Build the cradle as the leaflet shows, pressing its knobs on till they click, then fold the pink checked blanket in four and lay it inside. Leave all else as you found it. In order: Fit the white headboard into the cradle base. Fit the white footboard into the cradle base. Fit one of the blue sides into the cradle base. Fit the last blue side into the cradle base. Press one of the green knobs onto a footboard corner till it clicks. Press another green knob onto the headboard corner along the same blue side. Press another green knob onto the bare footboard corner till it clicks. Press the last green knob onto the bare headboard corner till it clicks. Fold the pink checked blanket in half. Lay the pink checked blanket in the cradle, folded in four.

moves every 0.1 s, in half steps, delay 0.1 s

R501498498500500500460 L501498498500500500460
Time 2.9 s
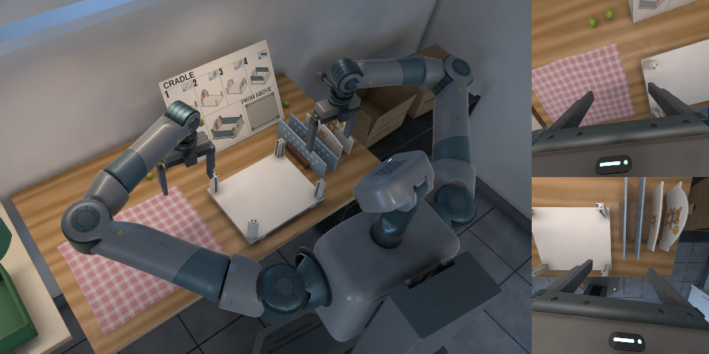C552 R568777499500600500587500549128e650722518 L464784458500600500587500549128e422728385

R504498505500500500460 L498498492500498500460
R506496516500498500460 L490496482500494500460
R515494540500496500460 L477494462500488500460
R525492568500494500464 L459490438500478500460
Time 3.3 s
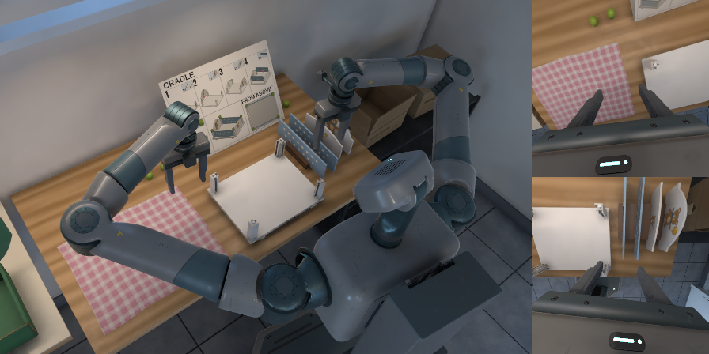C552 R569777501500600499587500549050e651723517 L463784456500600500586500551055e422729383

R535488598502492501500 L440488412500470500500
R543486622502490501500 L425486391500462500500
R548484637502490501500 L416484378500458500500
R550486645501488498500e530508493 L412484370500454500500e491508350
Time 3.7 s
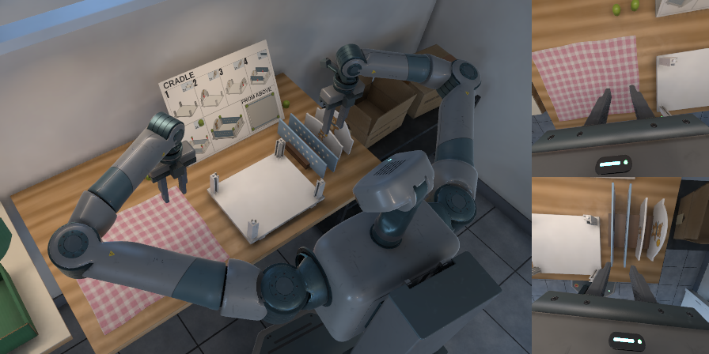C552 R574775517500600499585501553044e657725516 L452782442500600500576500565044e419730365

R550490645501488498500e522508495 L414484374499456502500
R547498639503488499500e511506498 L420486383499458502500
R541514618 L436488403499466502500
R534534592503494499500 L453492428498474499500
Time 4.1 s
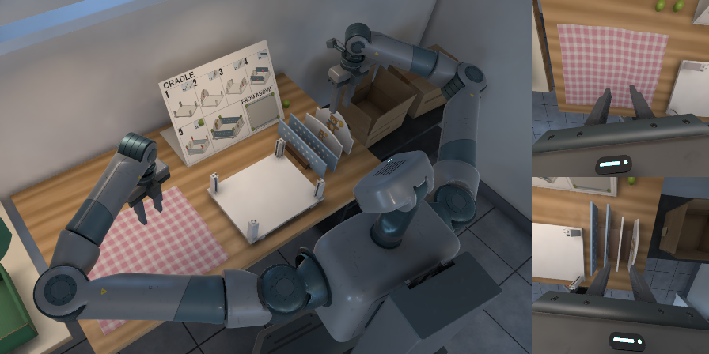C552 R581774538500600499581501558044e661726515 L440780424500600500560500580044e419731343

R522544562503496499500 L472492454
R514546535
R508536514 L495496490
hold
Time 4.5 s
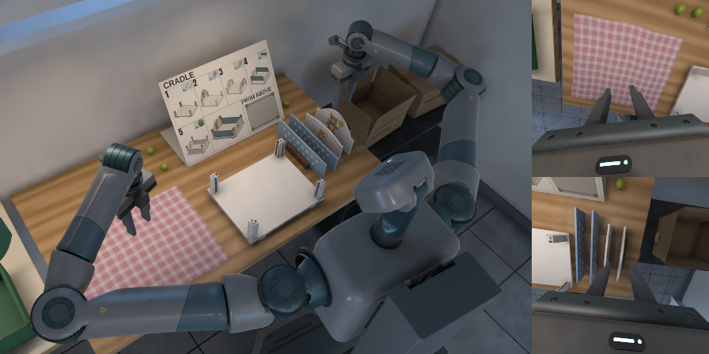C552 R584781546500600499580500560044e661730516 L436780418500600500554500584044e419732337

hold
R501502498
hold
hold
hold
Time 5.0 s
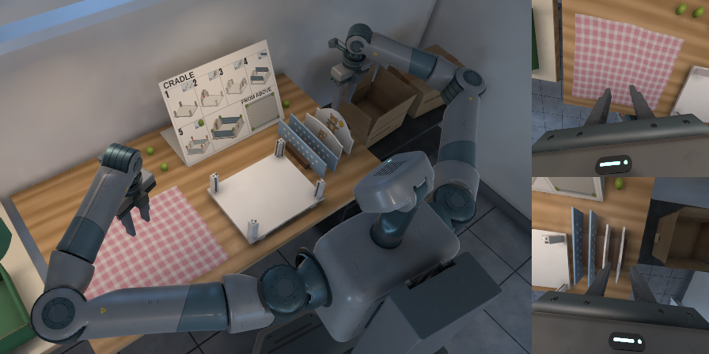C552 R584782546500600500580500560044e662730516 L436780418500600500554500584044e419732337

hold
hold
R502496497 L502498497
L504496498
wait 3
R504502498 L501498498
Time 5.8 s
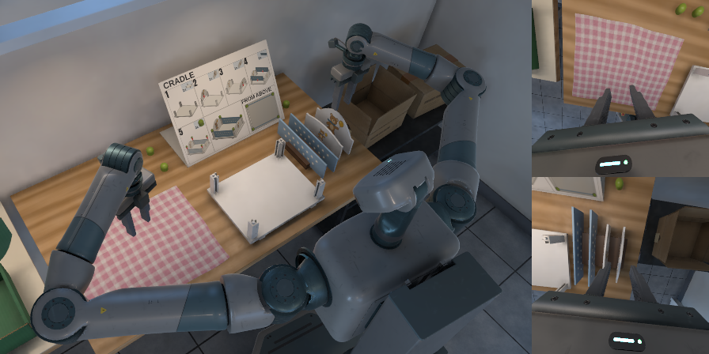C552 R584782546500600500580500560044e662730516 L436780418500600500554500584044e419732337

R502516497
R502536497
R501564498
R501584498499498502500
R500586500
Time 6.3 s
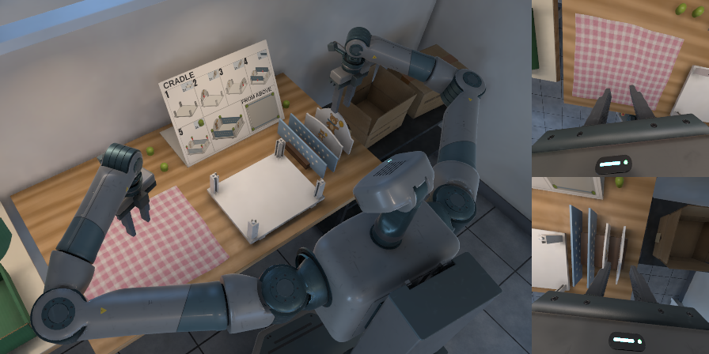C552 R584788546500600500580500560044e662734516 L436780418500600500554500584044e419732337

R501574498
R501548498
hold
hold
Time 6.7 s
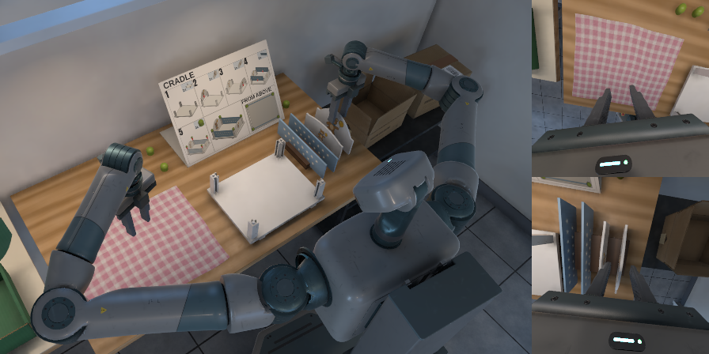C552 R584799546500600499580501560044e663739516 L436780418500600500554500584044e419732337

hold
hold
R501498498500500500460
R501498498500500500460
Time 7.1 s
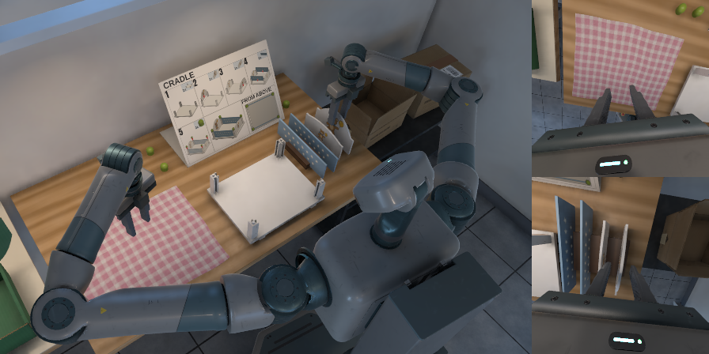C552 R584800546500600500580501560018e663739516 L436780418500600500554500584044e419732337

R501498498500500500467
hold
R501496498
R501486498
R501472498
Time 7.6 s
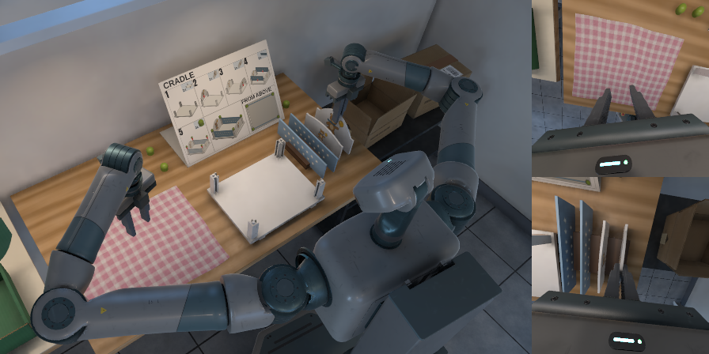C552 R584799546500600499580501560005e663739516 L436780418500600500554500584044e419732337

R501442498e492472502
R499416497e490456501
R494390491
R482378479
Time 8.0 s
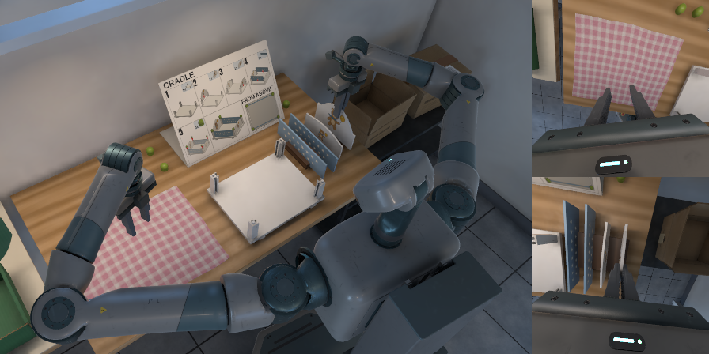C552 R583789546499600500580501560005e662733516 L436780418500600500554500584044e419732337

R464382460
R446394440
R429414422e438446508
R414432408e430436505
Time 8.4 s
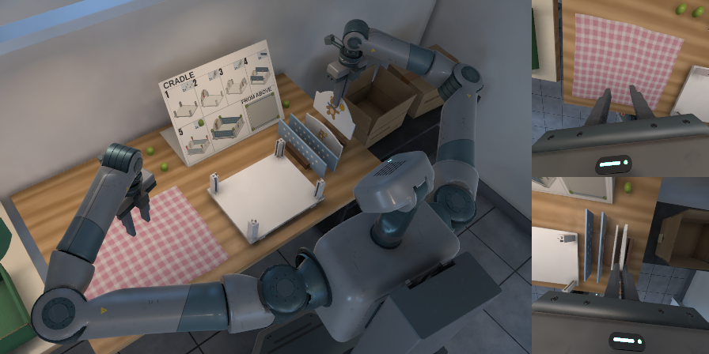C552 R576773539500600500580500560005e656725516 L436780418500600500554500584044e419732337

R406454398e421436505
R400472392500500500500
R397486390
R395494389
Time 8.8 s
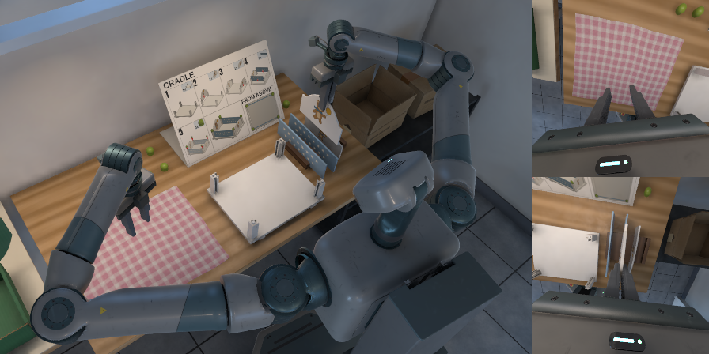C552 R561767523500600500580500560005e644716517 L436780418500600500554500584044e419732337

R394496388
R394498388e388476498
R395498386
R395498386
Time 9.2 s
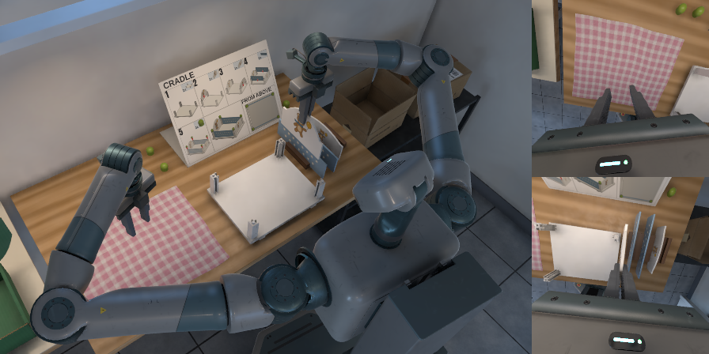C552 R542767504500600500580500560005e628713517 L436780418500600500554500584044e419732337

R396498387
R395498389
R395498389
R395496389e370482462
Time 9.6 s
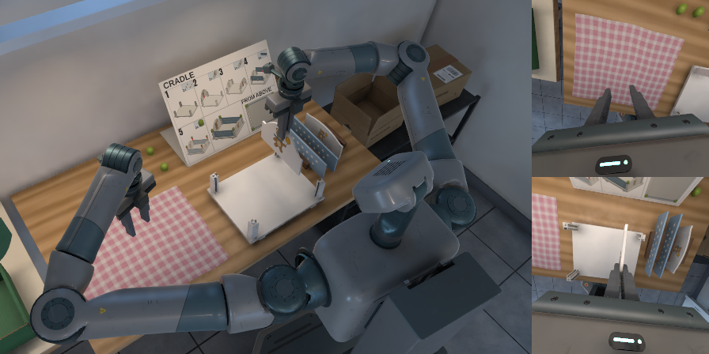C552 R526767488501600500580499560005e608710514 L436780418500600500554500584044e419732337

R395494386e371478454
R395492386
R396490387
R400492392
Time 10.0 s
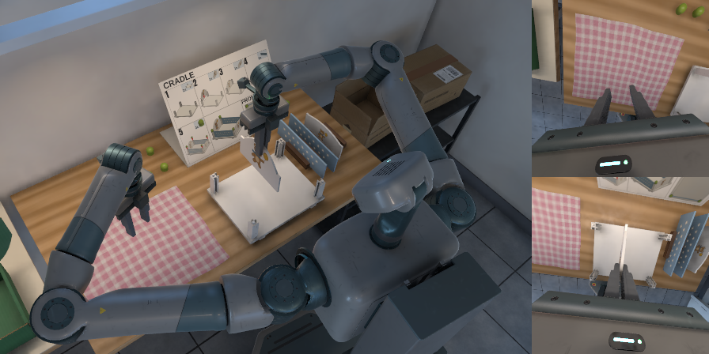C552 R512766473501600500580499560005e589706507 L436780418500600500554500584044e419732337

R412498407
R429504422
R453514447
R473522468
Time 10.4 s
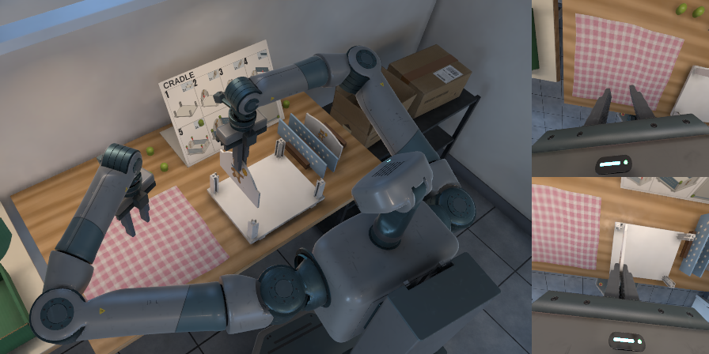C552 R498767459500600500580500560005e574706499 L436780418500600500554500584044e419732338

R489526484
R497526493
R500522496
R501516498
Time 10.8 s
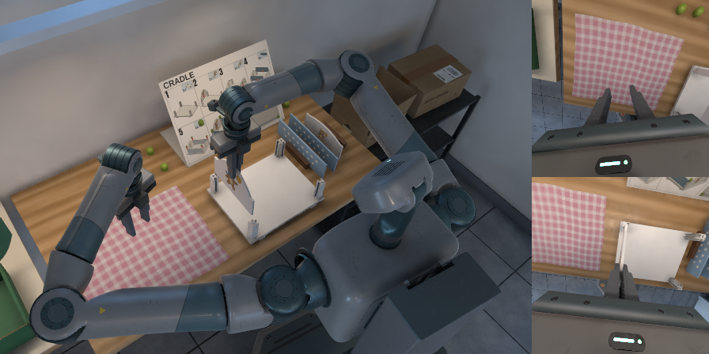C552 R497771458500600500580500560005e572708498 L436780418500600500554500584044e419732338

R503508499
hold
hold
hold
hold
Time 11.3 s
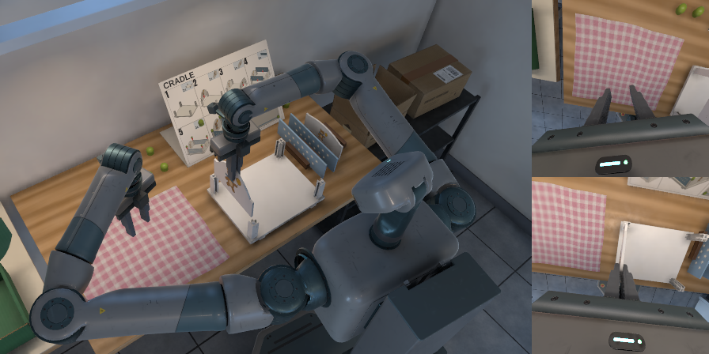C552 R497772458500600500580500560005e572709498 L436780418500600500554500584044e419732338

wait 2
R507510497505498503500
R509520494509498508500e503496502
R509528494
R508526495506500506500
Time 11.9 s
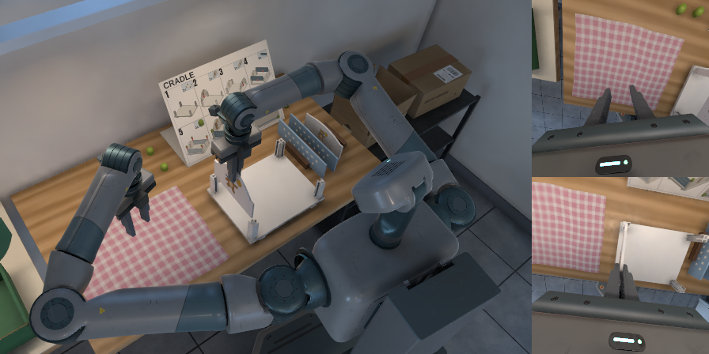C552 R498774457498600503579500561005e573709499 L436780418500600500554500584044e419732337

R507518497
R505512496
R504510498498500499500
R502512501496500495500
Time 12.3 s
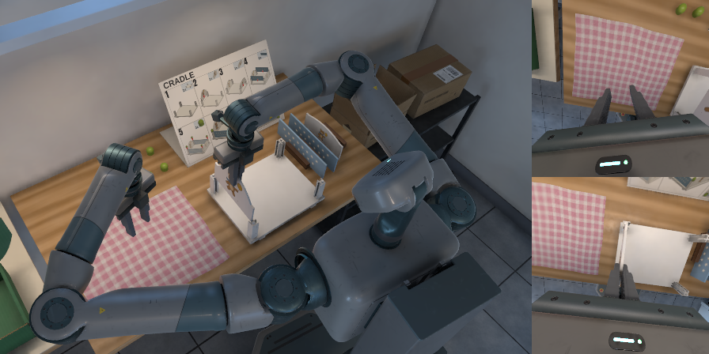C552 R498777457496600504580501561005e573710499 L436780418500600500554500584044e419732337

R500524504494500494500
R498536506494500494500
R500552504496498495500
R501562503
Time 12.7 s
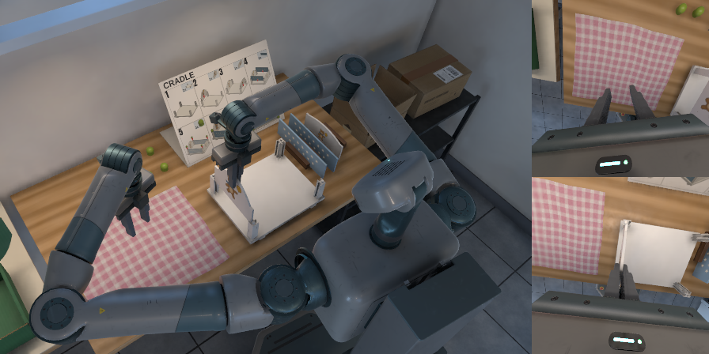C552 R497782458499600500580500560005e572714500 L436780418500600500554500584044e419732337

R502568501
R504566500
R504556500500500500500
R504542500
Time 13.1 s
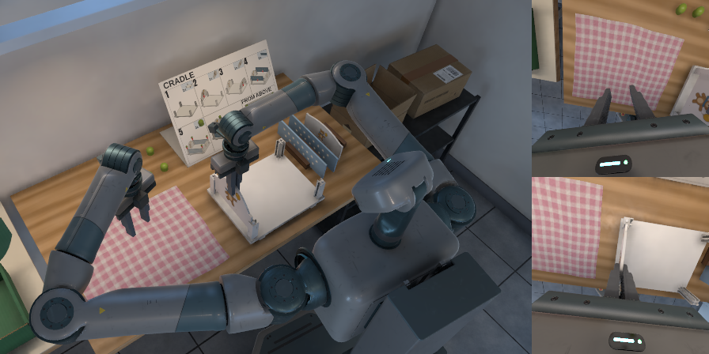C552 R497792458500600500579500561005e571720501 L436780418500600500554500584044e419732337

R504526500
hold
hold
hold
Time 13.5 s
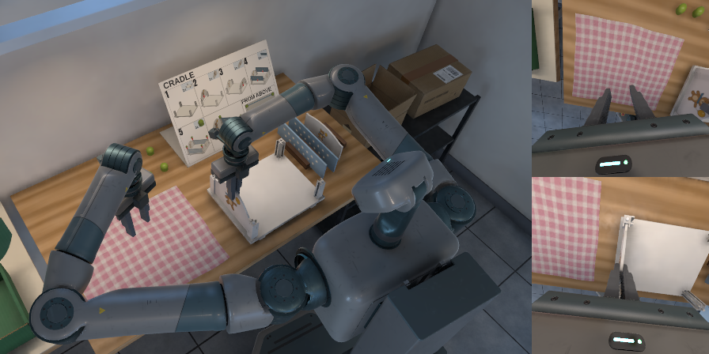C552 R497796458500600500580500561005e571722502 L436780418500600500554500584044e419732337

hold
R503498499500500500539
hold
hold
hold
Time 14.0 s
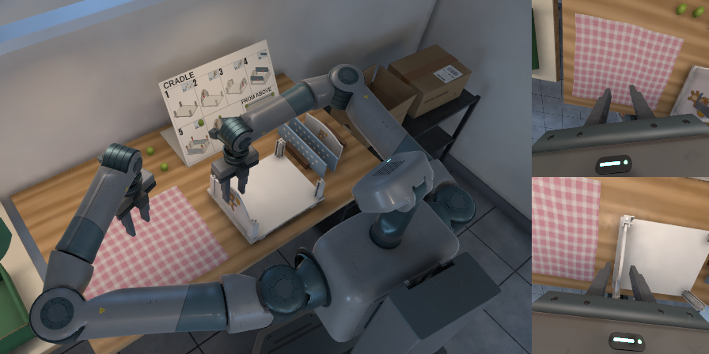C552 R497796458500600500580500561044e571723502 L436780418500600500554500584044e419732337

R503492499
R503482499
R504460500
R506434502
R514418511
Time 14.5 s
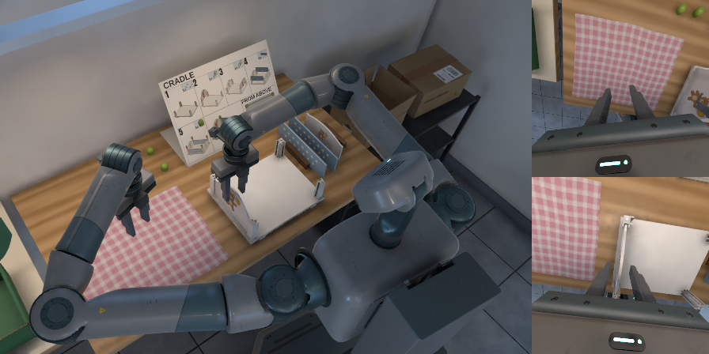C552 R498793458500600500580500561044e571720501 L436780418500600500554500584044e419732337

R529414525
R548428547
R571452571e576476537
R587474591e599490549
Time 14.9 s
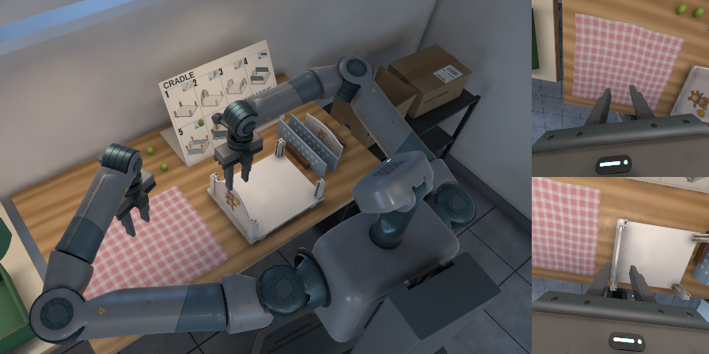C552 R502781462500600500580500561044e578714504 L436780418500600500554500584044e419732337

R598490603e612500552
R603498606
R607502608501500498500
R607502608
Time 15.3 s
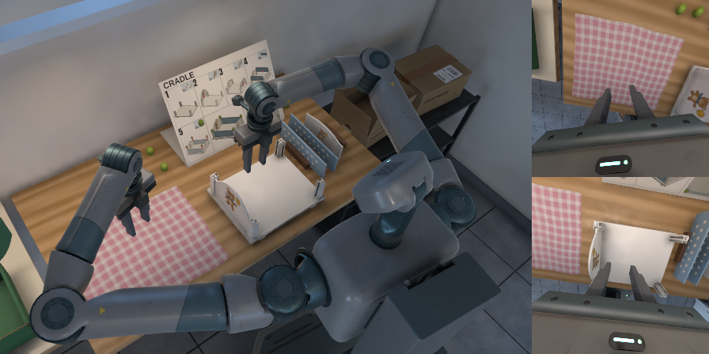C552 R516779478499600500580501561044e597714512 L436780418500600500554500584044e419732337

R607504611
R606504610e626518530
R607504611e623518523
R607502611e620516517
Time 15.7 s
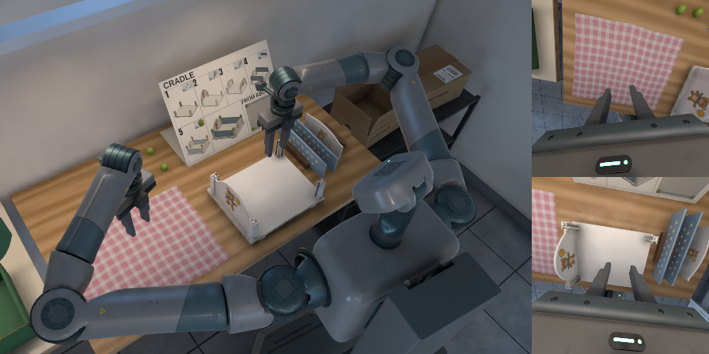C552 R531780494500600500580500561044e616717517 L436780418500600500554500584044e419732337

R608502609e614516511
R607504608
R607504608
R606504610
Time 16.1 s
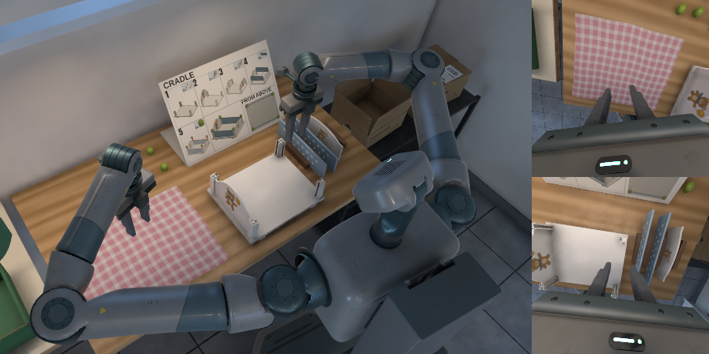C552 R547781511500600500579500561044e634720519 L436780418500600500554500584044e419732337

R607504611
R604508609
R599516601e579522491
R585528587e565522491
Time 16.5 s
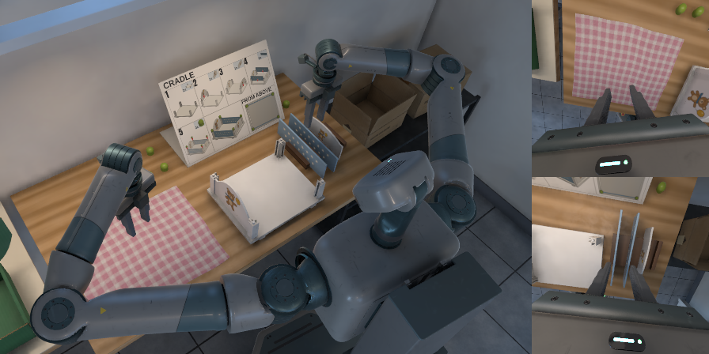C552 R563782528500600500580501561044e649724518 L436780418500600500554500584044e419732337

R569542567e546524494
R545550545
R525550523
R512538510
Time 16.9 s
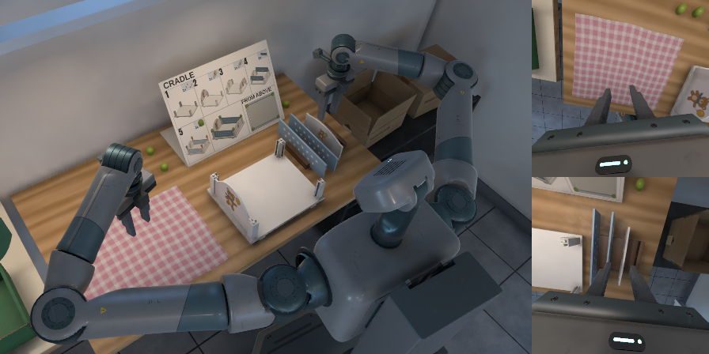C552 R573788538500600500580500561044e655727517 L436780418500600500554500584044e419732337

hold
hold
hold
R501500498
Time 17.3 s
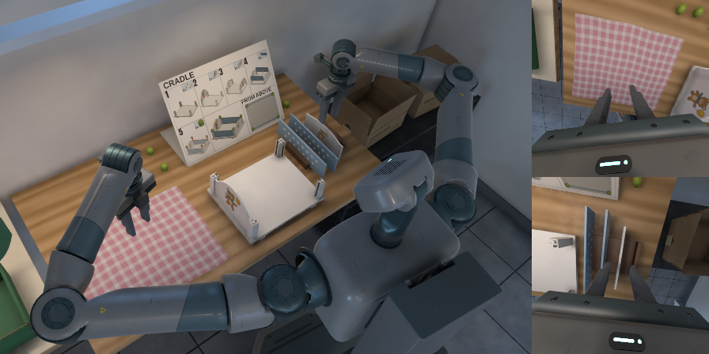C552 R574792539500600500580500561044e656729517 L436780418500600500554500584044e419732337

hold
hold
R501516498
R501536498
R501566498500502500500
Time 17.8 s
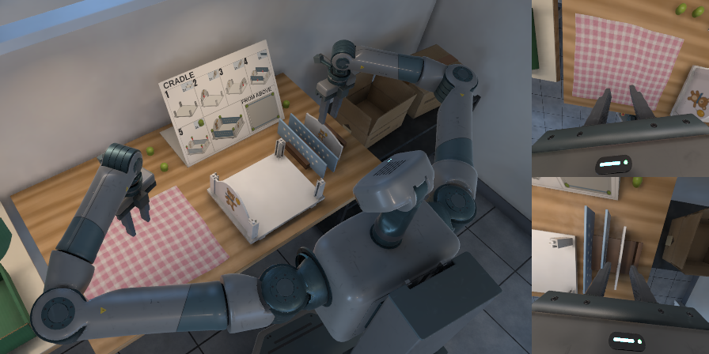C552 R574794539500600500580500561044e656730517 L436780418500600500554500584044e419732337

R499586497
R500588496
R500574496
R502548497
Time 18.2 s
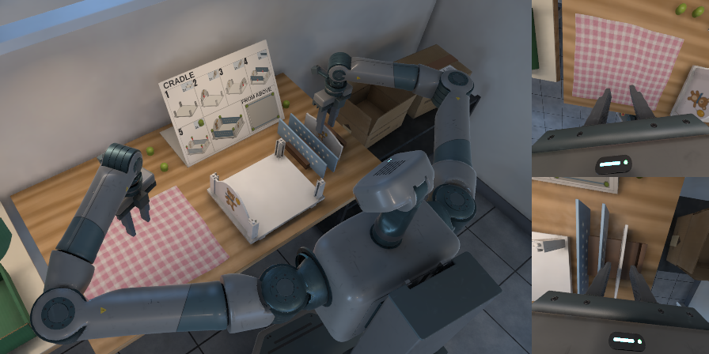C552 R573806539500600500580500560044e656736518 L436780418500600500554500584044e419732337

hold
hold
hold
hold
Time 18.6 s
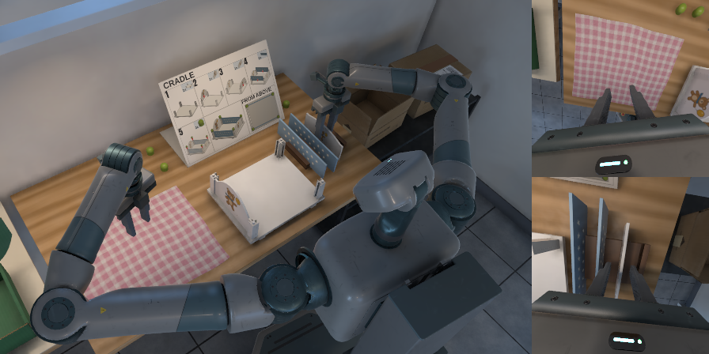C552 R573810539500600500580500560044e656738518 L436780418500600500554500584044e419732337

R501500498500500500460
R501498498500500500460
R501498498500500500460
R501498498502500501488
R502496501
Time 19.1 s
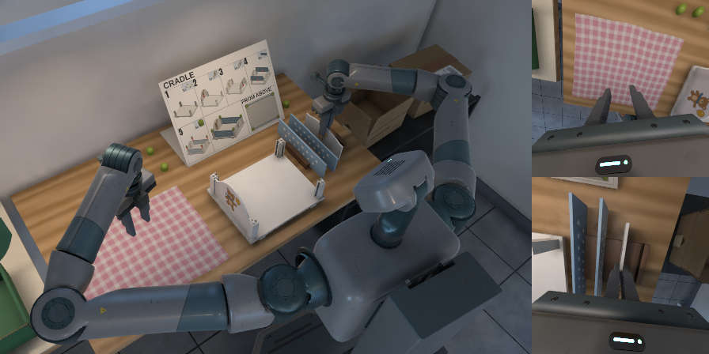C552 R573810539500600500580500560005e656738518 L436780418500600500554500584044e419732337

R503488499
R503474499
R501446498e496470500
R501420498
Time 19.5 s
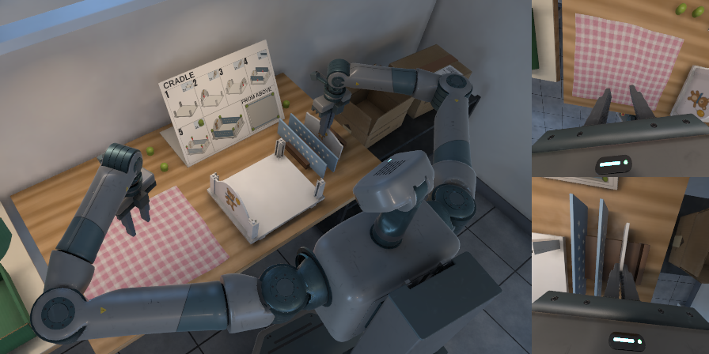C552 R573808539500600501580500560005e656736518 L436780418500600500554500584044e419732337

R496398491
R491390480
R480398457
R468412435498500499500
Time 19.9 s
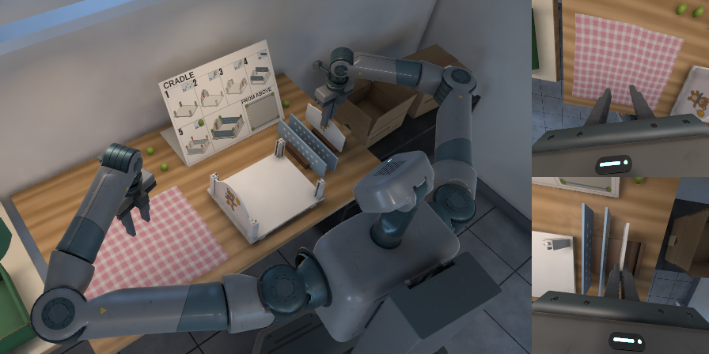C552 R572794538500600501580500560005e655729517 L436780418500600500554500584044e419732337

R454430412
R443446395e449464506
R438456385e440460505
R435460378
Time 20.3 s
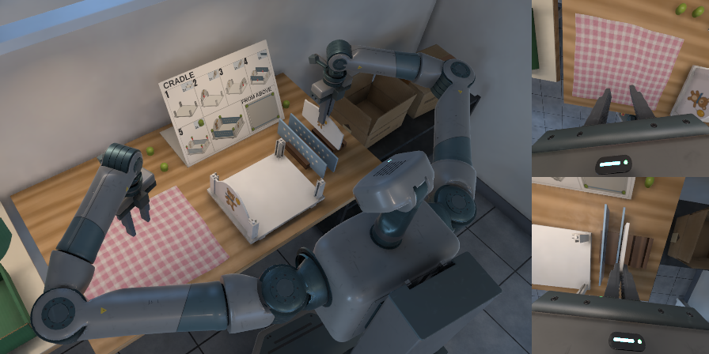C552 R565783525500600501580499560005e649723518 L436780418500600500554500584044e419732337

R437462379499498502500
R440466386
R450476404
R461490423
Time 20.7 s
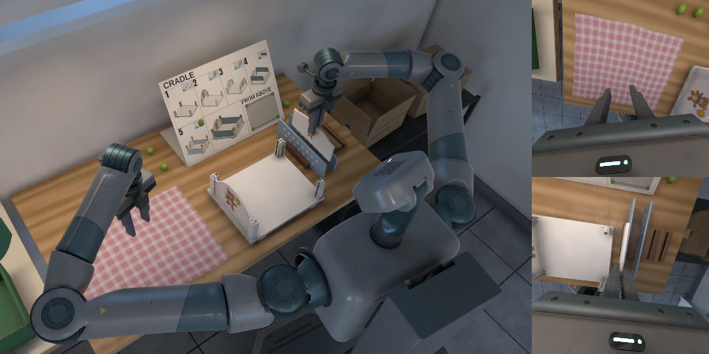C552 R555777507500600501580500560005e638717518 L436780418500600500554500584044e419732337

R476504449
R488516471
R497524486
R500526496
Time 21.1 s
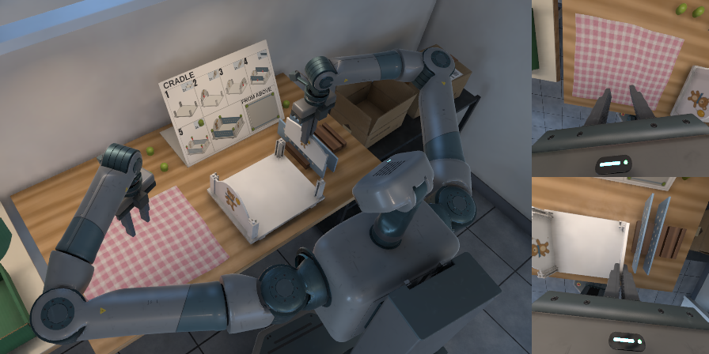C552 R551778499500600500580500560005e634717518 L436780418500600500554500584044e419732337

R503520499
R503514499
hold
hold
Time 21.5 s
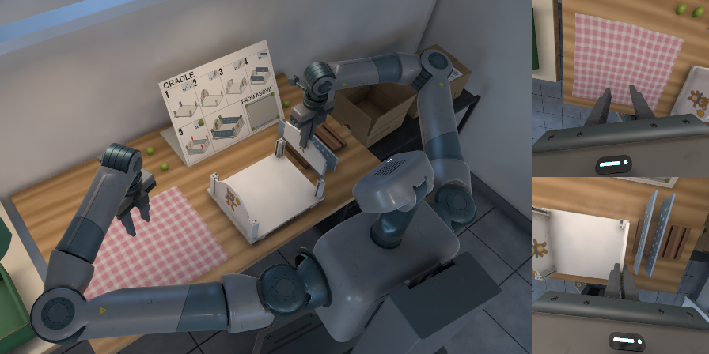C552 R551781499500600500580500560005e634719519 L436780418500600500554500584044e419732337

hold
hold
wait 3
R502512497504500505500e503502499
R502524497507500507500
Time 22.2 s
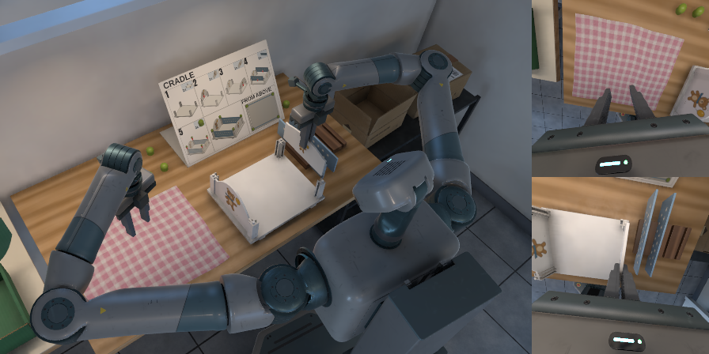C552 R551782499499600500580500560005e634719519 L436780418500600500554500584044e419732337

R502532497507500507500
R504530498
R505522496
R505514496
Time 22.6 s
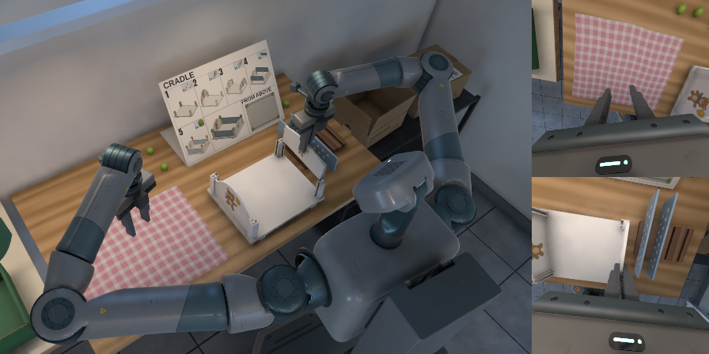C552 R551787499497600504580501560005e635721519 L436780418500600500554500584044e419732337

R505508496498500499500
R503510499495500497500
R502522501493500496500
R501538503492500495500
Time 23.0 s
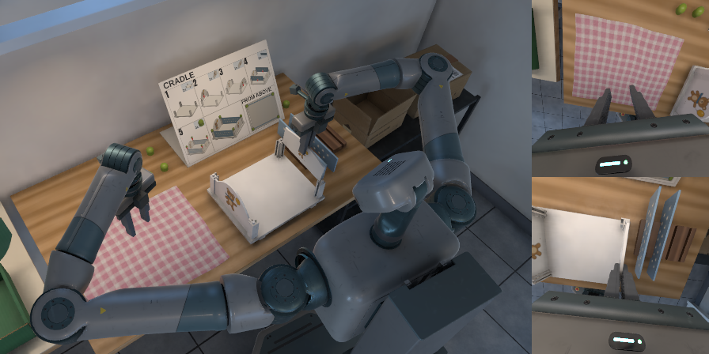C552 R551789499498600502580501560005e635723519 L436780418500600500554500584044e419732337

R501552503
R502562501
R503568499
R501568498e491536504
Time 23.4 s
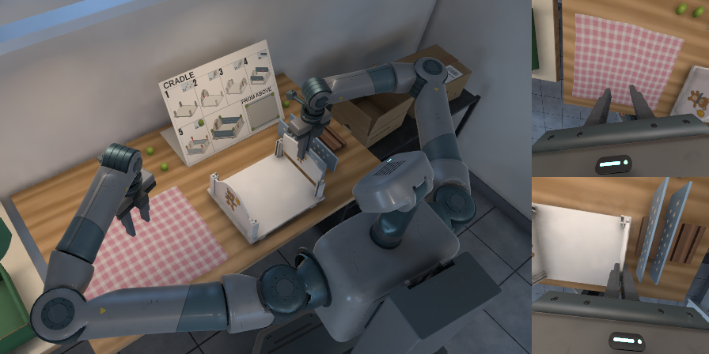C552 R551798499500600499580501560005e634728520 L436780418500600500554500584044e419732337

R501556498
R501544498
R503526499
hold
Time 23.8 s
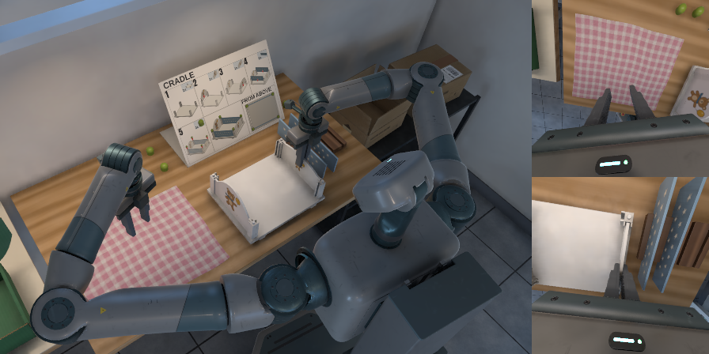C552 R551806499500600499580501560005e633732521 L436780418500600500554500584044e419732337

R503504499500500500500
hold
hold
R503498499500500500539
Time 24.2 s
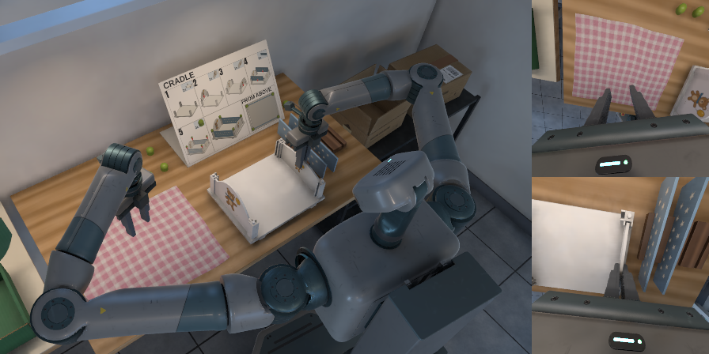C552 R551806499500600499580501560005e633733521 L436780418500600500554500584044e419732337

hold
hold
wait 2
R503488499
R503472499
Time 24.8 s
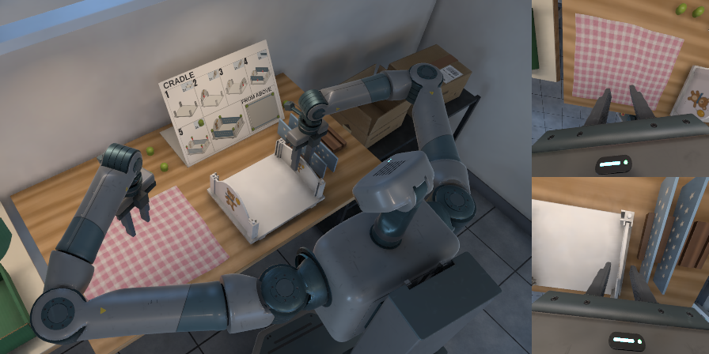C552 R551806499500600499580501560044e633732521 L436780418500600500554500584044e419732337

R503444502
R506422509
R513408527
R521412549
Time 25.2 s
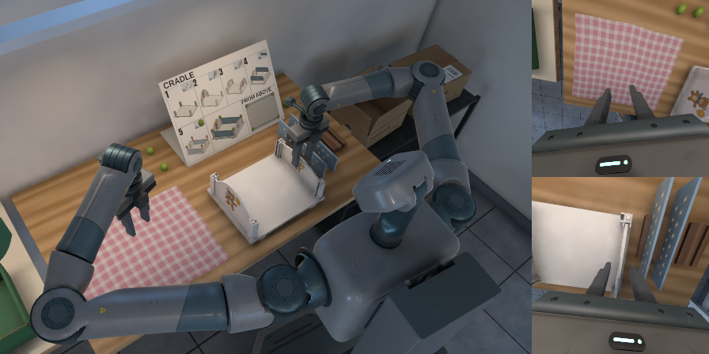C552 R551798500500600499580501560044e634727520 L436780418500600500554500584044e419732337

R531436574
R536466589500502500500
R535502586e537508498
R529528570e529516499
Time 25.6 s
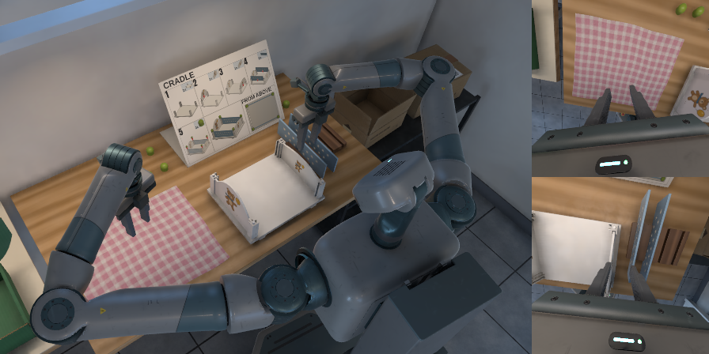C552 R555789510500600499580501560044e641725519 L436780418500600500554500584044e419732337

R520540546
R512540522
R506528509
hold
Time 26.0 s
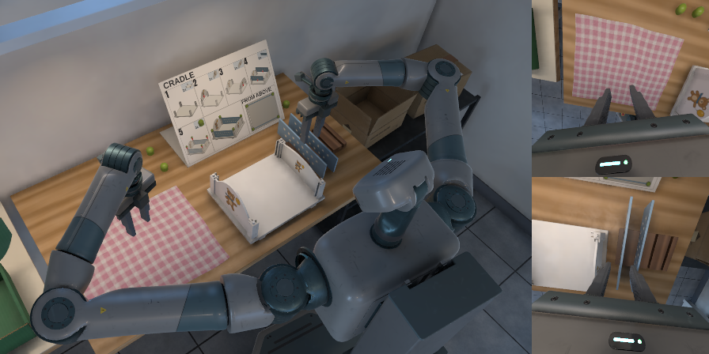C552 R558794518500600499580501560044e643728519 L436780418500600500554500584044e419732337

hold
hold
hold
R501516498
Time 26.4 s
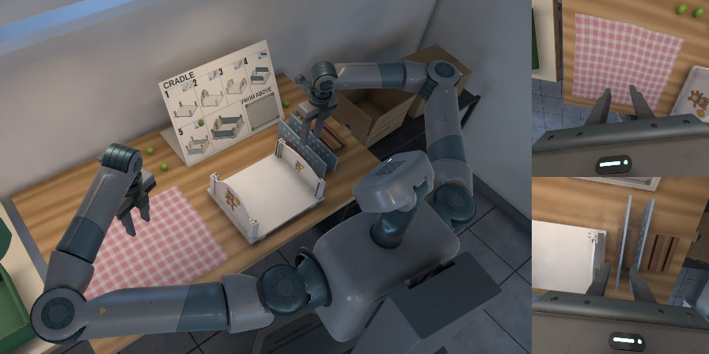C552 R558796518500600499580501560044e643728519 L436780418500600500554500584044e419732337

R501534498
R503564499
R502584501503500499500
R503586499
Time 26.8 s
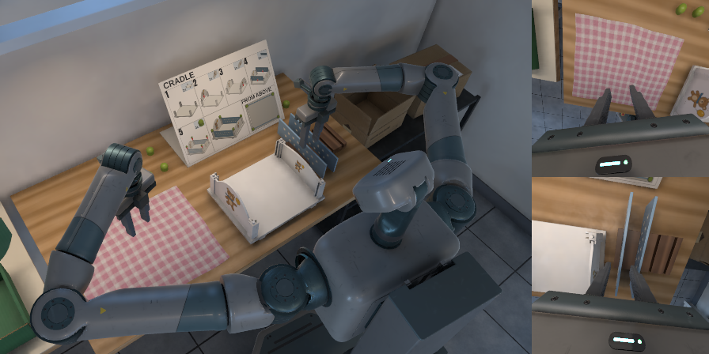C552 R558805518500600500580500560044e643733520 L436780418500600500554500584044e419732337

R503574499
R503548499
hold
hold
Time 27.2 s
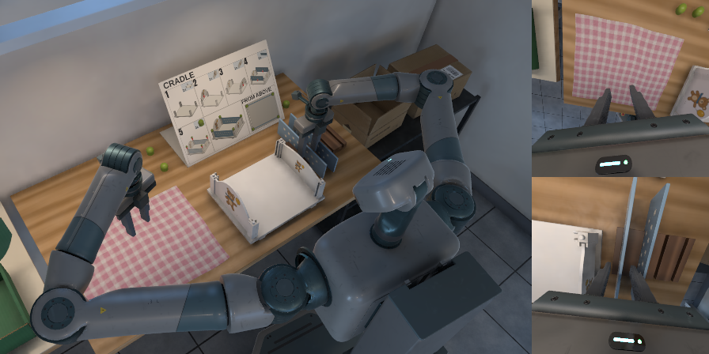C552 R558813518500600501580499560044e643738520 L436780418500600500554500584044e419732337

hold
hold
hold
R501498498500500500460
R501498498500500500460
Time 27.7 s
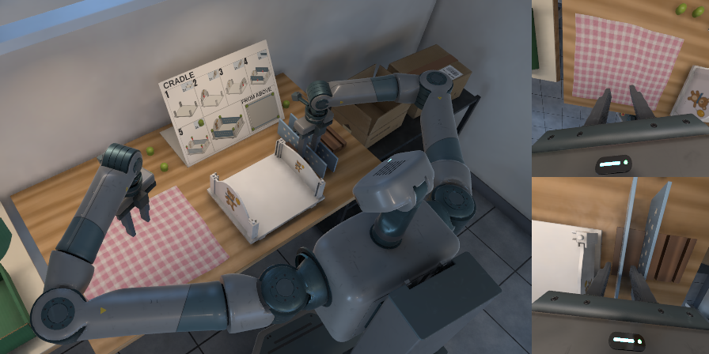C552 R558813518500600501580499560043e643738520 L436780418500600500554500584044e419732337

R501498498500500500460
R503498499500500500488
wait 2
R503492499
R503482499
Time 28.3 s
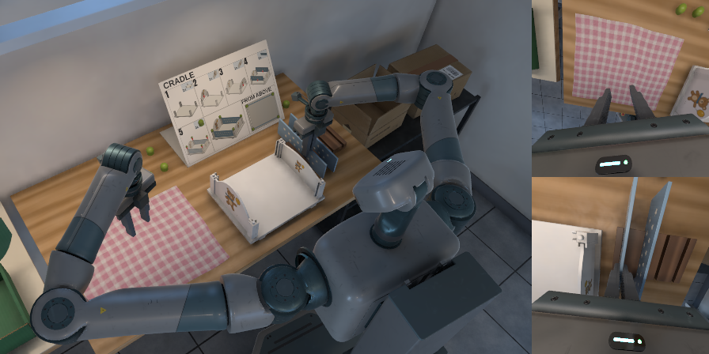C552 R558813518500600500580499560005e642738520 L436780418500600500554500584044e419732337

R501458498
R501430498
R498402499500504500500e499448497
R495380497500510500500e489434495
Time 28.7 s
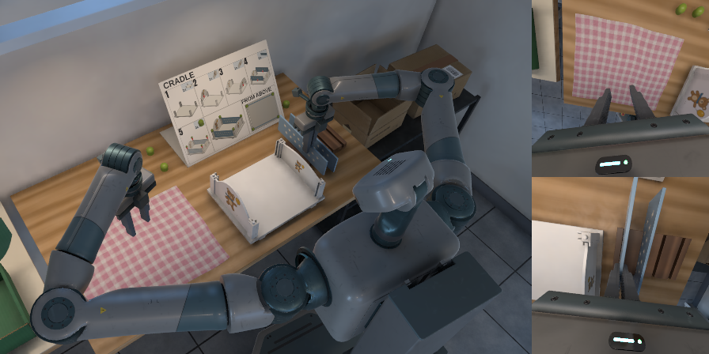C552 R558805518500600501580499559005e643734520 L436780418500600500554500584044e419732337

R482372491500524500500e480426494
R466378483500542500500e461428494
R445396475500558500500e439436495
R426420467499572502500e421446495
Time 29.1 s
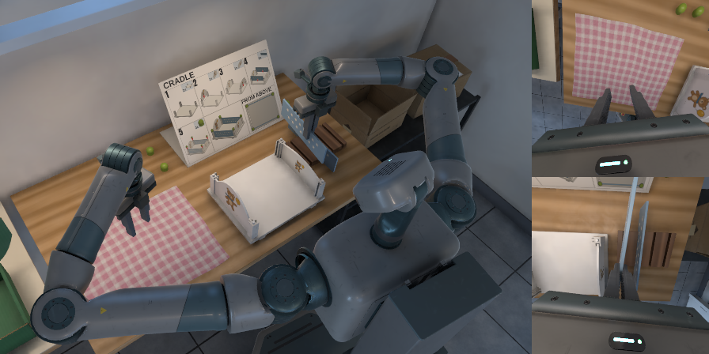C552 R554787516500600500590500544005e638723519 L436780418500600500554500584044e419732337

R410446459499582502500e400456493
R397468453499588502500e389466491
R387484450500588500500e380472488
R383492449502590501500e376478483
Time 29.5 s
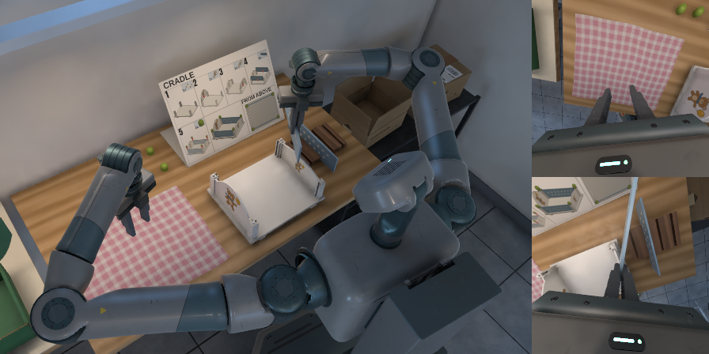C552 R539780510501600500600499502005e623716518 L436780418500600500554500584044e419732337

R381496448502590501500e375480477
R381496448501590503500e378482472
R381496448501588503500e379482466
R384494448501588503500
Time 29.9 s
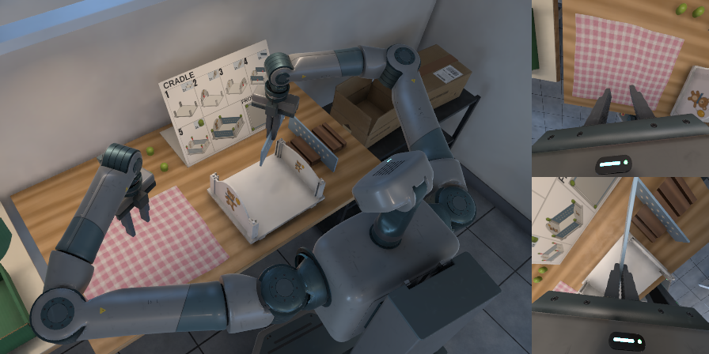C552 R520780502501600500590499456005e604713514 L436780418500600500554500584044e419732337

R394496454501580503500
R411498460501568503500
R436506471501550503500
R461516480502532501500
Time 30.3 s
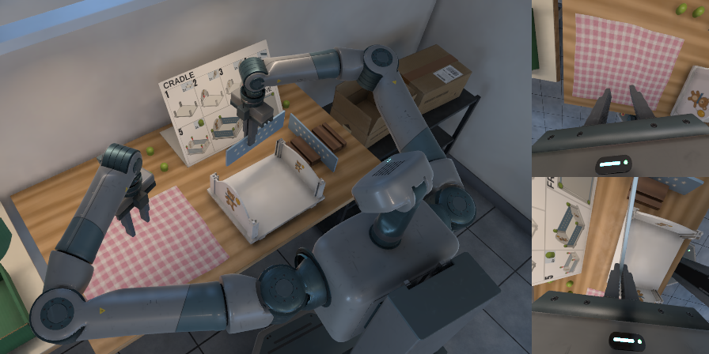C552 R505780496500600500567500426005e589711509 L436780418500600500554500584044e419732337

R480522490500518500500
R492526495
R498524496
R501518498
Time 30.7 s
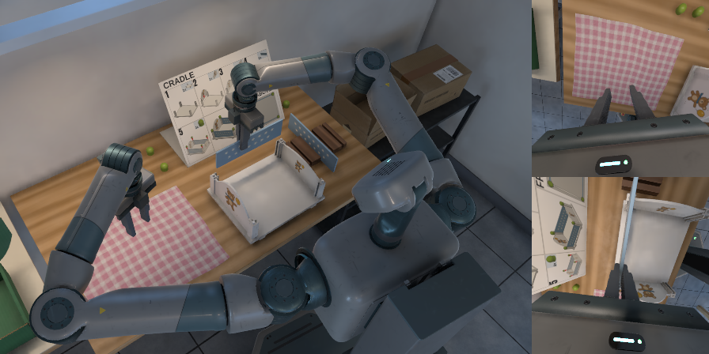C552 R502784495500600500561499421005e586713508 L436780418500600500554500584044e419732337

R503510499
R504504500502500501500
hold
hold
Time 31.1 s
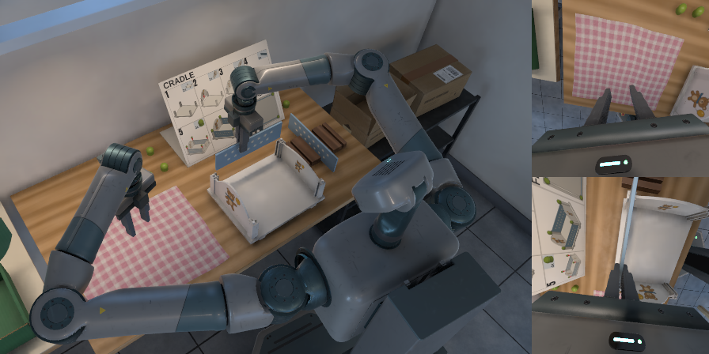C552 R502785495500600500561500421005e586714508 L436780418500600500554500584044e419732337

hold
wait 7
R504512498502500497500
R504526498504500493500
R504534498505500492500
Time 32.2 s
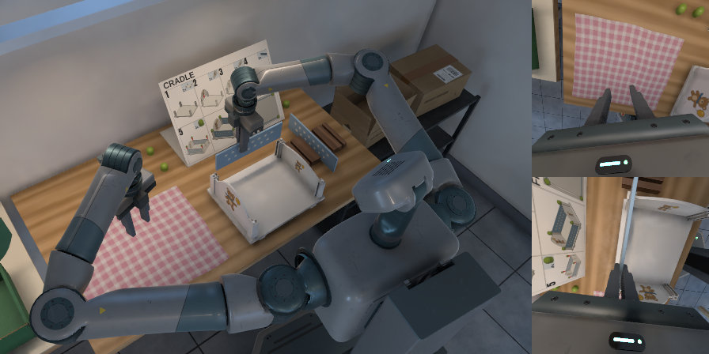C552 R502787495501600501561500421005e585714508 L436780418500600500554500584044e419732337

R503532499
R501520498
R500512496500500500500
R500508496498500503500
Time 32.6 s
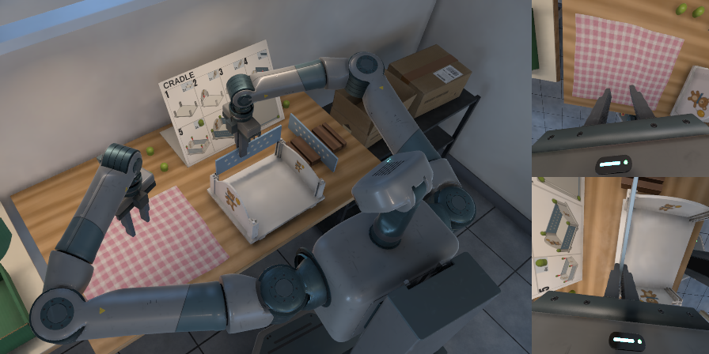C552 R502791495504600502560500420005e583716507 L436780418500600500554500584044e419732337

R502510497497500505500
R504522500496500507500
R506534502
R506550502
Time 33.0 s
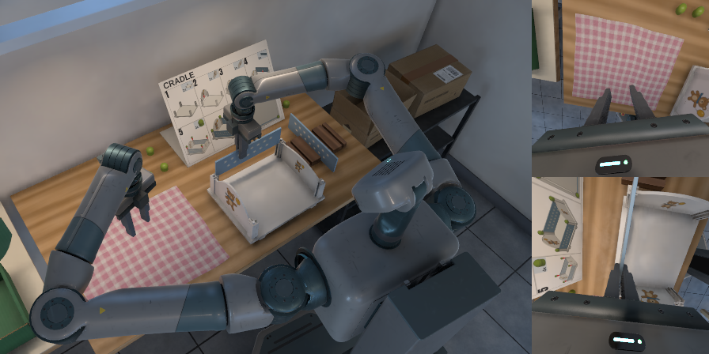C552 R502794495501600501561500420005e585718509 L436780418500600500554500584044e419732337

R506562499496500502500
R504568498
R504566498e495536504
R504556498e490530501
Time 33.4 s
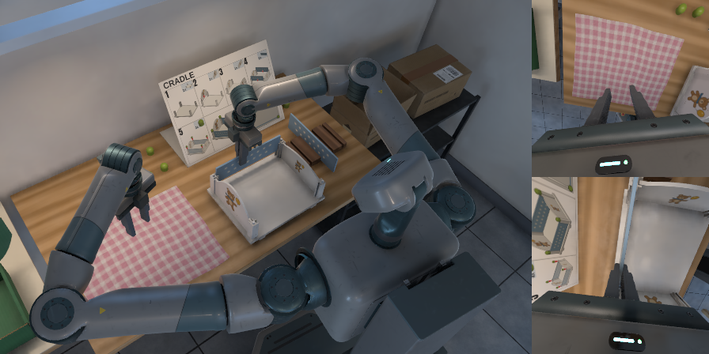C552 R502804495500600500561500420005e585724510 L436780418500600500554500584044e419732337

R504542498
R502526497
hold
hold
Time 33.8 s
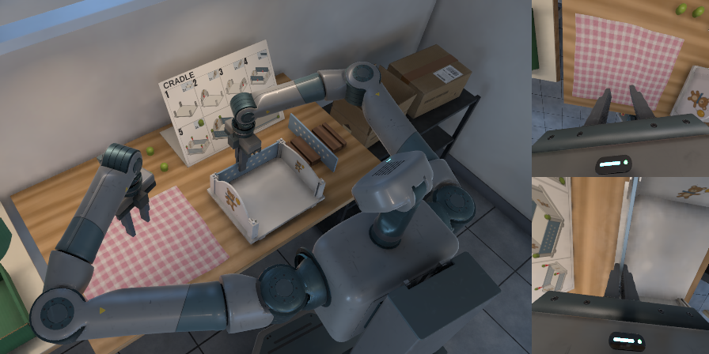C552 R502810495500600500561500420005e585727510 L436780418500600500554500584044e419732337

R504500498
hold
hold
R504500498500500500539
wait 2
R504498498
hold
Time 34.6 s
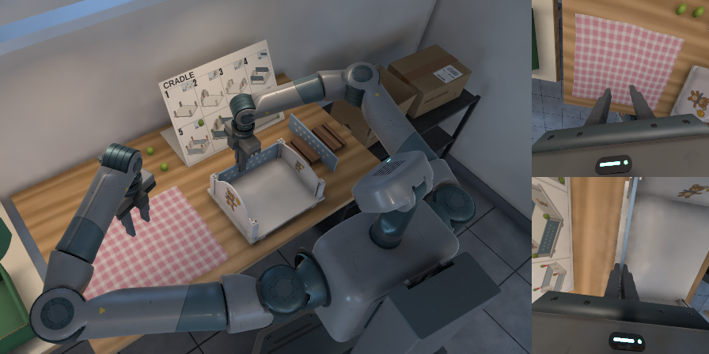C552 R502810495500600500561500420005e584727510 L436780418500600500554500584044e419732337

hold
hold
hold
R503492499
R503480499
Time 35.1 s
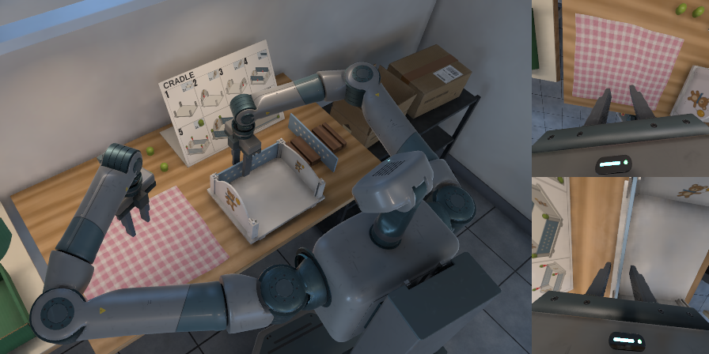C552 R502810495500600500561500420044e585727510 L436780418500600500554500584044e419732337

R504460500
R506434502500498500500
R517416506500490500500
R534408514500478500500
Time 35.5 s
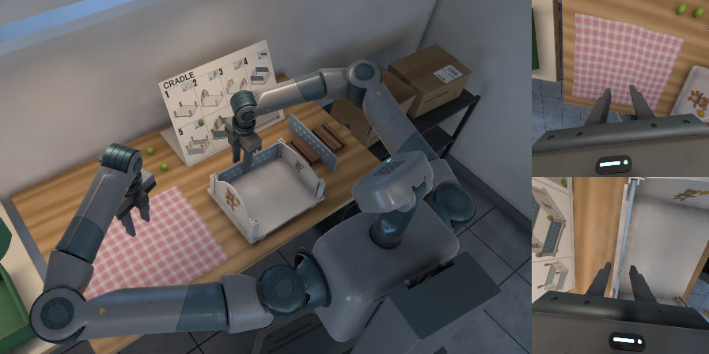C552 R502804495500600500561500421044e586723510 L436780418500600500554500584044e419732337

R559420526500460500500
R587440539500442500500
R608460550500428500500
R624476555500420500500
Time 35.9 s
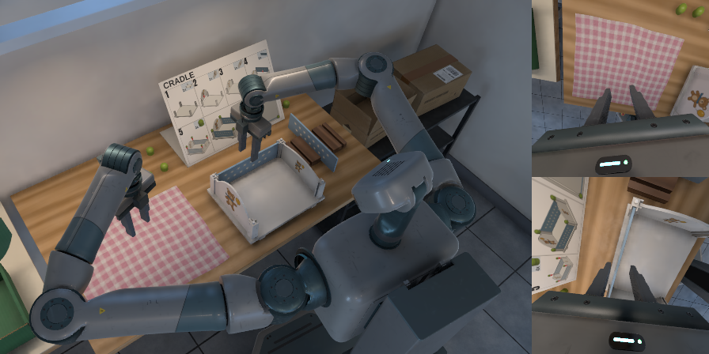C552 R511792499500600500576500435044e597718513 L436780418500600500554500584044e419732337

R629482558500414500500
R633486559500412500500e630508526
R633486559500410500500
R635486560501410498500
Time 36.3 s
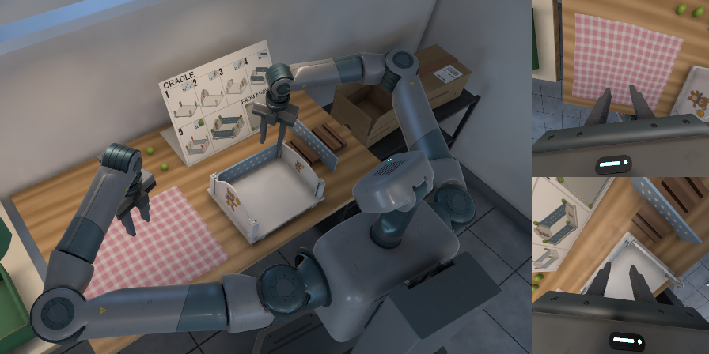C552 R533790509499600500598501480044e618719518 L436780418500600500554500584044e419732337

R633486559501410498500
R632486560499412497500
R631492559499414497500
R624500555498418499500e614518492
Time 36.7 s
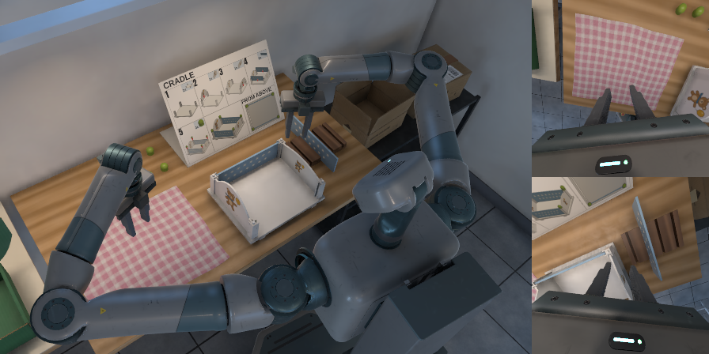C552 R552788518499600500596501527044e638722519 L436780418500600500554500584044e419732337

R608514547500428500500
R583532536500444500500
R556542524501462498500
R530546512
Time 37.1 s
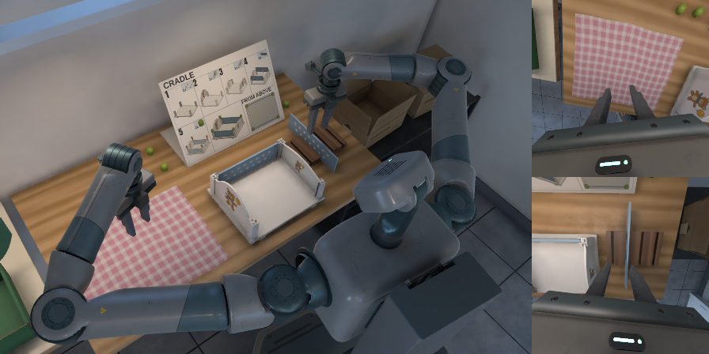C552 R566790524499600499584501555044e652725518 L436779418500600500554500584044e419732337

R514536504
hold
hold
hold
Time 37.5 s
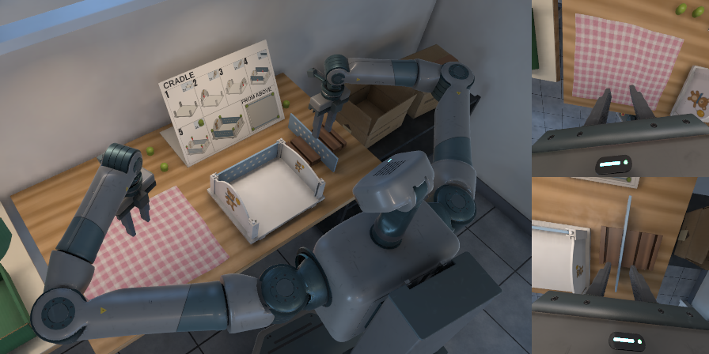C552 R568796526500600500580500560044e653728518 L436780418500600500554500584044e419732337

hold
hold
R503516499
R501536498
R501564498
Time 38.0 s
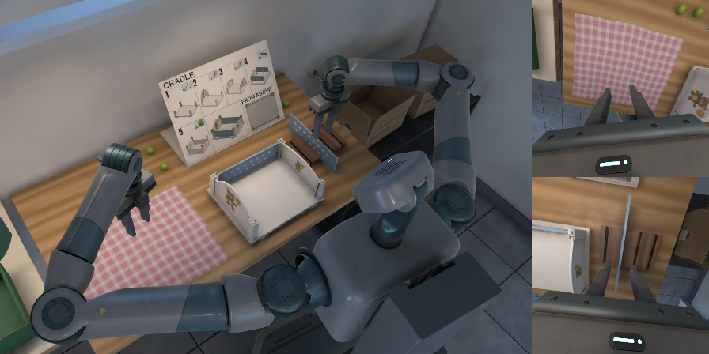C552 R568797525500600500580500560044e653729518 L436780418500600500554500584044e419732337

R501584498
R501586498
R501574498
R501548498
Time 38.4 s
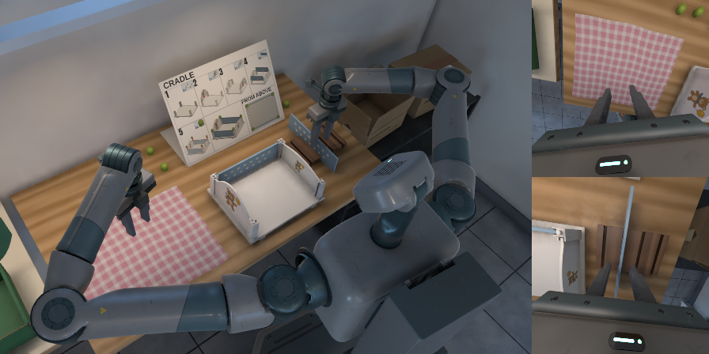C552 R568809525500600499580500560044e652735518 L436780418500600500554500584044e419732337

hold
hold
hold
hold
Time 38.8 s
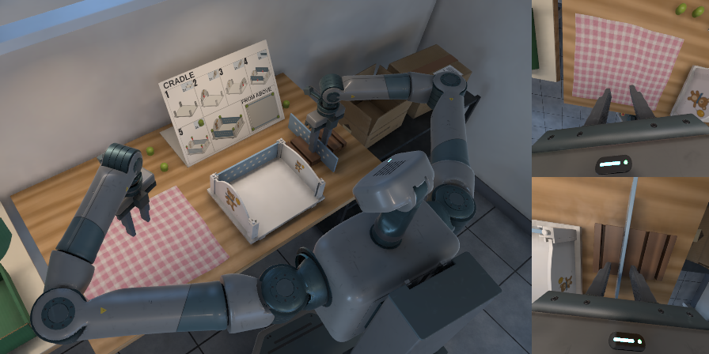C552 R568813525500600500580500560044e652737519 L436780418500600500554500584044e419732337

hold
R503498499502500501460
R503498499502500501460
R503498499502500501476
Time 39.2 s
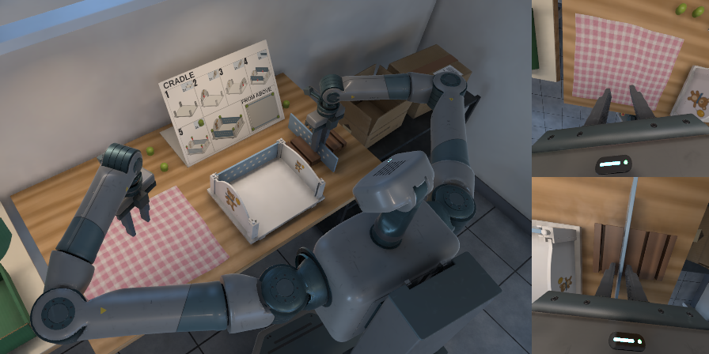C552 R568813525500600500580500560005e653737518 L436780418500600500554500584044e419732337

hold
R501492498
R501482498
R501456498e498472499
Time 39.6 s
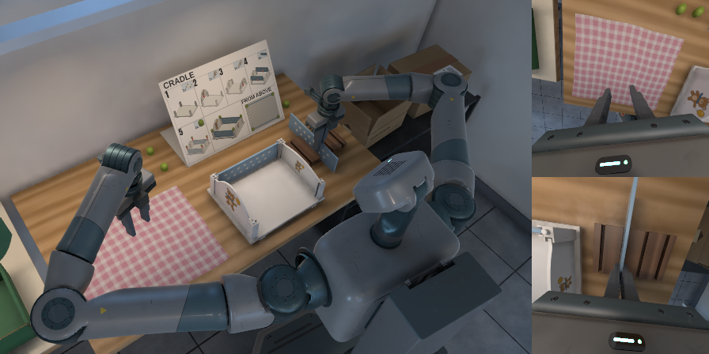C552 R568813525500600500580500560005e653737518 L436780418500600500554500584044e419732337

R501428498
R500400493500504500500
R494384480499512502500
R483384456499526502500
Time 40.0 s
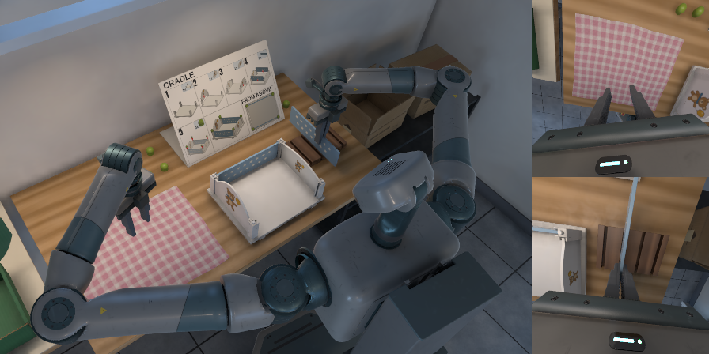C552 R568801525500600500581500558005e653730518 L436780418500600500554500584044e419732337

R471396430499544502500
R458414405498560499500e451438499
R448428384498574499500
R442444371498580499500
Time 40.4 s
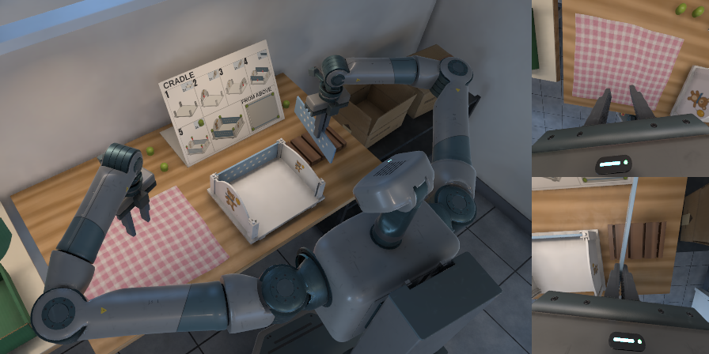C552 R561785510500600500596500530005e647721518 L436780418500600500554500584044e419732337

R439458362497586501500
R438470359499586502500e406446495
R436482358499588502500e397446491
R437488356499588502500e386446485
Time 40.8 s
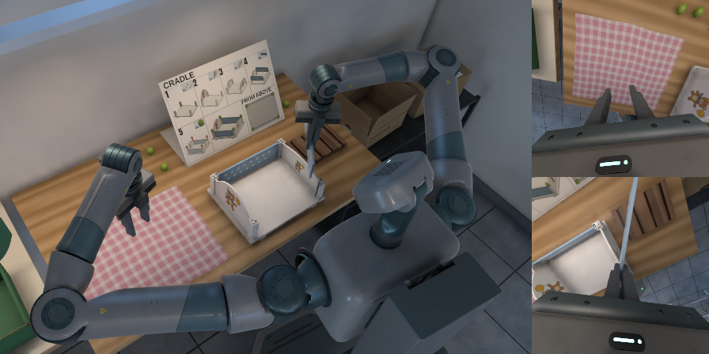C552 R552781492500600501600500491005e633712517 L436780418500600500554500584044e419732337

R436494355497588501500e381446479
R436492355496588502500e377444469
R436492358498586503500
R443494366499580502500
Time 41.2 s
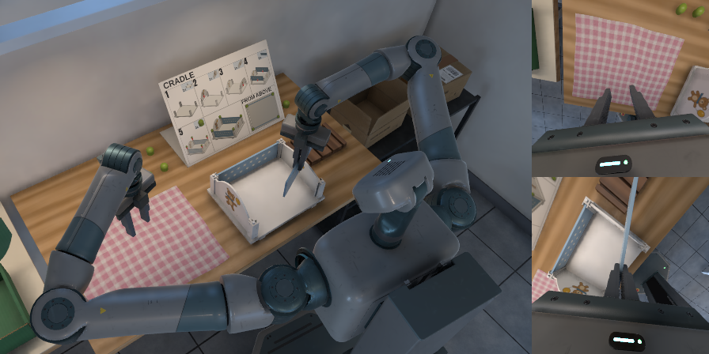C552 R541780467499600500582501443005e615703513 L436780418500600500554500584044e419732337

R451500383499570502500
R464508411497554501500
R478518441497536501500
R488524466499520502500
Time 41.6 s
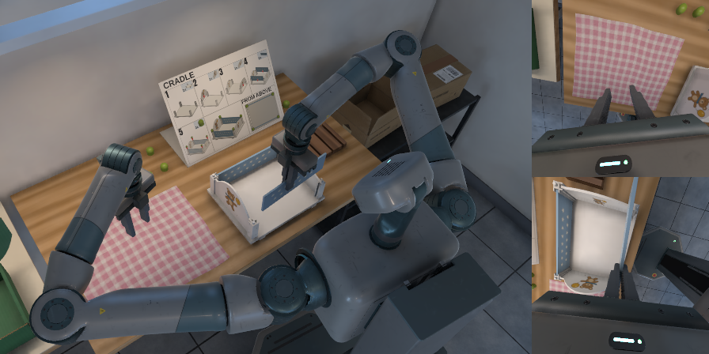C552 R535780455500600500564500423005e600697507 L436780418500600500554500584044e419732337

R495528485
R499526494
R501518498
R503512499
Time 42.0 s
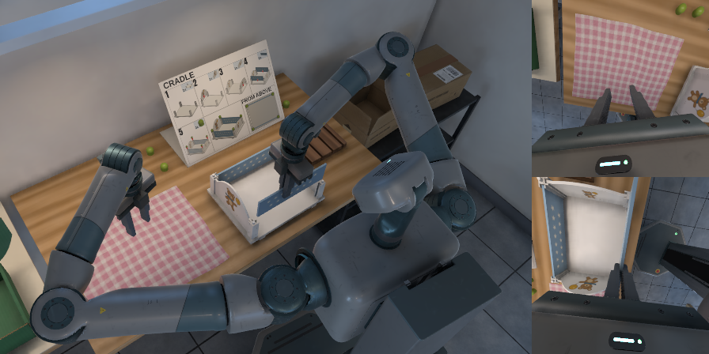C552 R534785453499600500561501421005e597699507 L436780418500600500554500584044e419732338

hold
R503502499
hold
hold
hold
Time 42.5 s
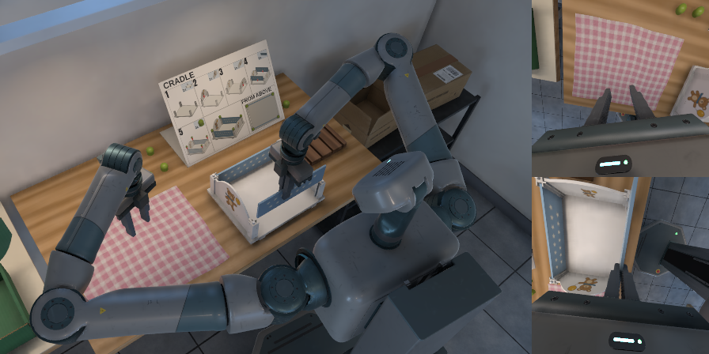C552 R534786453499600500561501421005e597699507 L436780418500600500554500584044e419732337

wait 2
R502512501502500497500
R502526501505502492500e471506493
R502534501e468508491
R501530498
R501522498501500498500
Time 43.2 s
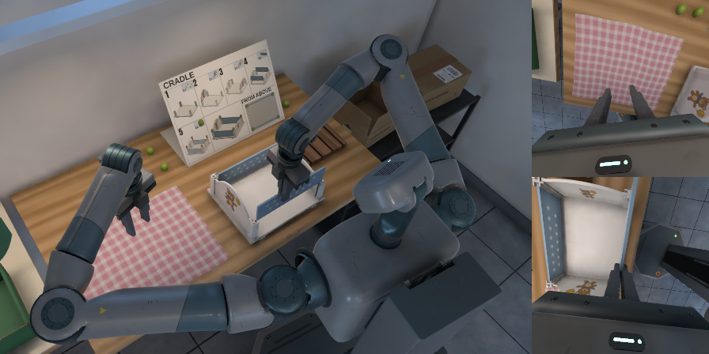C552 R533790453503600502560500420005e593700506 L436780418500600500554500584044e419732337

R500512496
R500508496498500503500
R501510498
R503522499497500505500
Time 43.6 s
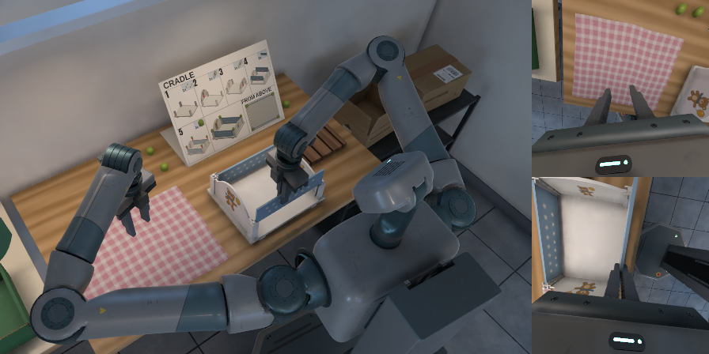C552 R533792453502600502560500420005e593702506 L436780418500600500554500584044e419732337

R504536500497500505500
R504550500495500504500
R504562500
R504566500
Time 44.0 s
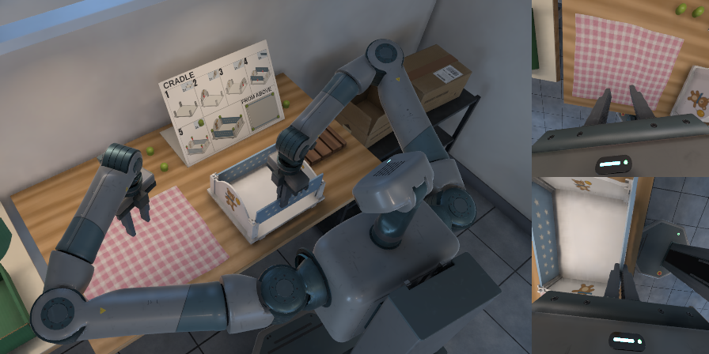C552 R534799453500600500560500420005e593707509 L436780418500600500554500584044e419732337

R504566498
R504556498
R504544498e488528504
R503526499
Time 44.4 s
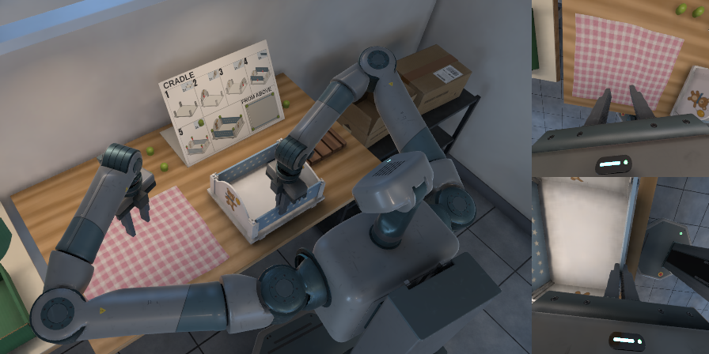C552 R534808453500600499560500420005e591714510 L436780418500600500554500584044e419732337

hold
R503504499
hold
hold
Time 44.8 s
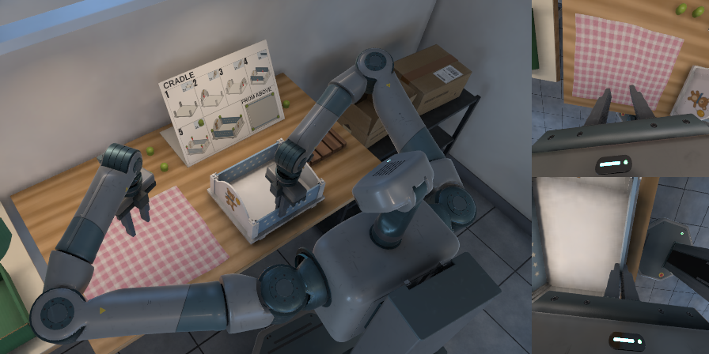C552 R534810453500600500560500420005e590714510 L436780418500600500554500584044e419732337

R503500499499500502539
hold
hold
hold
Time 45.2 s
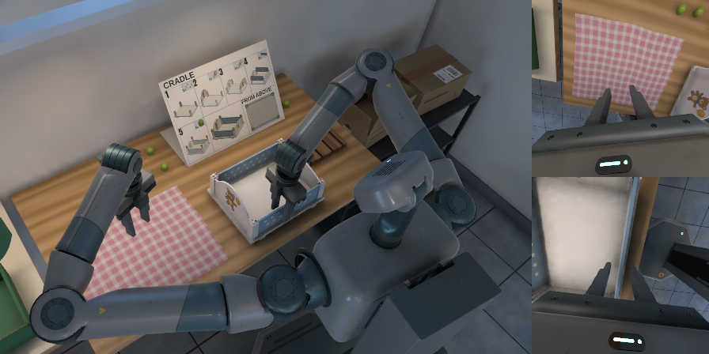C552 R534810453500600499560500420044e590714510 L436780418500600500554500584044e419732337

R501496498
R501486498
R503472499
R503446502
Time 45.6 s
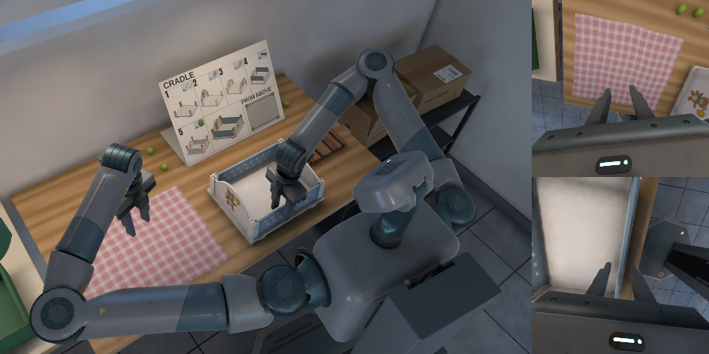C552 R534809453500600499560500420044e591714510 L436780418500600500554500584044e419732337

R505424508
R506412525500504500500
R508412548499508502500
R512430581498512503500e583470515
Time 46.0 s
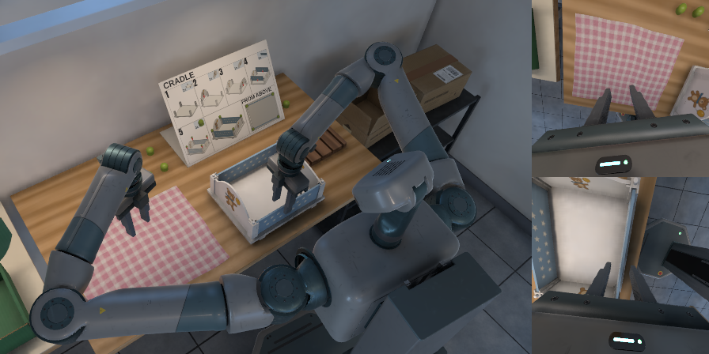C552 R534797456499600499559500419044e596707510 L436780418500600500554500584044e419732337

R516448610497514505500
R519466631497516505500
R520476640497518505500
R519482645497520505500
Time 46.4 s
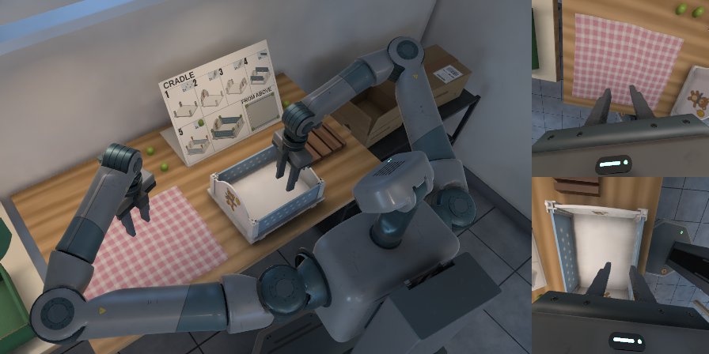C552 R536790474497600497553500415044e612706514 L436780418500600500554500584044e419732337

R520484648498520506500
R522486649500520504500e577522513
R522488649498520506500e570518509
R522490649498520506500e557522508
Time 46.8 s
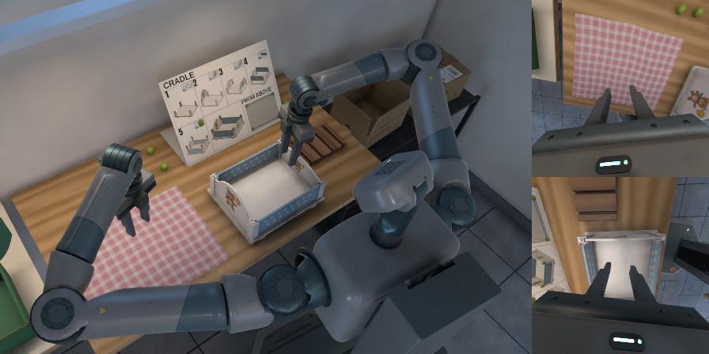C552 R539788499493600496542499409044e625710516 L436780418500600500554500584044e419732337

R521494650498520506500e550526508
R522496649498520506500e538528507
R521498650500520507500
R519500649500520507500
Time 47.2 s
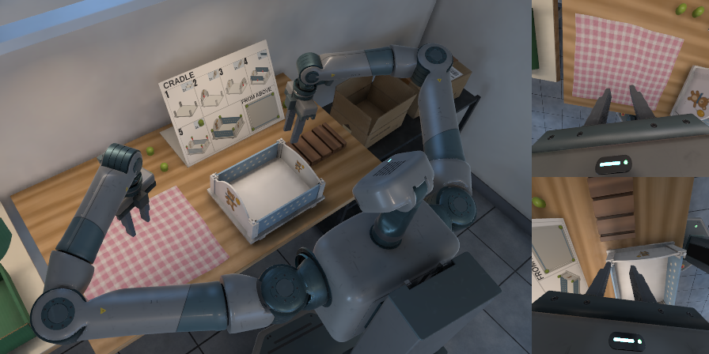C552 R542788522489599495533499405044e633713517 L436780418500600500554500584044e419732337

R519504649501520506500
R520510648501520506500
R520516648501520506500
R520524648500520507500
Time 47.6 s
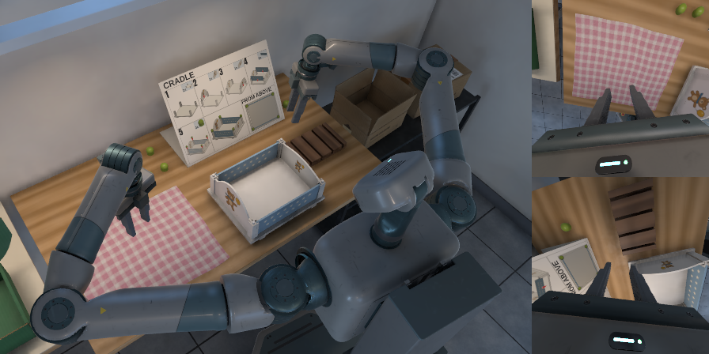C552 R544789542487599496524499403044e634718519 L436780418500600500554500584044e419732337

R520528648500520507500
R520532648500520507500
R519532645503520507500
R515536640503518507500
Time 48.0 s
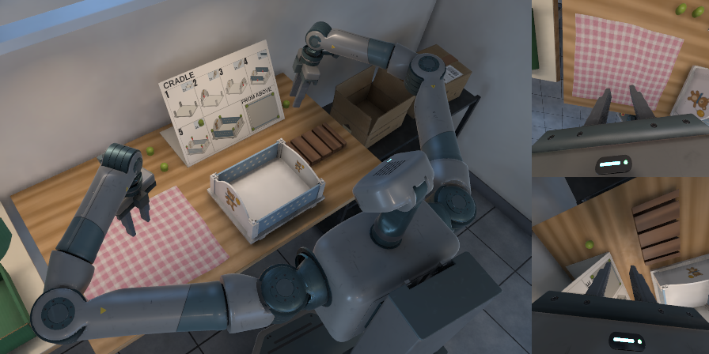C552 R547793565483598496514498401044e630725520 L436780418500600500554500584044e419732337

R513542629503518507500
R506550606502514504500
R502558579502512504500
R497556550
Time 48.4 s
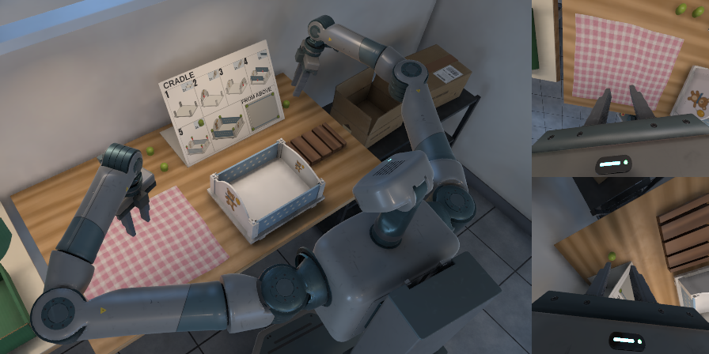C552 R548801583480598497506499400044e619732520 L436780418500600500554500584044e419732337

R496546526
R496528510
R499514502
hold
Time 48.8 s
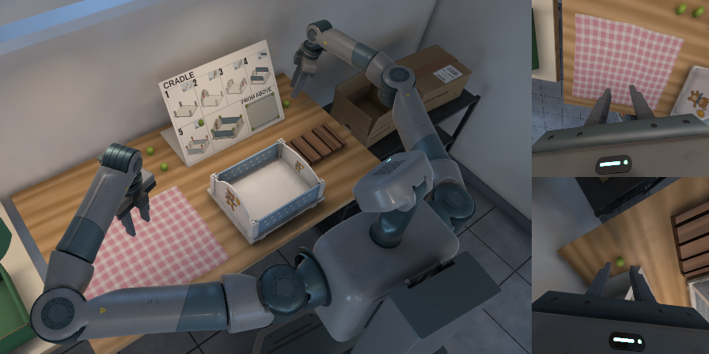C552 R547806586479598499504499400044e615736520 L436780418500600500554500584044e419732337

hold
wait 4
R502498497
hold
hold
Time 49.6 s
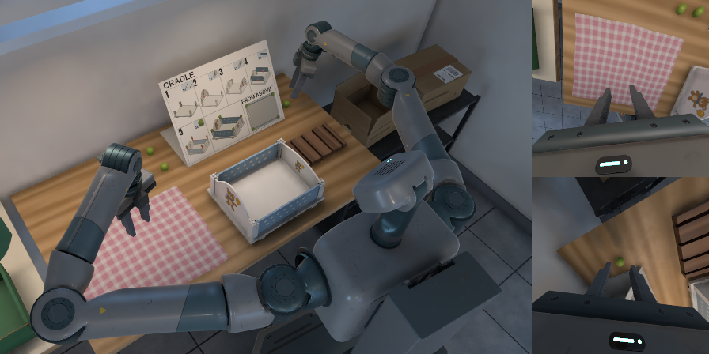C552 R547807586479598499504500400044e615736520 L436780418500600500554500584044e419732337

hold
R497514498
R492532497
R483562496
R479580496
R479582496
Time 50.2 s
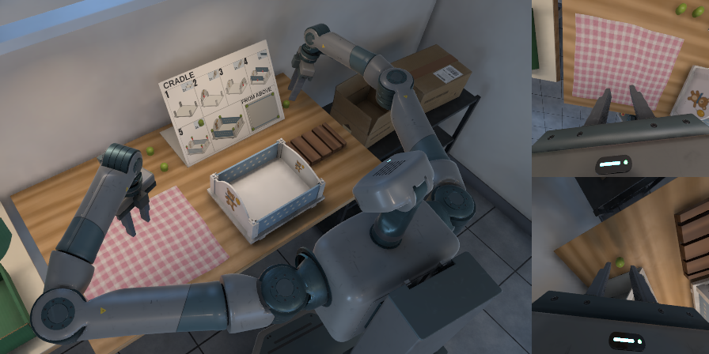C552 R545812586479598499504500400044e612741519 L436780418500600500554500584044e419732337

R483570496
R490546496
hold
hold
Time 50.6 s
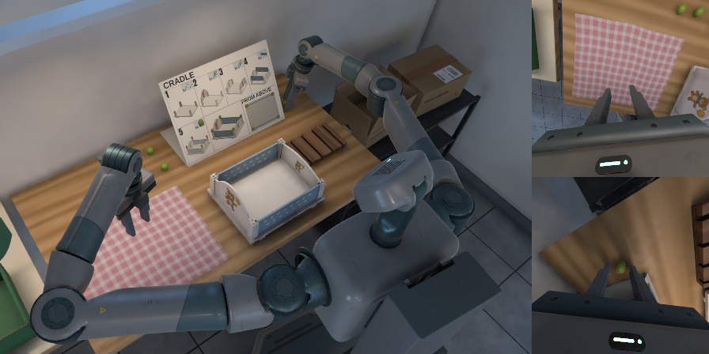C552 R542823586479598499504499400044e608746519 L436780418500600500554500584044e419732337

hold
hold
R501498498500500500460
R501498498500500500460
R502498497500500500460
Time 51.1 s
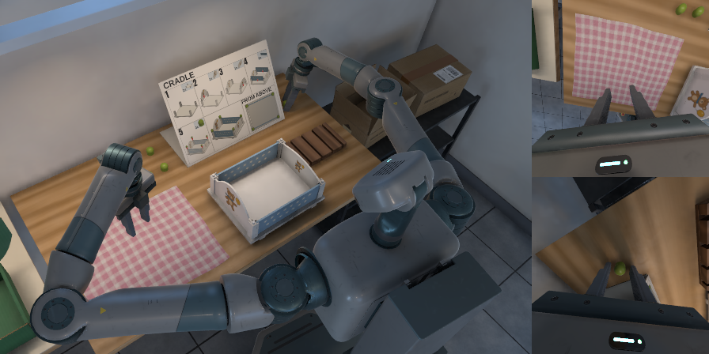C552 R542824586479598499504500400030e607746519 L436780418500600500554500584044e419732337

R504498498502500501490
R504496498502500501490
R506486499500500500490
R509472496500498500500
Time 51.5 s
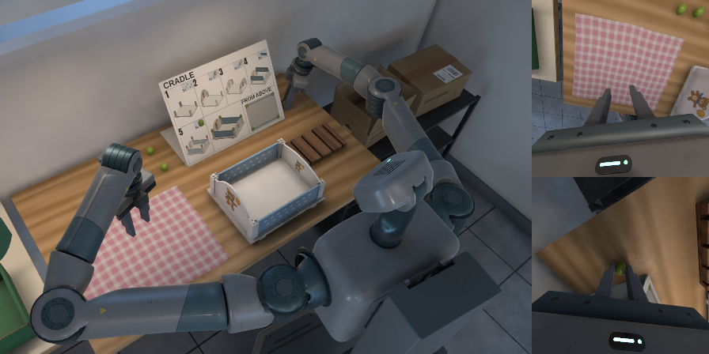C552 R542824586479598499504500400025e608746519 L436780418500600500554500584044e419732337

R511446493500496500500
R515422484500490500500e525450506 Le500500504
R513400465500476500500
R508386446500460500500
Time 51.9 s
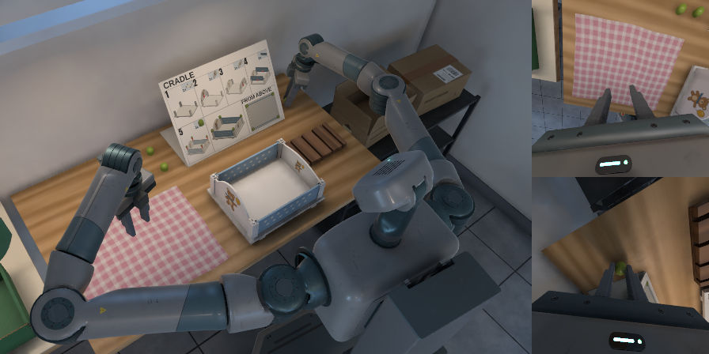C552 R544814584479598499508500400025e613739520 L436780418500600500554500584044e420732337

R500382422500440500500
R493386403498428499500
R488400388497418501500
R484416376497414501500
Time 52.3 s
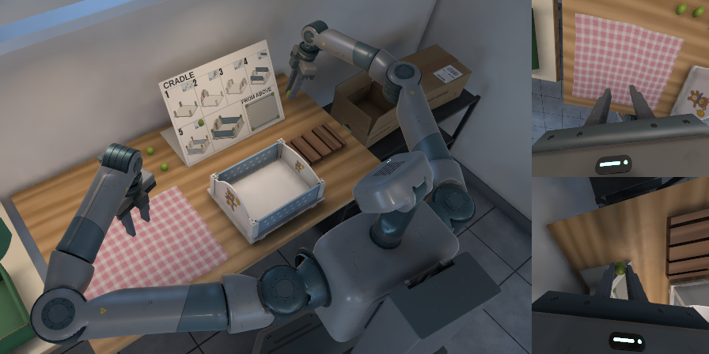C552 R543797572481598493541501409025e620729520 L436780418500600500554500584044e420732337

R483438366497412501500
R481458358498412499500
R479476350498412499500
R480488348498412499500
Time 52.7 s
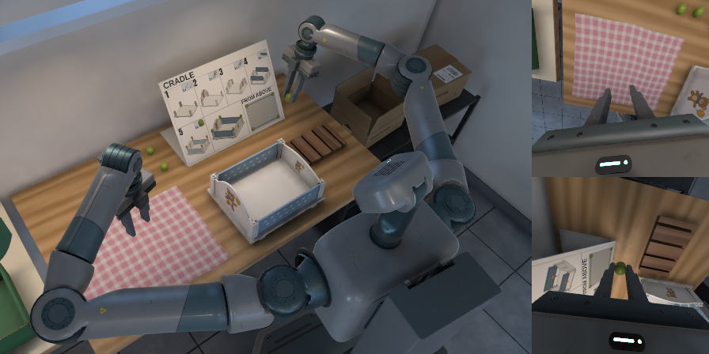C552 R540789554486598486573501432025e623724519 L436780418500600500554500584044e420732337

R480494352498416499500
R481498362497422501500e482494498
R485504386497436501500e479498499
R489510413497452501500
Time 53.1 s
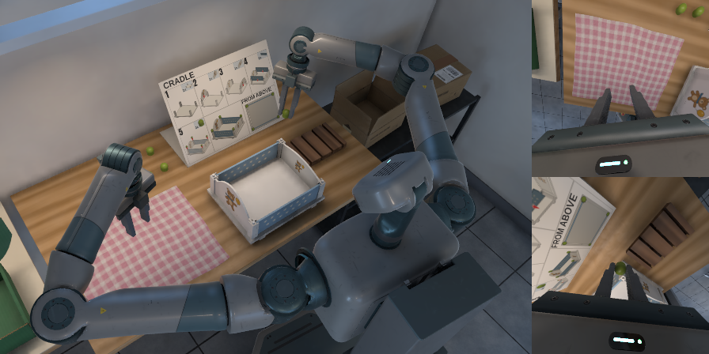C552 R537788532493598481595500469025e622723519 L436780418500600500554500584044e420732337

R495518445498470499500
R499522471
R501522487500492500500
R503522495
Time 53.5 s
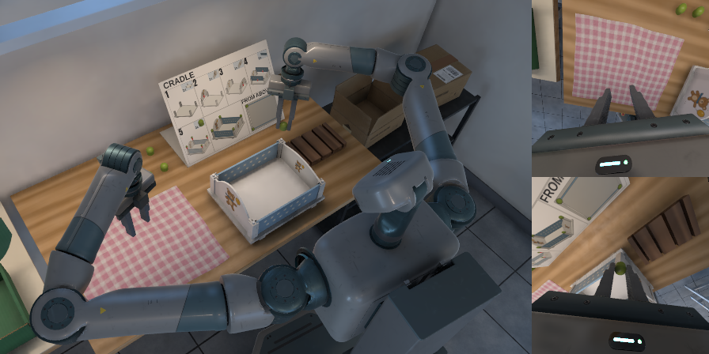C552 R535791523497598479599500486025e621724519 L436780418500600500554500584044e420732337

R501516498
R503512499
hold
hold
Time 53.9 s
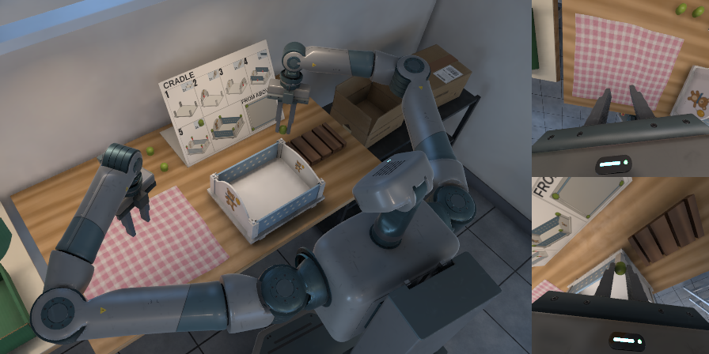C552 R535794523497598480599500487025e621726520 L436780418500600500554500584044e420732337

hold
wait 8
R502500497
R503500492
R501502487
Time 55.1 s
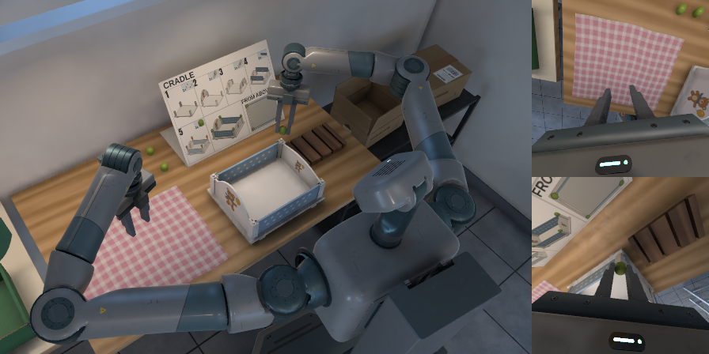C552 R535794523497598480599500487025e621726520 L436780418500600500554500584044e420732337

R500504481
R498506480
R498506480
R500506486
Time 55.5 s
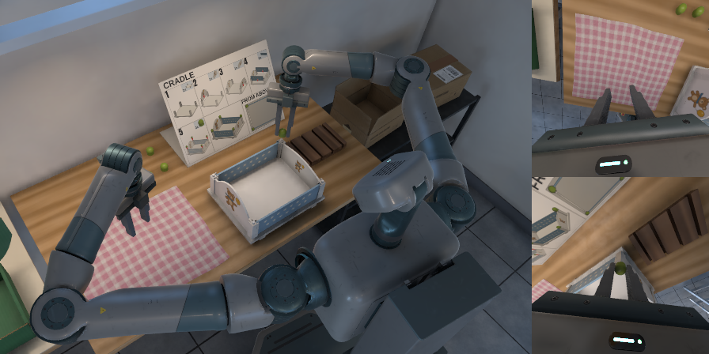C552 R535795520497598480599500487025e621726520 L436780418500600500554500584044e420732337

R502508489
R503510495
R504510498500498500500
R503510499500488500500
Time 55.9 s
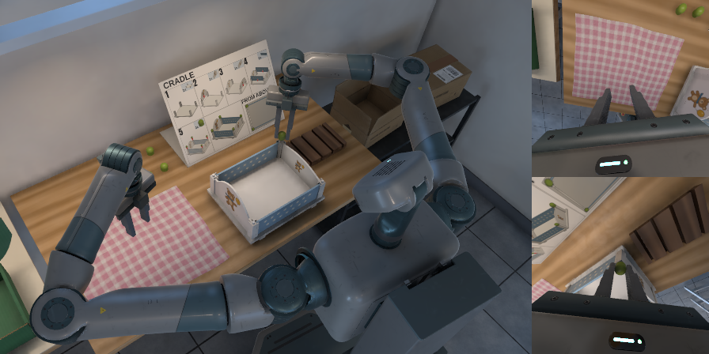C552 R535797519497598480599500487025e621727520 L436780418500600500554500584044e420732337

R503508499500474500500
R503506499500464500500
R503504499500458500500
R504502498500462500500
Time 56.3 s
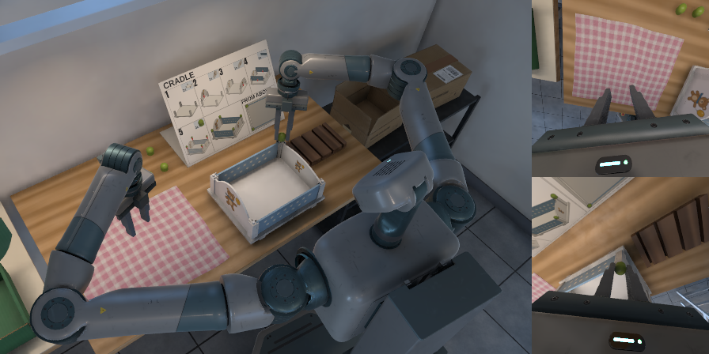C552 R535798519500598479600500502025e619728520 L436780418500600500554500584044e420732337

R504500498500470500500
R504500498500480500500
hold
hold
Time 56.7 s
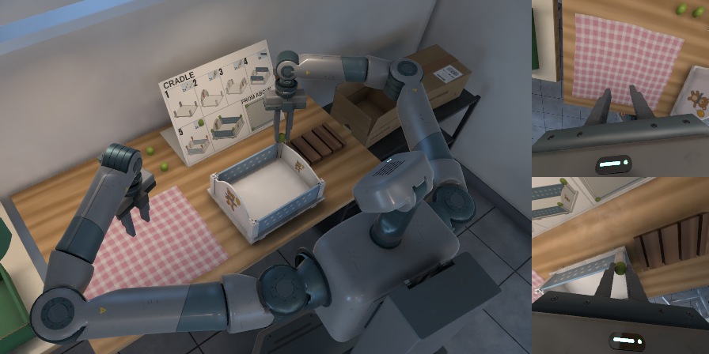C552 R535798519503598480599500515025e617729520 L436780418500600500554500584044e420732337

R503498499
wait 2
R503506499
R503514499
R503518499
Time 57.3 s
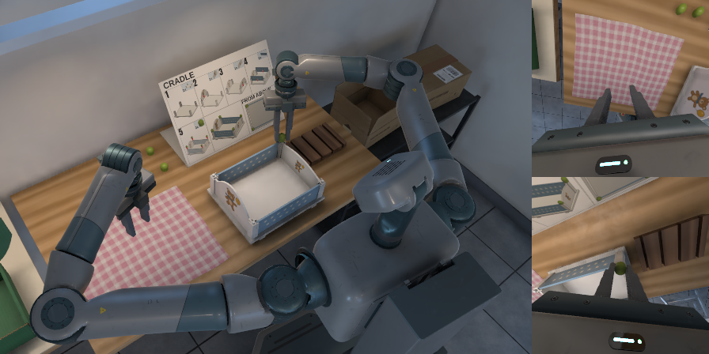C552 R535799519504598480599500516025e617729520 L436780418500600500554500584044e420732337

R503518499
hold
R503516499
R503504499
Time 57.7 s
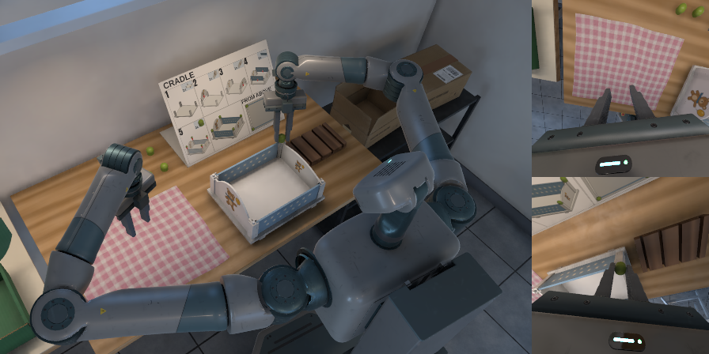C552 R535799519503598480599500516025e617730520 L436780418500600500554500584044e419732337

R503494499
R503492499
hold
hold
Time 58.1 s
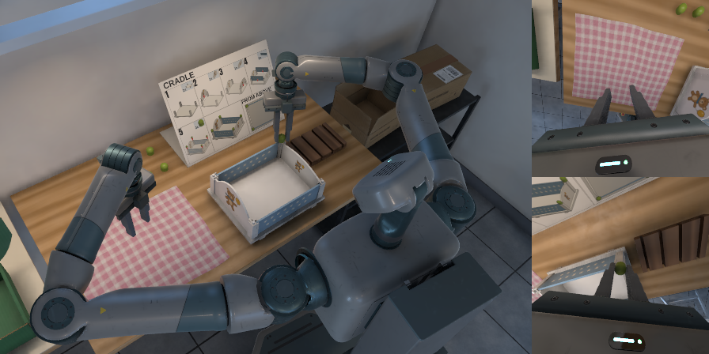C552 R535799519504598479599500516025e617730520 L436780418500600500554500584044e420732337

hold
hold
hold
R503494499
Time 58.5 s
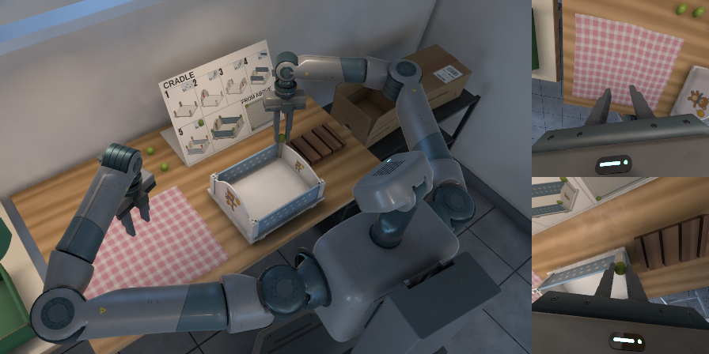C552 R535799519504598480599499516025e617729520 L436780418500600500554500584044e420732337

hold
hold
R503494499499500502519 L504500509500496500500
R503492499 L504504524500492500500
R503486499 L503510554499484502500
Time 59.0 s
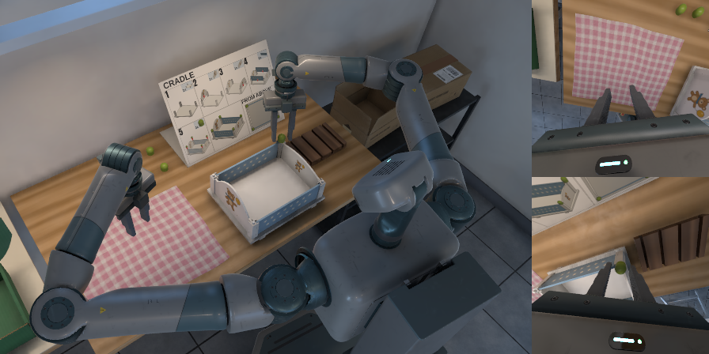C552 R535798519503598480599500516044e617729520 L436780420501600500552500585044e419732338

R503478499 L506516584499476502500
R504452500e498472496 L506522613501466503500
R508428503e502458494 L508526633502460501500
R523414508502498501500 L507528642502456501500
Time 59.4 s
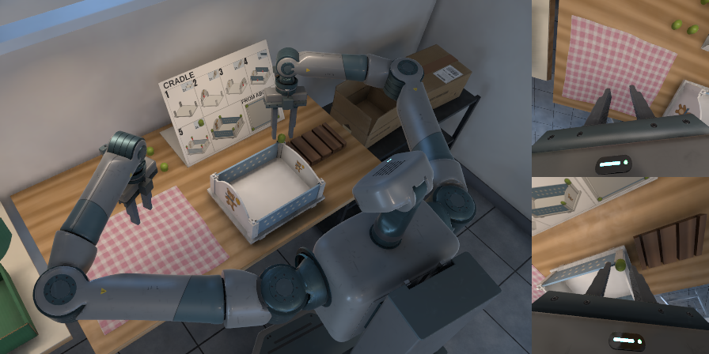C552 R535793519503598479599500516044e617726519 L436783434500600499540501592044e418731353

R544416513504498500500 L508530647502456501500
R573436523506496502500 L506530651502454501500
R600458533509494501500 L508530652502454501500e524498645
R620476543511494502500 L508530652502454501500e531500645
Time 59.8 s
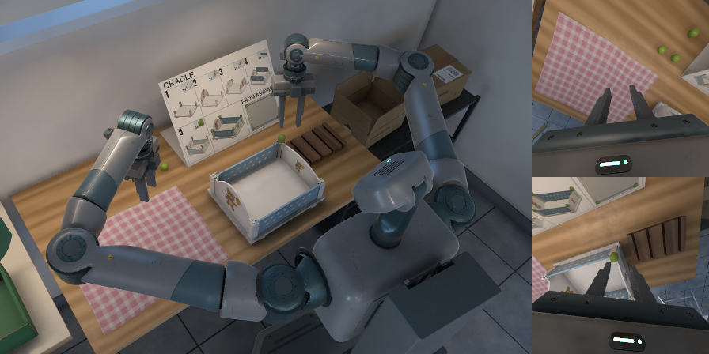C552 R543782522503598482598500518044e626720519 L437788456500600499517501599044e420731374

R630488545511492502500 L508530652502456501500
R635492545511492502500 L507530654503454502500
R636494546511492502500e623502486 L506532651503456502500
R638496547511492502500 L505536645503456502500
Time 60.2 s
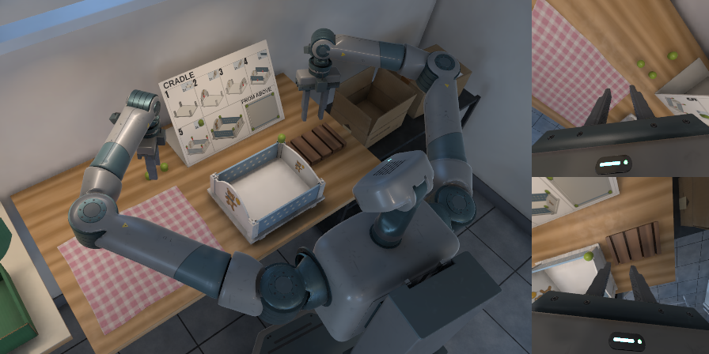C552 R563781530502599488598501522044e645720518 L438793480501600499493501600044e426732396

R638496547512492503500 L504542635502460501500
R638498547512492503500 L505550612502466501500
R635496545512492503500 L503556585502474501500
R624496543511492502500 L502554553
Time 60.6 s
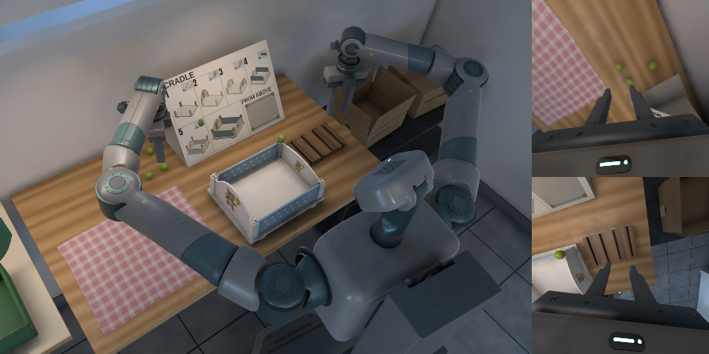C552 R587781538500600495596501526044e664722514 L439801500501600499473501596044e435735414

R611496537509492501500e584510468 L499546528503490502500
R586496529507494500500 L498530511
R562496518 L499516502502498501500
R537498509
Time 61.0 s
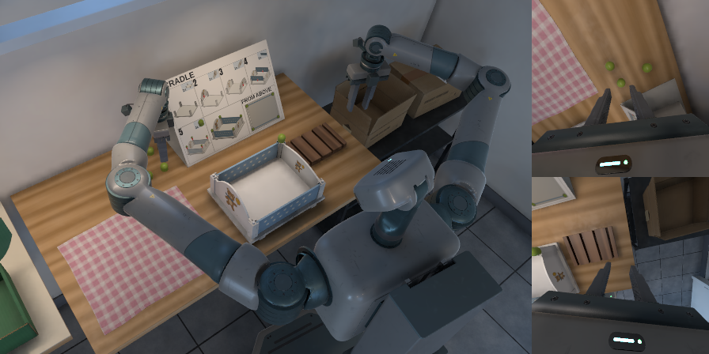C552 R599780543499600499596501529044e676723509 L439806502500600500470500595044e437738417

R517498504503500499500
hold
hold
hold
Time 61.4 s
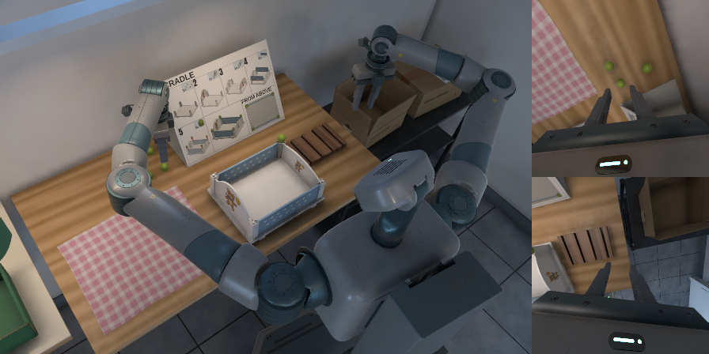C552 R601780543500600500596500529044e678724508 L439806502500600500470500595044e437738417

hold
hold
L499498497
R498496496 L498498496
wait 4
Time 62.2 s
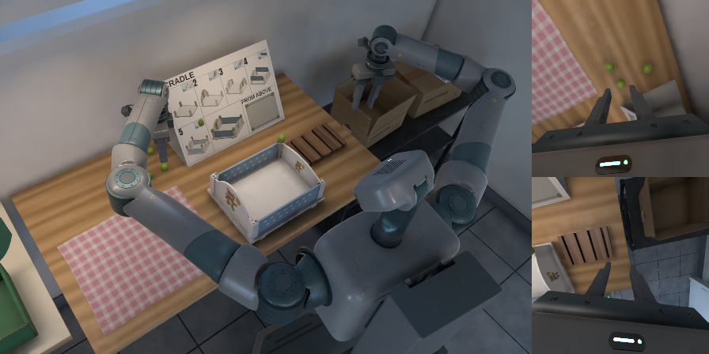C552 R601780543500600500596500529044e678723508 L438806502500600500470500595044e437738417

R499498497 L499514497
L499534497
L499566497
L498586499
L500590500
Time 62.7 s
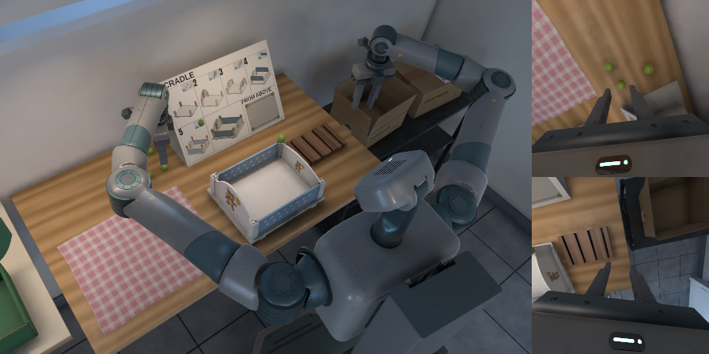C552 R601780543500600500596500529044e678723508 L438812502500600500470500595044e437742417

L500574500
L501548498
L499524497
hold
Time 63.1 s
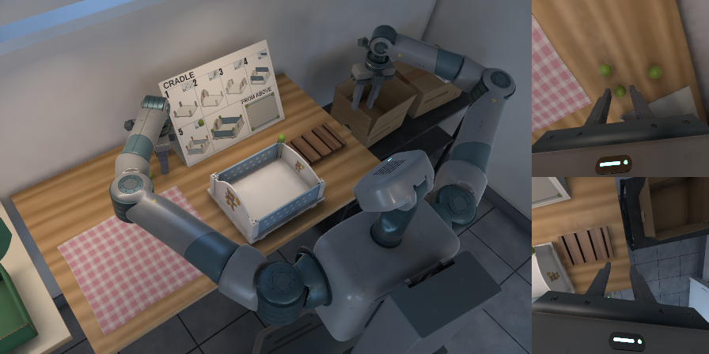C552 R601780543500600500596500529044e678723508 L438823503500600500470500595044e437747417

hold
hold
hold
L501498498500500500460
L501498498500500500460
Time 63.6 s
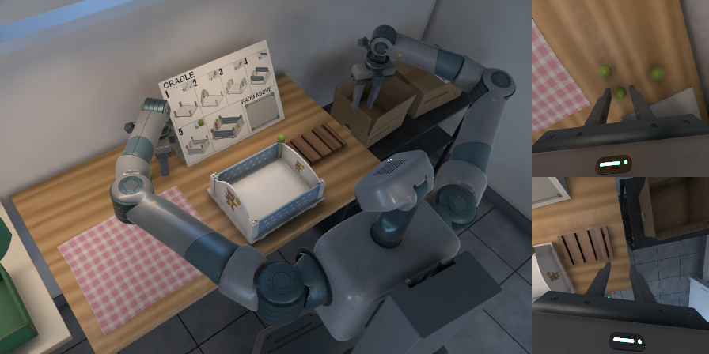C552 R601780543500600500596500529044e678723508 L438824502500600500470500595044e437748417

L501498498500500500460
L499498497500500500490
L499492497500500500490
L499480497500500500490
L502458497500502500500
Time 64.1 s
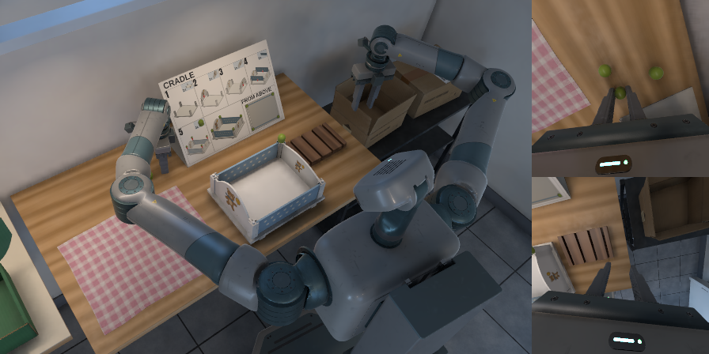C552 R601780543500600500596500529044e678723508 L438824503500600500470500595025e437747417

L506432494500506500500
L515408491500518500500
L528392482500534500500
L548392473500552500500
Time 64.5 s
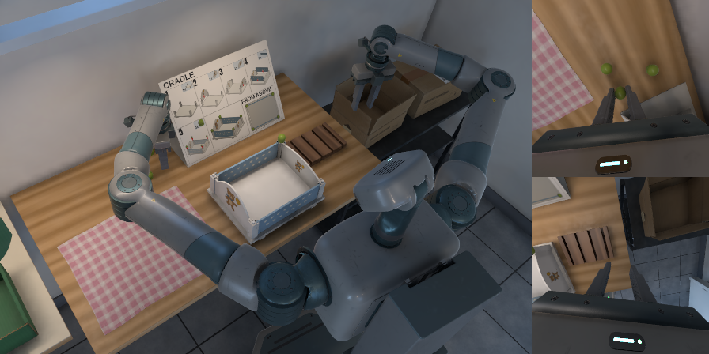C552 R601780543500600500596500529044e678723508 L440812502500600500477500597025e436741416

L567404462500570500500
L587424453500582500500
L601444446498588499500
L612458439498590499500e490478482
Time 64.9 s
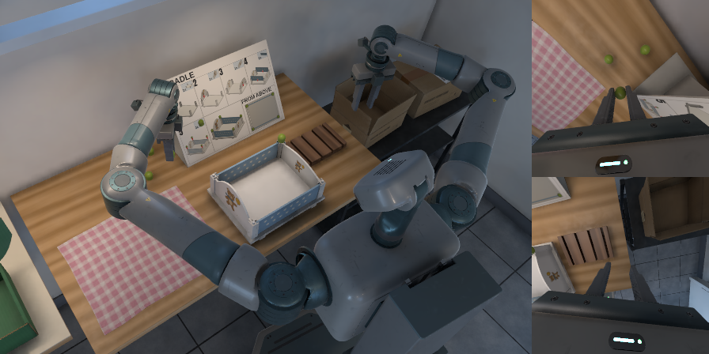C552 R601780543500600500596500529044e678723508 L449800497499600501510499599025e434735412

L616462436498590499500e492478483
L613462437498588499500
L609462441498586499500
L594466448498576499500
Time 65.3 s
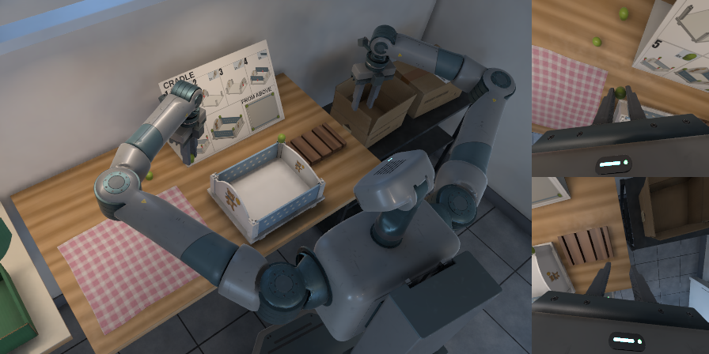C552 R601780543500600500596500529044e678723508 L466794488499600501554500584025e433731409

L574476457497560498500
L552490471498542499500
L530506483
L514516490
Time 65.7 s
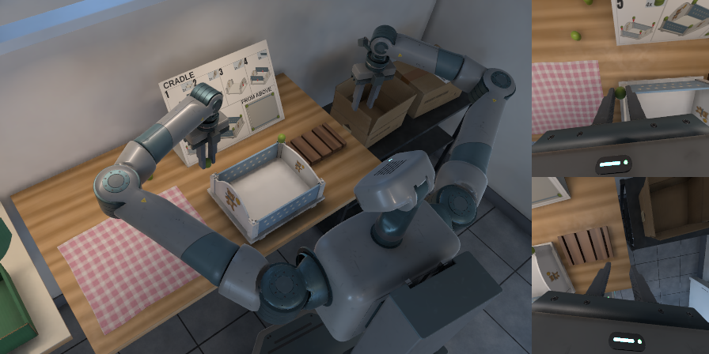C552 R601780543500600500596500529044e678723508 L478791482499600500579501562025e433730410

L506520494
L502518497
L499514497
hold
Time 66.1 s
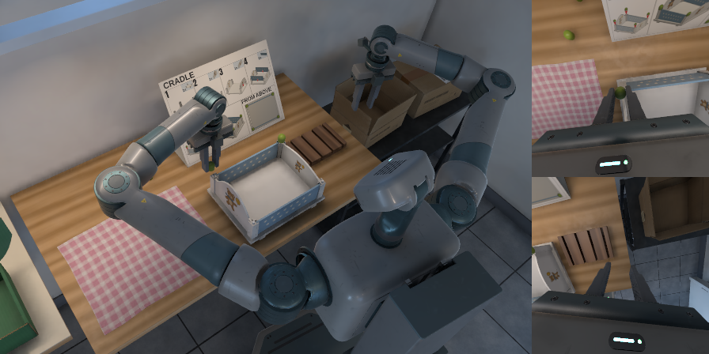C552 R601780543500600500596500529044e678723508 L479794482499600500579500561025e433732410

hold
hold
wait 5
L504502493
L509504489
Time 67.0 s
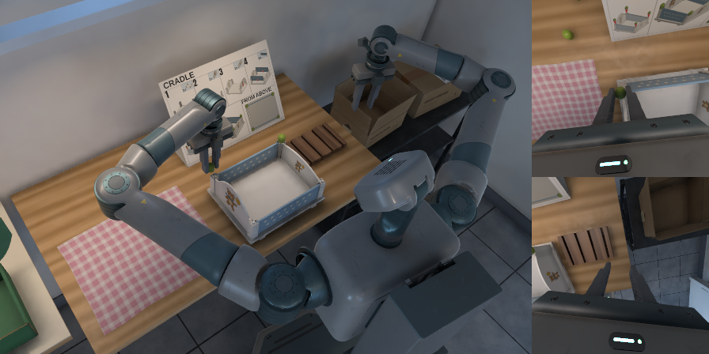C552 R601780543500600500596500529044e678723508 L478795481499600500579500561025e433733410

L513506487
L514508485
L510508488
L506510490
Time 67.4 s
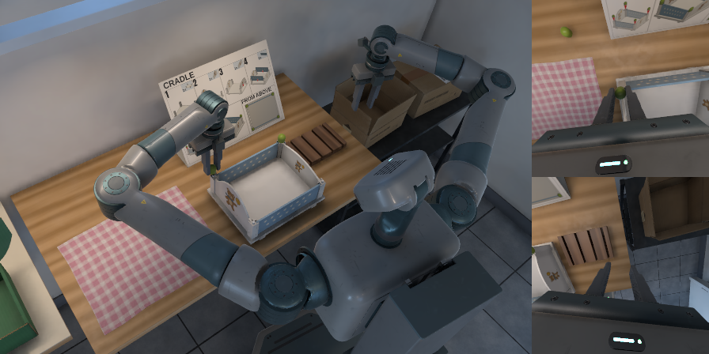C552 R601780543500600500596500529044e678723508 L480796480499600500579501561025e433733410

L503510495
L502512497
L501510498500488500500
L499508497500474500500
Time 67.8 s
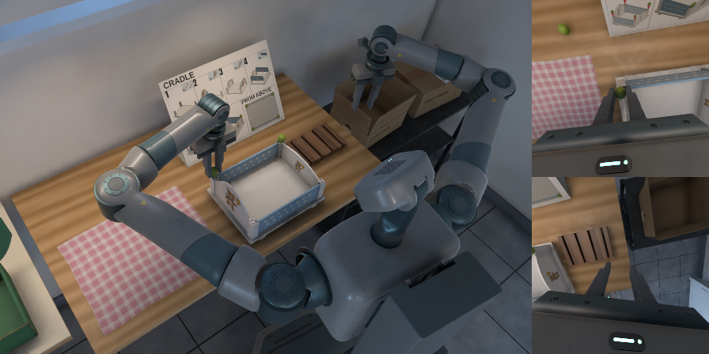C552 R601780543500600500596500529044e678723508 L481797479499600500579501561025e432734410

L499506497500462500500
L499504497501458498500
L499504497501462498500e500500500
L499500497500470500500
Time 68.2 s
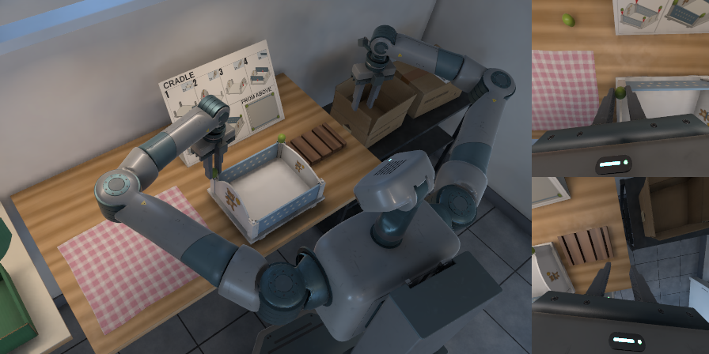C552 R601780543500600500596500529044e678723508 L481799479500600500567500574025e432735410

L499498497500480500500
hold
hold
hold
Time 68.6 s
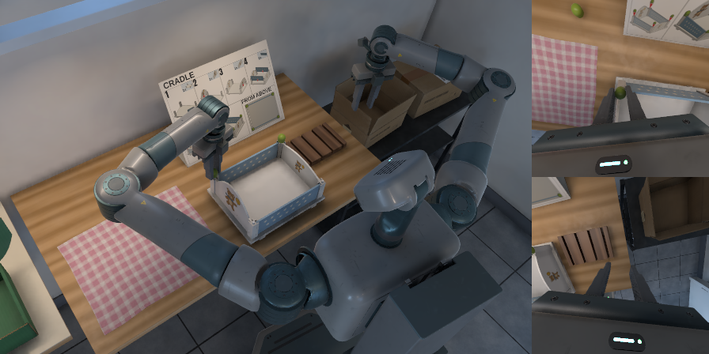C552 R601780543500600500596500529044e678723508 L481799479500600500559500581025e432734410

hold
L499506497
L499514497
L499520497
L499518497
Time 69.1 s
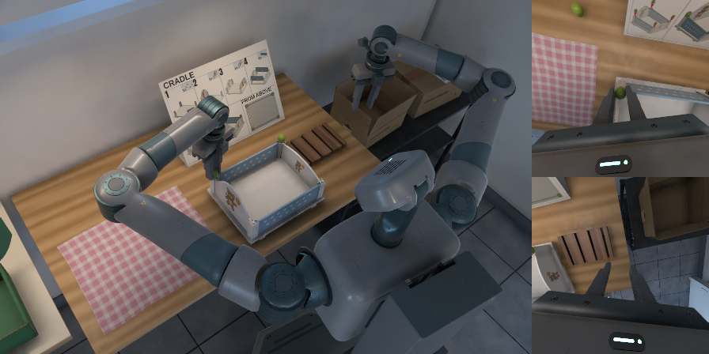C552 R601780543500600500596500529044e678723508 L481800479500600500558500581025e432735410

hold
L499516497
L499506497
L499496497
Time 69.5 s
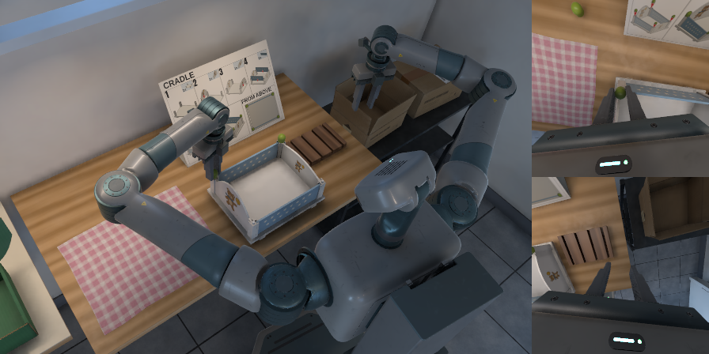C552 R601780543500600500596500529044e678723508 L481800479500600500558500581025e432735410

hold
L499494497
hold
hold
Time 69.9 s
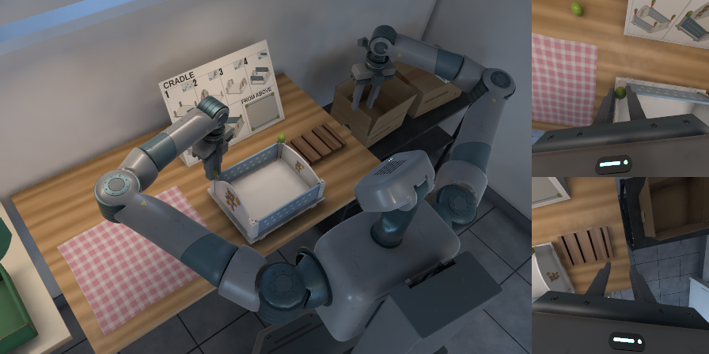C552 R601780543500600500596500529044e678723508 L481800479500600500558500581025e432735410

hold
hold
hold
L501492498500502500500
L498486499500506500500
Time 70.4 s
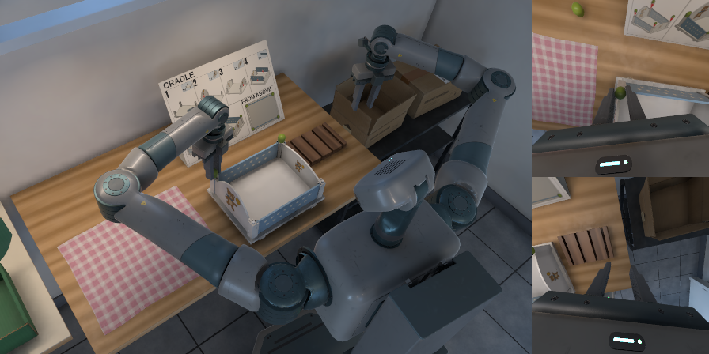C552 R601780543500600500596500529044e678723508 L481799479500600500558500581025e432734410

L496478502500514500500
L493474507500524500500
L490476512501536498500
L488482516501542498500
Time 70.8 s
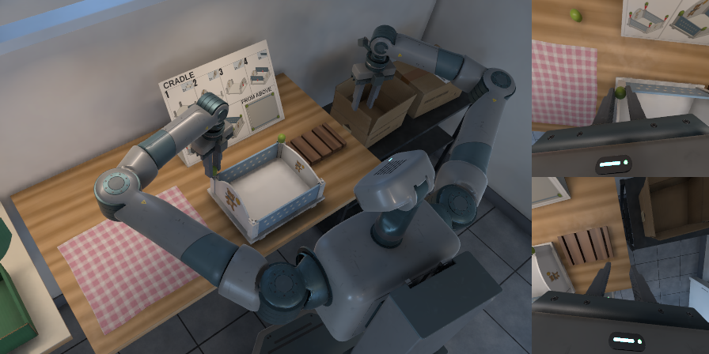C552 R601780543500600500596500529044e678723508 L480796480500600500566500575025e433733410

L489490514500538500500
L491496511500530500500
hold
L497498501502510501500
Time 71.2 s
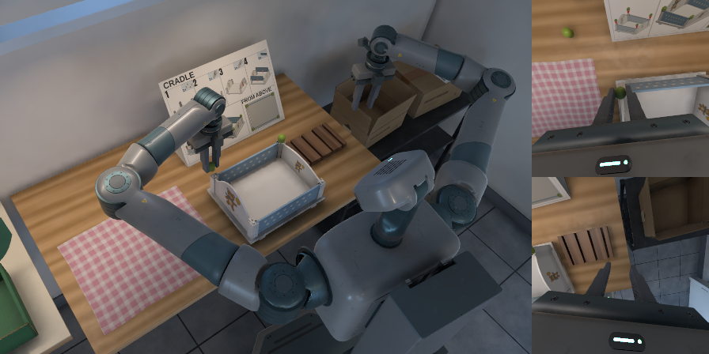C552 R601780543500600500596500529044e678723508 L479795483500600499579500562025e433733411

hold
hold
hold
hold
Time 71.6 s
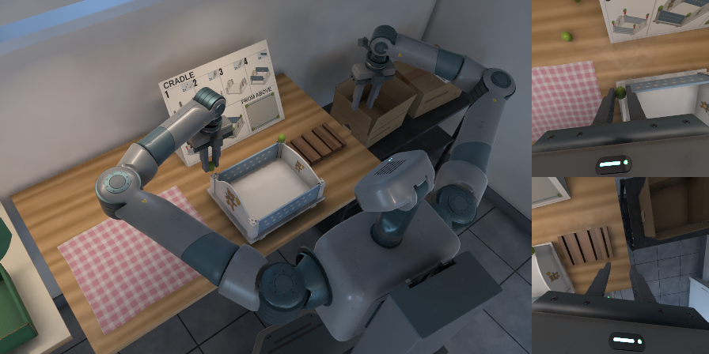C552 R601780543500600500596500529044e678723508 L478795483500600500580500560025e433733411

hold
L504500490
L508502484
L513506480
L513508480
L511508483
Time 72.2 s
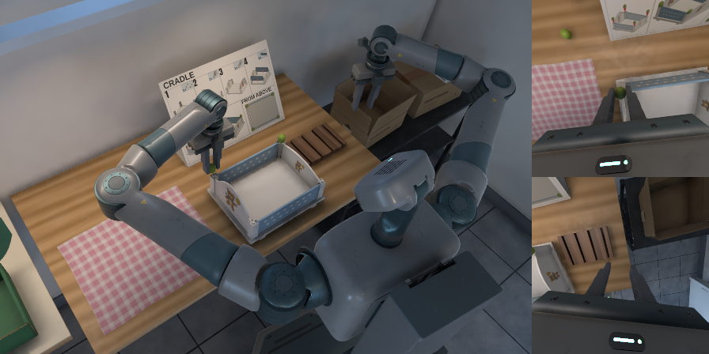C552 R601780543500600500596500529044e678723508 L480796480500600500580500560025e433733410

L506508487498500499500
L504510490
L502512494498498499500
L500510496500488500500
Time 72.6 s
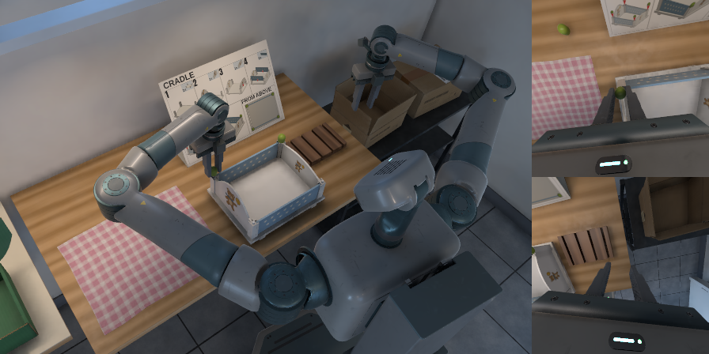C552 R601780543500600500596500529044e678723508 L481797479500600500580500560025e432734410

L499508497500474500500e500500500
L499506497500464500500
L499504497500458500500
L499502497500462500500
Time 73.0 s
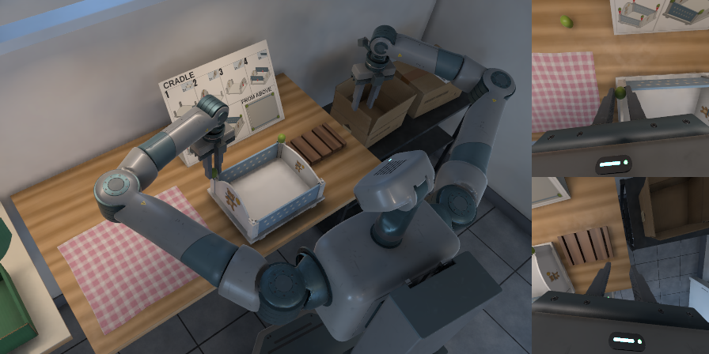C552 R601780543500600500596500529044e678723508 L481799479500600499570500572025e432734410

L499500497502470501500
L499500497502480501500
hold
hold
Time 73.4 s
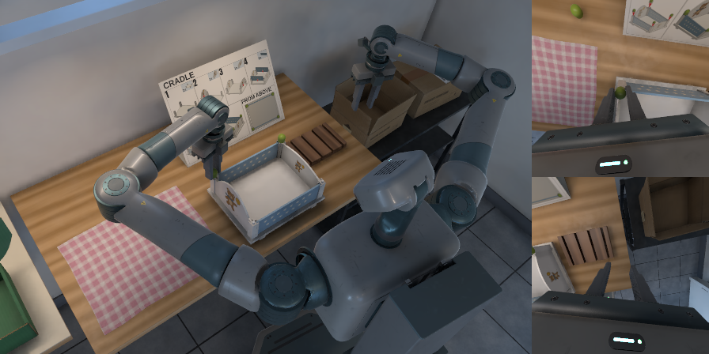C552 R601780543500600500596500529044e678723508 L481799479500600500559500581025e432734409

hold
hold
L499506497
L499514497
L499522497
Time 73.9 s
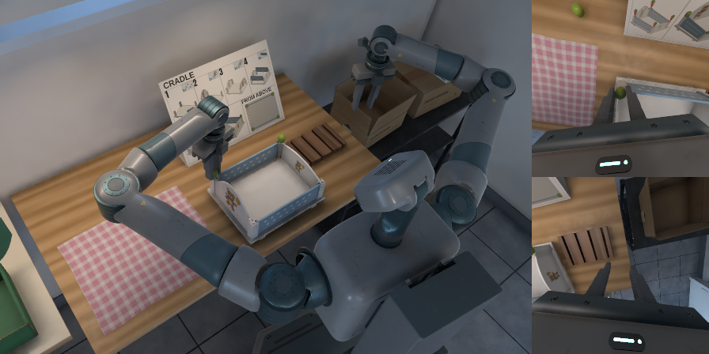C552 R601780543500600500596500529044e678723508 L481800479500600500559500581025e432735409

L499524497
L499526497
L499524497
L499508497
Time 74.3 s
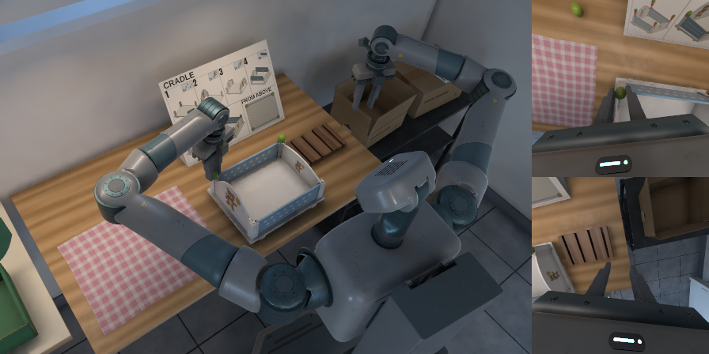C552 R601780543500600500596500529044e678723508 L481800479500600501559500581026e432735409

L499494497498500499500
L499492497
hold
hold
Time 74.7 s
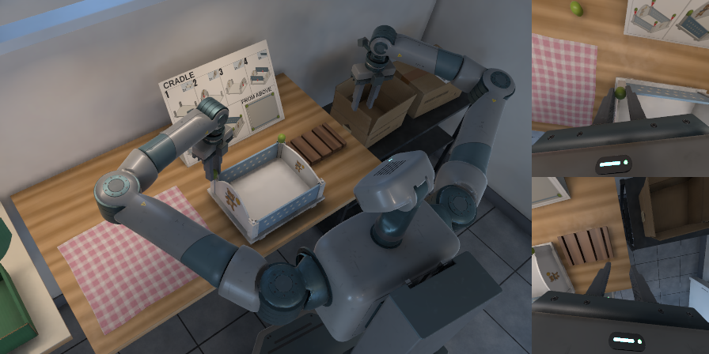C552 R601780543500600500596500529044e678724508 L481800479500600500559500581025e432735409

hold
hold
L499492497
hold
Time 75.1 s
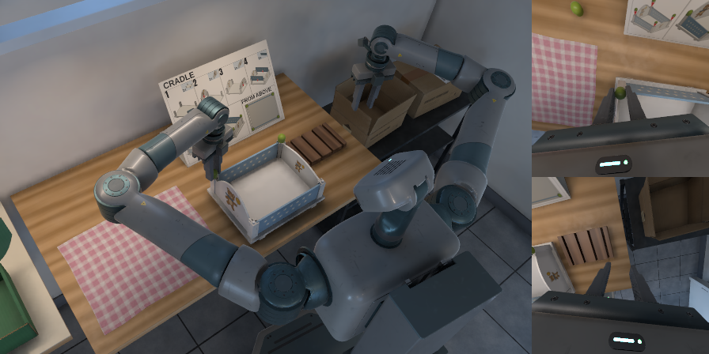C552 R601780543500600500596500529044e678723508 L481800479500600499558501581025e432735410

hold
L499494497501500498519
hold
hold
hold
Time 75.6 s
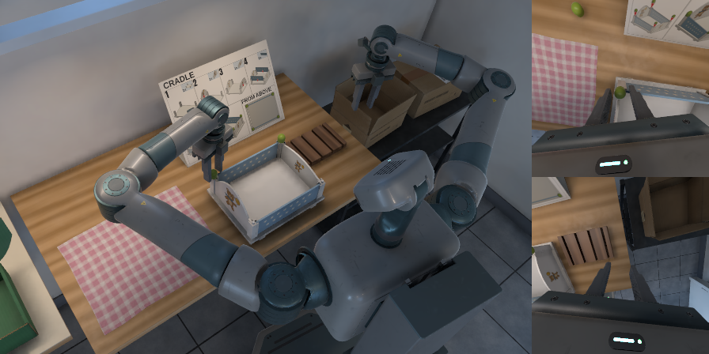C552 R601780543500600500596500529044e678723508 L481799479500600500558500581044e432735409

L499494497
L501482498
L499460497
L497436498
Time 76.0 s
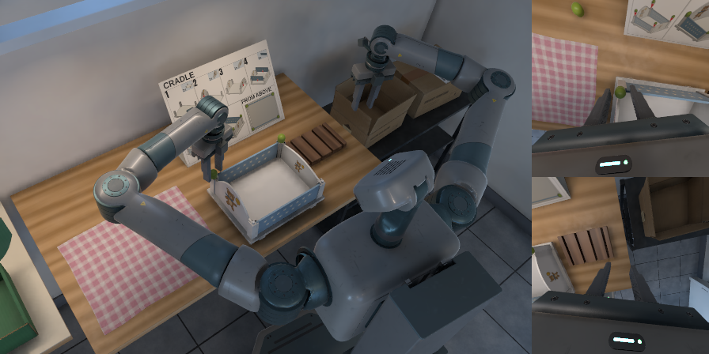C552 R601780543500600500596500529044e678723508 L481797479500600500558500581044e432734409

L482424503
L461424509
L434448515500498500500
L403478522e492488483
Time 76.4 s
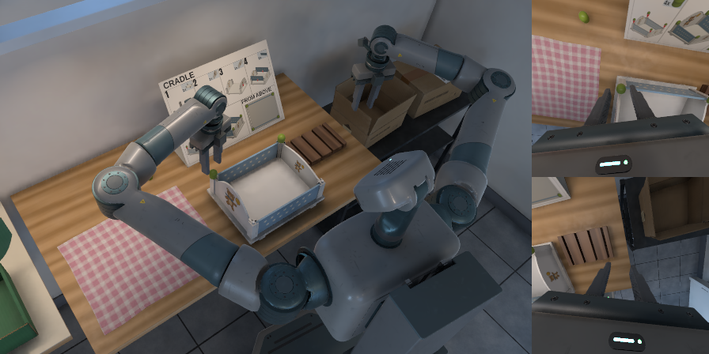C552 R601780543500600500596500529044e678723508 L478788480500600500558500581044e432729408

L380508525500496500500
L365528530
L358538533502496501500
L354544533501496503500
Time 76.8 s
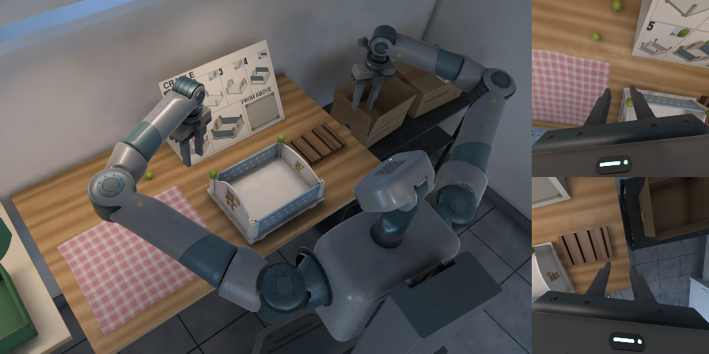C552 R601780543500600500596500529044e678723508 L458789485501600499557500582044e430730405

L355546534501494503500
L362550531
L379558527
L403564522502498501500
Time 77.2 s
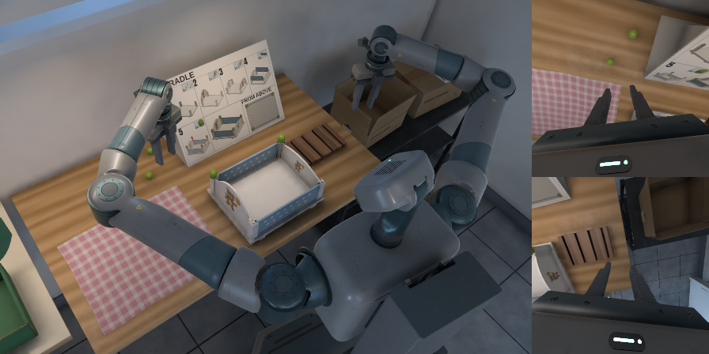C552 R601780543500600500596500529044e678723508 L439795490501600499555500584044e430734406

L432564514
L460556508
L482540503
hold
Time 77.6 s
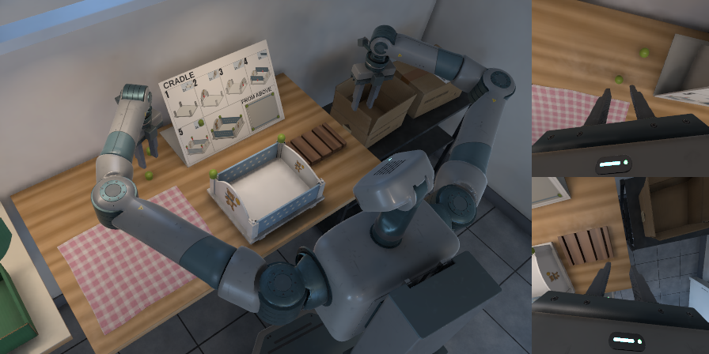C552 R601780543500600500596500529044e678723508 L428806493501600499554500584044e431739407

hold
hold
hold
hold
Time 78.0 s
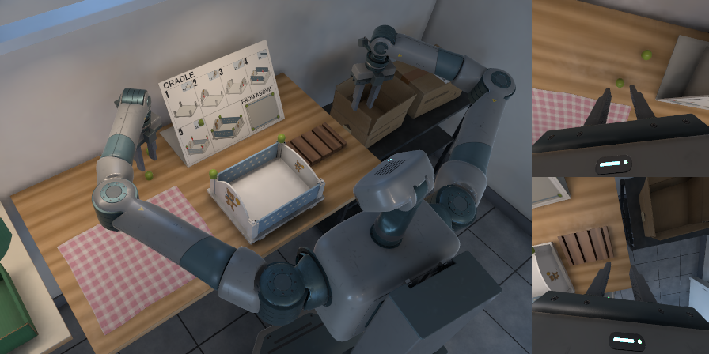C552 R601780543500600500596500529044e678723508 L428807493500600500554500584044e431740407

hold
L499516497
L498536499
L498564499499498502500
L498584499
L498584499
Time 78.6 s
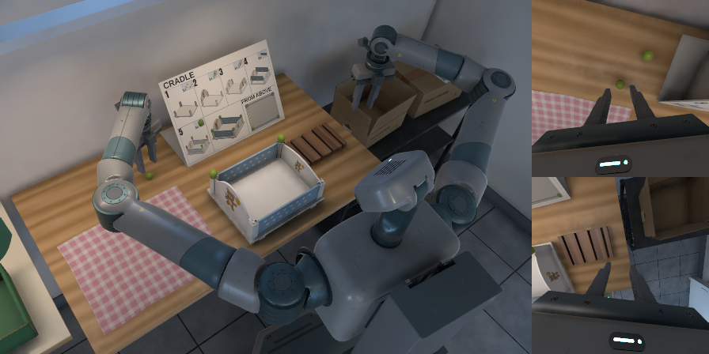C552 R601780543500600500596500529044e678723508 L427814493500600499554500584044e431743408

L498574499
L498546499502500501500
L499524497
hold
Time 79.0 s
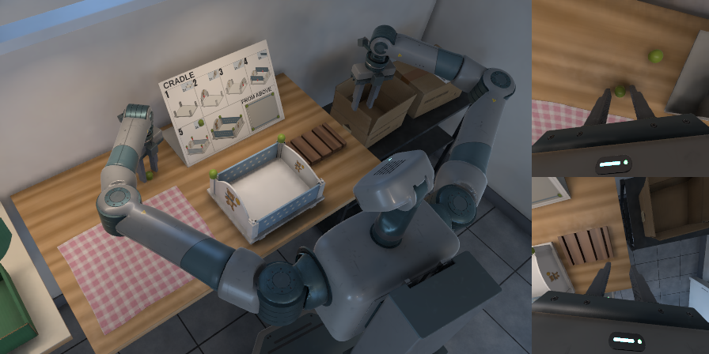C552 R601780543500600500596500529044e678723508 L427824493500600499554501584044e432748408

hold
hold
L501498498500500500460
L501498498500500500460
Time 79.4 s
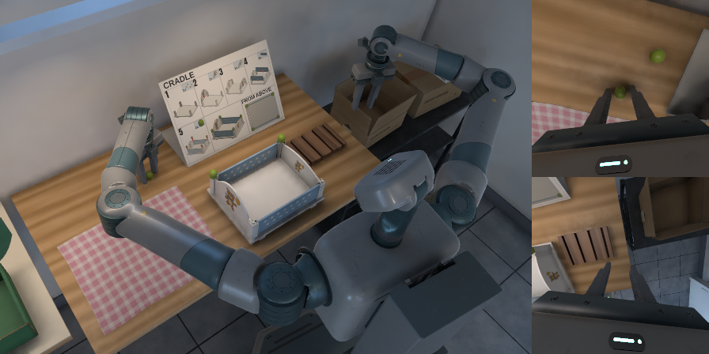C552 R601780543500600500596500529044e678723508 L427824493500600500554501584027e432748408

L501498498500500500460
hold
L499496497
L499486497
L502472497
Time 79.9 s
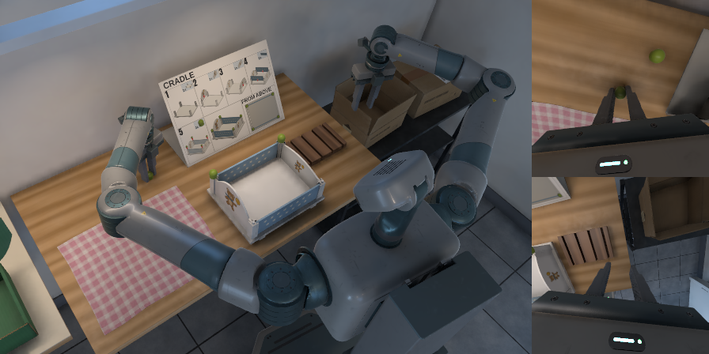C552 R601780543500600500596500529044e678723508 L427824493500600499554501584025e432748408

L509446496
L519424496
L541406495500502500500
L566400492500506500500
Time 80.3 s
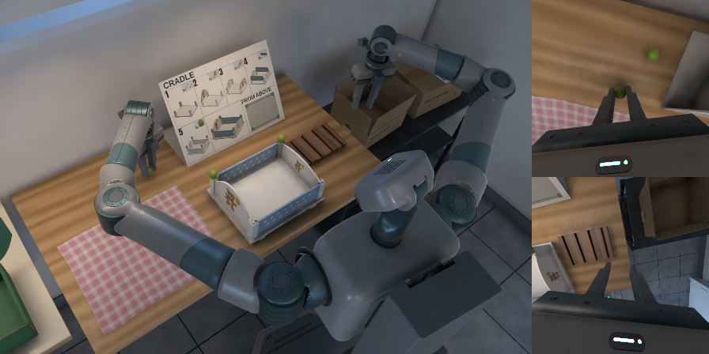C552 R601780543500600500596500529044e678723508 L430813493499600500554500584025e431744407

L594404491500508500500e502450504
L615412487498510499500e506452506
L629418487498510499500
L636420484499510497500
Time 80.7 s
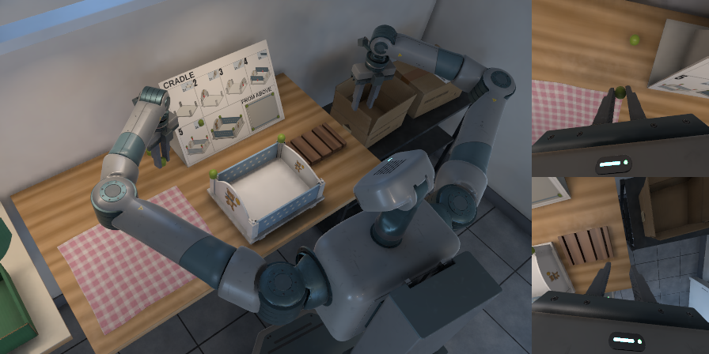C552 R601780543500600500596500529044e678723508 L445801492499600500558501582025e431736407

L637422485498512499500
L639422486499512497500
L640430485498512499500
L643440484499510497500
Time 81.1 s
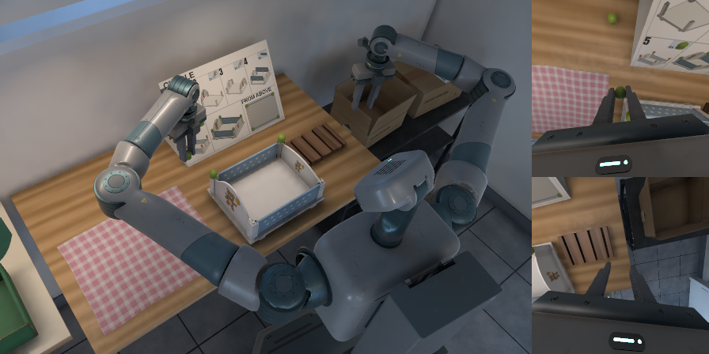C552 R601780543500600500596500529044e678723508 L466789490499600500562500578025e434730411

L646458483498510499500
L650472484501512498500
L653486483500512500500e549482562
L656494483500512500500
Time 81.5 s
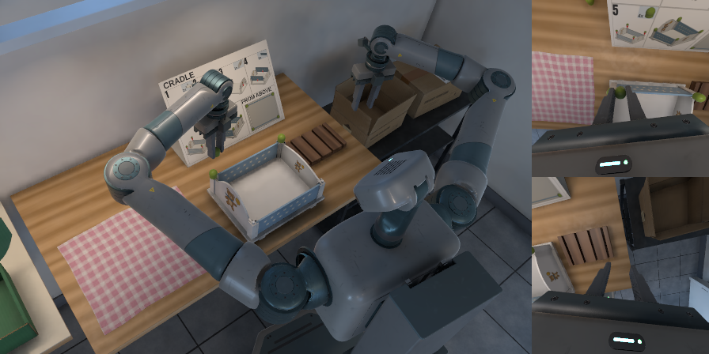C552 R601780543500600500596500529044e678723508 L491784488499600500567501574025e440726419

L657498484498510499500
L656500485499510497500
L657504484499512497500
L656506483501512498500
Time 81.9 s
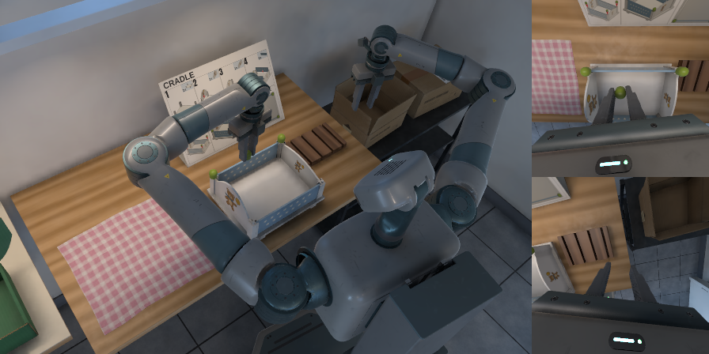C552 R601780543500600500596500529044e678724508 L512784486499600500571501571025e449724430

L656510483501512498500
L654512484501510498500
L656514483501510498500e598500574
L654516484500510500500e606498572
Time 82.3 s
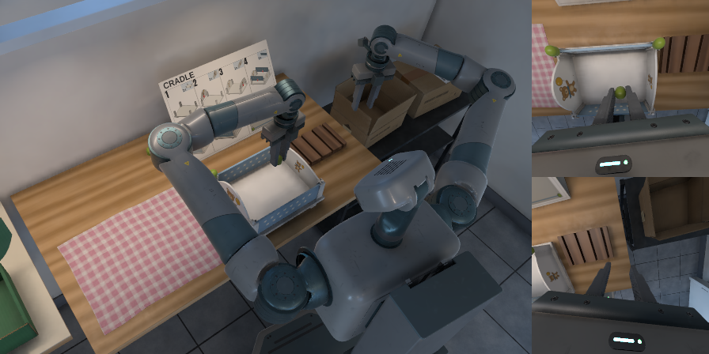C552 R601780543500600500596500529044e678723508 L536786484499600500575501566025e463724442

L648516483500510500500e609498567
L640516485500510500500
L616518486499508497500
L587520489499508497500
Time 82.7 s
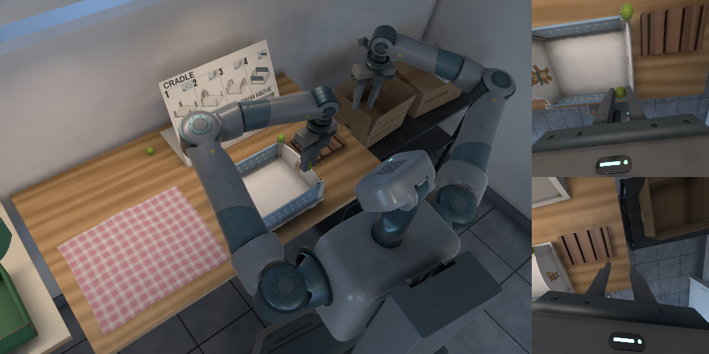C552 R601780543500600500596500529044e678723508 L558789482499600500578501562025e479723451

L555524492
L529524495
L512524496
L505522496
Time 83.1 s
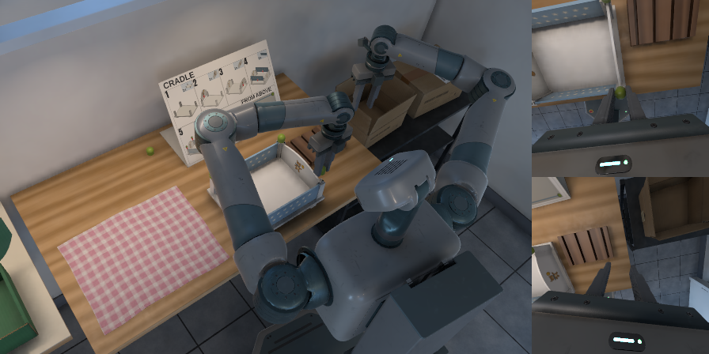C552 R601780543500600500596500529044e678723508 L565793481500600499580501561025e485726454

L499516497
L499512497
L499506497502500501500
hold
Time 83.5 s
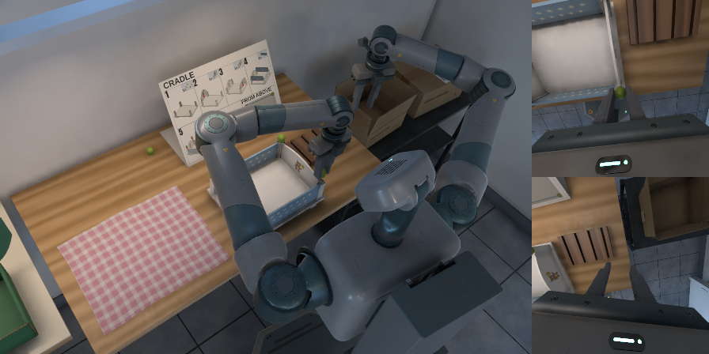C552 R601780543500600500596500529044e678723508 L565795481500600499580500560025e485728454

hold
hold
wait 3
L501498491
L504498486
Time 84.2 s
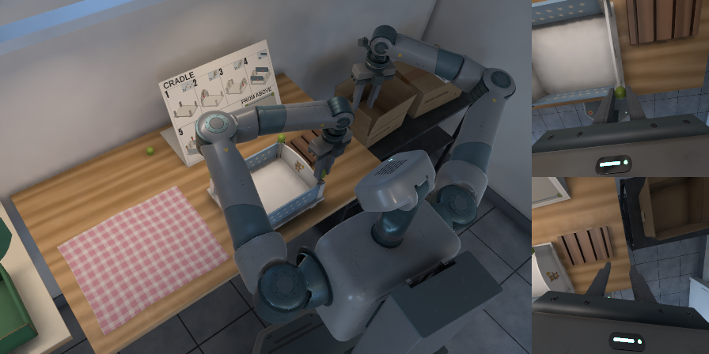C552 R601780543500600500596500529044e678723508 L565795481499600500580501560025e485727454

L506500480
L507504481
L505506484
L505508489
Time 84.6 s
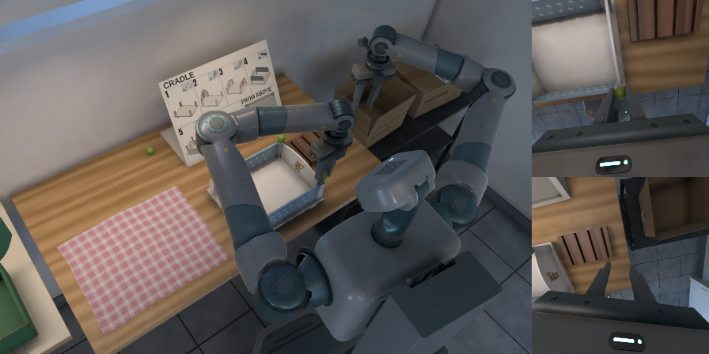C552 R601780543500600500596500529044e678723508 L566796479499600500580501560025e485728454

L503510492
L500510496500498500500
L499510497500486500500
L499508497500474500500
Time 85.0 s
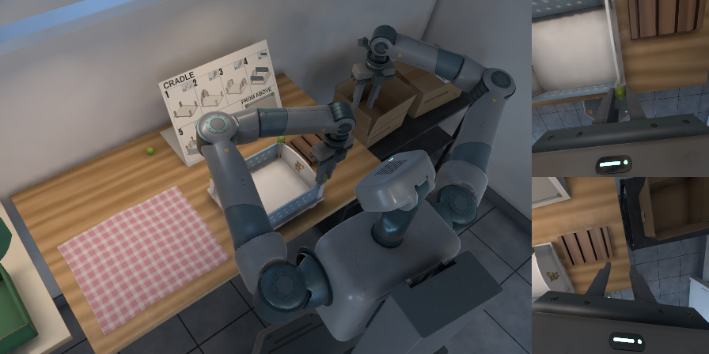C552 R601780543500600500596500529044e678723508 L566798478499600500579501562025e485729455

L499506497500464500500
L499504497500460500500
L499502497500462500500
L499500497501468498500
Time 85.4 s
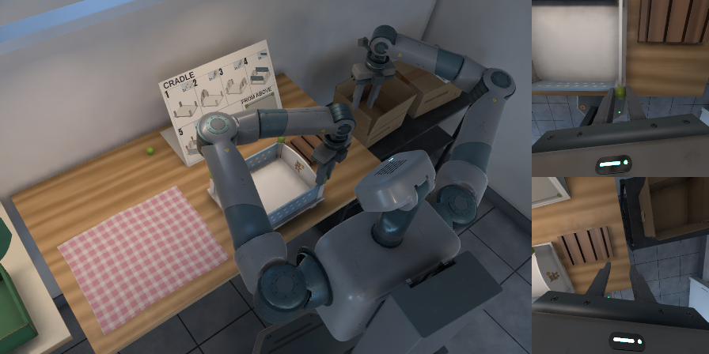C552 R601780543500600500596500529044e678723508 L566799478499600499565501576025e485729455

hold
hold
L498498496500496500500
hold
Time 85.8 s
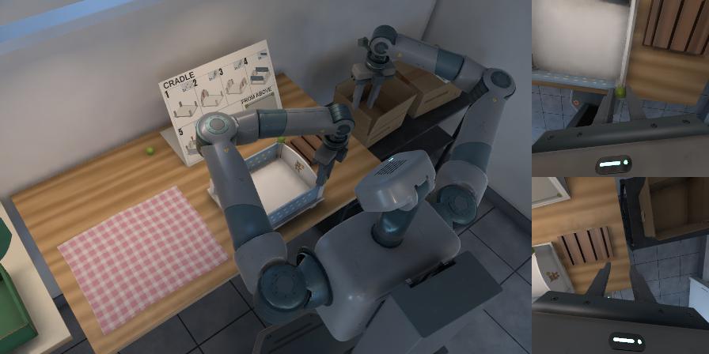C552 R601780543500600500596500529044e678723508 L566799478500600500559500581025e485729454

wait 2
L499506497
L499514497
L499518497
L499518497
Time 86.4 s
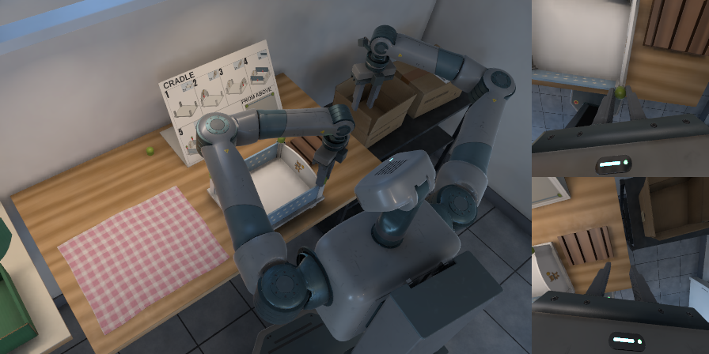C552 R601780543500600500596500529044e678723508 L566800478500600500558500581025e485730455

hold
hold
L499504497
L499494497
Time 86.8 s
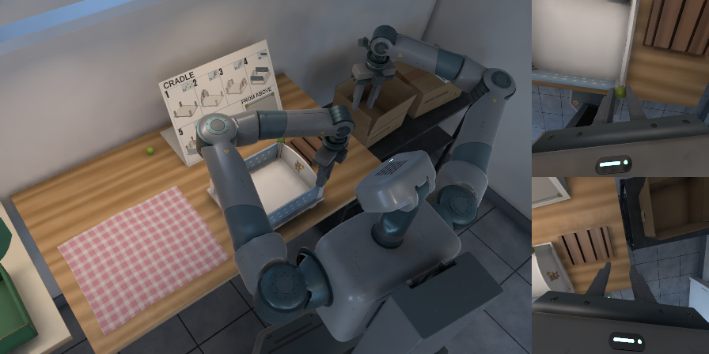C552 R601780543500600500596500529044e678723508 L566800478500600500558500581025e485730455

L499492497
hold
hold
hold
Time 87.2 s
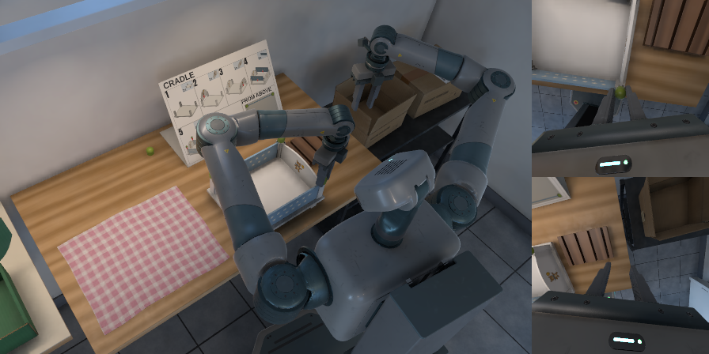C552 R601780543500600500596500529044e678723508 L566800478500600500558500581025e485730455

hold
hold
L499494497
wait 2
L499494497500500500519
hold
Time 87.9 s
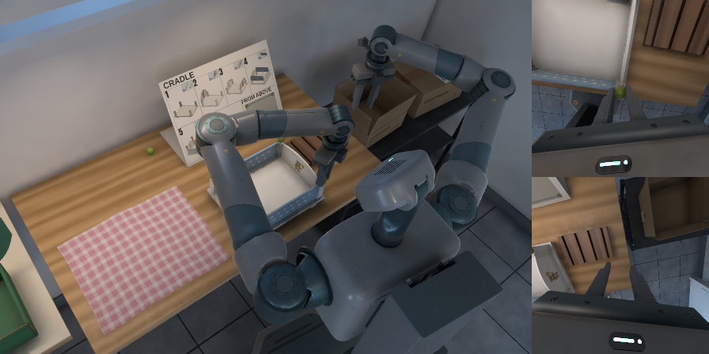C552 R601780543500600500596500529044e678723508 L566800478500600500558500581025e485729455

hold
hold
L499492497
L499482497
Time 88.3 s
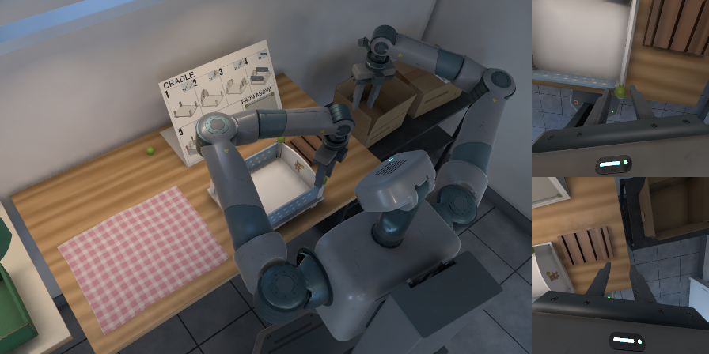C552 R601780543500600500596500529044e678723508 L566799478500600500558500581044e485729454

L498460496
L494434498500498500500
L480418502500494500500
L459416505498488499500
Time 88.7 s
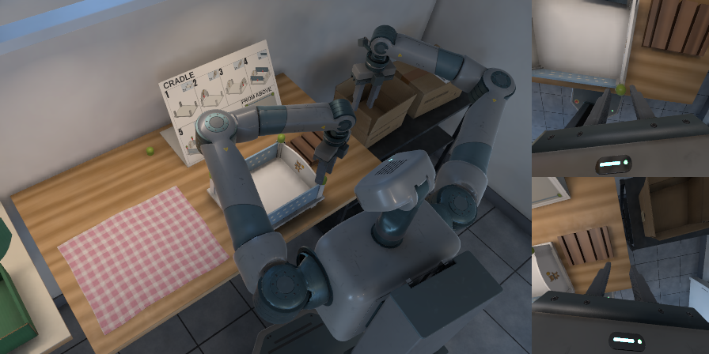C552 R601780543500600500596500529044e678723508 L565791478500600500558500582044e484724454

L429434512498480496500
L398462516495470492500
L373488521495462490500
L356506525495458490500
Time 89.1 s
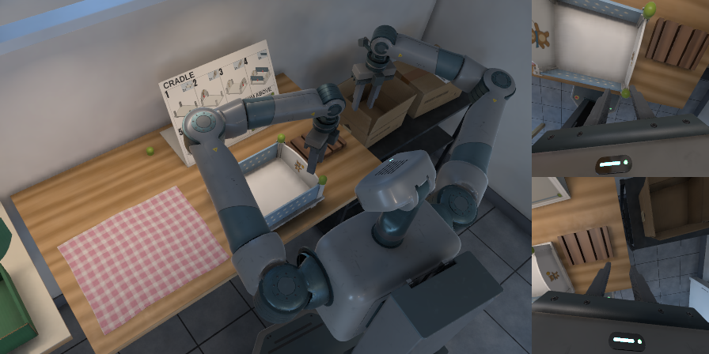C552 R601780543500600500596500529044e678723508 L553784481503600498546500589044e473722448

L351514526495456490500e385526427
L351516526496456488500
L350516528498454489500
L350514528498454489500
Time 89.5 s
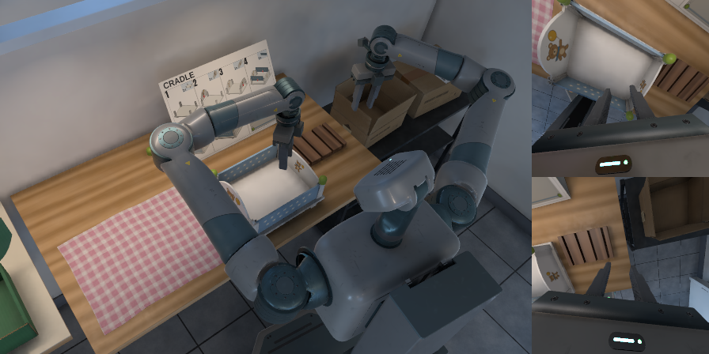C552 R601780543500600500596500529044e678724508 L530786486510599497525500597044e456726436

L349512529499454490500
L347510528500456488500
L349506529500456488500
L346504530500456488500
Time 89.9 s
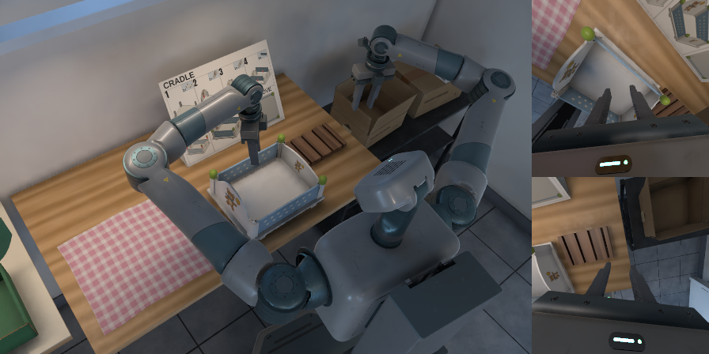C552 R601780543500600500596500529044e678724508 L507788491517599499501500600044e443730424

L348504531502454489500
L346504533502454489500
L346504533504454490500
L345508532505454489500
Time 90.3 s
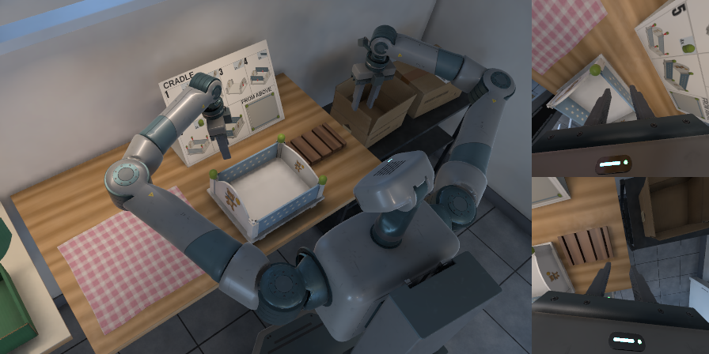C552 R601780543500600500596500529044e678724508 L484789496523597505477501597044e436734415

L346512530505454489500e471516456
L348516531506454490500
L348520531506454490500
L348526534508454491500
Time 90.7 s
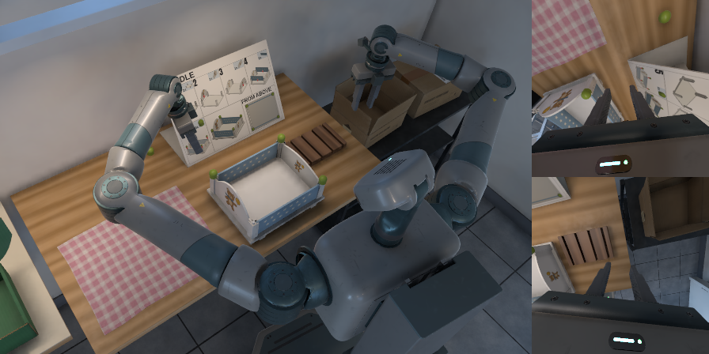C552 R601780543500600500596500529044e678723508 L461791501527595513455501589044e431736408

L346528533508454491500
L348528534508456491500
L351530533507456493500
L357534535509458494500
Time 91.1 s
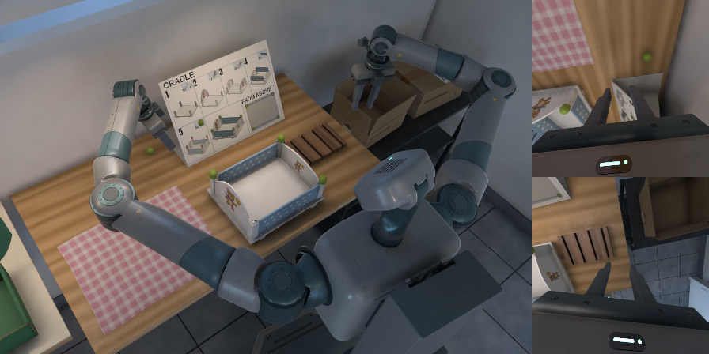C552 R601780543500600500596500529044e678723508 L438795507528593522435501576044e431740407

L378540536508462495500
L408550534507468497500
L441552529506478499500
L472546522
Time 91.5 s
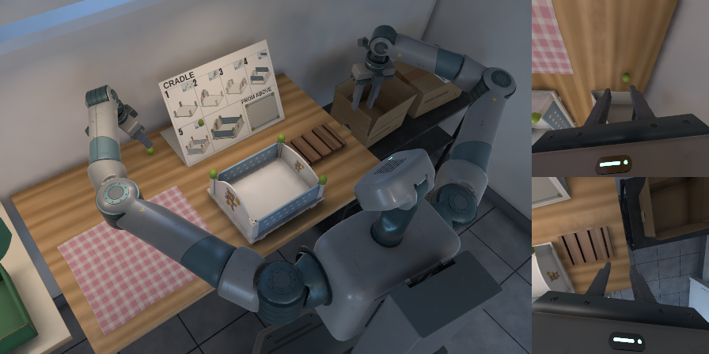C552 R601780543500600500596500529044e678723508 L421802512526592530422501563044e433744411

L490534515
L500520507
hold
hold
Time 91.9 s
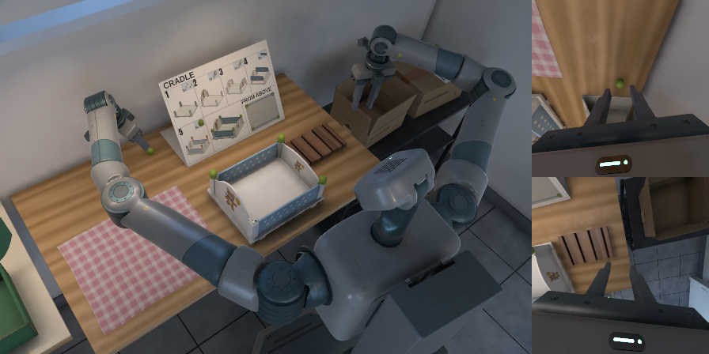C552 R601780543500600500596500529044e678723508 L420807514525591532421500561044e434746413

hold
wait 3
L505512503
L511530509
L520558520
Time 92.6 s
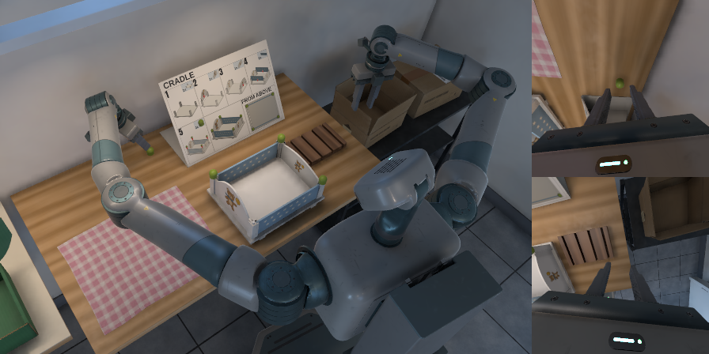C552 R601780543500600500596500529044e678723508 L420808514525591532421500561044e435747414

L527578529
L527578529502498501500
L523566524
L515542514
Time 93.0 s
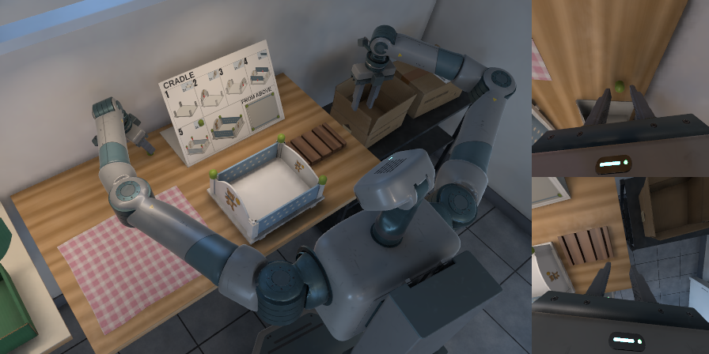C552 R601780543500600500596500529044e678723508 L424820519525591532421500561044e438753418

hold
hold
hold
hold
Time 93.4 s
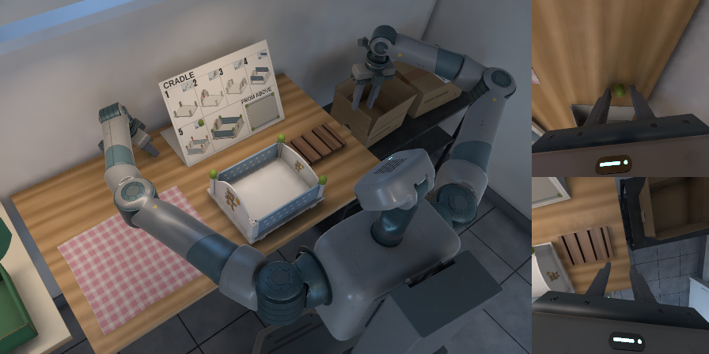C552 R601780543500600500596500529044e678723508 L425823520524591533420500561044e439754419

L502498497500500500460
L502498497500500500460
L502498497500500500463
hold
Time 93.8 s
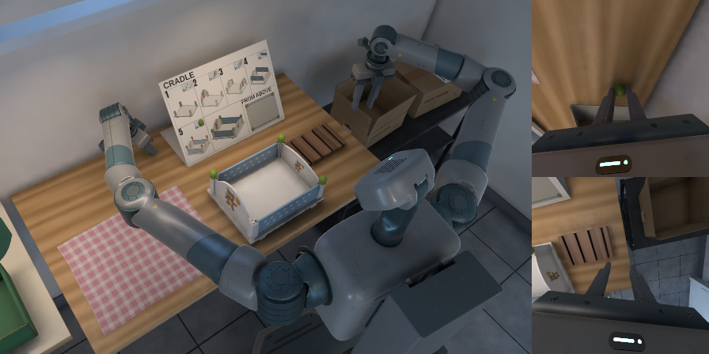C552 R601780543500600500596500529044e678723508 L425823520524591532420500561025e439754419

L500496496
L497488493
L494474487
L494450475500502500500
L499432461500506500500
L516422441501512498500
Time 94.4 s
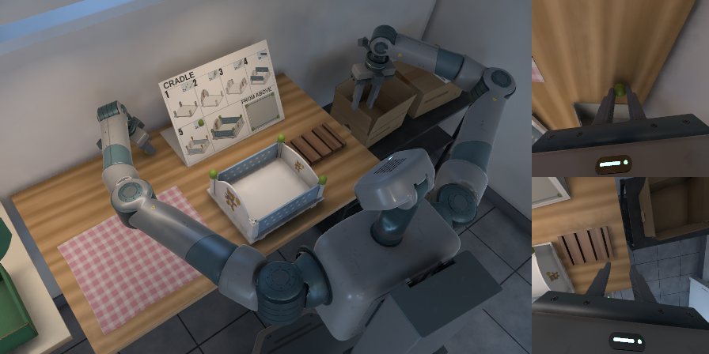C552 R601780543500600500596500529044e678723508 L424818518524592532421499561025e437752415

L537420424501520498500
L563428408501526498500
L585440395498534499500
L600448388498538499500
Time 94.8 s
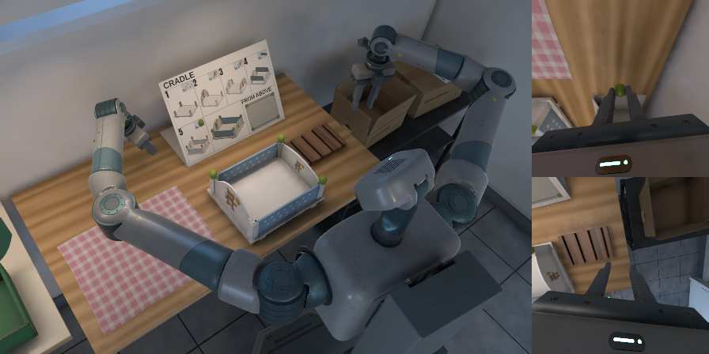C552 R601780543500600500596500529044e678723508 L431807506528591530428499570025e428747401

L605452387498540499500
L609454384498540499500
L609454384499540497500e476486430
L609454384499540497500e480484435
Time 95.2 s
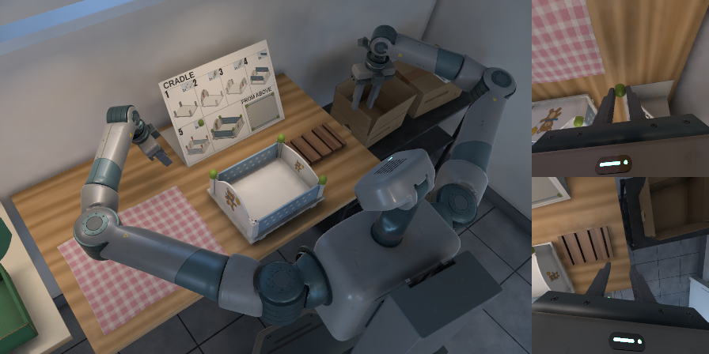C552 R601780543500600500596500529044e678723508 L447800489532592524444498583025e423745388

L609454384498540496500e483480444
L609456384498540499500
L612458384497542498500
L611462385498542499500
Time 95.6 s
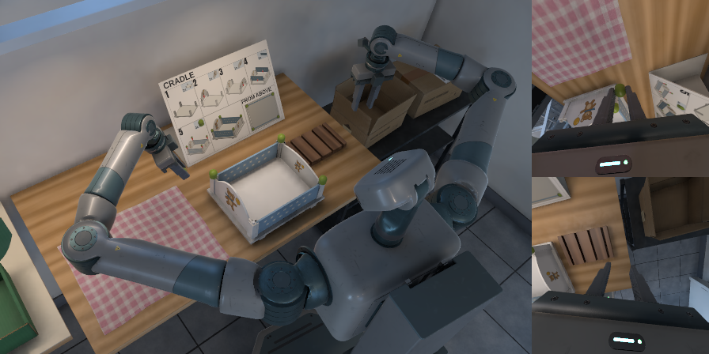C552 R601780543500600500596500529044e678723508 L463793472537592516462499592025e420742378

L613468385498542499500
L615478386498540499500
L618486388498540499500e499496487
L620492394498540499500e499494497
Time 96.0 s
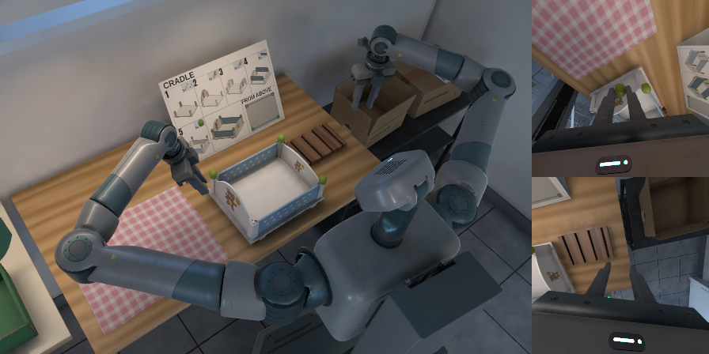C552 R601780543500600500596500529044e678723508 L480789455539592508482499598025e419741373

L623496400499540497500
L624496413499538497500
L619496429498536499500
L604498452498530499500
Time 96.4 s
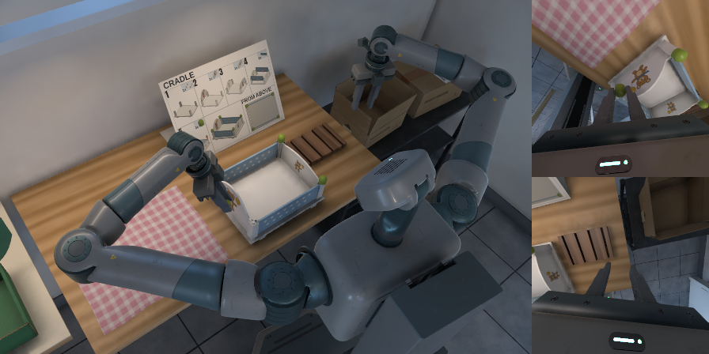C552 R601780543500600500596500529044e678723508 L498789441540592500502499600025e419741376

L582504472498524499500
L554512487
L529518492499508497500
L512520496
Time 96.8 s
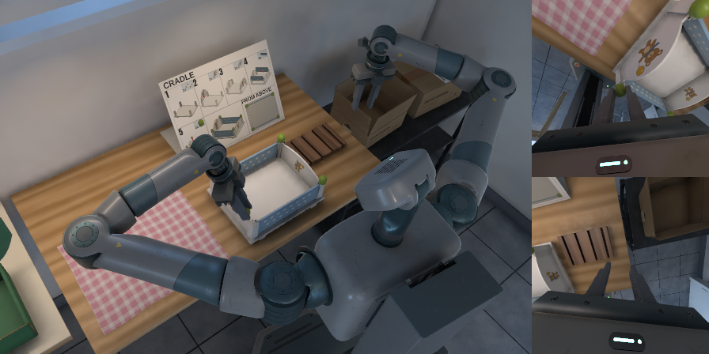C552 R601780543500600500596500529044e678723508 L509790438540592495512500599025e421742383

L505520496
L502516497
L501512498
hold
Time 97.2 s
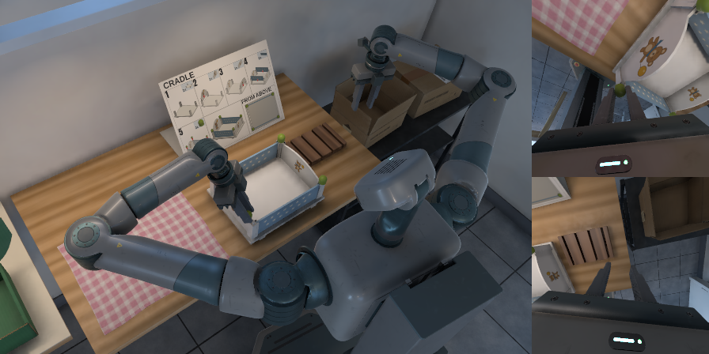C552 R601780543500600500596500529044e678723508 L509793438541591495513500599025e421744383

hold
hold
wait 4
L505500496
L509500496
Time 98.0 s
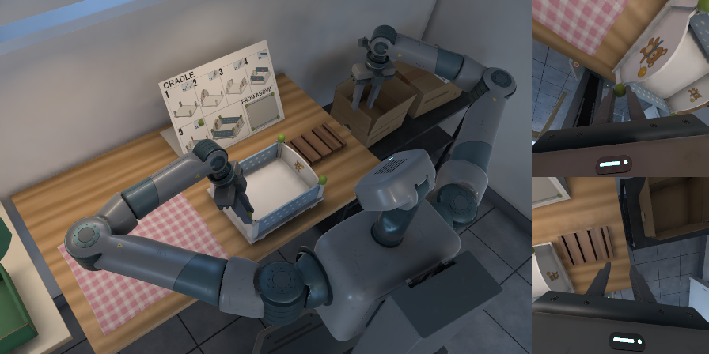C552 R601780543500600500596500529044e678723508 L510794438541591495513500599025e421744383

L516502494
L519504493e506498516
L520506494e505496515
L518506495e504498512
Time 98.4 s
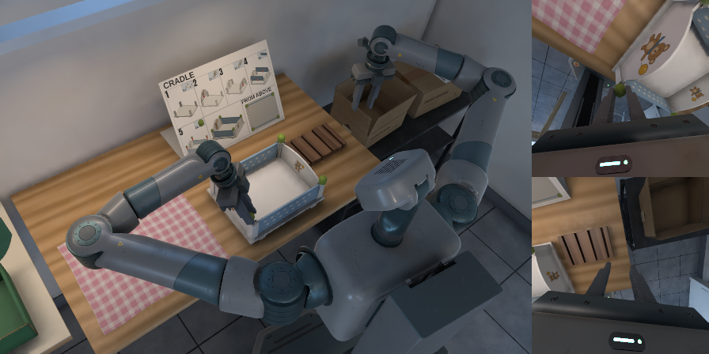C552 R601780543500600500596500529044e678723508 L512794437540591495513500599025e422744385

L514506497
L509508496
L505510496
L503512495500502500500
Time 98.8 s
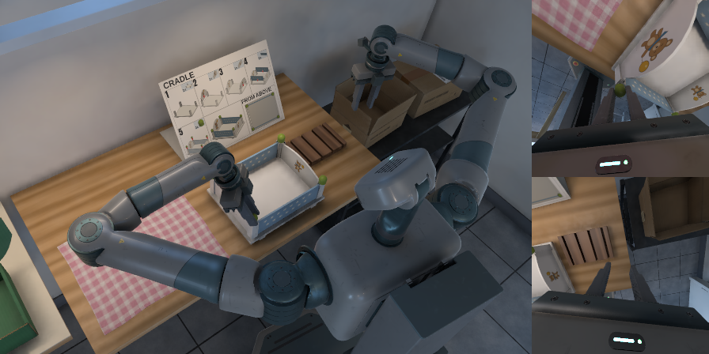C552 R601780543500600500596500529044e678722508 L514796437541591495513500599025e422744386

L502510497500514500500
L500508496500526500500
L499506497500538500500
L499504497500542500500
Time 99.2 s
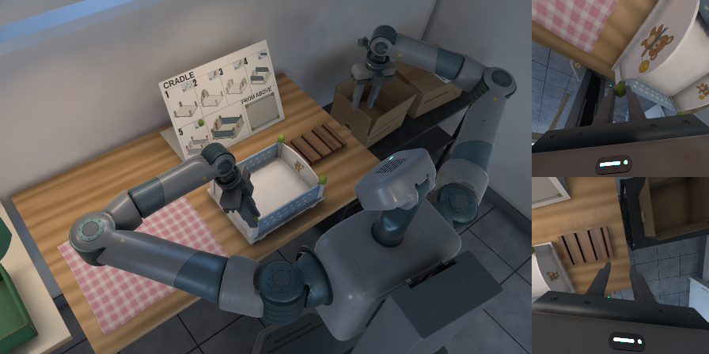C552 R601780543500600500596500529044e678722508 L514797437540591491523500597025e423745388

L499504497500538500500
L499502497500530500500
L499500497500520500500
hold
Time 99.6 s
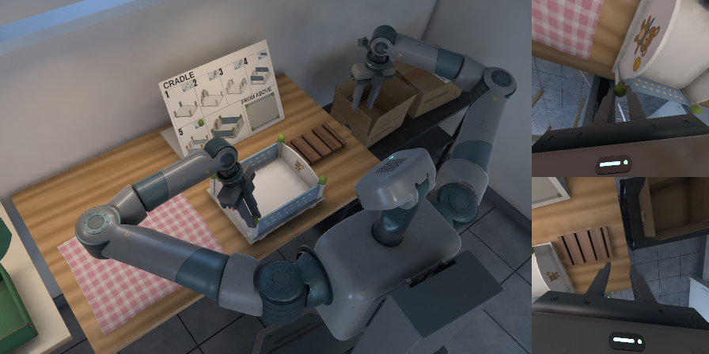C552 R601780543500600500596500529044e678722508 L514798437538591484540500592025e425746393

hold
hold
hold
L499506497
L499514497
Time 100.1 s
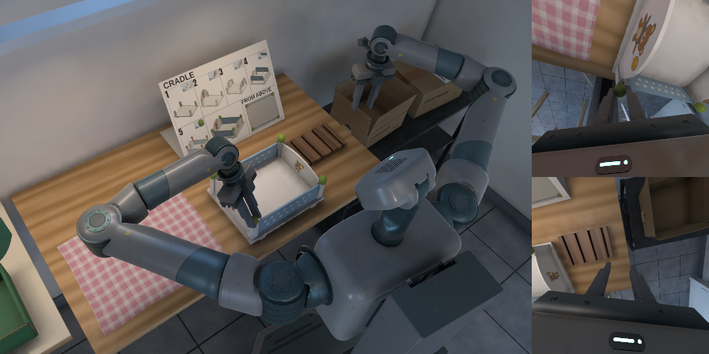C552 R601780543500600500596500529044e678722508 L514798437537591483542500591025e425747393

L499518497
L499518497
hold
L499514497
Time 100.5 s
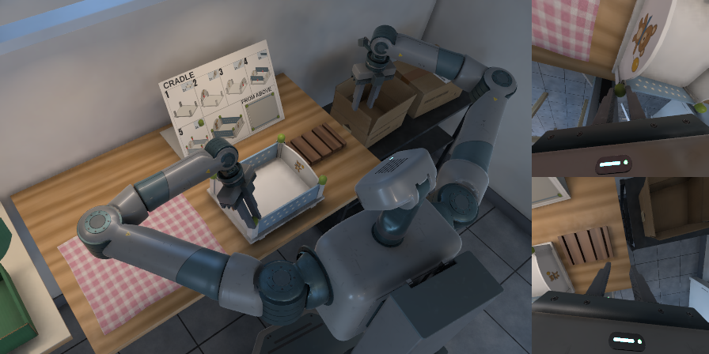C552 R601780543500600500596500529044e678722508 L514799437538591483542500591026e425748393

L499504497
L499494497
L499490497
hold
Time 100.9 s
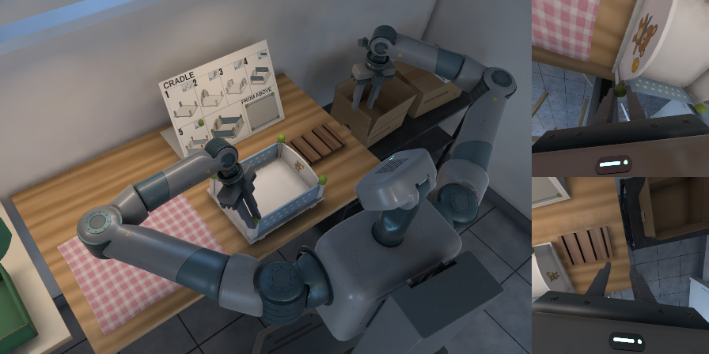C552 R601780543500600500596500529044e678723508 L514799437538591483542500591025e425748393

hold
hold
hold
hold
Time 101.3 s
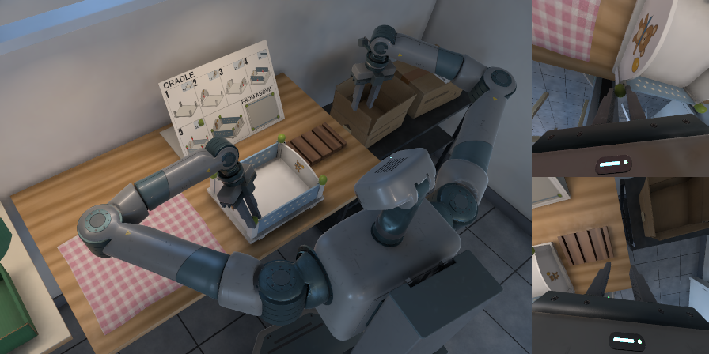C552 R601780543500600500596500529044e678722508 L514798437537591483542500591025e425747394

hold
L499496497502500501519
hold
hold
hold
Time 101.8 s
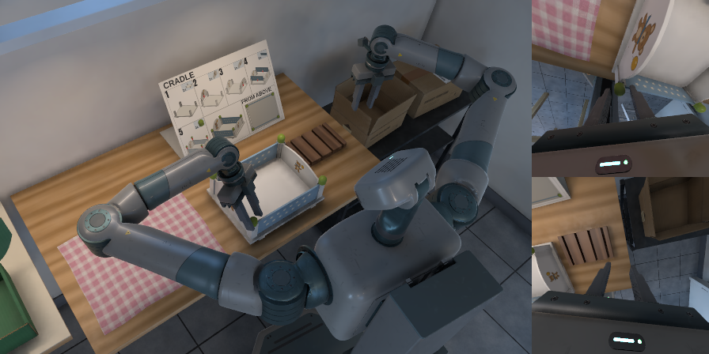C552 R601780543500600500596500529044e678722508 L514798437537592483542500591044e425747394

L499496497
L499486497
L501468498e500478504
L501444498e498462503
L501422498
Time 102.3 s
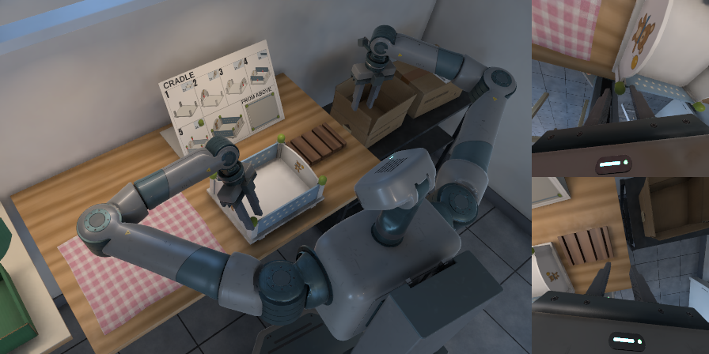C552 R601780543500600500596500529044e678723508 L514796437537592483542500591044e425744394

L501400498
L501394498
L501394498
L501410498
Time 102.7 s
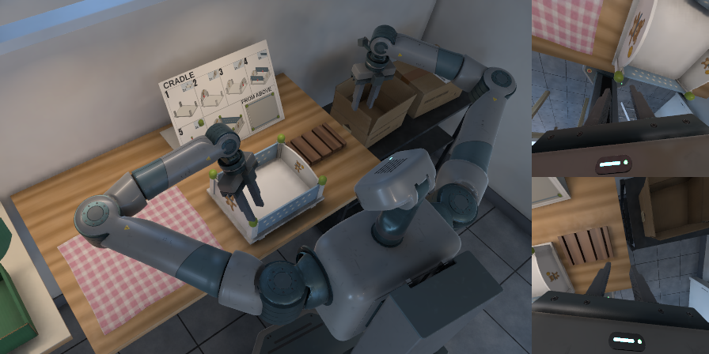C552 R601780543500600500596500529044e678723508 L514779437537592484541500591044e425735395

L500432496498500499500
L500456496
hold
hold
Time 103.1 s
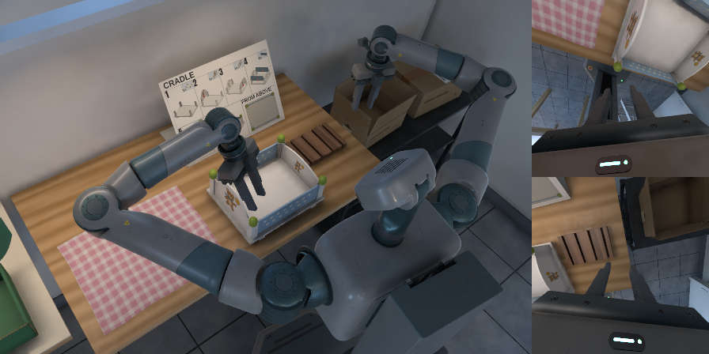C552 R601780543500600500596500529044e678723508 L514771437537591483541500591044e426731396

L501496498
hold
hold
hold
B500501501
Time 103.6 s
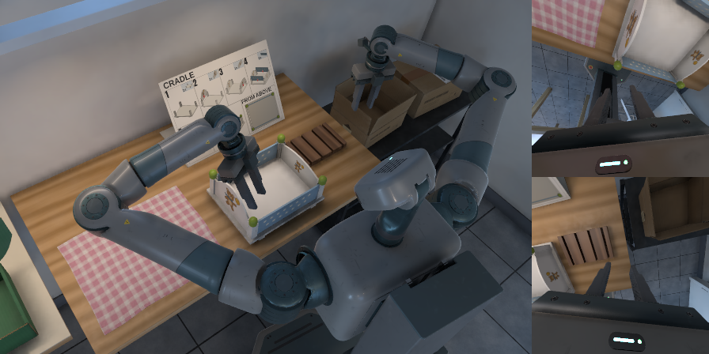C552 R601780543500600500596500529044e678723508 L514770437537591483541500591044e426731396

B499510511
B498525529
B497539544
B497543549
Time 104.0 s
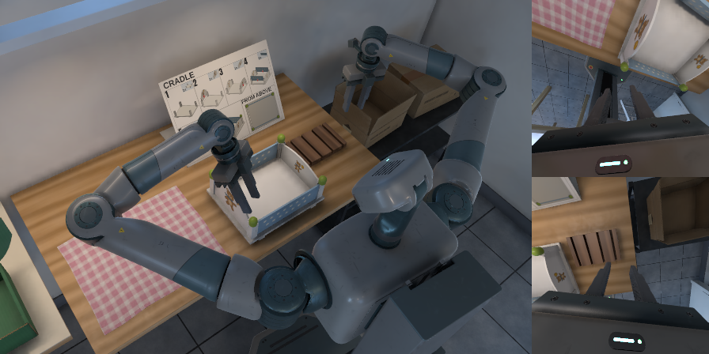C552 R577780538499600499593501538044e661722510 L499770424538591486533501594044e417731380

B497536540
B498520523
hold
hold
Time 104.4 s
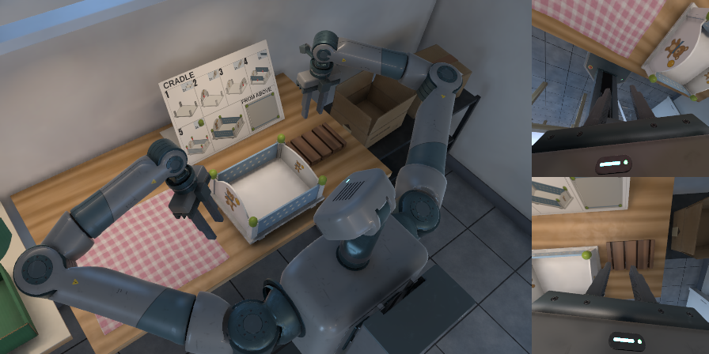C552 R559779531501600500590499543044e642723509 L489771413540591489527499596044e409730362

hold
hold
hold
hold
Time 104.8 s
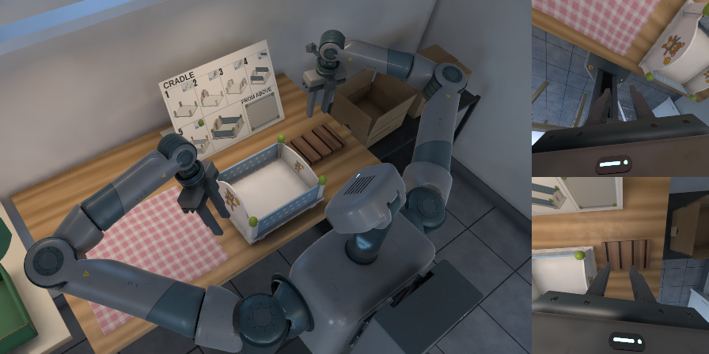C552 R561780533500600500590500543044e642723510 L490771415539591488528500596044e409731362

hold
hold
hold
hold
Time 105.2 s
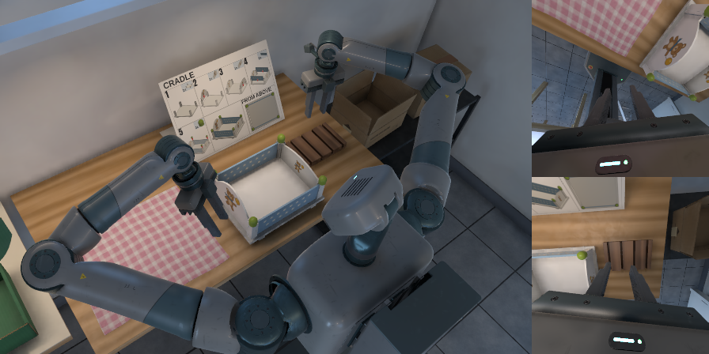C552 R561780533500600500590500543044e642723509 L490770415539591488528500596044e409731362

hold
R490496489500504500506 L489502495502496501506
R481496478500508500500 L475508494501492503500
R457492459500516500500 L448518488503486507500
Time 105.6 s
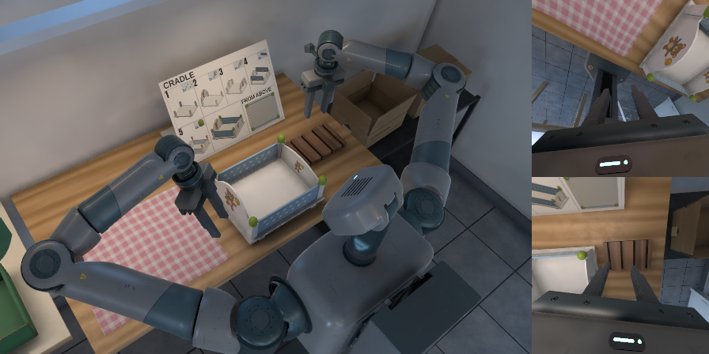C552 R559780532500600500591500541050e642722510 L488771415539592490526500597050e409731361

R435490438500524500500 L420528485502478511500
R412486418500534500500 L391540478503470514500
R397484401500540500500e409470516 L371546475502464515500
R388484393500544500500e396466515 L359550472503460518500
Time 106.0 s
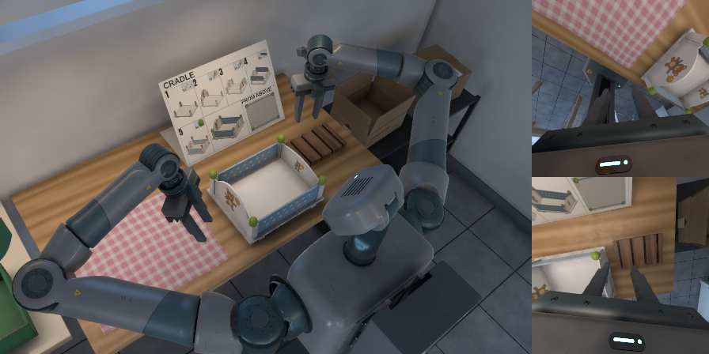C552 R549779522500600500596500527050e633720512 L475776413535594495513500599050e406734347

R385486389500546500500e388466512 L352552472502460520500
R384488388500546500500e379468508 L352552472500460522500
R383492390499546502500e373468502 L352552472499458521500
R383494390499546502500 L353552471496458521500
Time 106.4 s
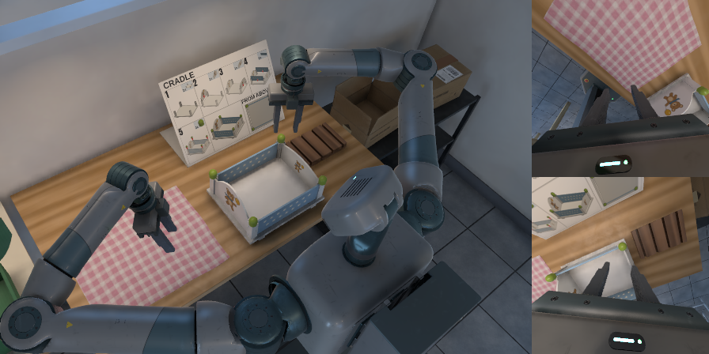C552 R531777506500600500600500504050e615714513 L453784409526597502492500600050e406737330

R383498390499546502500 L351552470496458521500e508510424
R384498388499548502500 L351550470496460521500
R385498389499548502500 L351550470496460521500
R385498389499548502500e359474468 L354550469494458520500
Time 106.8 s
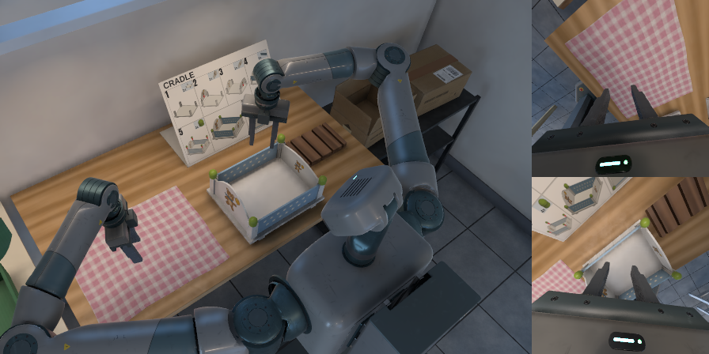C552 R512777489500600500598500479050e594710511 L430792405515599504470500596050e407739319

R384498391499546502500e358474459 L354550469493458519500
R384500391499546502500 L360554470493460519500
R386504392502546501500 L368558473491464518500
R393520396501546503500 L392564476493470515500
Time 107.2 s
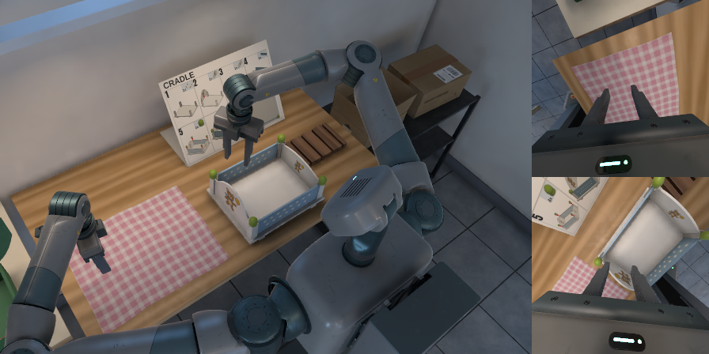C552 R494777473501600500590500456050e573706505 L408801400506600503451500587050e408741314

R402538405501546503500 L419568482494476513500
R412566415499546502500 L450560489
R422590425499546502500e397538453 L475548494498492506500
R431612433499544502500 L491530499
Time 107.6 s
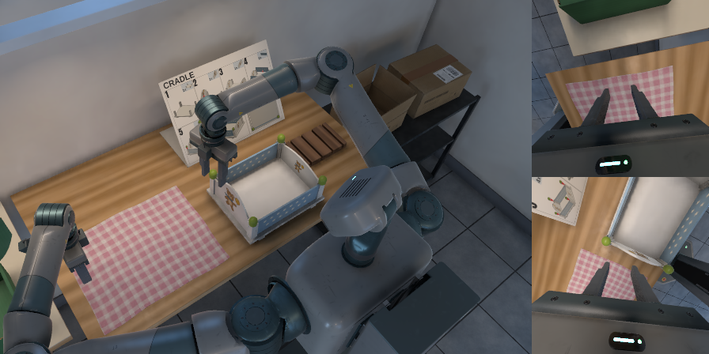C552 R478787458501600500574500433050e555708497 L397811398500600500442500581050e408744313

R440624441499542502500
R453622451501534503500
R464614463501528503500
R479590477
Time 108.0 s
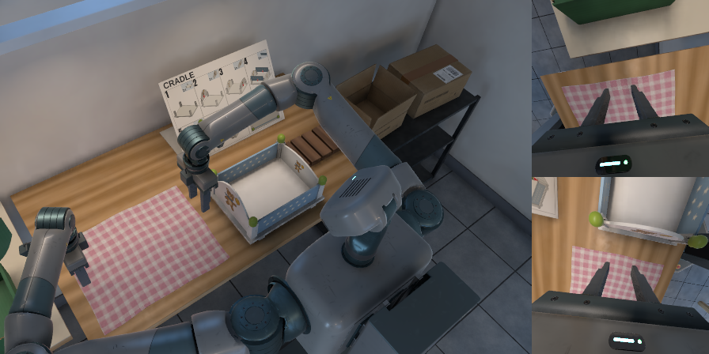C552 R471804451501600500562500421050e543717491 L396813398500600500442500581050e408744313

R490566486
R498538496 L503496499
hold
hold
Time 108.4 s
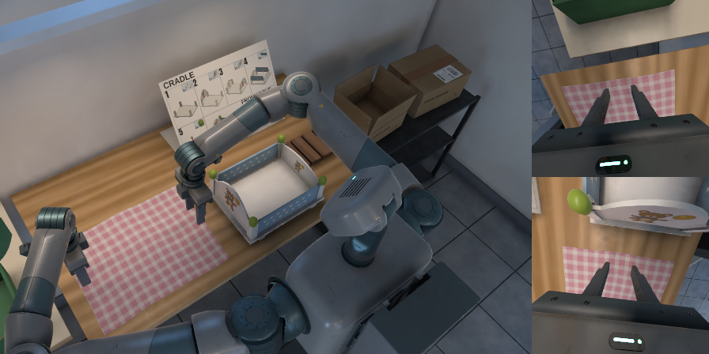C552 R469812449500600500559500419050e541723491 L397813398500600500442500581050e408744313

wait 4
R504498500 L504496500
L505496503
hold
R504498500
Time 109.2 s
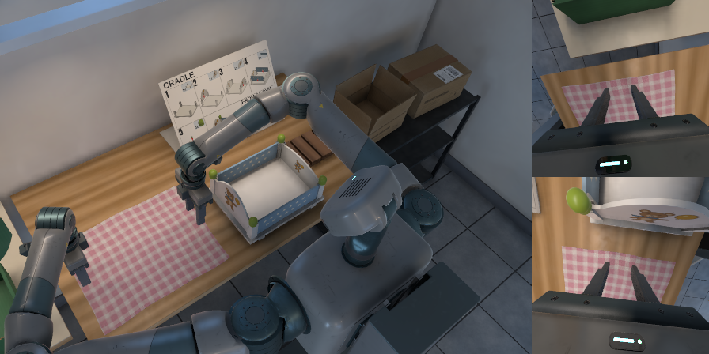C552 R469813450500600500559500419050e541723491 L397813398500600500442500581050e408744314

hold
L503498499
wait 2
R503510499 L507508497
R506522499 L510522495500498500500
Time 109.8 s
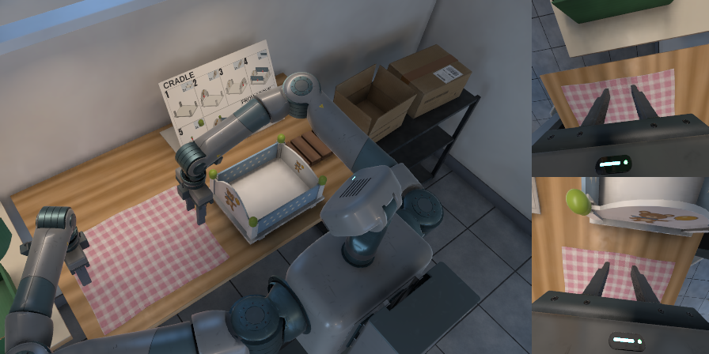C552 R470813450500600500559500419050e541723491 L397813398500600500442500581050e408744314

R507542497500498500500 L516540489500496500500
R508554498500496500500 L519552486
R507556497 L517554487500496500500
R507550497 L513548491
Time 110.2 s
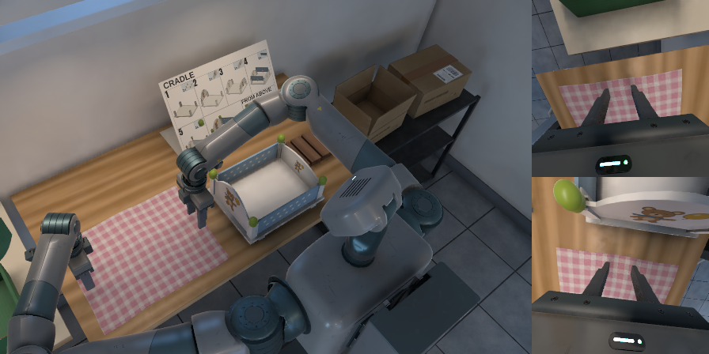C552 R470820449500600500560500420050e540727491 L399820396500600500440500580050e409747312

R504536498 L508536495
R506526499 L505524496
hold
L503506499
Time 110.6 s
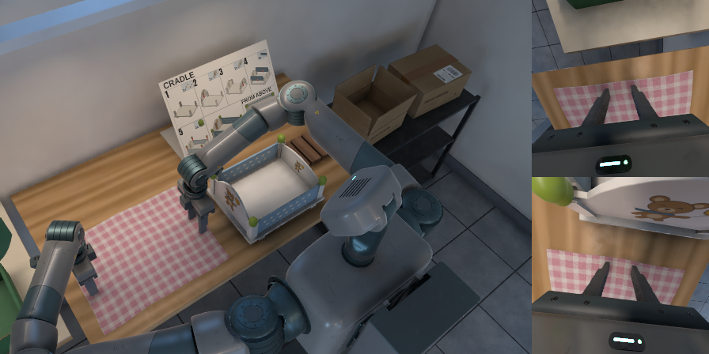C552 R471824449500600500560500420050e540730491 L400825396500600500440500580050e409748312

hold
hold
R503504499500500500494 L503502499500500500494
hold
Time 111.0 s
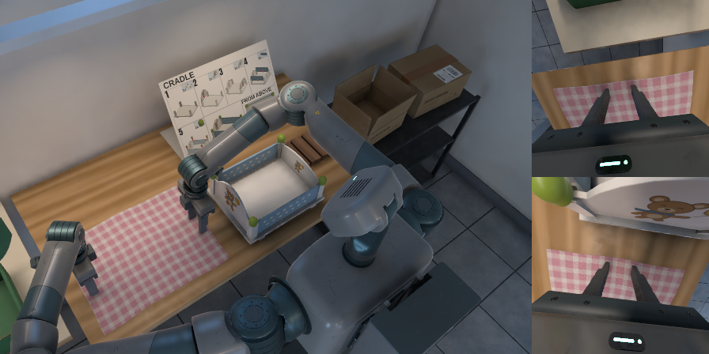C552 R471825449500600500560500420045e540730491 L400825396500600500440500580045e409748312

R502504501500500500494 L503502499500500500494
hold
R502504501500500500494 L503502499500500500494
hold
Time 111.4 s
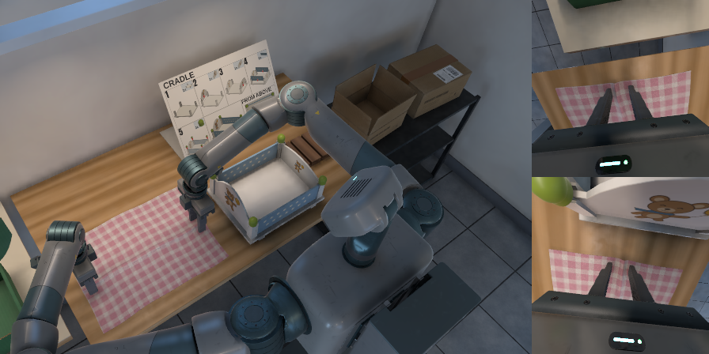C552 R470825449500600500560500420033e540731491 L400825396500600500440500580033e409748312

R503504499500500500494 L503502499500500500494
hold
R503504499500500500494 L503502499500500500494
hold
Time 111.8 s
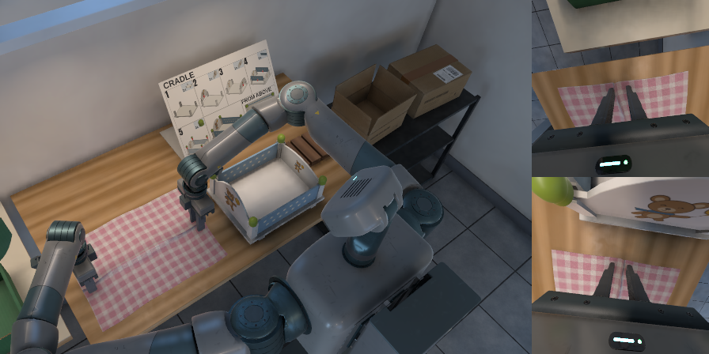C552 R470825449500600500560500420022e540731491 L400825396500600500440500580022e409748312

R503504499500500500494 L503502499500500500494
hold
R503504499500500500494 L501502498500500500494
hold
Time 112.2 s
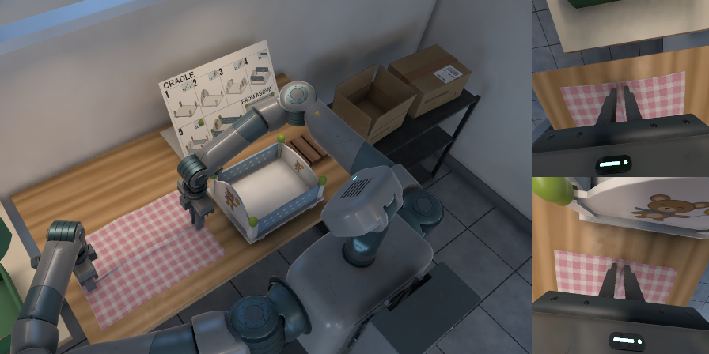C552 R470825449500600500560500420012e539731491 L400825396500600500440500580012e409748312

R503504499500500500496 L500502500500500500496
hold
R502504501500500500497 L502502501500500500497
hold
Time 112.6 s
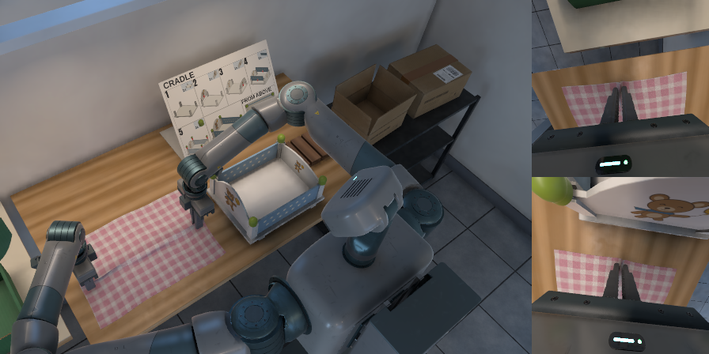C552 R470825449500600500560500420003e539731491 L400825396500600500440500580003e409748312

R503504502499500502497 L503502499500500500497
hold
hold
R502504501500500500504 L502502501500500500504
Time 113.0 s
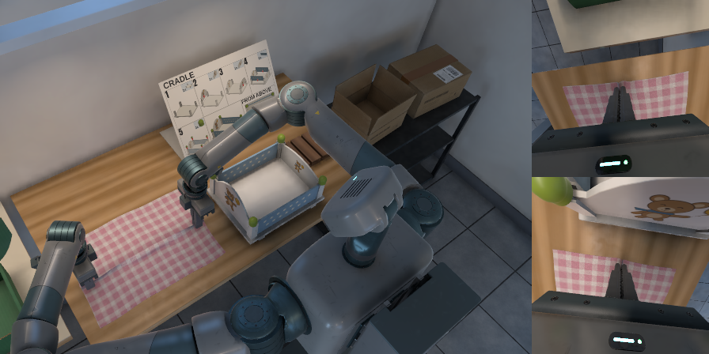C552 R470825449500600500560500420002e540731491 L400825396500600500440500580003e409748312

hold
hold
hold
hold
hold
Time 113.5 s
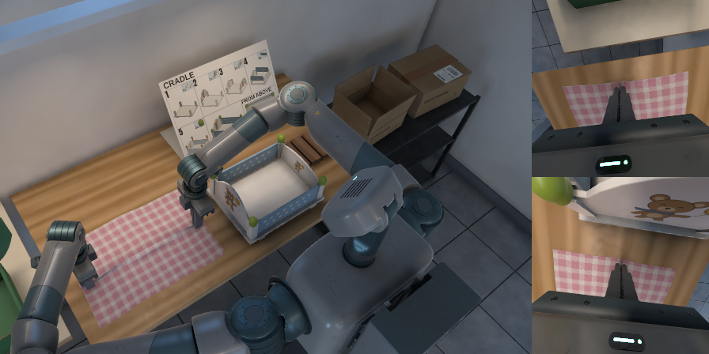C552 R470825449500600500560500420003e540731491 L400825396500600500440500580003e409748312

R503494502500500500490 L503492499500500500490e499492502
R504482500 L503480499
R504454500e506470502 L503452499
R508424498e511452502 L507424497
R514398492e514432500 L514398492
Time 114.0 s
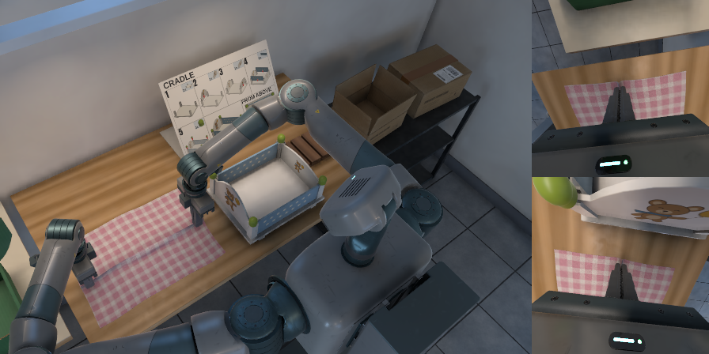C552 R471820449500600500560500420002e540727491 L400820396500600500440500580003e409746311

R521386485 L523384486
R532380475 L534380476
R544380469 L542380467
R555384459 L553384458
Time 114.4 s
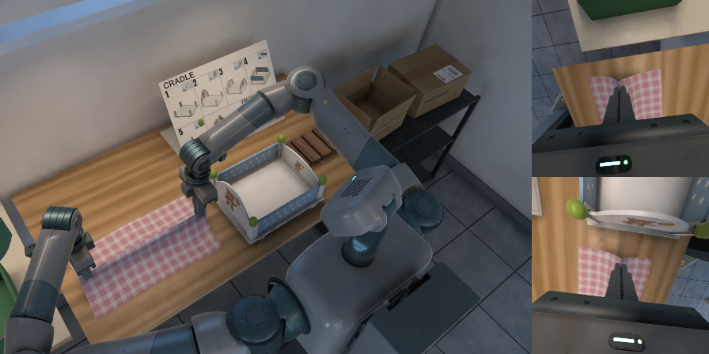C552 R474802446500600500560500420002e544715492 L404803393499600500440499580003e409741308

R562390451 L562388451
R570400445 L569398444
R575412441 L576412439
R581432435e526442493 L582432434
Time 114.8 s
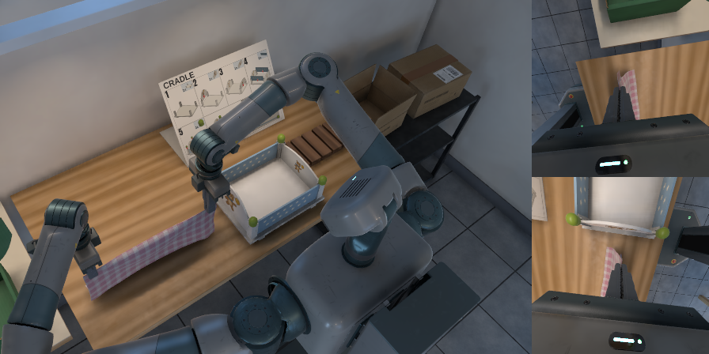C552 R484787439500600500560500420002e549704491 L413787386499600501440499580003e411737302

R583454437e521452492 L583454432
R572486446 L571486443
R555520462498498499500 L555520462
R525556490 L525556490
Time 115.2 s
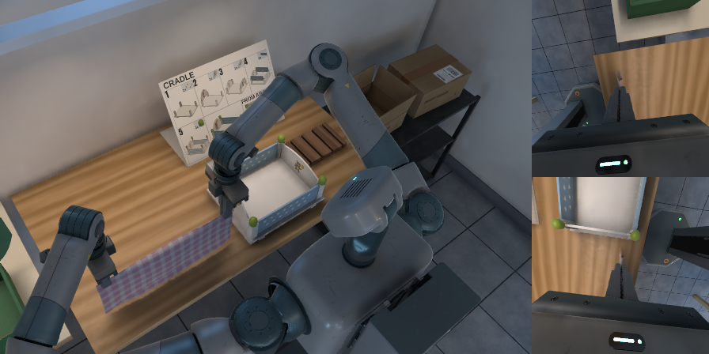C552 R495782430500600500560500420002e552698490 L424782376499600500440499580003e414736295

R499584516 L499584516e500514504
R474598541 L475598539
R460602555 L462600556
R451598566 L453598567
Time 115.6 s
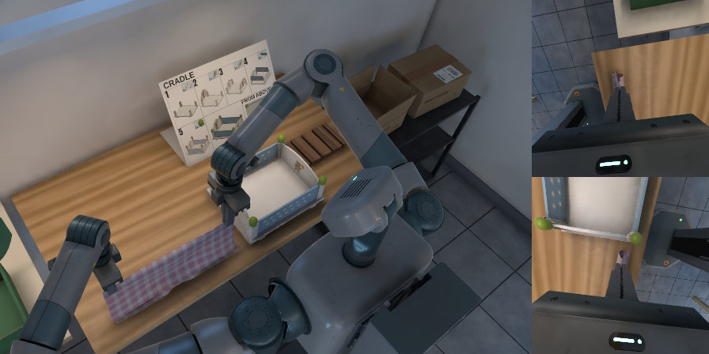C552 R493796434501600499561499420002e550707493 L422796381500600499440501580003e413738297

R447596573 L447594573
R443592578 L445592576
R443588582e487570509 L440588580
R439582585e485560502 L438580584
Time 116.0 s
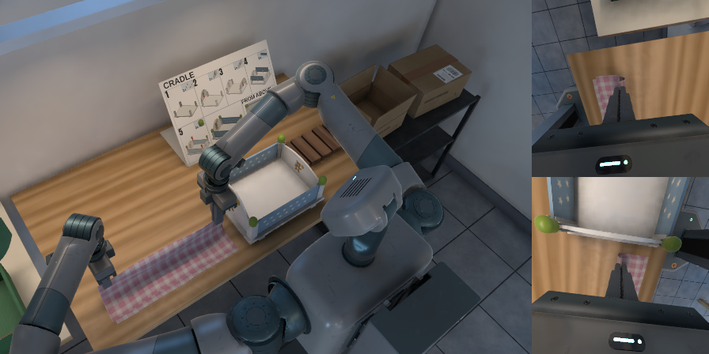C552 R483812447501600499561499420002e548719496 L412812393501600499440501580003e410743307

R438572586e486556500 L435572587
R439560585e485552498 L436558585
R444546581e485550498 L441548578e487518584
R457534565 L453532563
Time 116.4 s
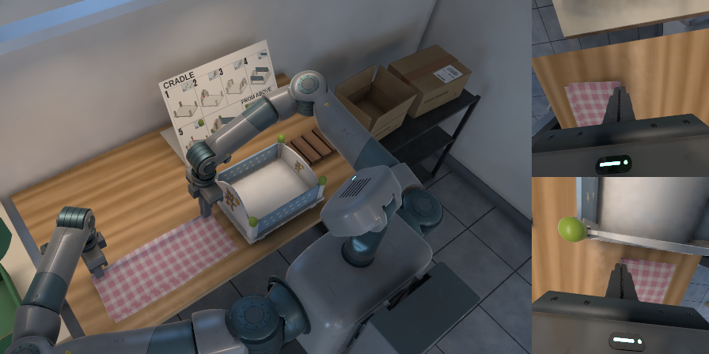C552 R473821460501600499561499420002e546727496 L403822406501600499440501580003e407748320

R468520546 L466518547
R483510527 L481508526
R492504512
hold
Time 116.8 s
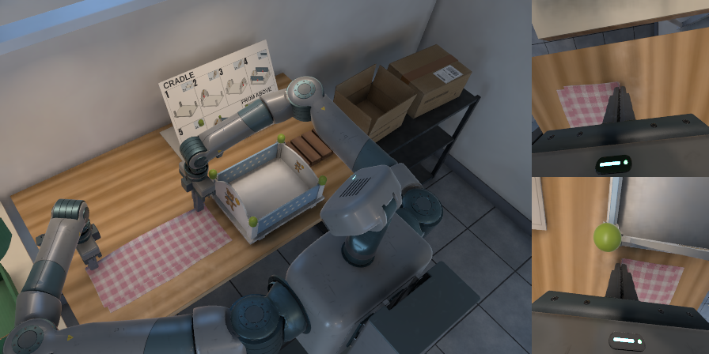C552 R470823464500600499561499420002e545730495 L399823410500600500440500580003e406748326

hold
hold
L502498501
R503498499502500501518 L502498501500500500518
hold
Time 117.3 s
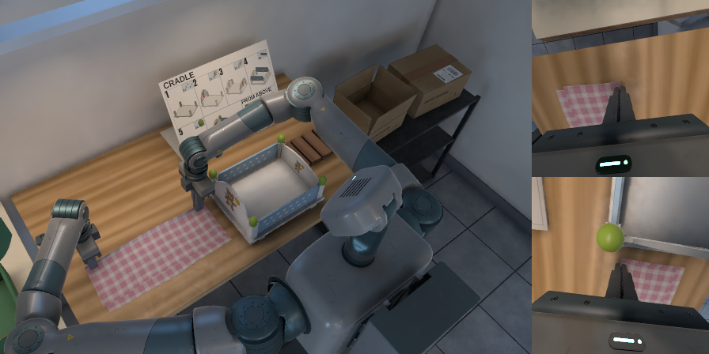C552 R470824464500600499561499420010e545730495 L399824411500600500440500580019e406748326

hold
hold
hold
hold
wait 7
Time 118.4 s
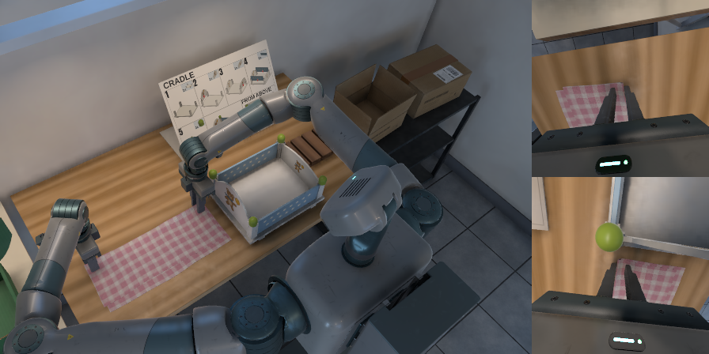C552 R470824464500600500561500420020e545730495 L399824411500600500440500580021e406748326

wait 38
R502490501 L503488499
R503476499 L503476499
R501450498500498500500 L504450500500498500500
R503426495500496500500 L504424500500494500500
R506414483500482500500 L508412505500480500500
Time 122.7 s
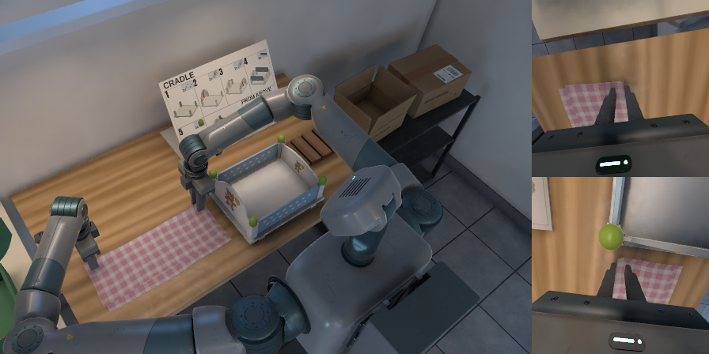C552 R470817464500600500562500421020e546727495 L399817411500600500438500579021e406746326

R511416467501464498500 L512414510500464500500
R516434444502440497500 L521436516500440500500
R520460427502420497500 L525460521500420500500
R522480412505404496500 L529480525500404500500
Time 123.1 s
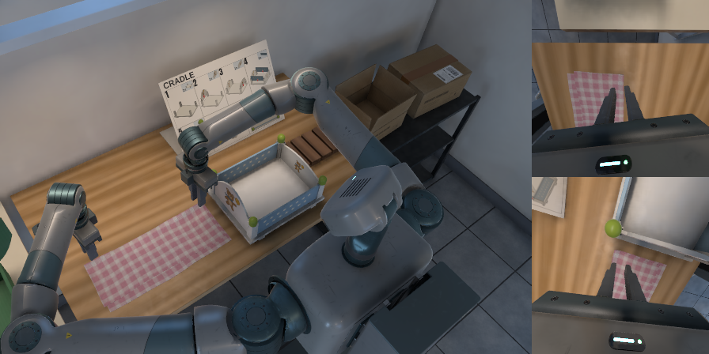C552 R471807458501600501579500438020e545720494 L401807413500600500421500561021e406743328

R523494403505396496500e468492472 L533492530500396500500e498496537
R525498400506392499500 L535498531500392500500
R524500399506390499500 L535500531499390502500
R524500399504390500500 L535500531500388500500
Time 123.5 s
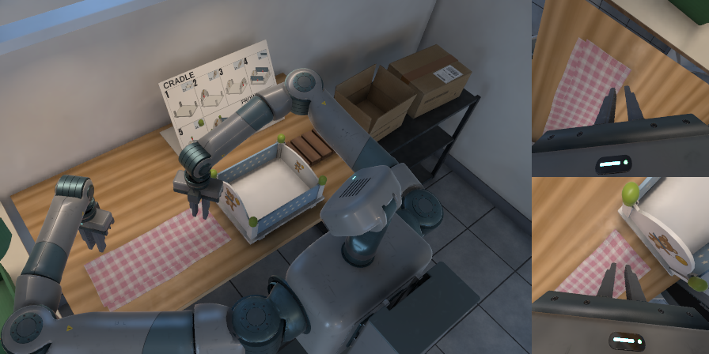C552 R474807443500600504599500490020e540719490 L406807417500600500401500510021e406743332

R521500400506390502500 L536502532500390500500
R508504401506400502500 L542504534500398500500
R491506402504412500500 L555508540500412500500
R460512406503434502500 L576512548500432500500
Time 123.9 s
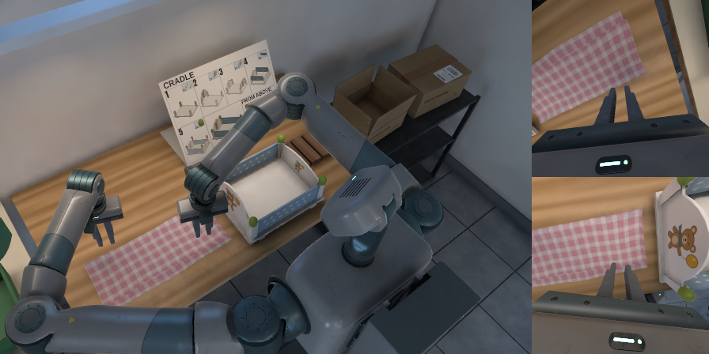C552 R476807428496600507590500543020e534719484 L411808423500600500410500457021e406744338

R431516411502454501500 L596518558500454500500e505510574
R411520420 L607520563500474500500
R405522430500488500500 L610520562
R417518445 L591516551
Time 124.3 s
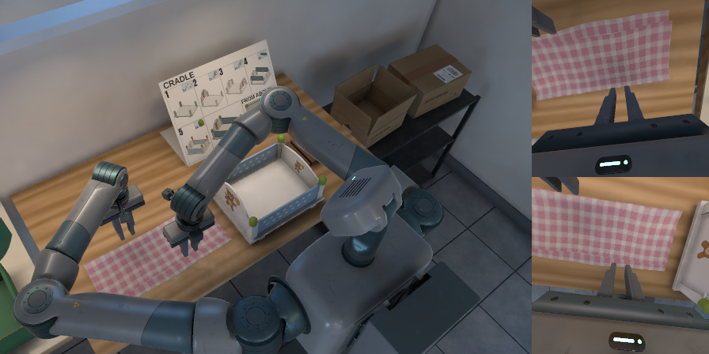C552 R464810415495600507580499560020e523723472 L426811432500600500420500440021e407745349

R438512460 L571512538
R463506476 L543506522
R481502488 L524502511
hold
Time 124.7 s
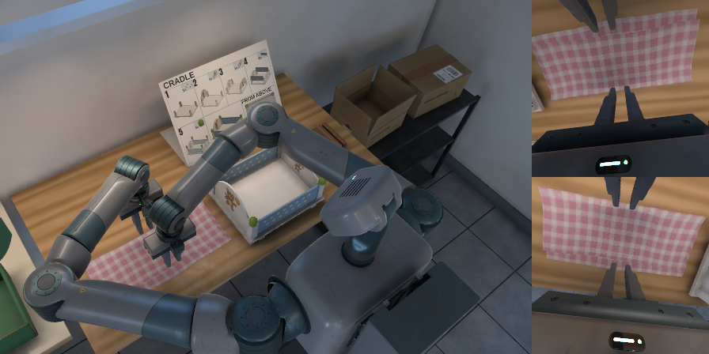C552 R456812410496600507580499561020e517726465 L434813436500600500420500439021e408747356

hold
hold
hold
R503508495498500499530 L502508501500500500536
R505522489495502497500 L500522500
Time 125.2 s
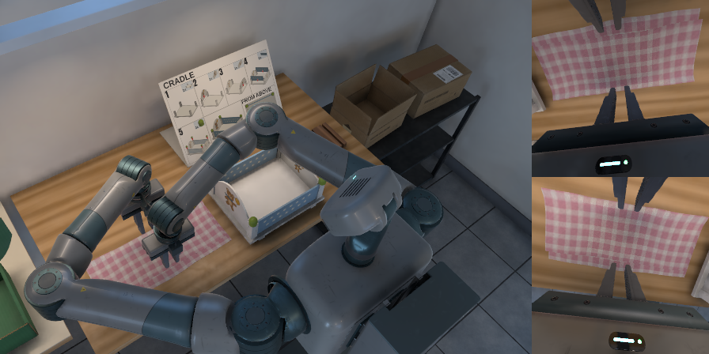C552 R455812410495600507580500560020e517726464 L435813437500600500420500440021e408747356

R506540480492502495500 L497540501501502503500
R507554474490504494500 L494554501501504503500
R509556475490504494500 L494554501
R507550481 L497548501
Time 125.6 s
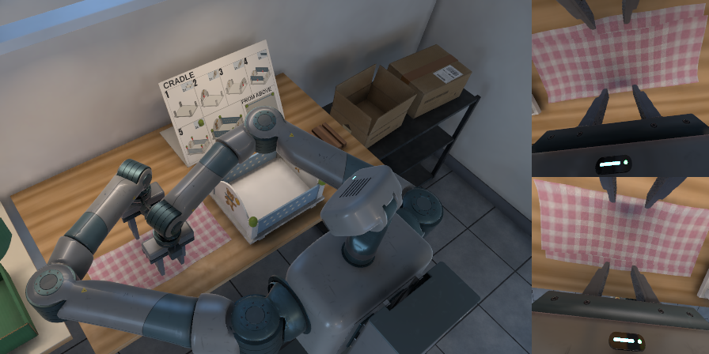C552 R456818407498600503580500559050e516733463 L434819437500600500420500440057e408750356

R506536487 L500534500
R504524493497500501500 L503524499
R502514497
R503506499
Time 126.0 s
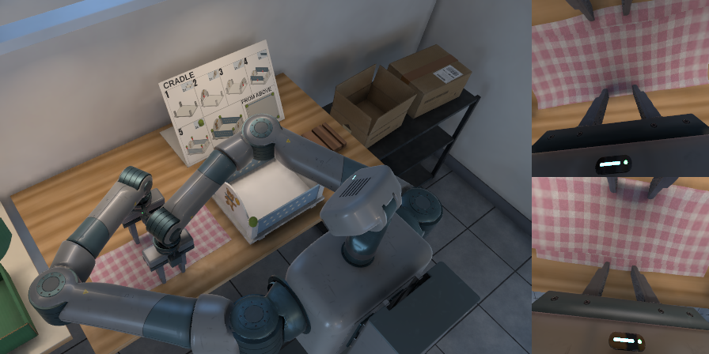C552 R456824405499600500581500559050e516736463 L434825437499600500419500441057e408753356

hold
hold
R503502499500500500494 L501502498500500500494
hold
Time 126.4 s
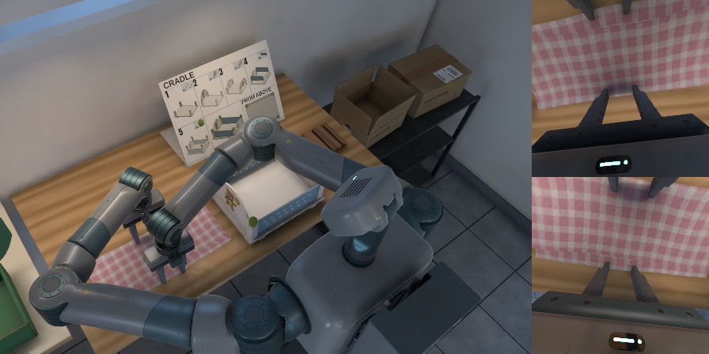C552 R456825405499600500581500559050e515736463 L434825437499600500419500441053e408753356

R503502499500500500494 L501502498500500500494
R502502501500500500494
R502502501500500500494 L501502498500500500494
R502502501500500500494
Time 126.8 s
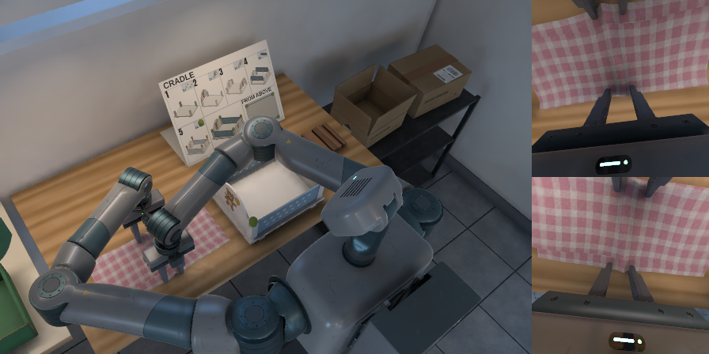C552 R456825405500600500581500559036e515736463 L434825437500600501419500441039e408753356

R503502499500500500494 L503502499499500502494
R503502499499500502494
R503502499499500502494 L503502499499500502494
R503502499500500500494
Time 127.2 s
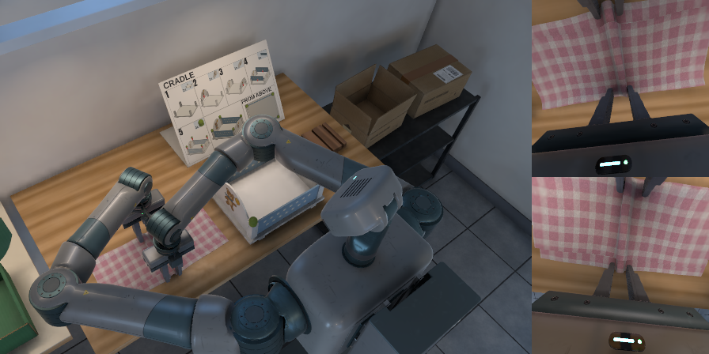C552 R456825405499600500581501559024e516736463 L434825437499600500419500441028e408753356

R503502499500500500494 L501502498500500500494
R501502498500500500494
R501502498500500500494 L502502497500500500494
R503502499498500499494
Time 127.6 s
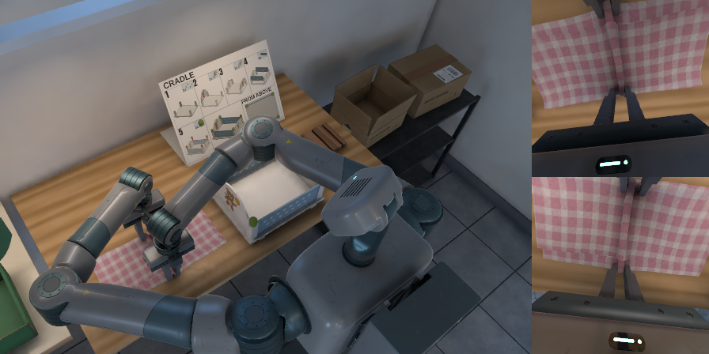C552 R456825405499600500581500558013e515736463 L433825437499600501419500441018e408753356

R503502499498500499495 L504504498498500499494
hold
R503502499500500500496 L503504499498500499495
hold
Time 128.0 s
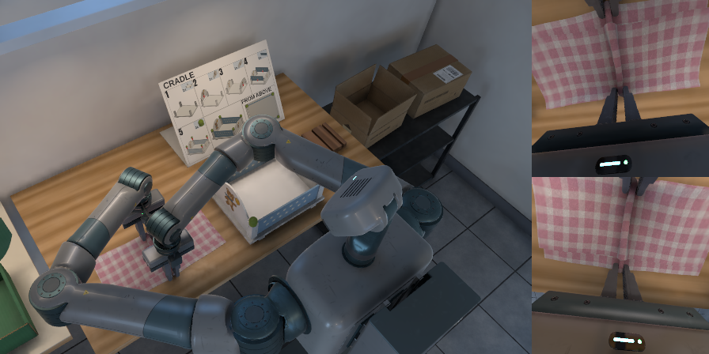C552 R456825405500600500581500558012e515737463 L433825437500600500419500441012e408753356

L503502499500500500496
hold
L503502499500500500496
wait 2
R503492499500500500490 L503492499
R504478500 L504478500
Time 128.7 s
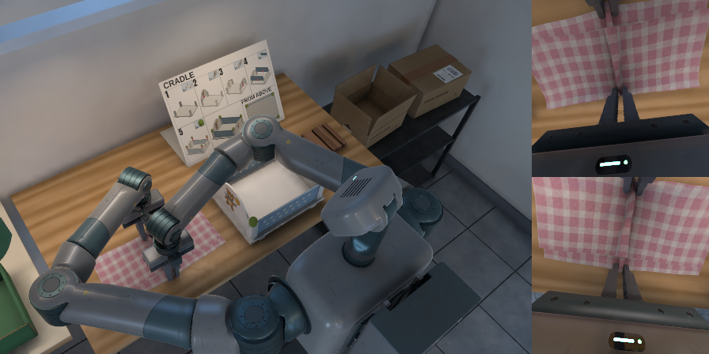C552 R456825405500600500581500558012e515736463 L433825437500600500419500441011e408753356

R504452500500500500495 L504452500499500502490
R506422502499500502495e507450507 L506424502e497462505
R510396504499500502495 L509398501e496444507
R514378504 L515376502
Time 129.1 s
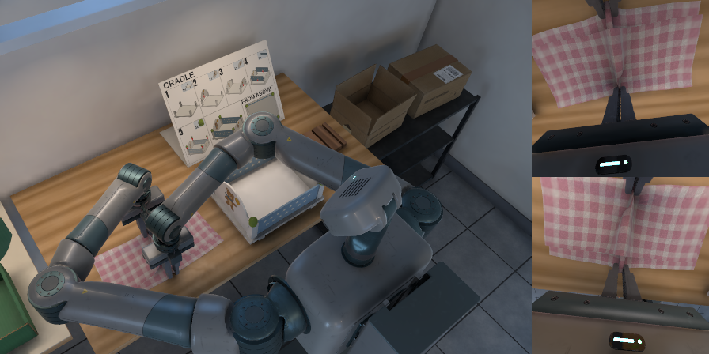C552 R457816405499600500581501558011e516730464 L434816437500600500419499441004e408748357

R525368506 L523364505
R532364506500498500500 L530362505500500500500
R541364507 L539364506500498500500
R548366509501496498500 L546366506
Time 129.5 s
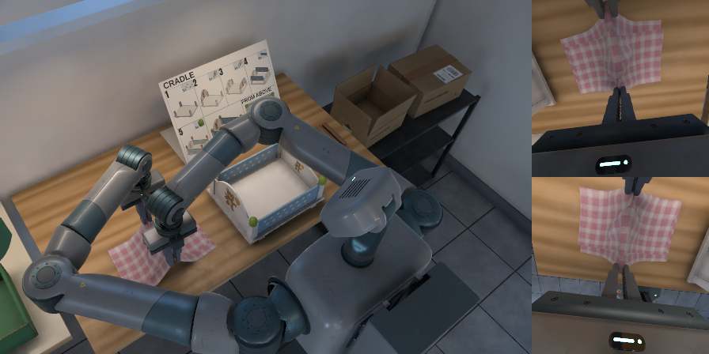C552 R460798406499600500581501559011e521718467 L437798438499600500419499441004e408738359

R555368511 L552368507e512428534
R560370514 L555370511500498500500e518406535
R563376521 L561374520e524400544
R566382530498498499500 L564380529e531394548
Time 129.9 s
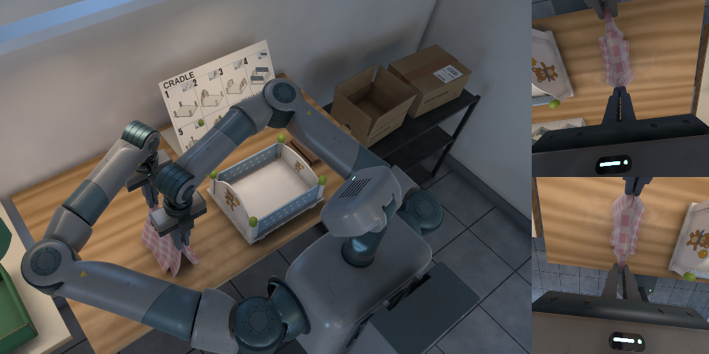C552 R467778408499600500580501560011e527706471 L444778439499600500420500440004e410725364

R571388541 L571386541500498500500e540394556
R577392551 L575392550
R579396555 L577394554e554404568
R581398559501500498500 L581398556e560404566
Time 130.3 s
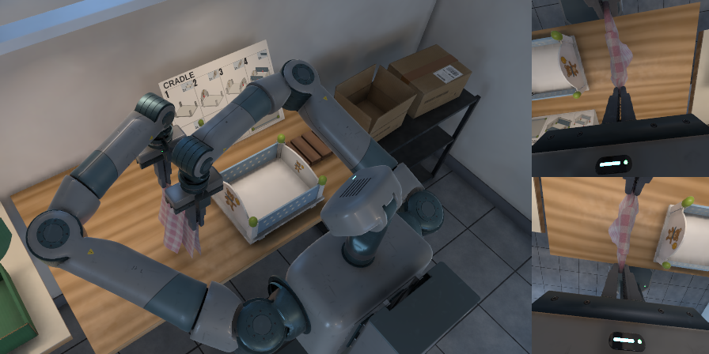C552 R478761414499600499580501561011e538697478 L454761445499600500421499439004e417709374

R583404560 L583404560e566410568
R588414563 L586414562
R595432567e595472556 L592432568
R600452573e601484562 L599450575
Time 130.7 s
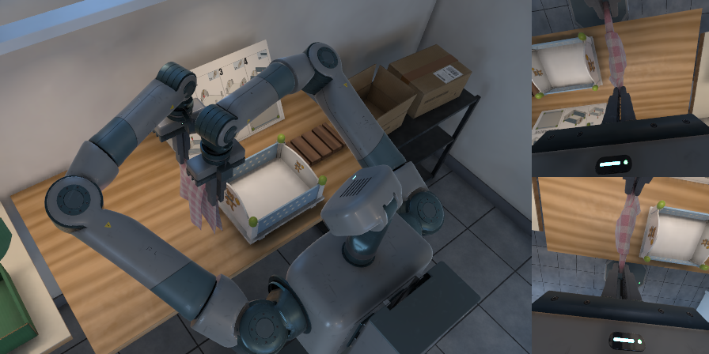C552 R492746425499600500580501561011e551690485 L468746456499600500421499439004e427696384

R606468579e607496566 L606468579
R609480581e612506566 L609480581
R605488576 L605486576
R595490567 L596490568
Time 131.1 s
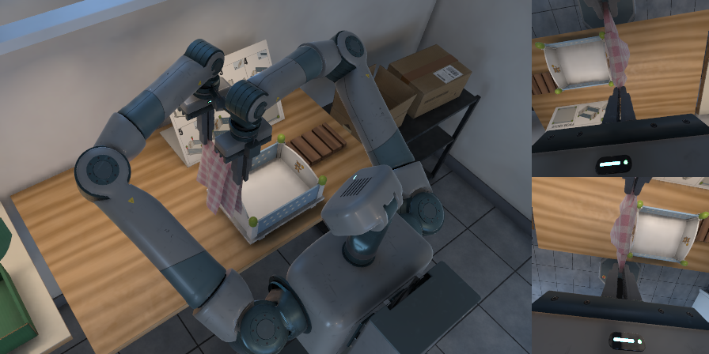C552 R506742436499600500580501561011e568689495 L482742467499600500421499439004e439692399

R574494552 L576492553
R551496535 L553496536501500498500
R530498519 L528496520
L512498508
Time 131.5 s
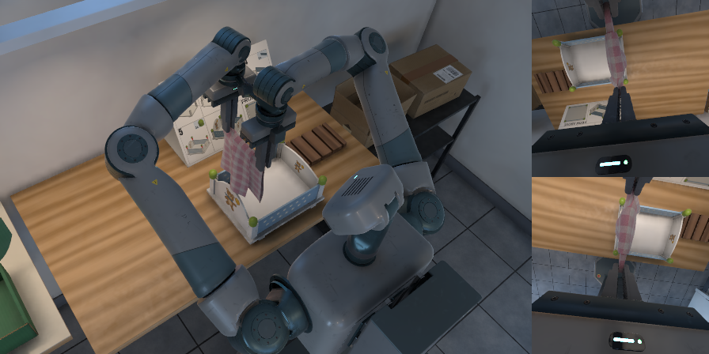C552 R517741444499600500580501561011e578692500 L493741475499600500421499439004e448691406

R504498500
hold
hold
hold
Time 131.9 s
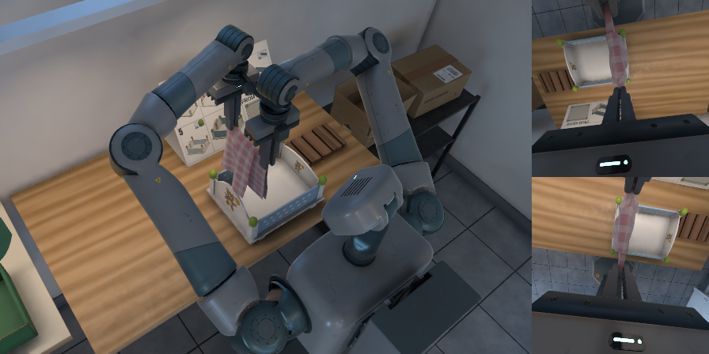C552 R518741445500600500580500561011e579692500 L494741476500600500421500439004e448691407

hold
R499498494 L500500496
hold
hold
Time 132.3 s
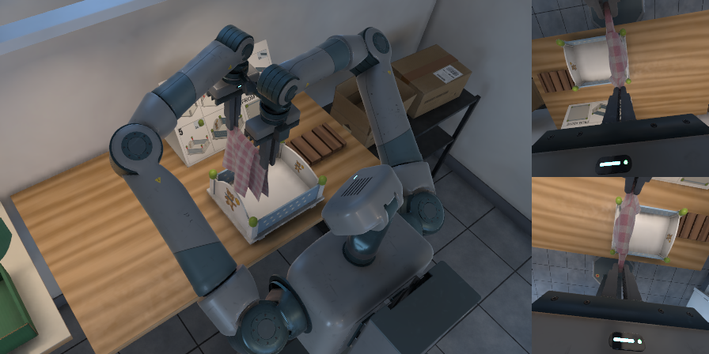C552 R518741445500600500580500561011e579692500 L494741476500600500421500439004e448691407

hold
hold
hold
hold
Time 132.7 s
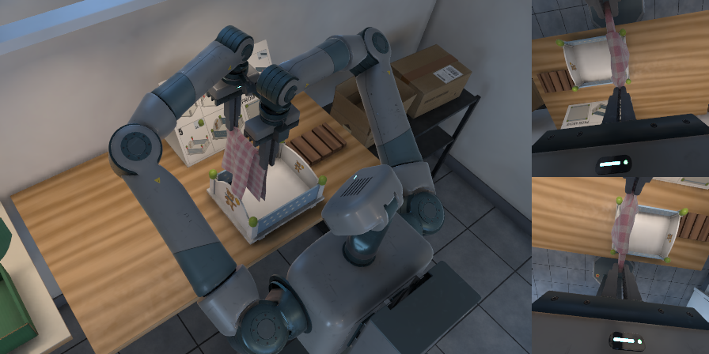C552 R518741444500600500580500561011e578691500 L494741476500600500421500439004e448691407

hold
hold
hold
hold
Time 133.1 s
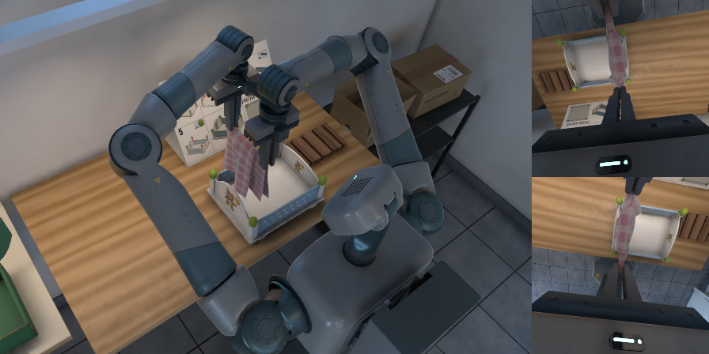C552 R518741444500600500580500561011e578692500 L494741476500600500421500439004e448691407

hold
hold
hold
hold
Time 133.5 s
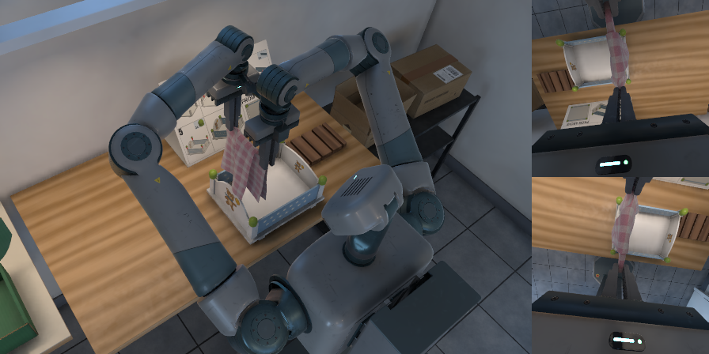C552 R518741444500600500580500561011e578692500 L494741476500600500421500439004e448691407

R501508498 L501506498
R501518498 L501518498
R503540499 L503540499
R503560502e499534516 L503562499
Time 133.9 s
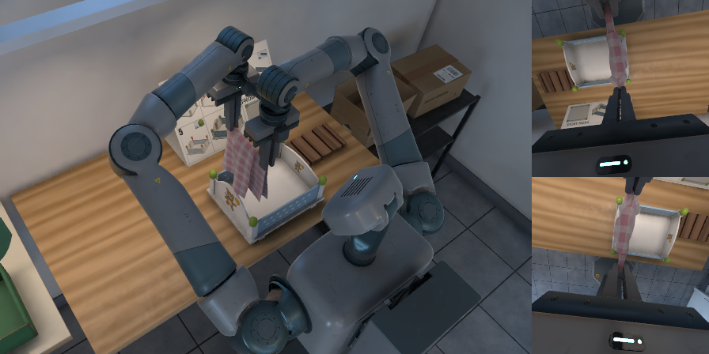C552 R518742444500600500580500561011e578693501 L494742476500600500421500439004e447692407

R504584500e496548521 L503582499
R501598498e492554521 L499596497
R494606491e481560519 L494604491
R490608486 L487608487
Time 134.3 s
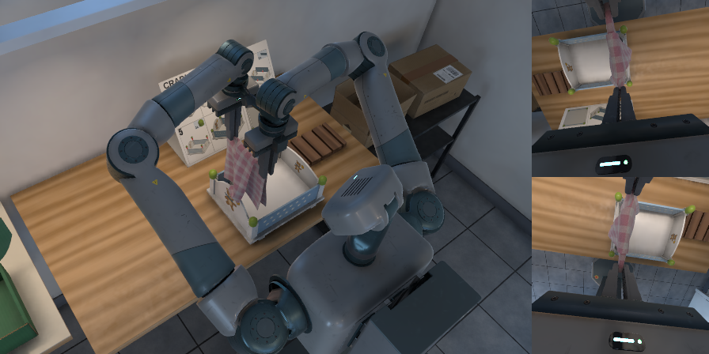C552 R518755445500600500580500561011e577700504 L494755476500600500421499439004e444699408

R491602487 L490602486
R499594494 L499594494
R518582509 L520582510
R541570526 L541570526
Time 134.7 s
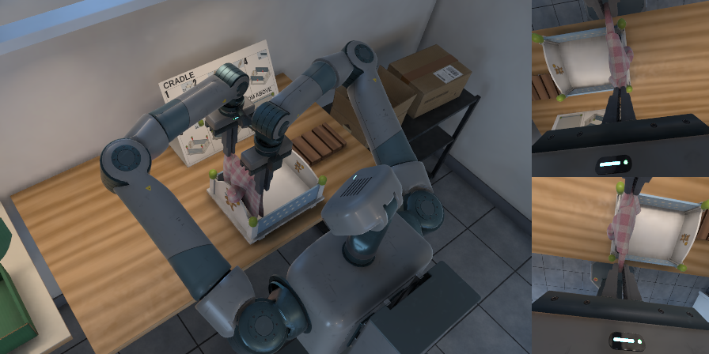C552 R517771444500600500580500561011e574709506 L493771475500600500421500439004e441707409

R560560543e570550535 L560560543
R573554553e592548537 L573554553
R578552559e603548535 L578552559
R577554561e608550531 L579554562
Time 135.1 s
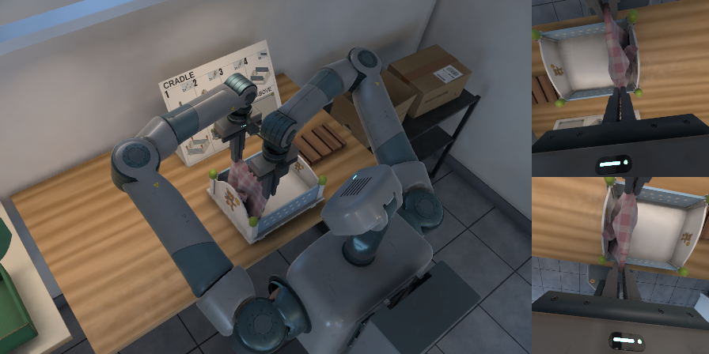C552 R525780450499600500580501561011e586716511 L501780481500600499421499439004e448712418

R576556563 L576556563
R575558562 L573558561
R571562559 L570562561
R568566557 L568566557
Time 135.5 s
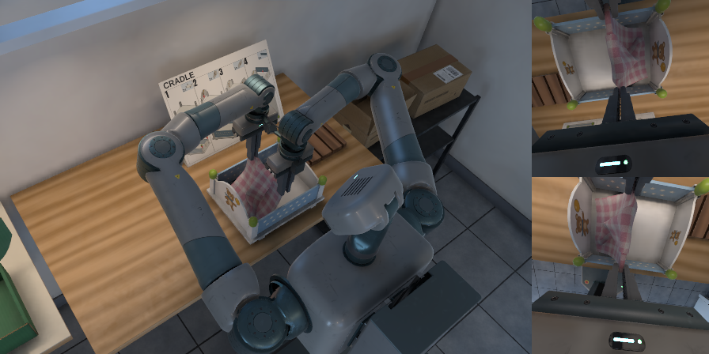C552 R537789460499600499580501561011e603725515 L513789491500600499421499439004e460718427

R563572554 L562572556
R558578554 L557578553
R553584550 L553582550
R549586545e583556493 L549586545
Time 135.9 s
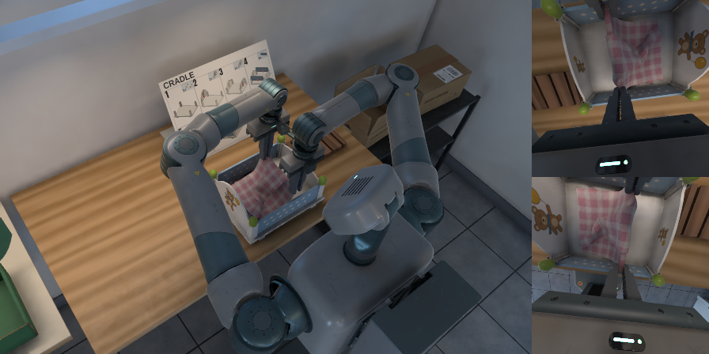C552 R546801469500600499580501561011e618734516 L522800500500600499421499439004e471726434

R544584540 L544584540
R536576532 L538578534
R528560523 L528562523
R519544515 L518542516
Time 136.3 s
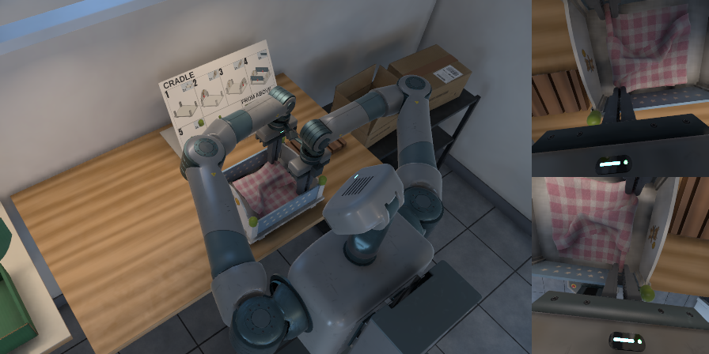C552 R553814475500600500580501560011e628742514 L529813506500600499421499439004e481735439

R512524508 L509524508
hold
L501504498
hold
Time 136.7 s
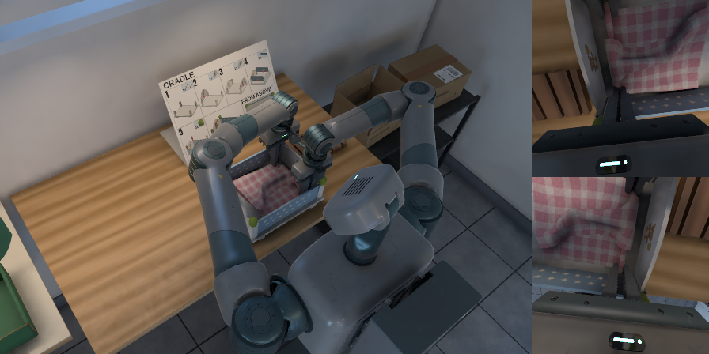C552 R555818477499600500580500560011e631744514 L531817508500600500421500439004e483737439

hold
R499500497500500500511 L499504497500500500518
hold
R499498497 L499502497
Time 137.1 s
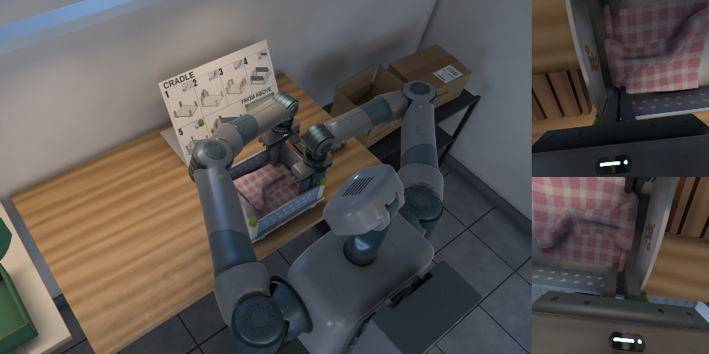C552 R555818477499600500580500560022e631744514 L531818508499600500421499439022e483737439

hold
R499486497 L499484497
R499466497 L499466497
R499436497 L499434497
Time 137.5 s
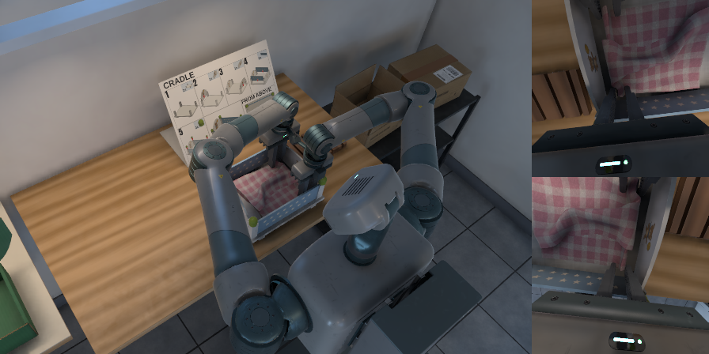C552 R555818477499600500580501560022e631743514 L531817508499600500421499439022e483736439

R498402499 L500402496
R499378497e499430497 L500376496
R499362497e500420496 L500364496
R499370497e502422494 L500368496
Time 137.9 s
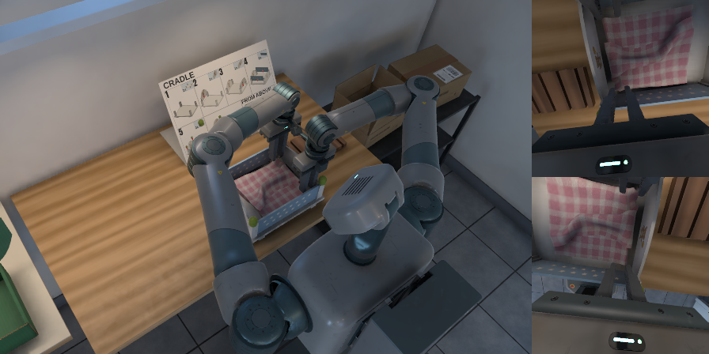C552 R555804477499600500580501560022e631734514 L531803508499600500421500439022e482727438

R500388496 L500388496
R499418497 L500418496
L499452497
R499476497
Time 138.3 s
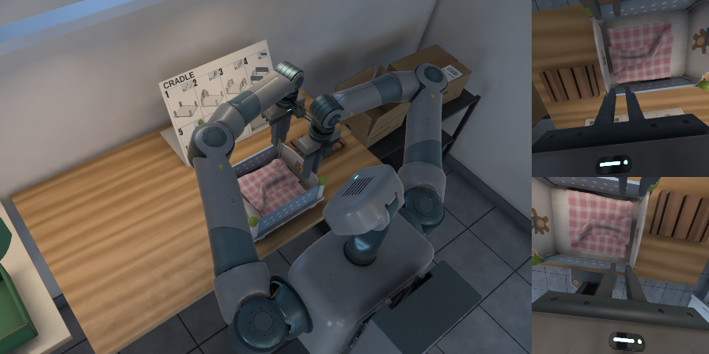C552 R555787477499600500580501561022e631725513 L531787508499600500421500439022e483719437

hold
hold
hold
hold
hold
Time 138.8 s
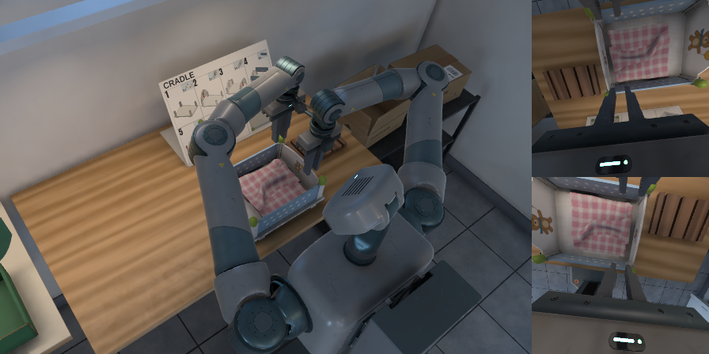C552 R555786477499600500580501561022e631725513 L531785508499600500421499439022e483718437

hold
L498498496
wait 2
R515488507500500500540 L484488488500500500540
R533478516500500500540 L466476476500500500540
R560460533500500500540 L439458461500500500540
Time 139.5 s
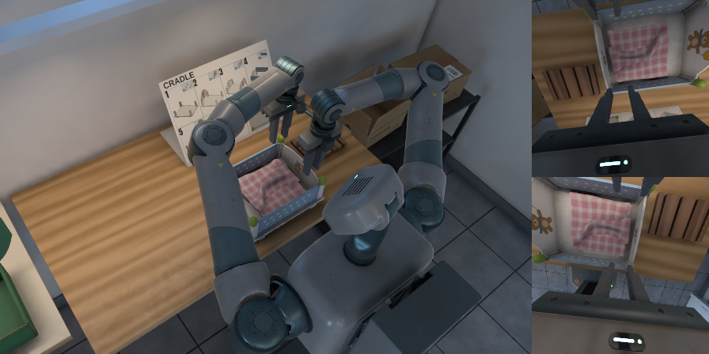C552 R556785478499600500580501561060e633725512 L529785507499600500421499439062e481718437

R580448541500500500540 L418446450501500498538
R595438551 L404438442
R599436553501500498500e617498454 L399436438
R589442550 L409442445500500500500
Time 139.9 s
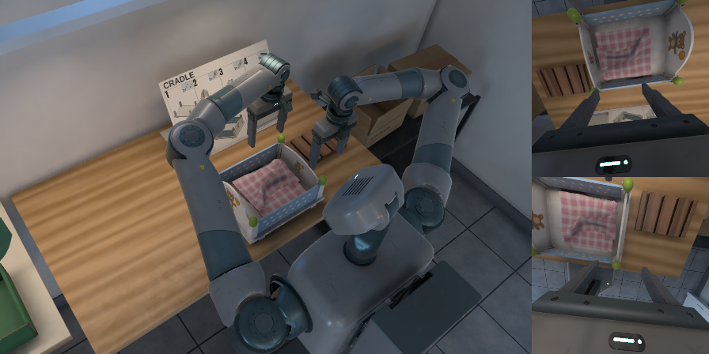C552 R569776486499600500580501561100e650725507 L516776500500600501421500439100e467712429

R572454539 L426454456
R547470523 L453468470
hold
hold
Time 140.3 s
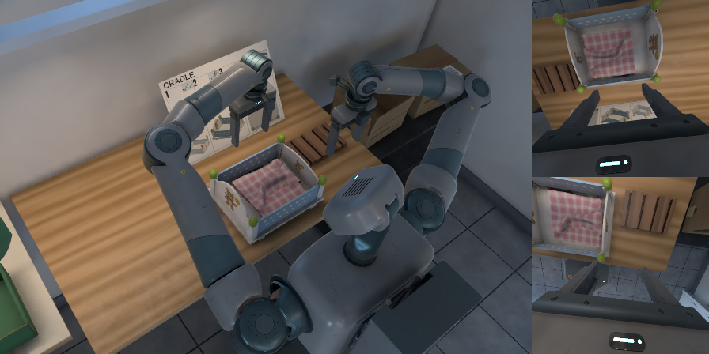C552 R578771491499600500580501561100e660725502 L507770494500600501421500439100e459709424

hold
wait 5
R498498496
hold
hold
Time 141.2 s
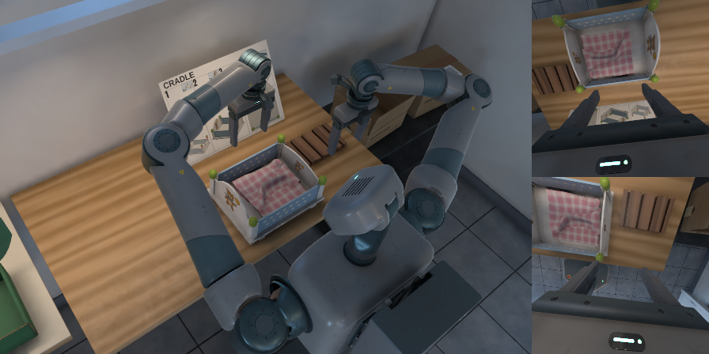C552 R579771491500600500580500561100e660725502 L507770494500600500421500439100e459709424

hold
hold
hold
hold
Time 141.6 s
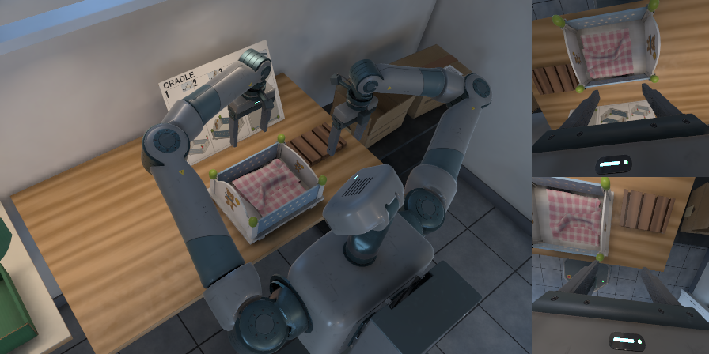C552 R579771491500600500580500561100e660725502 L507770494500600500421500439100e459709424

hold
hold
hold
hold
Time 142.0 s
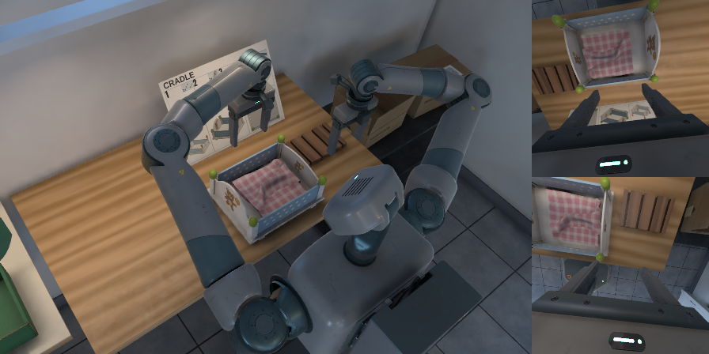C552 R579771491500600500580500561100e660725502 L507770494500600500421500439100e459709424

hold
hold
hold
L499498497
done
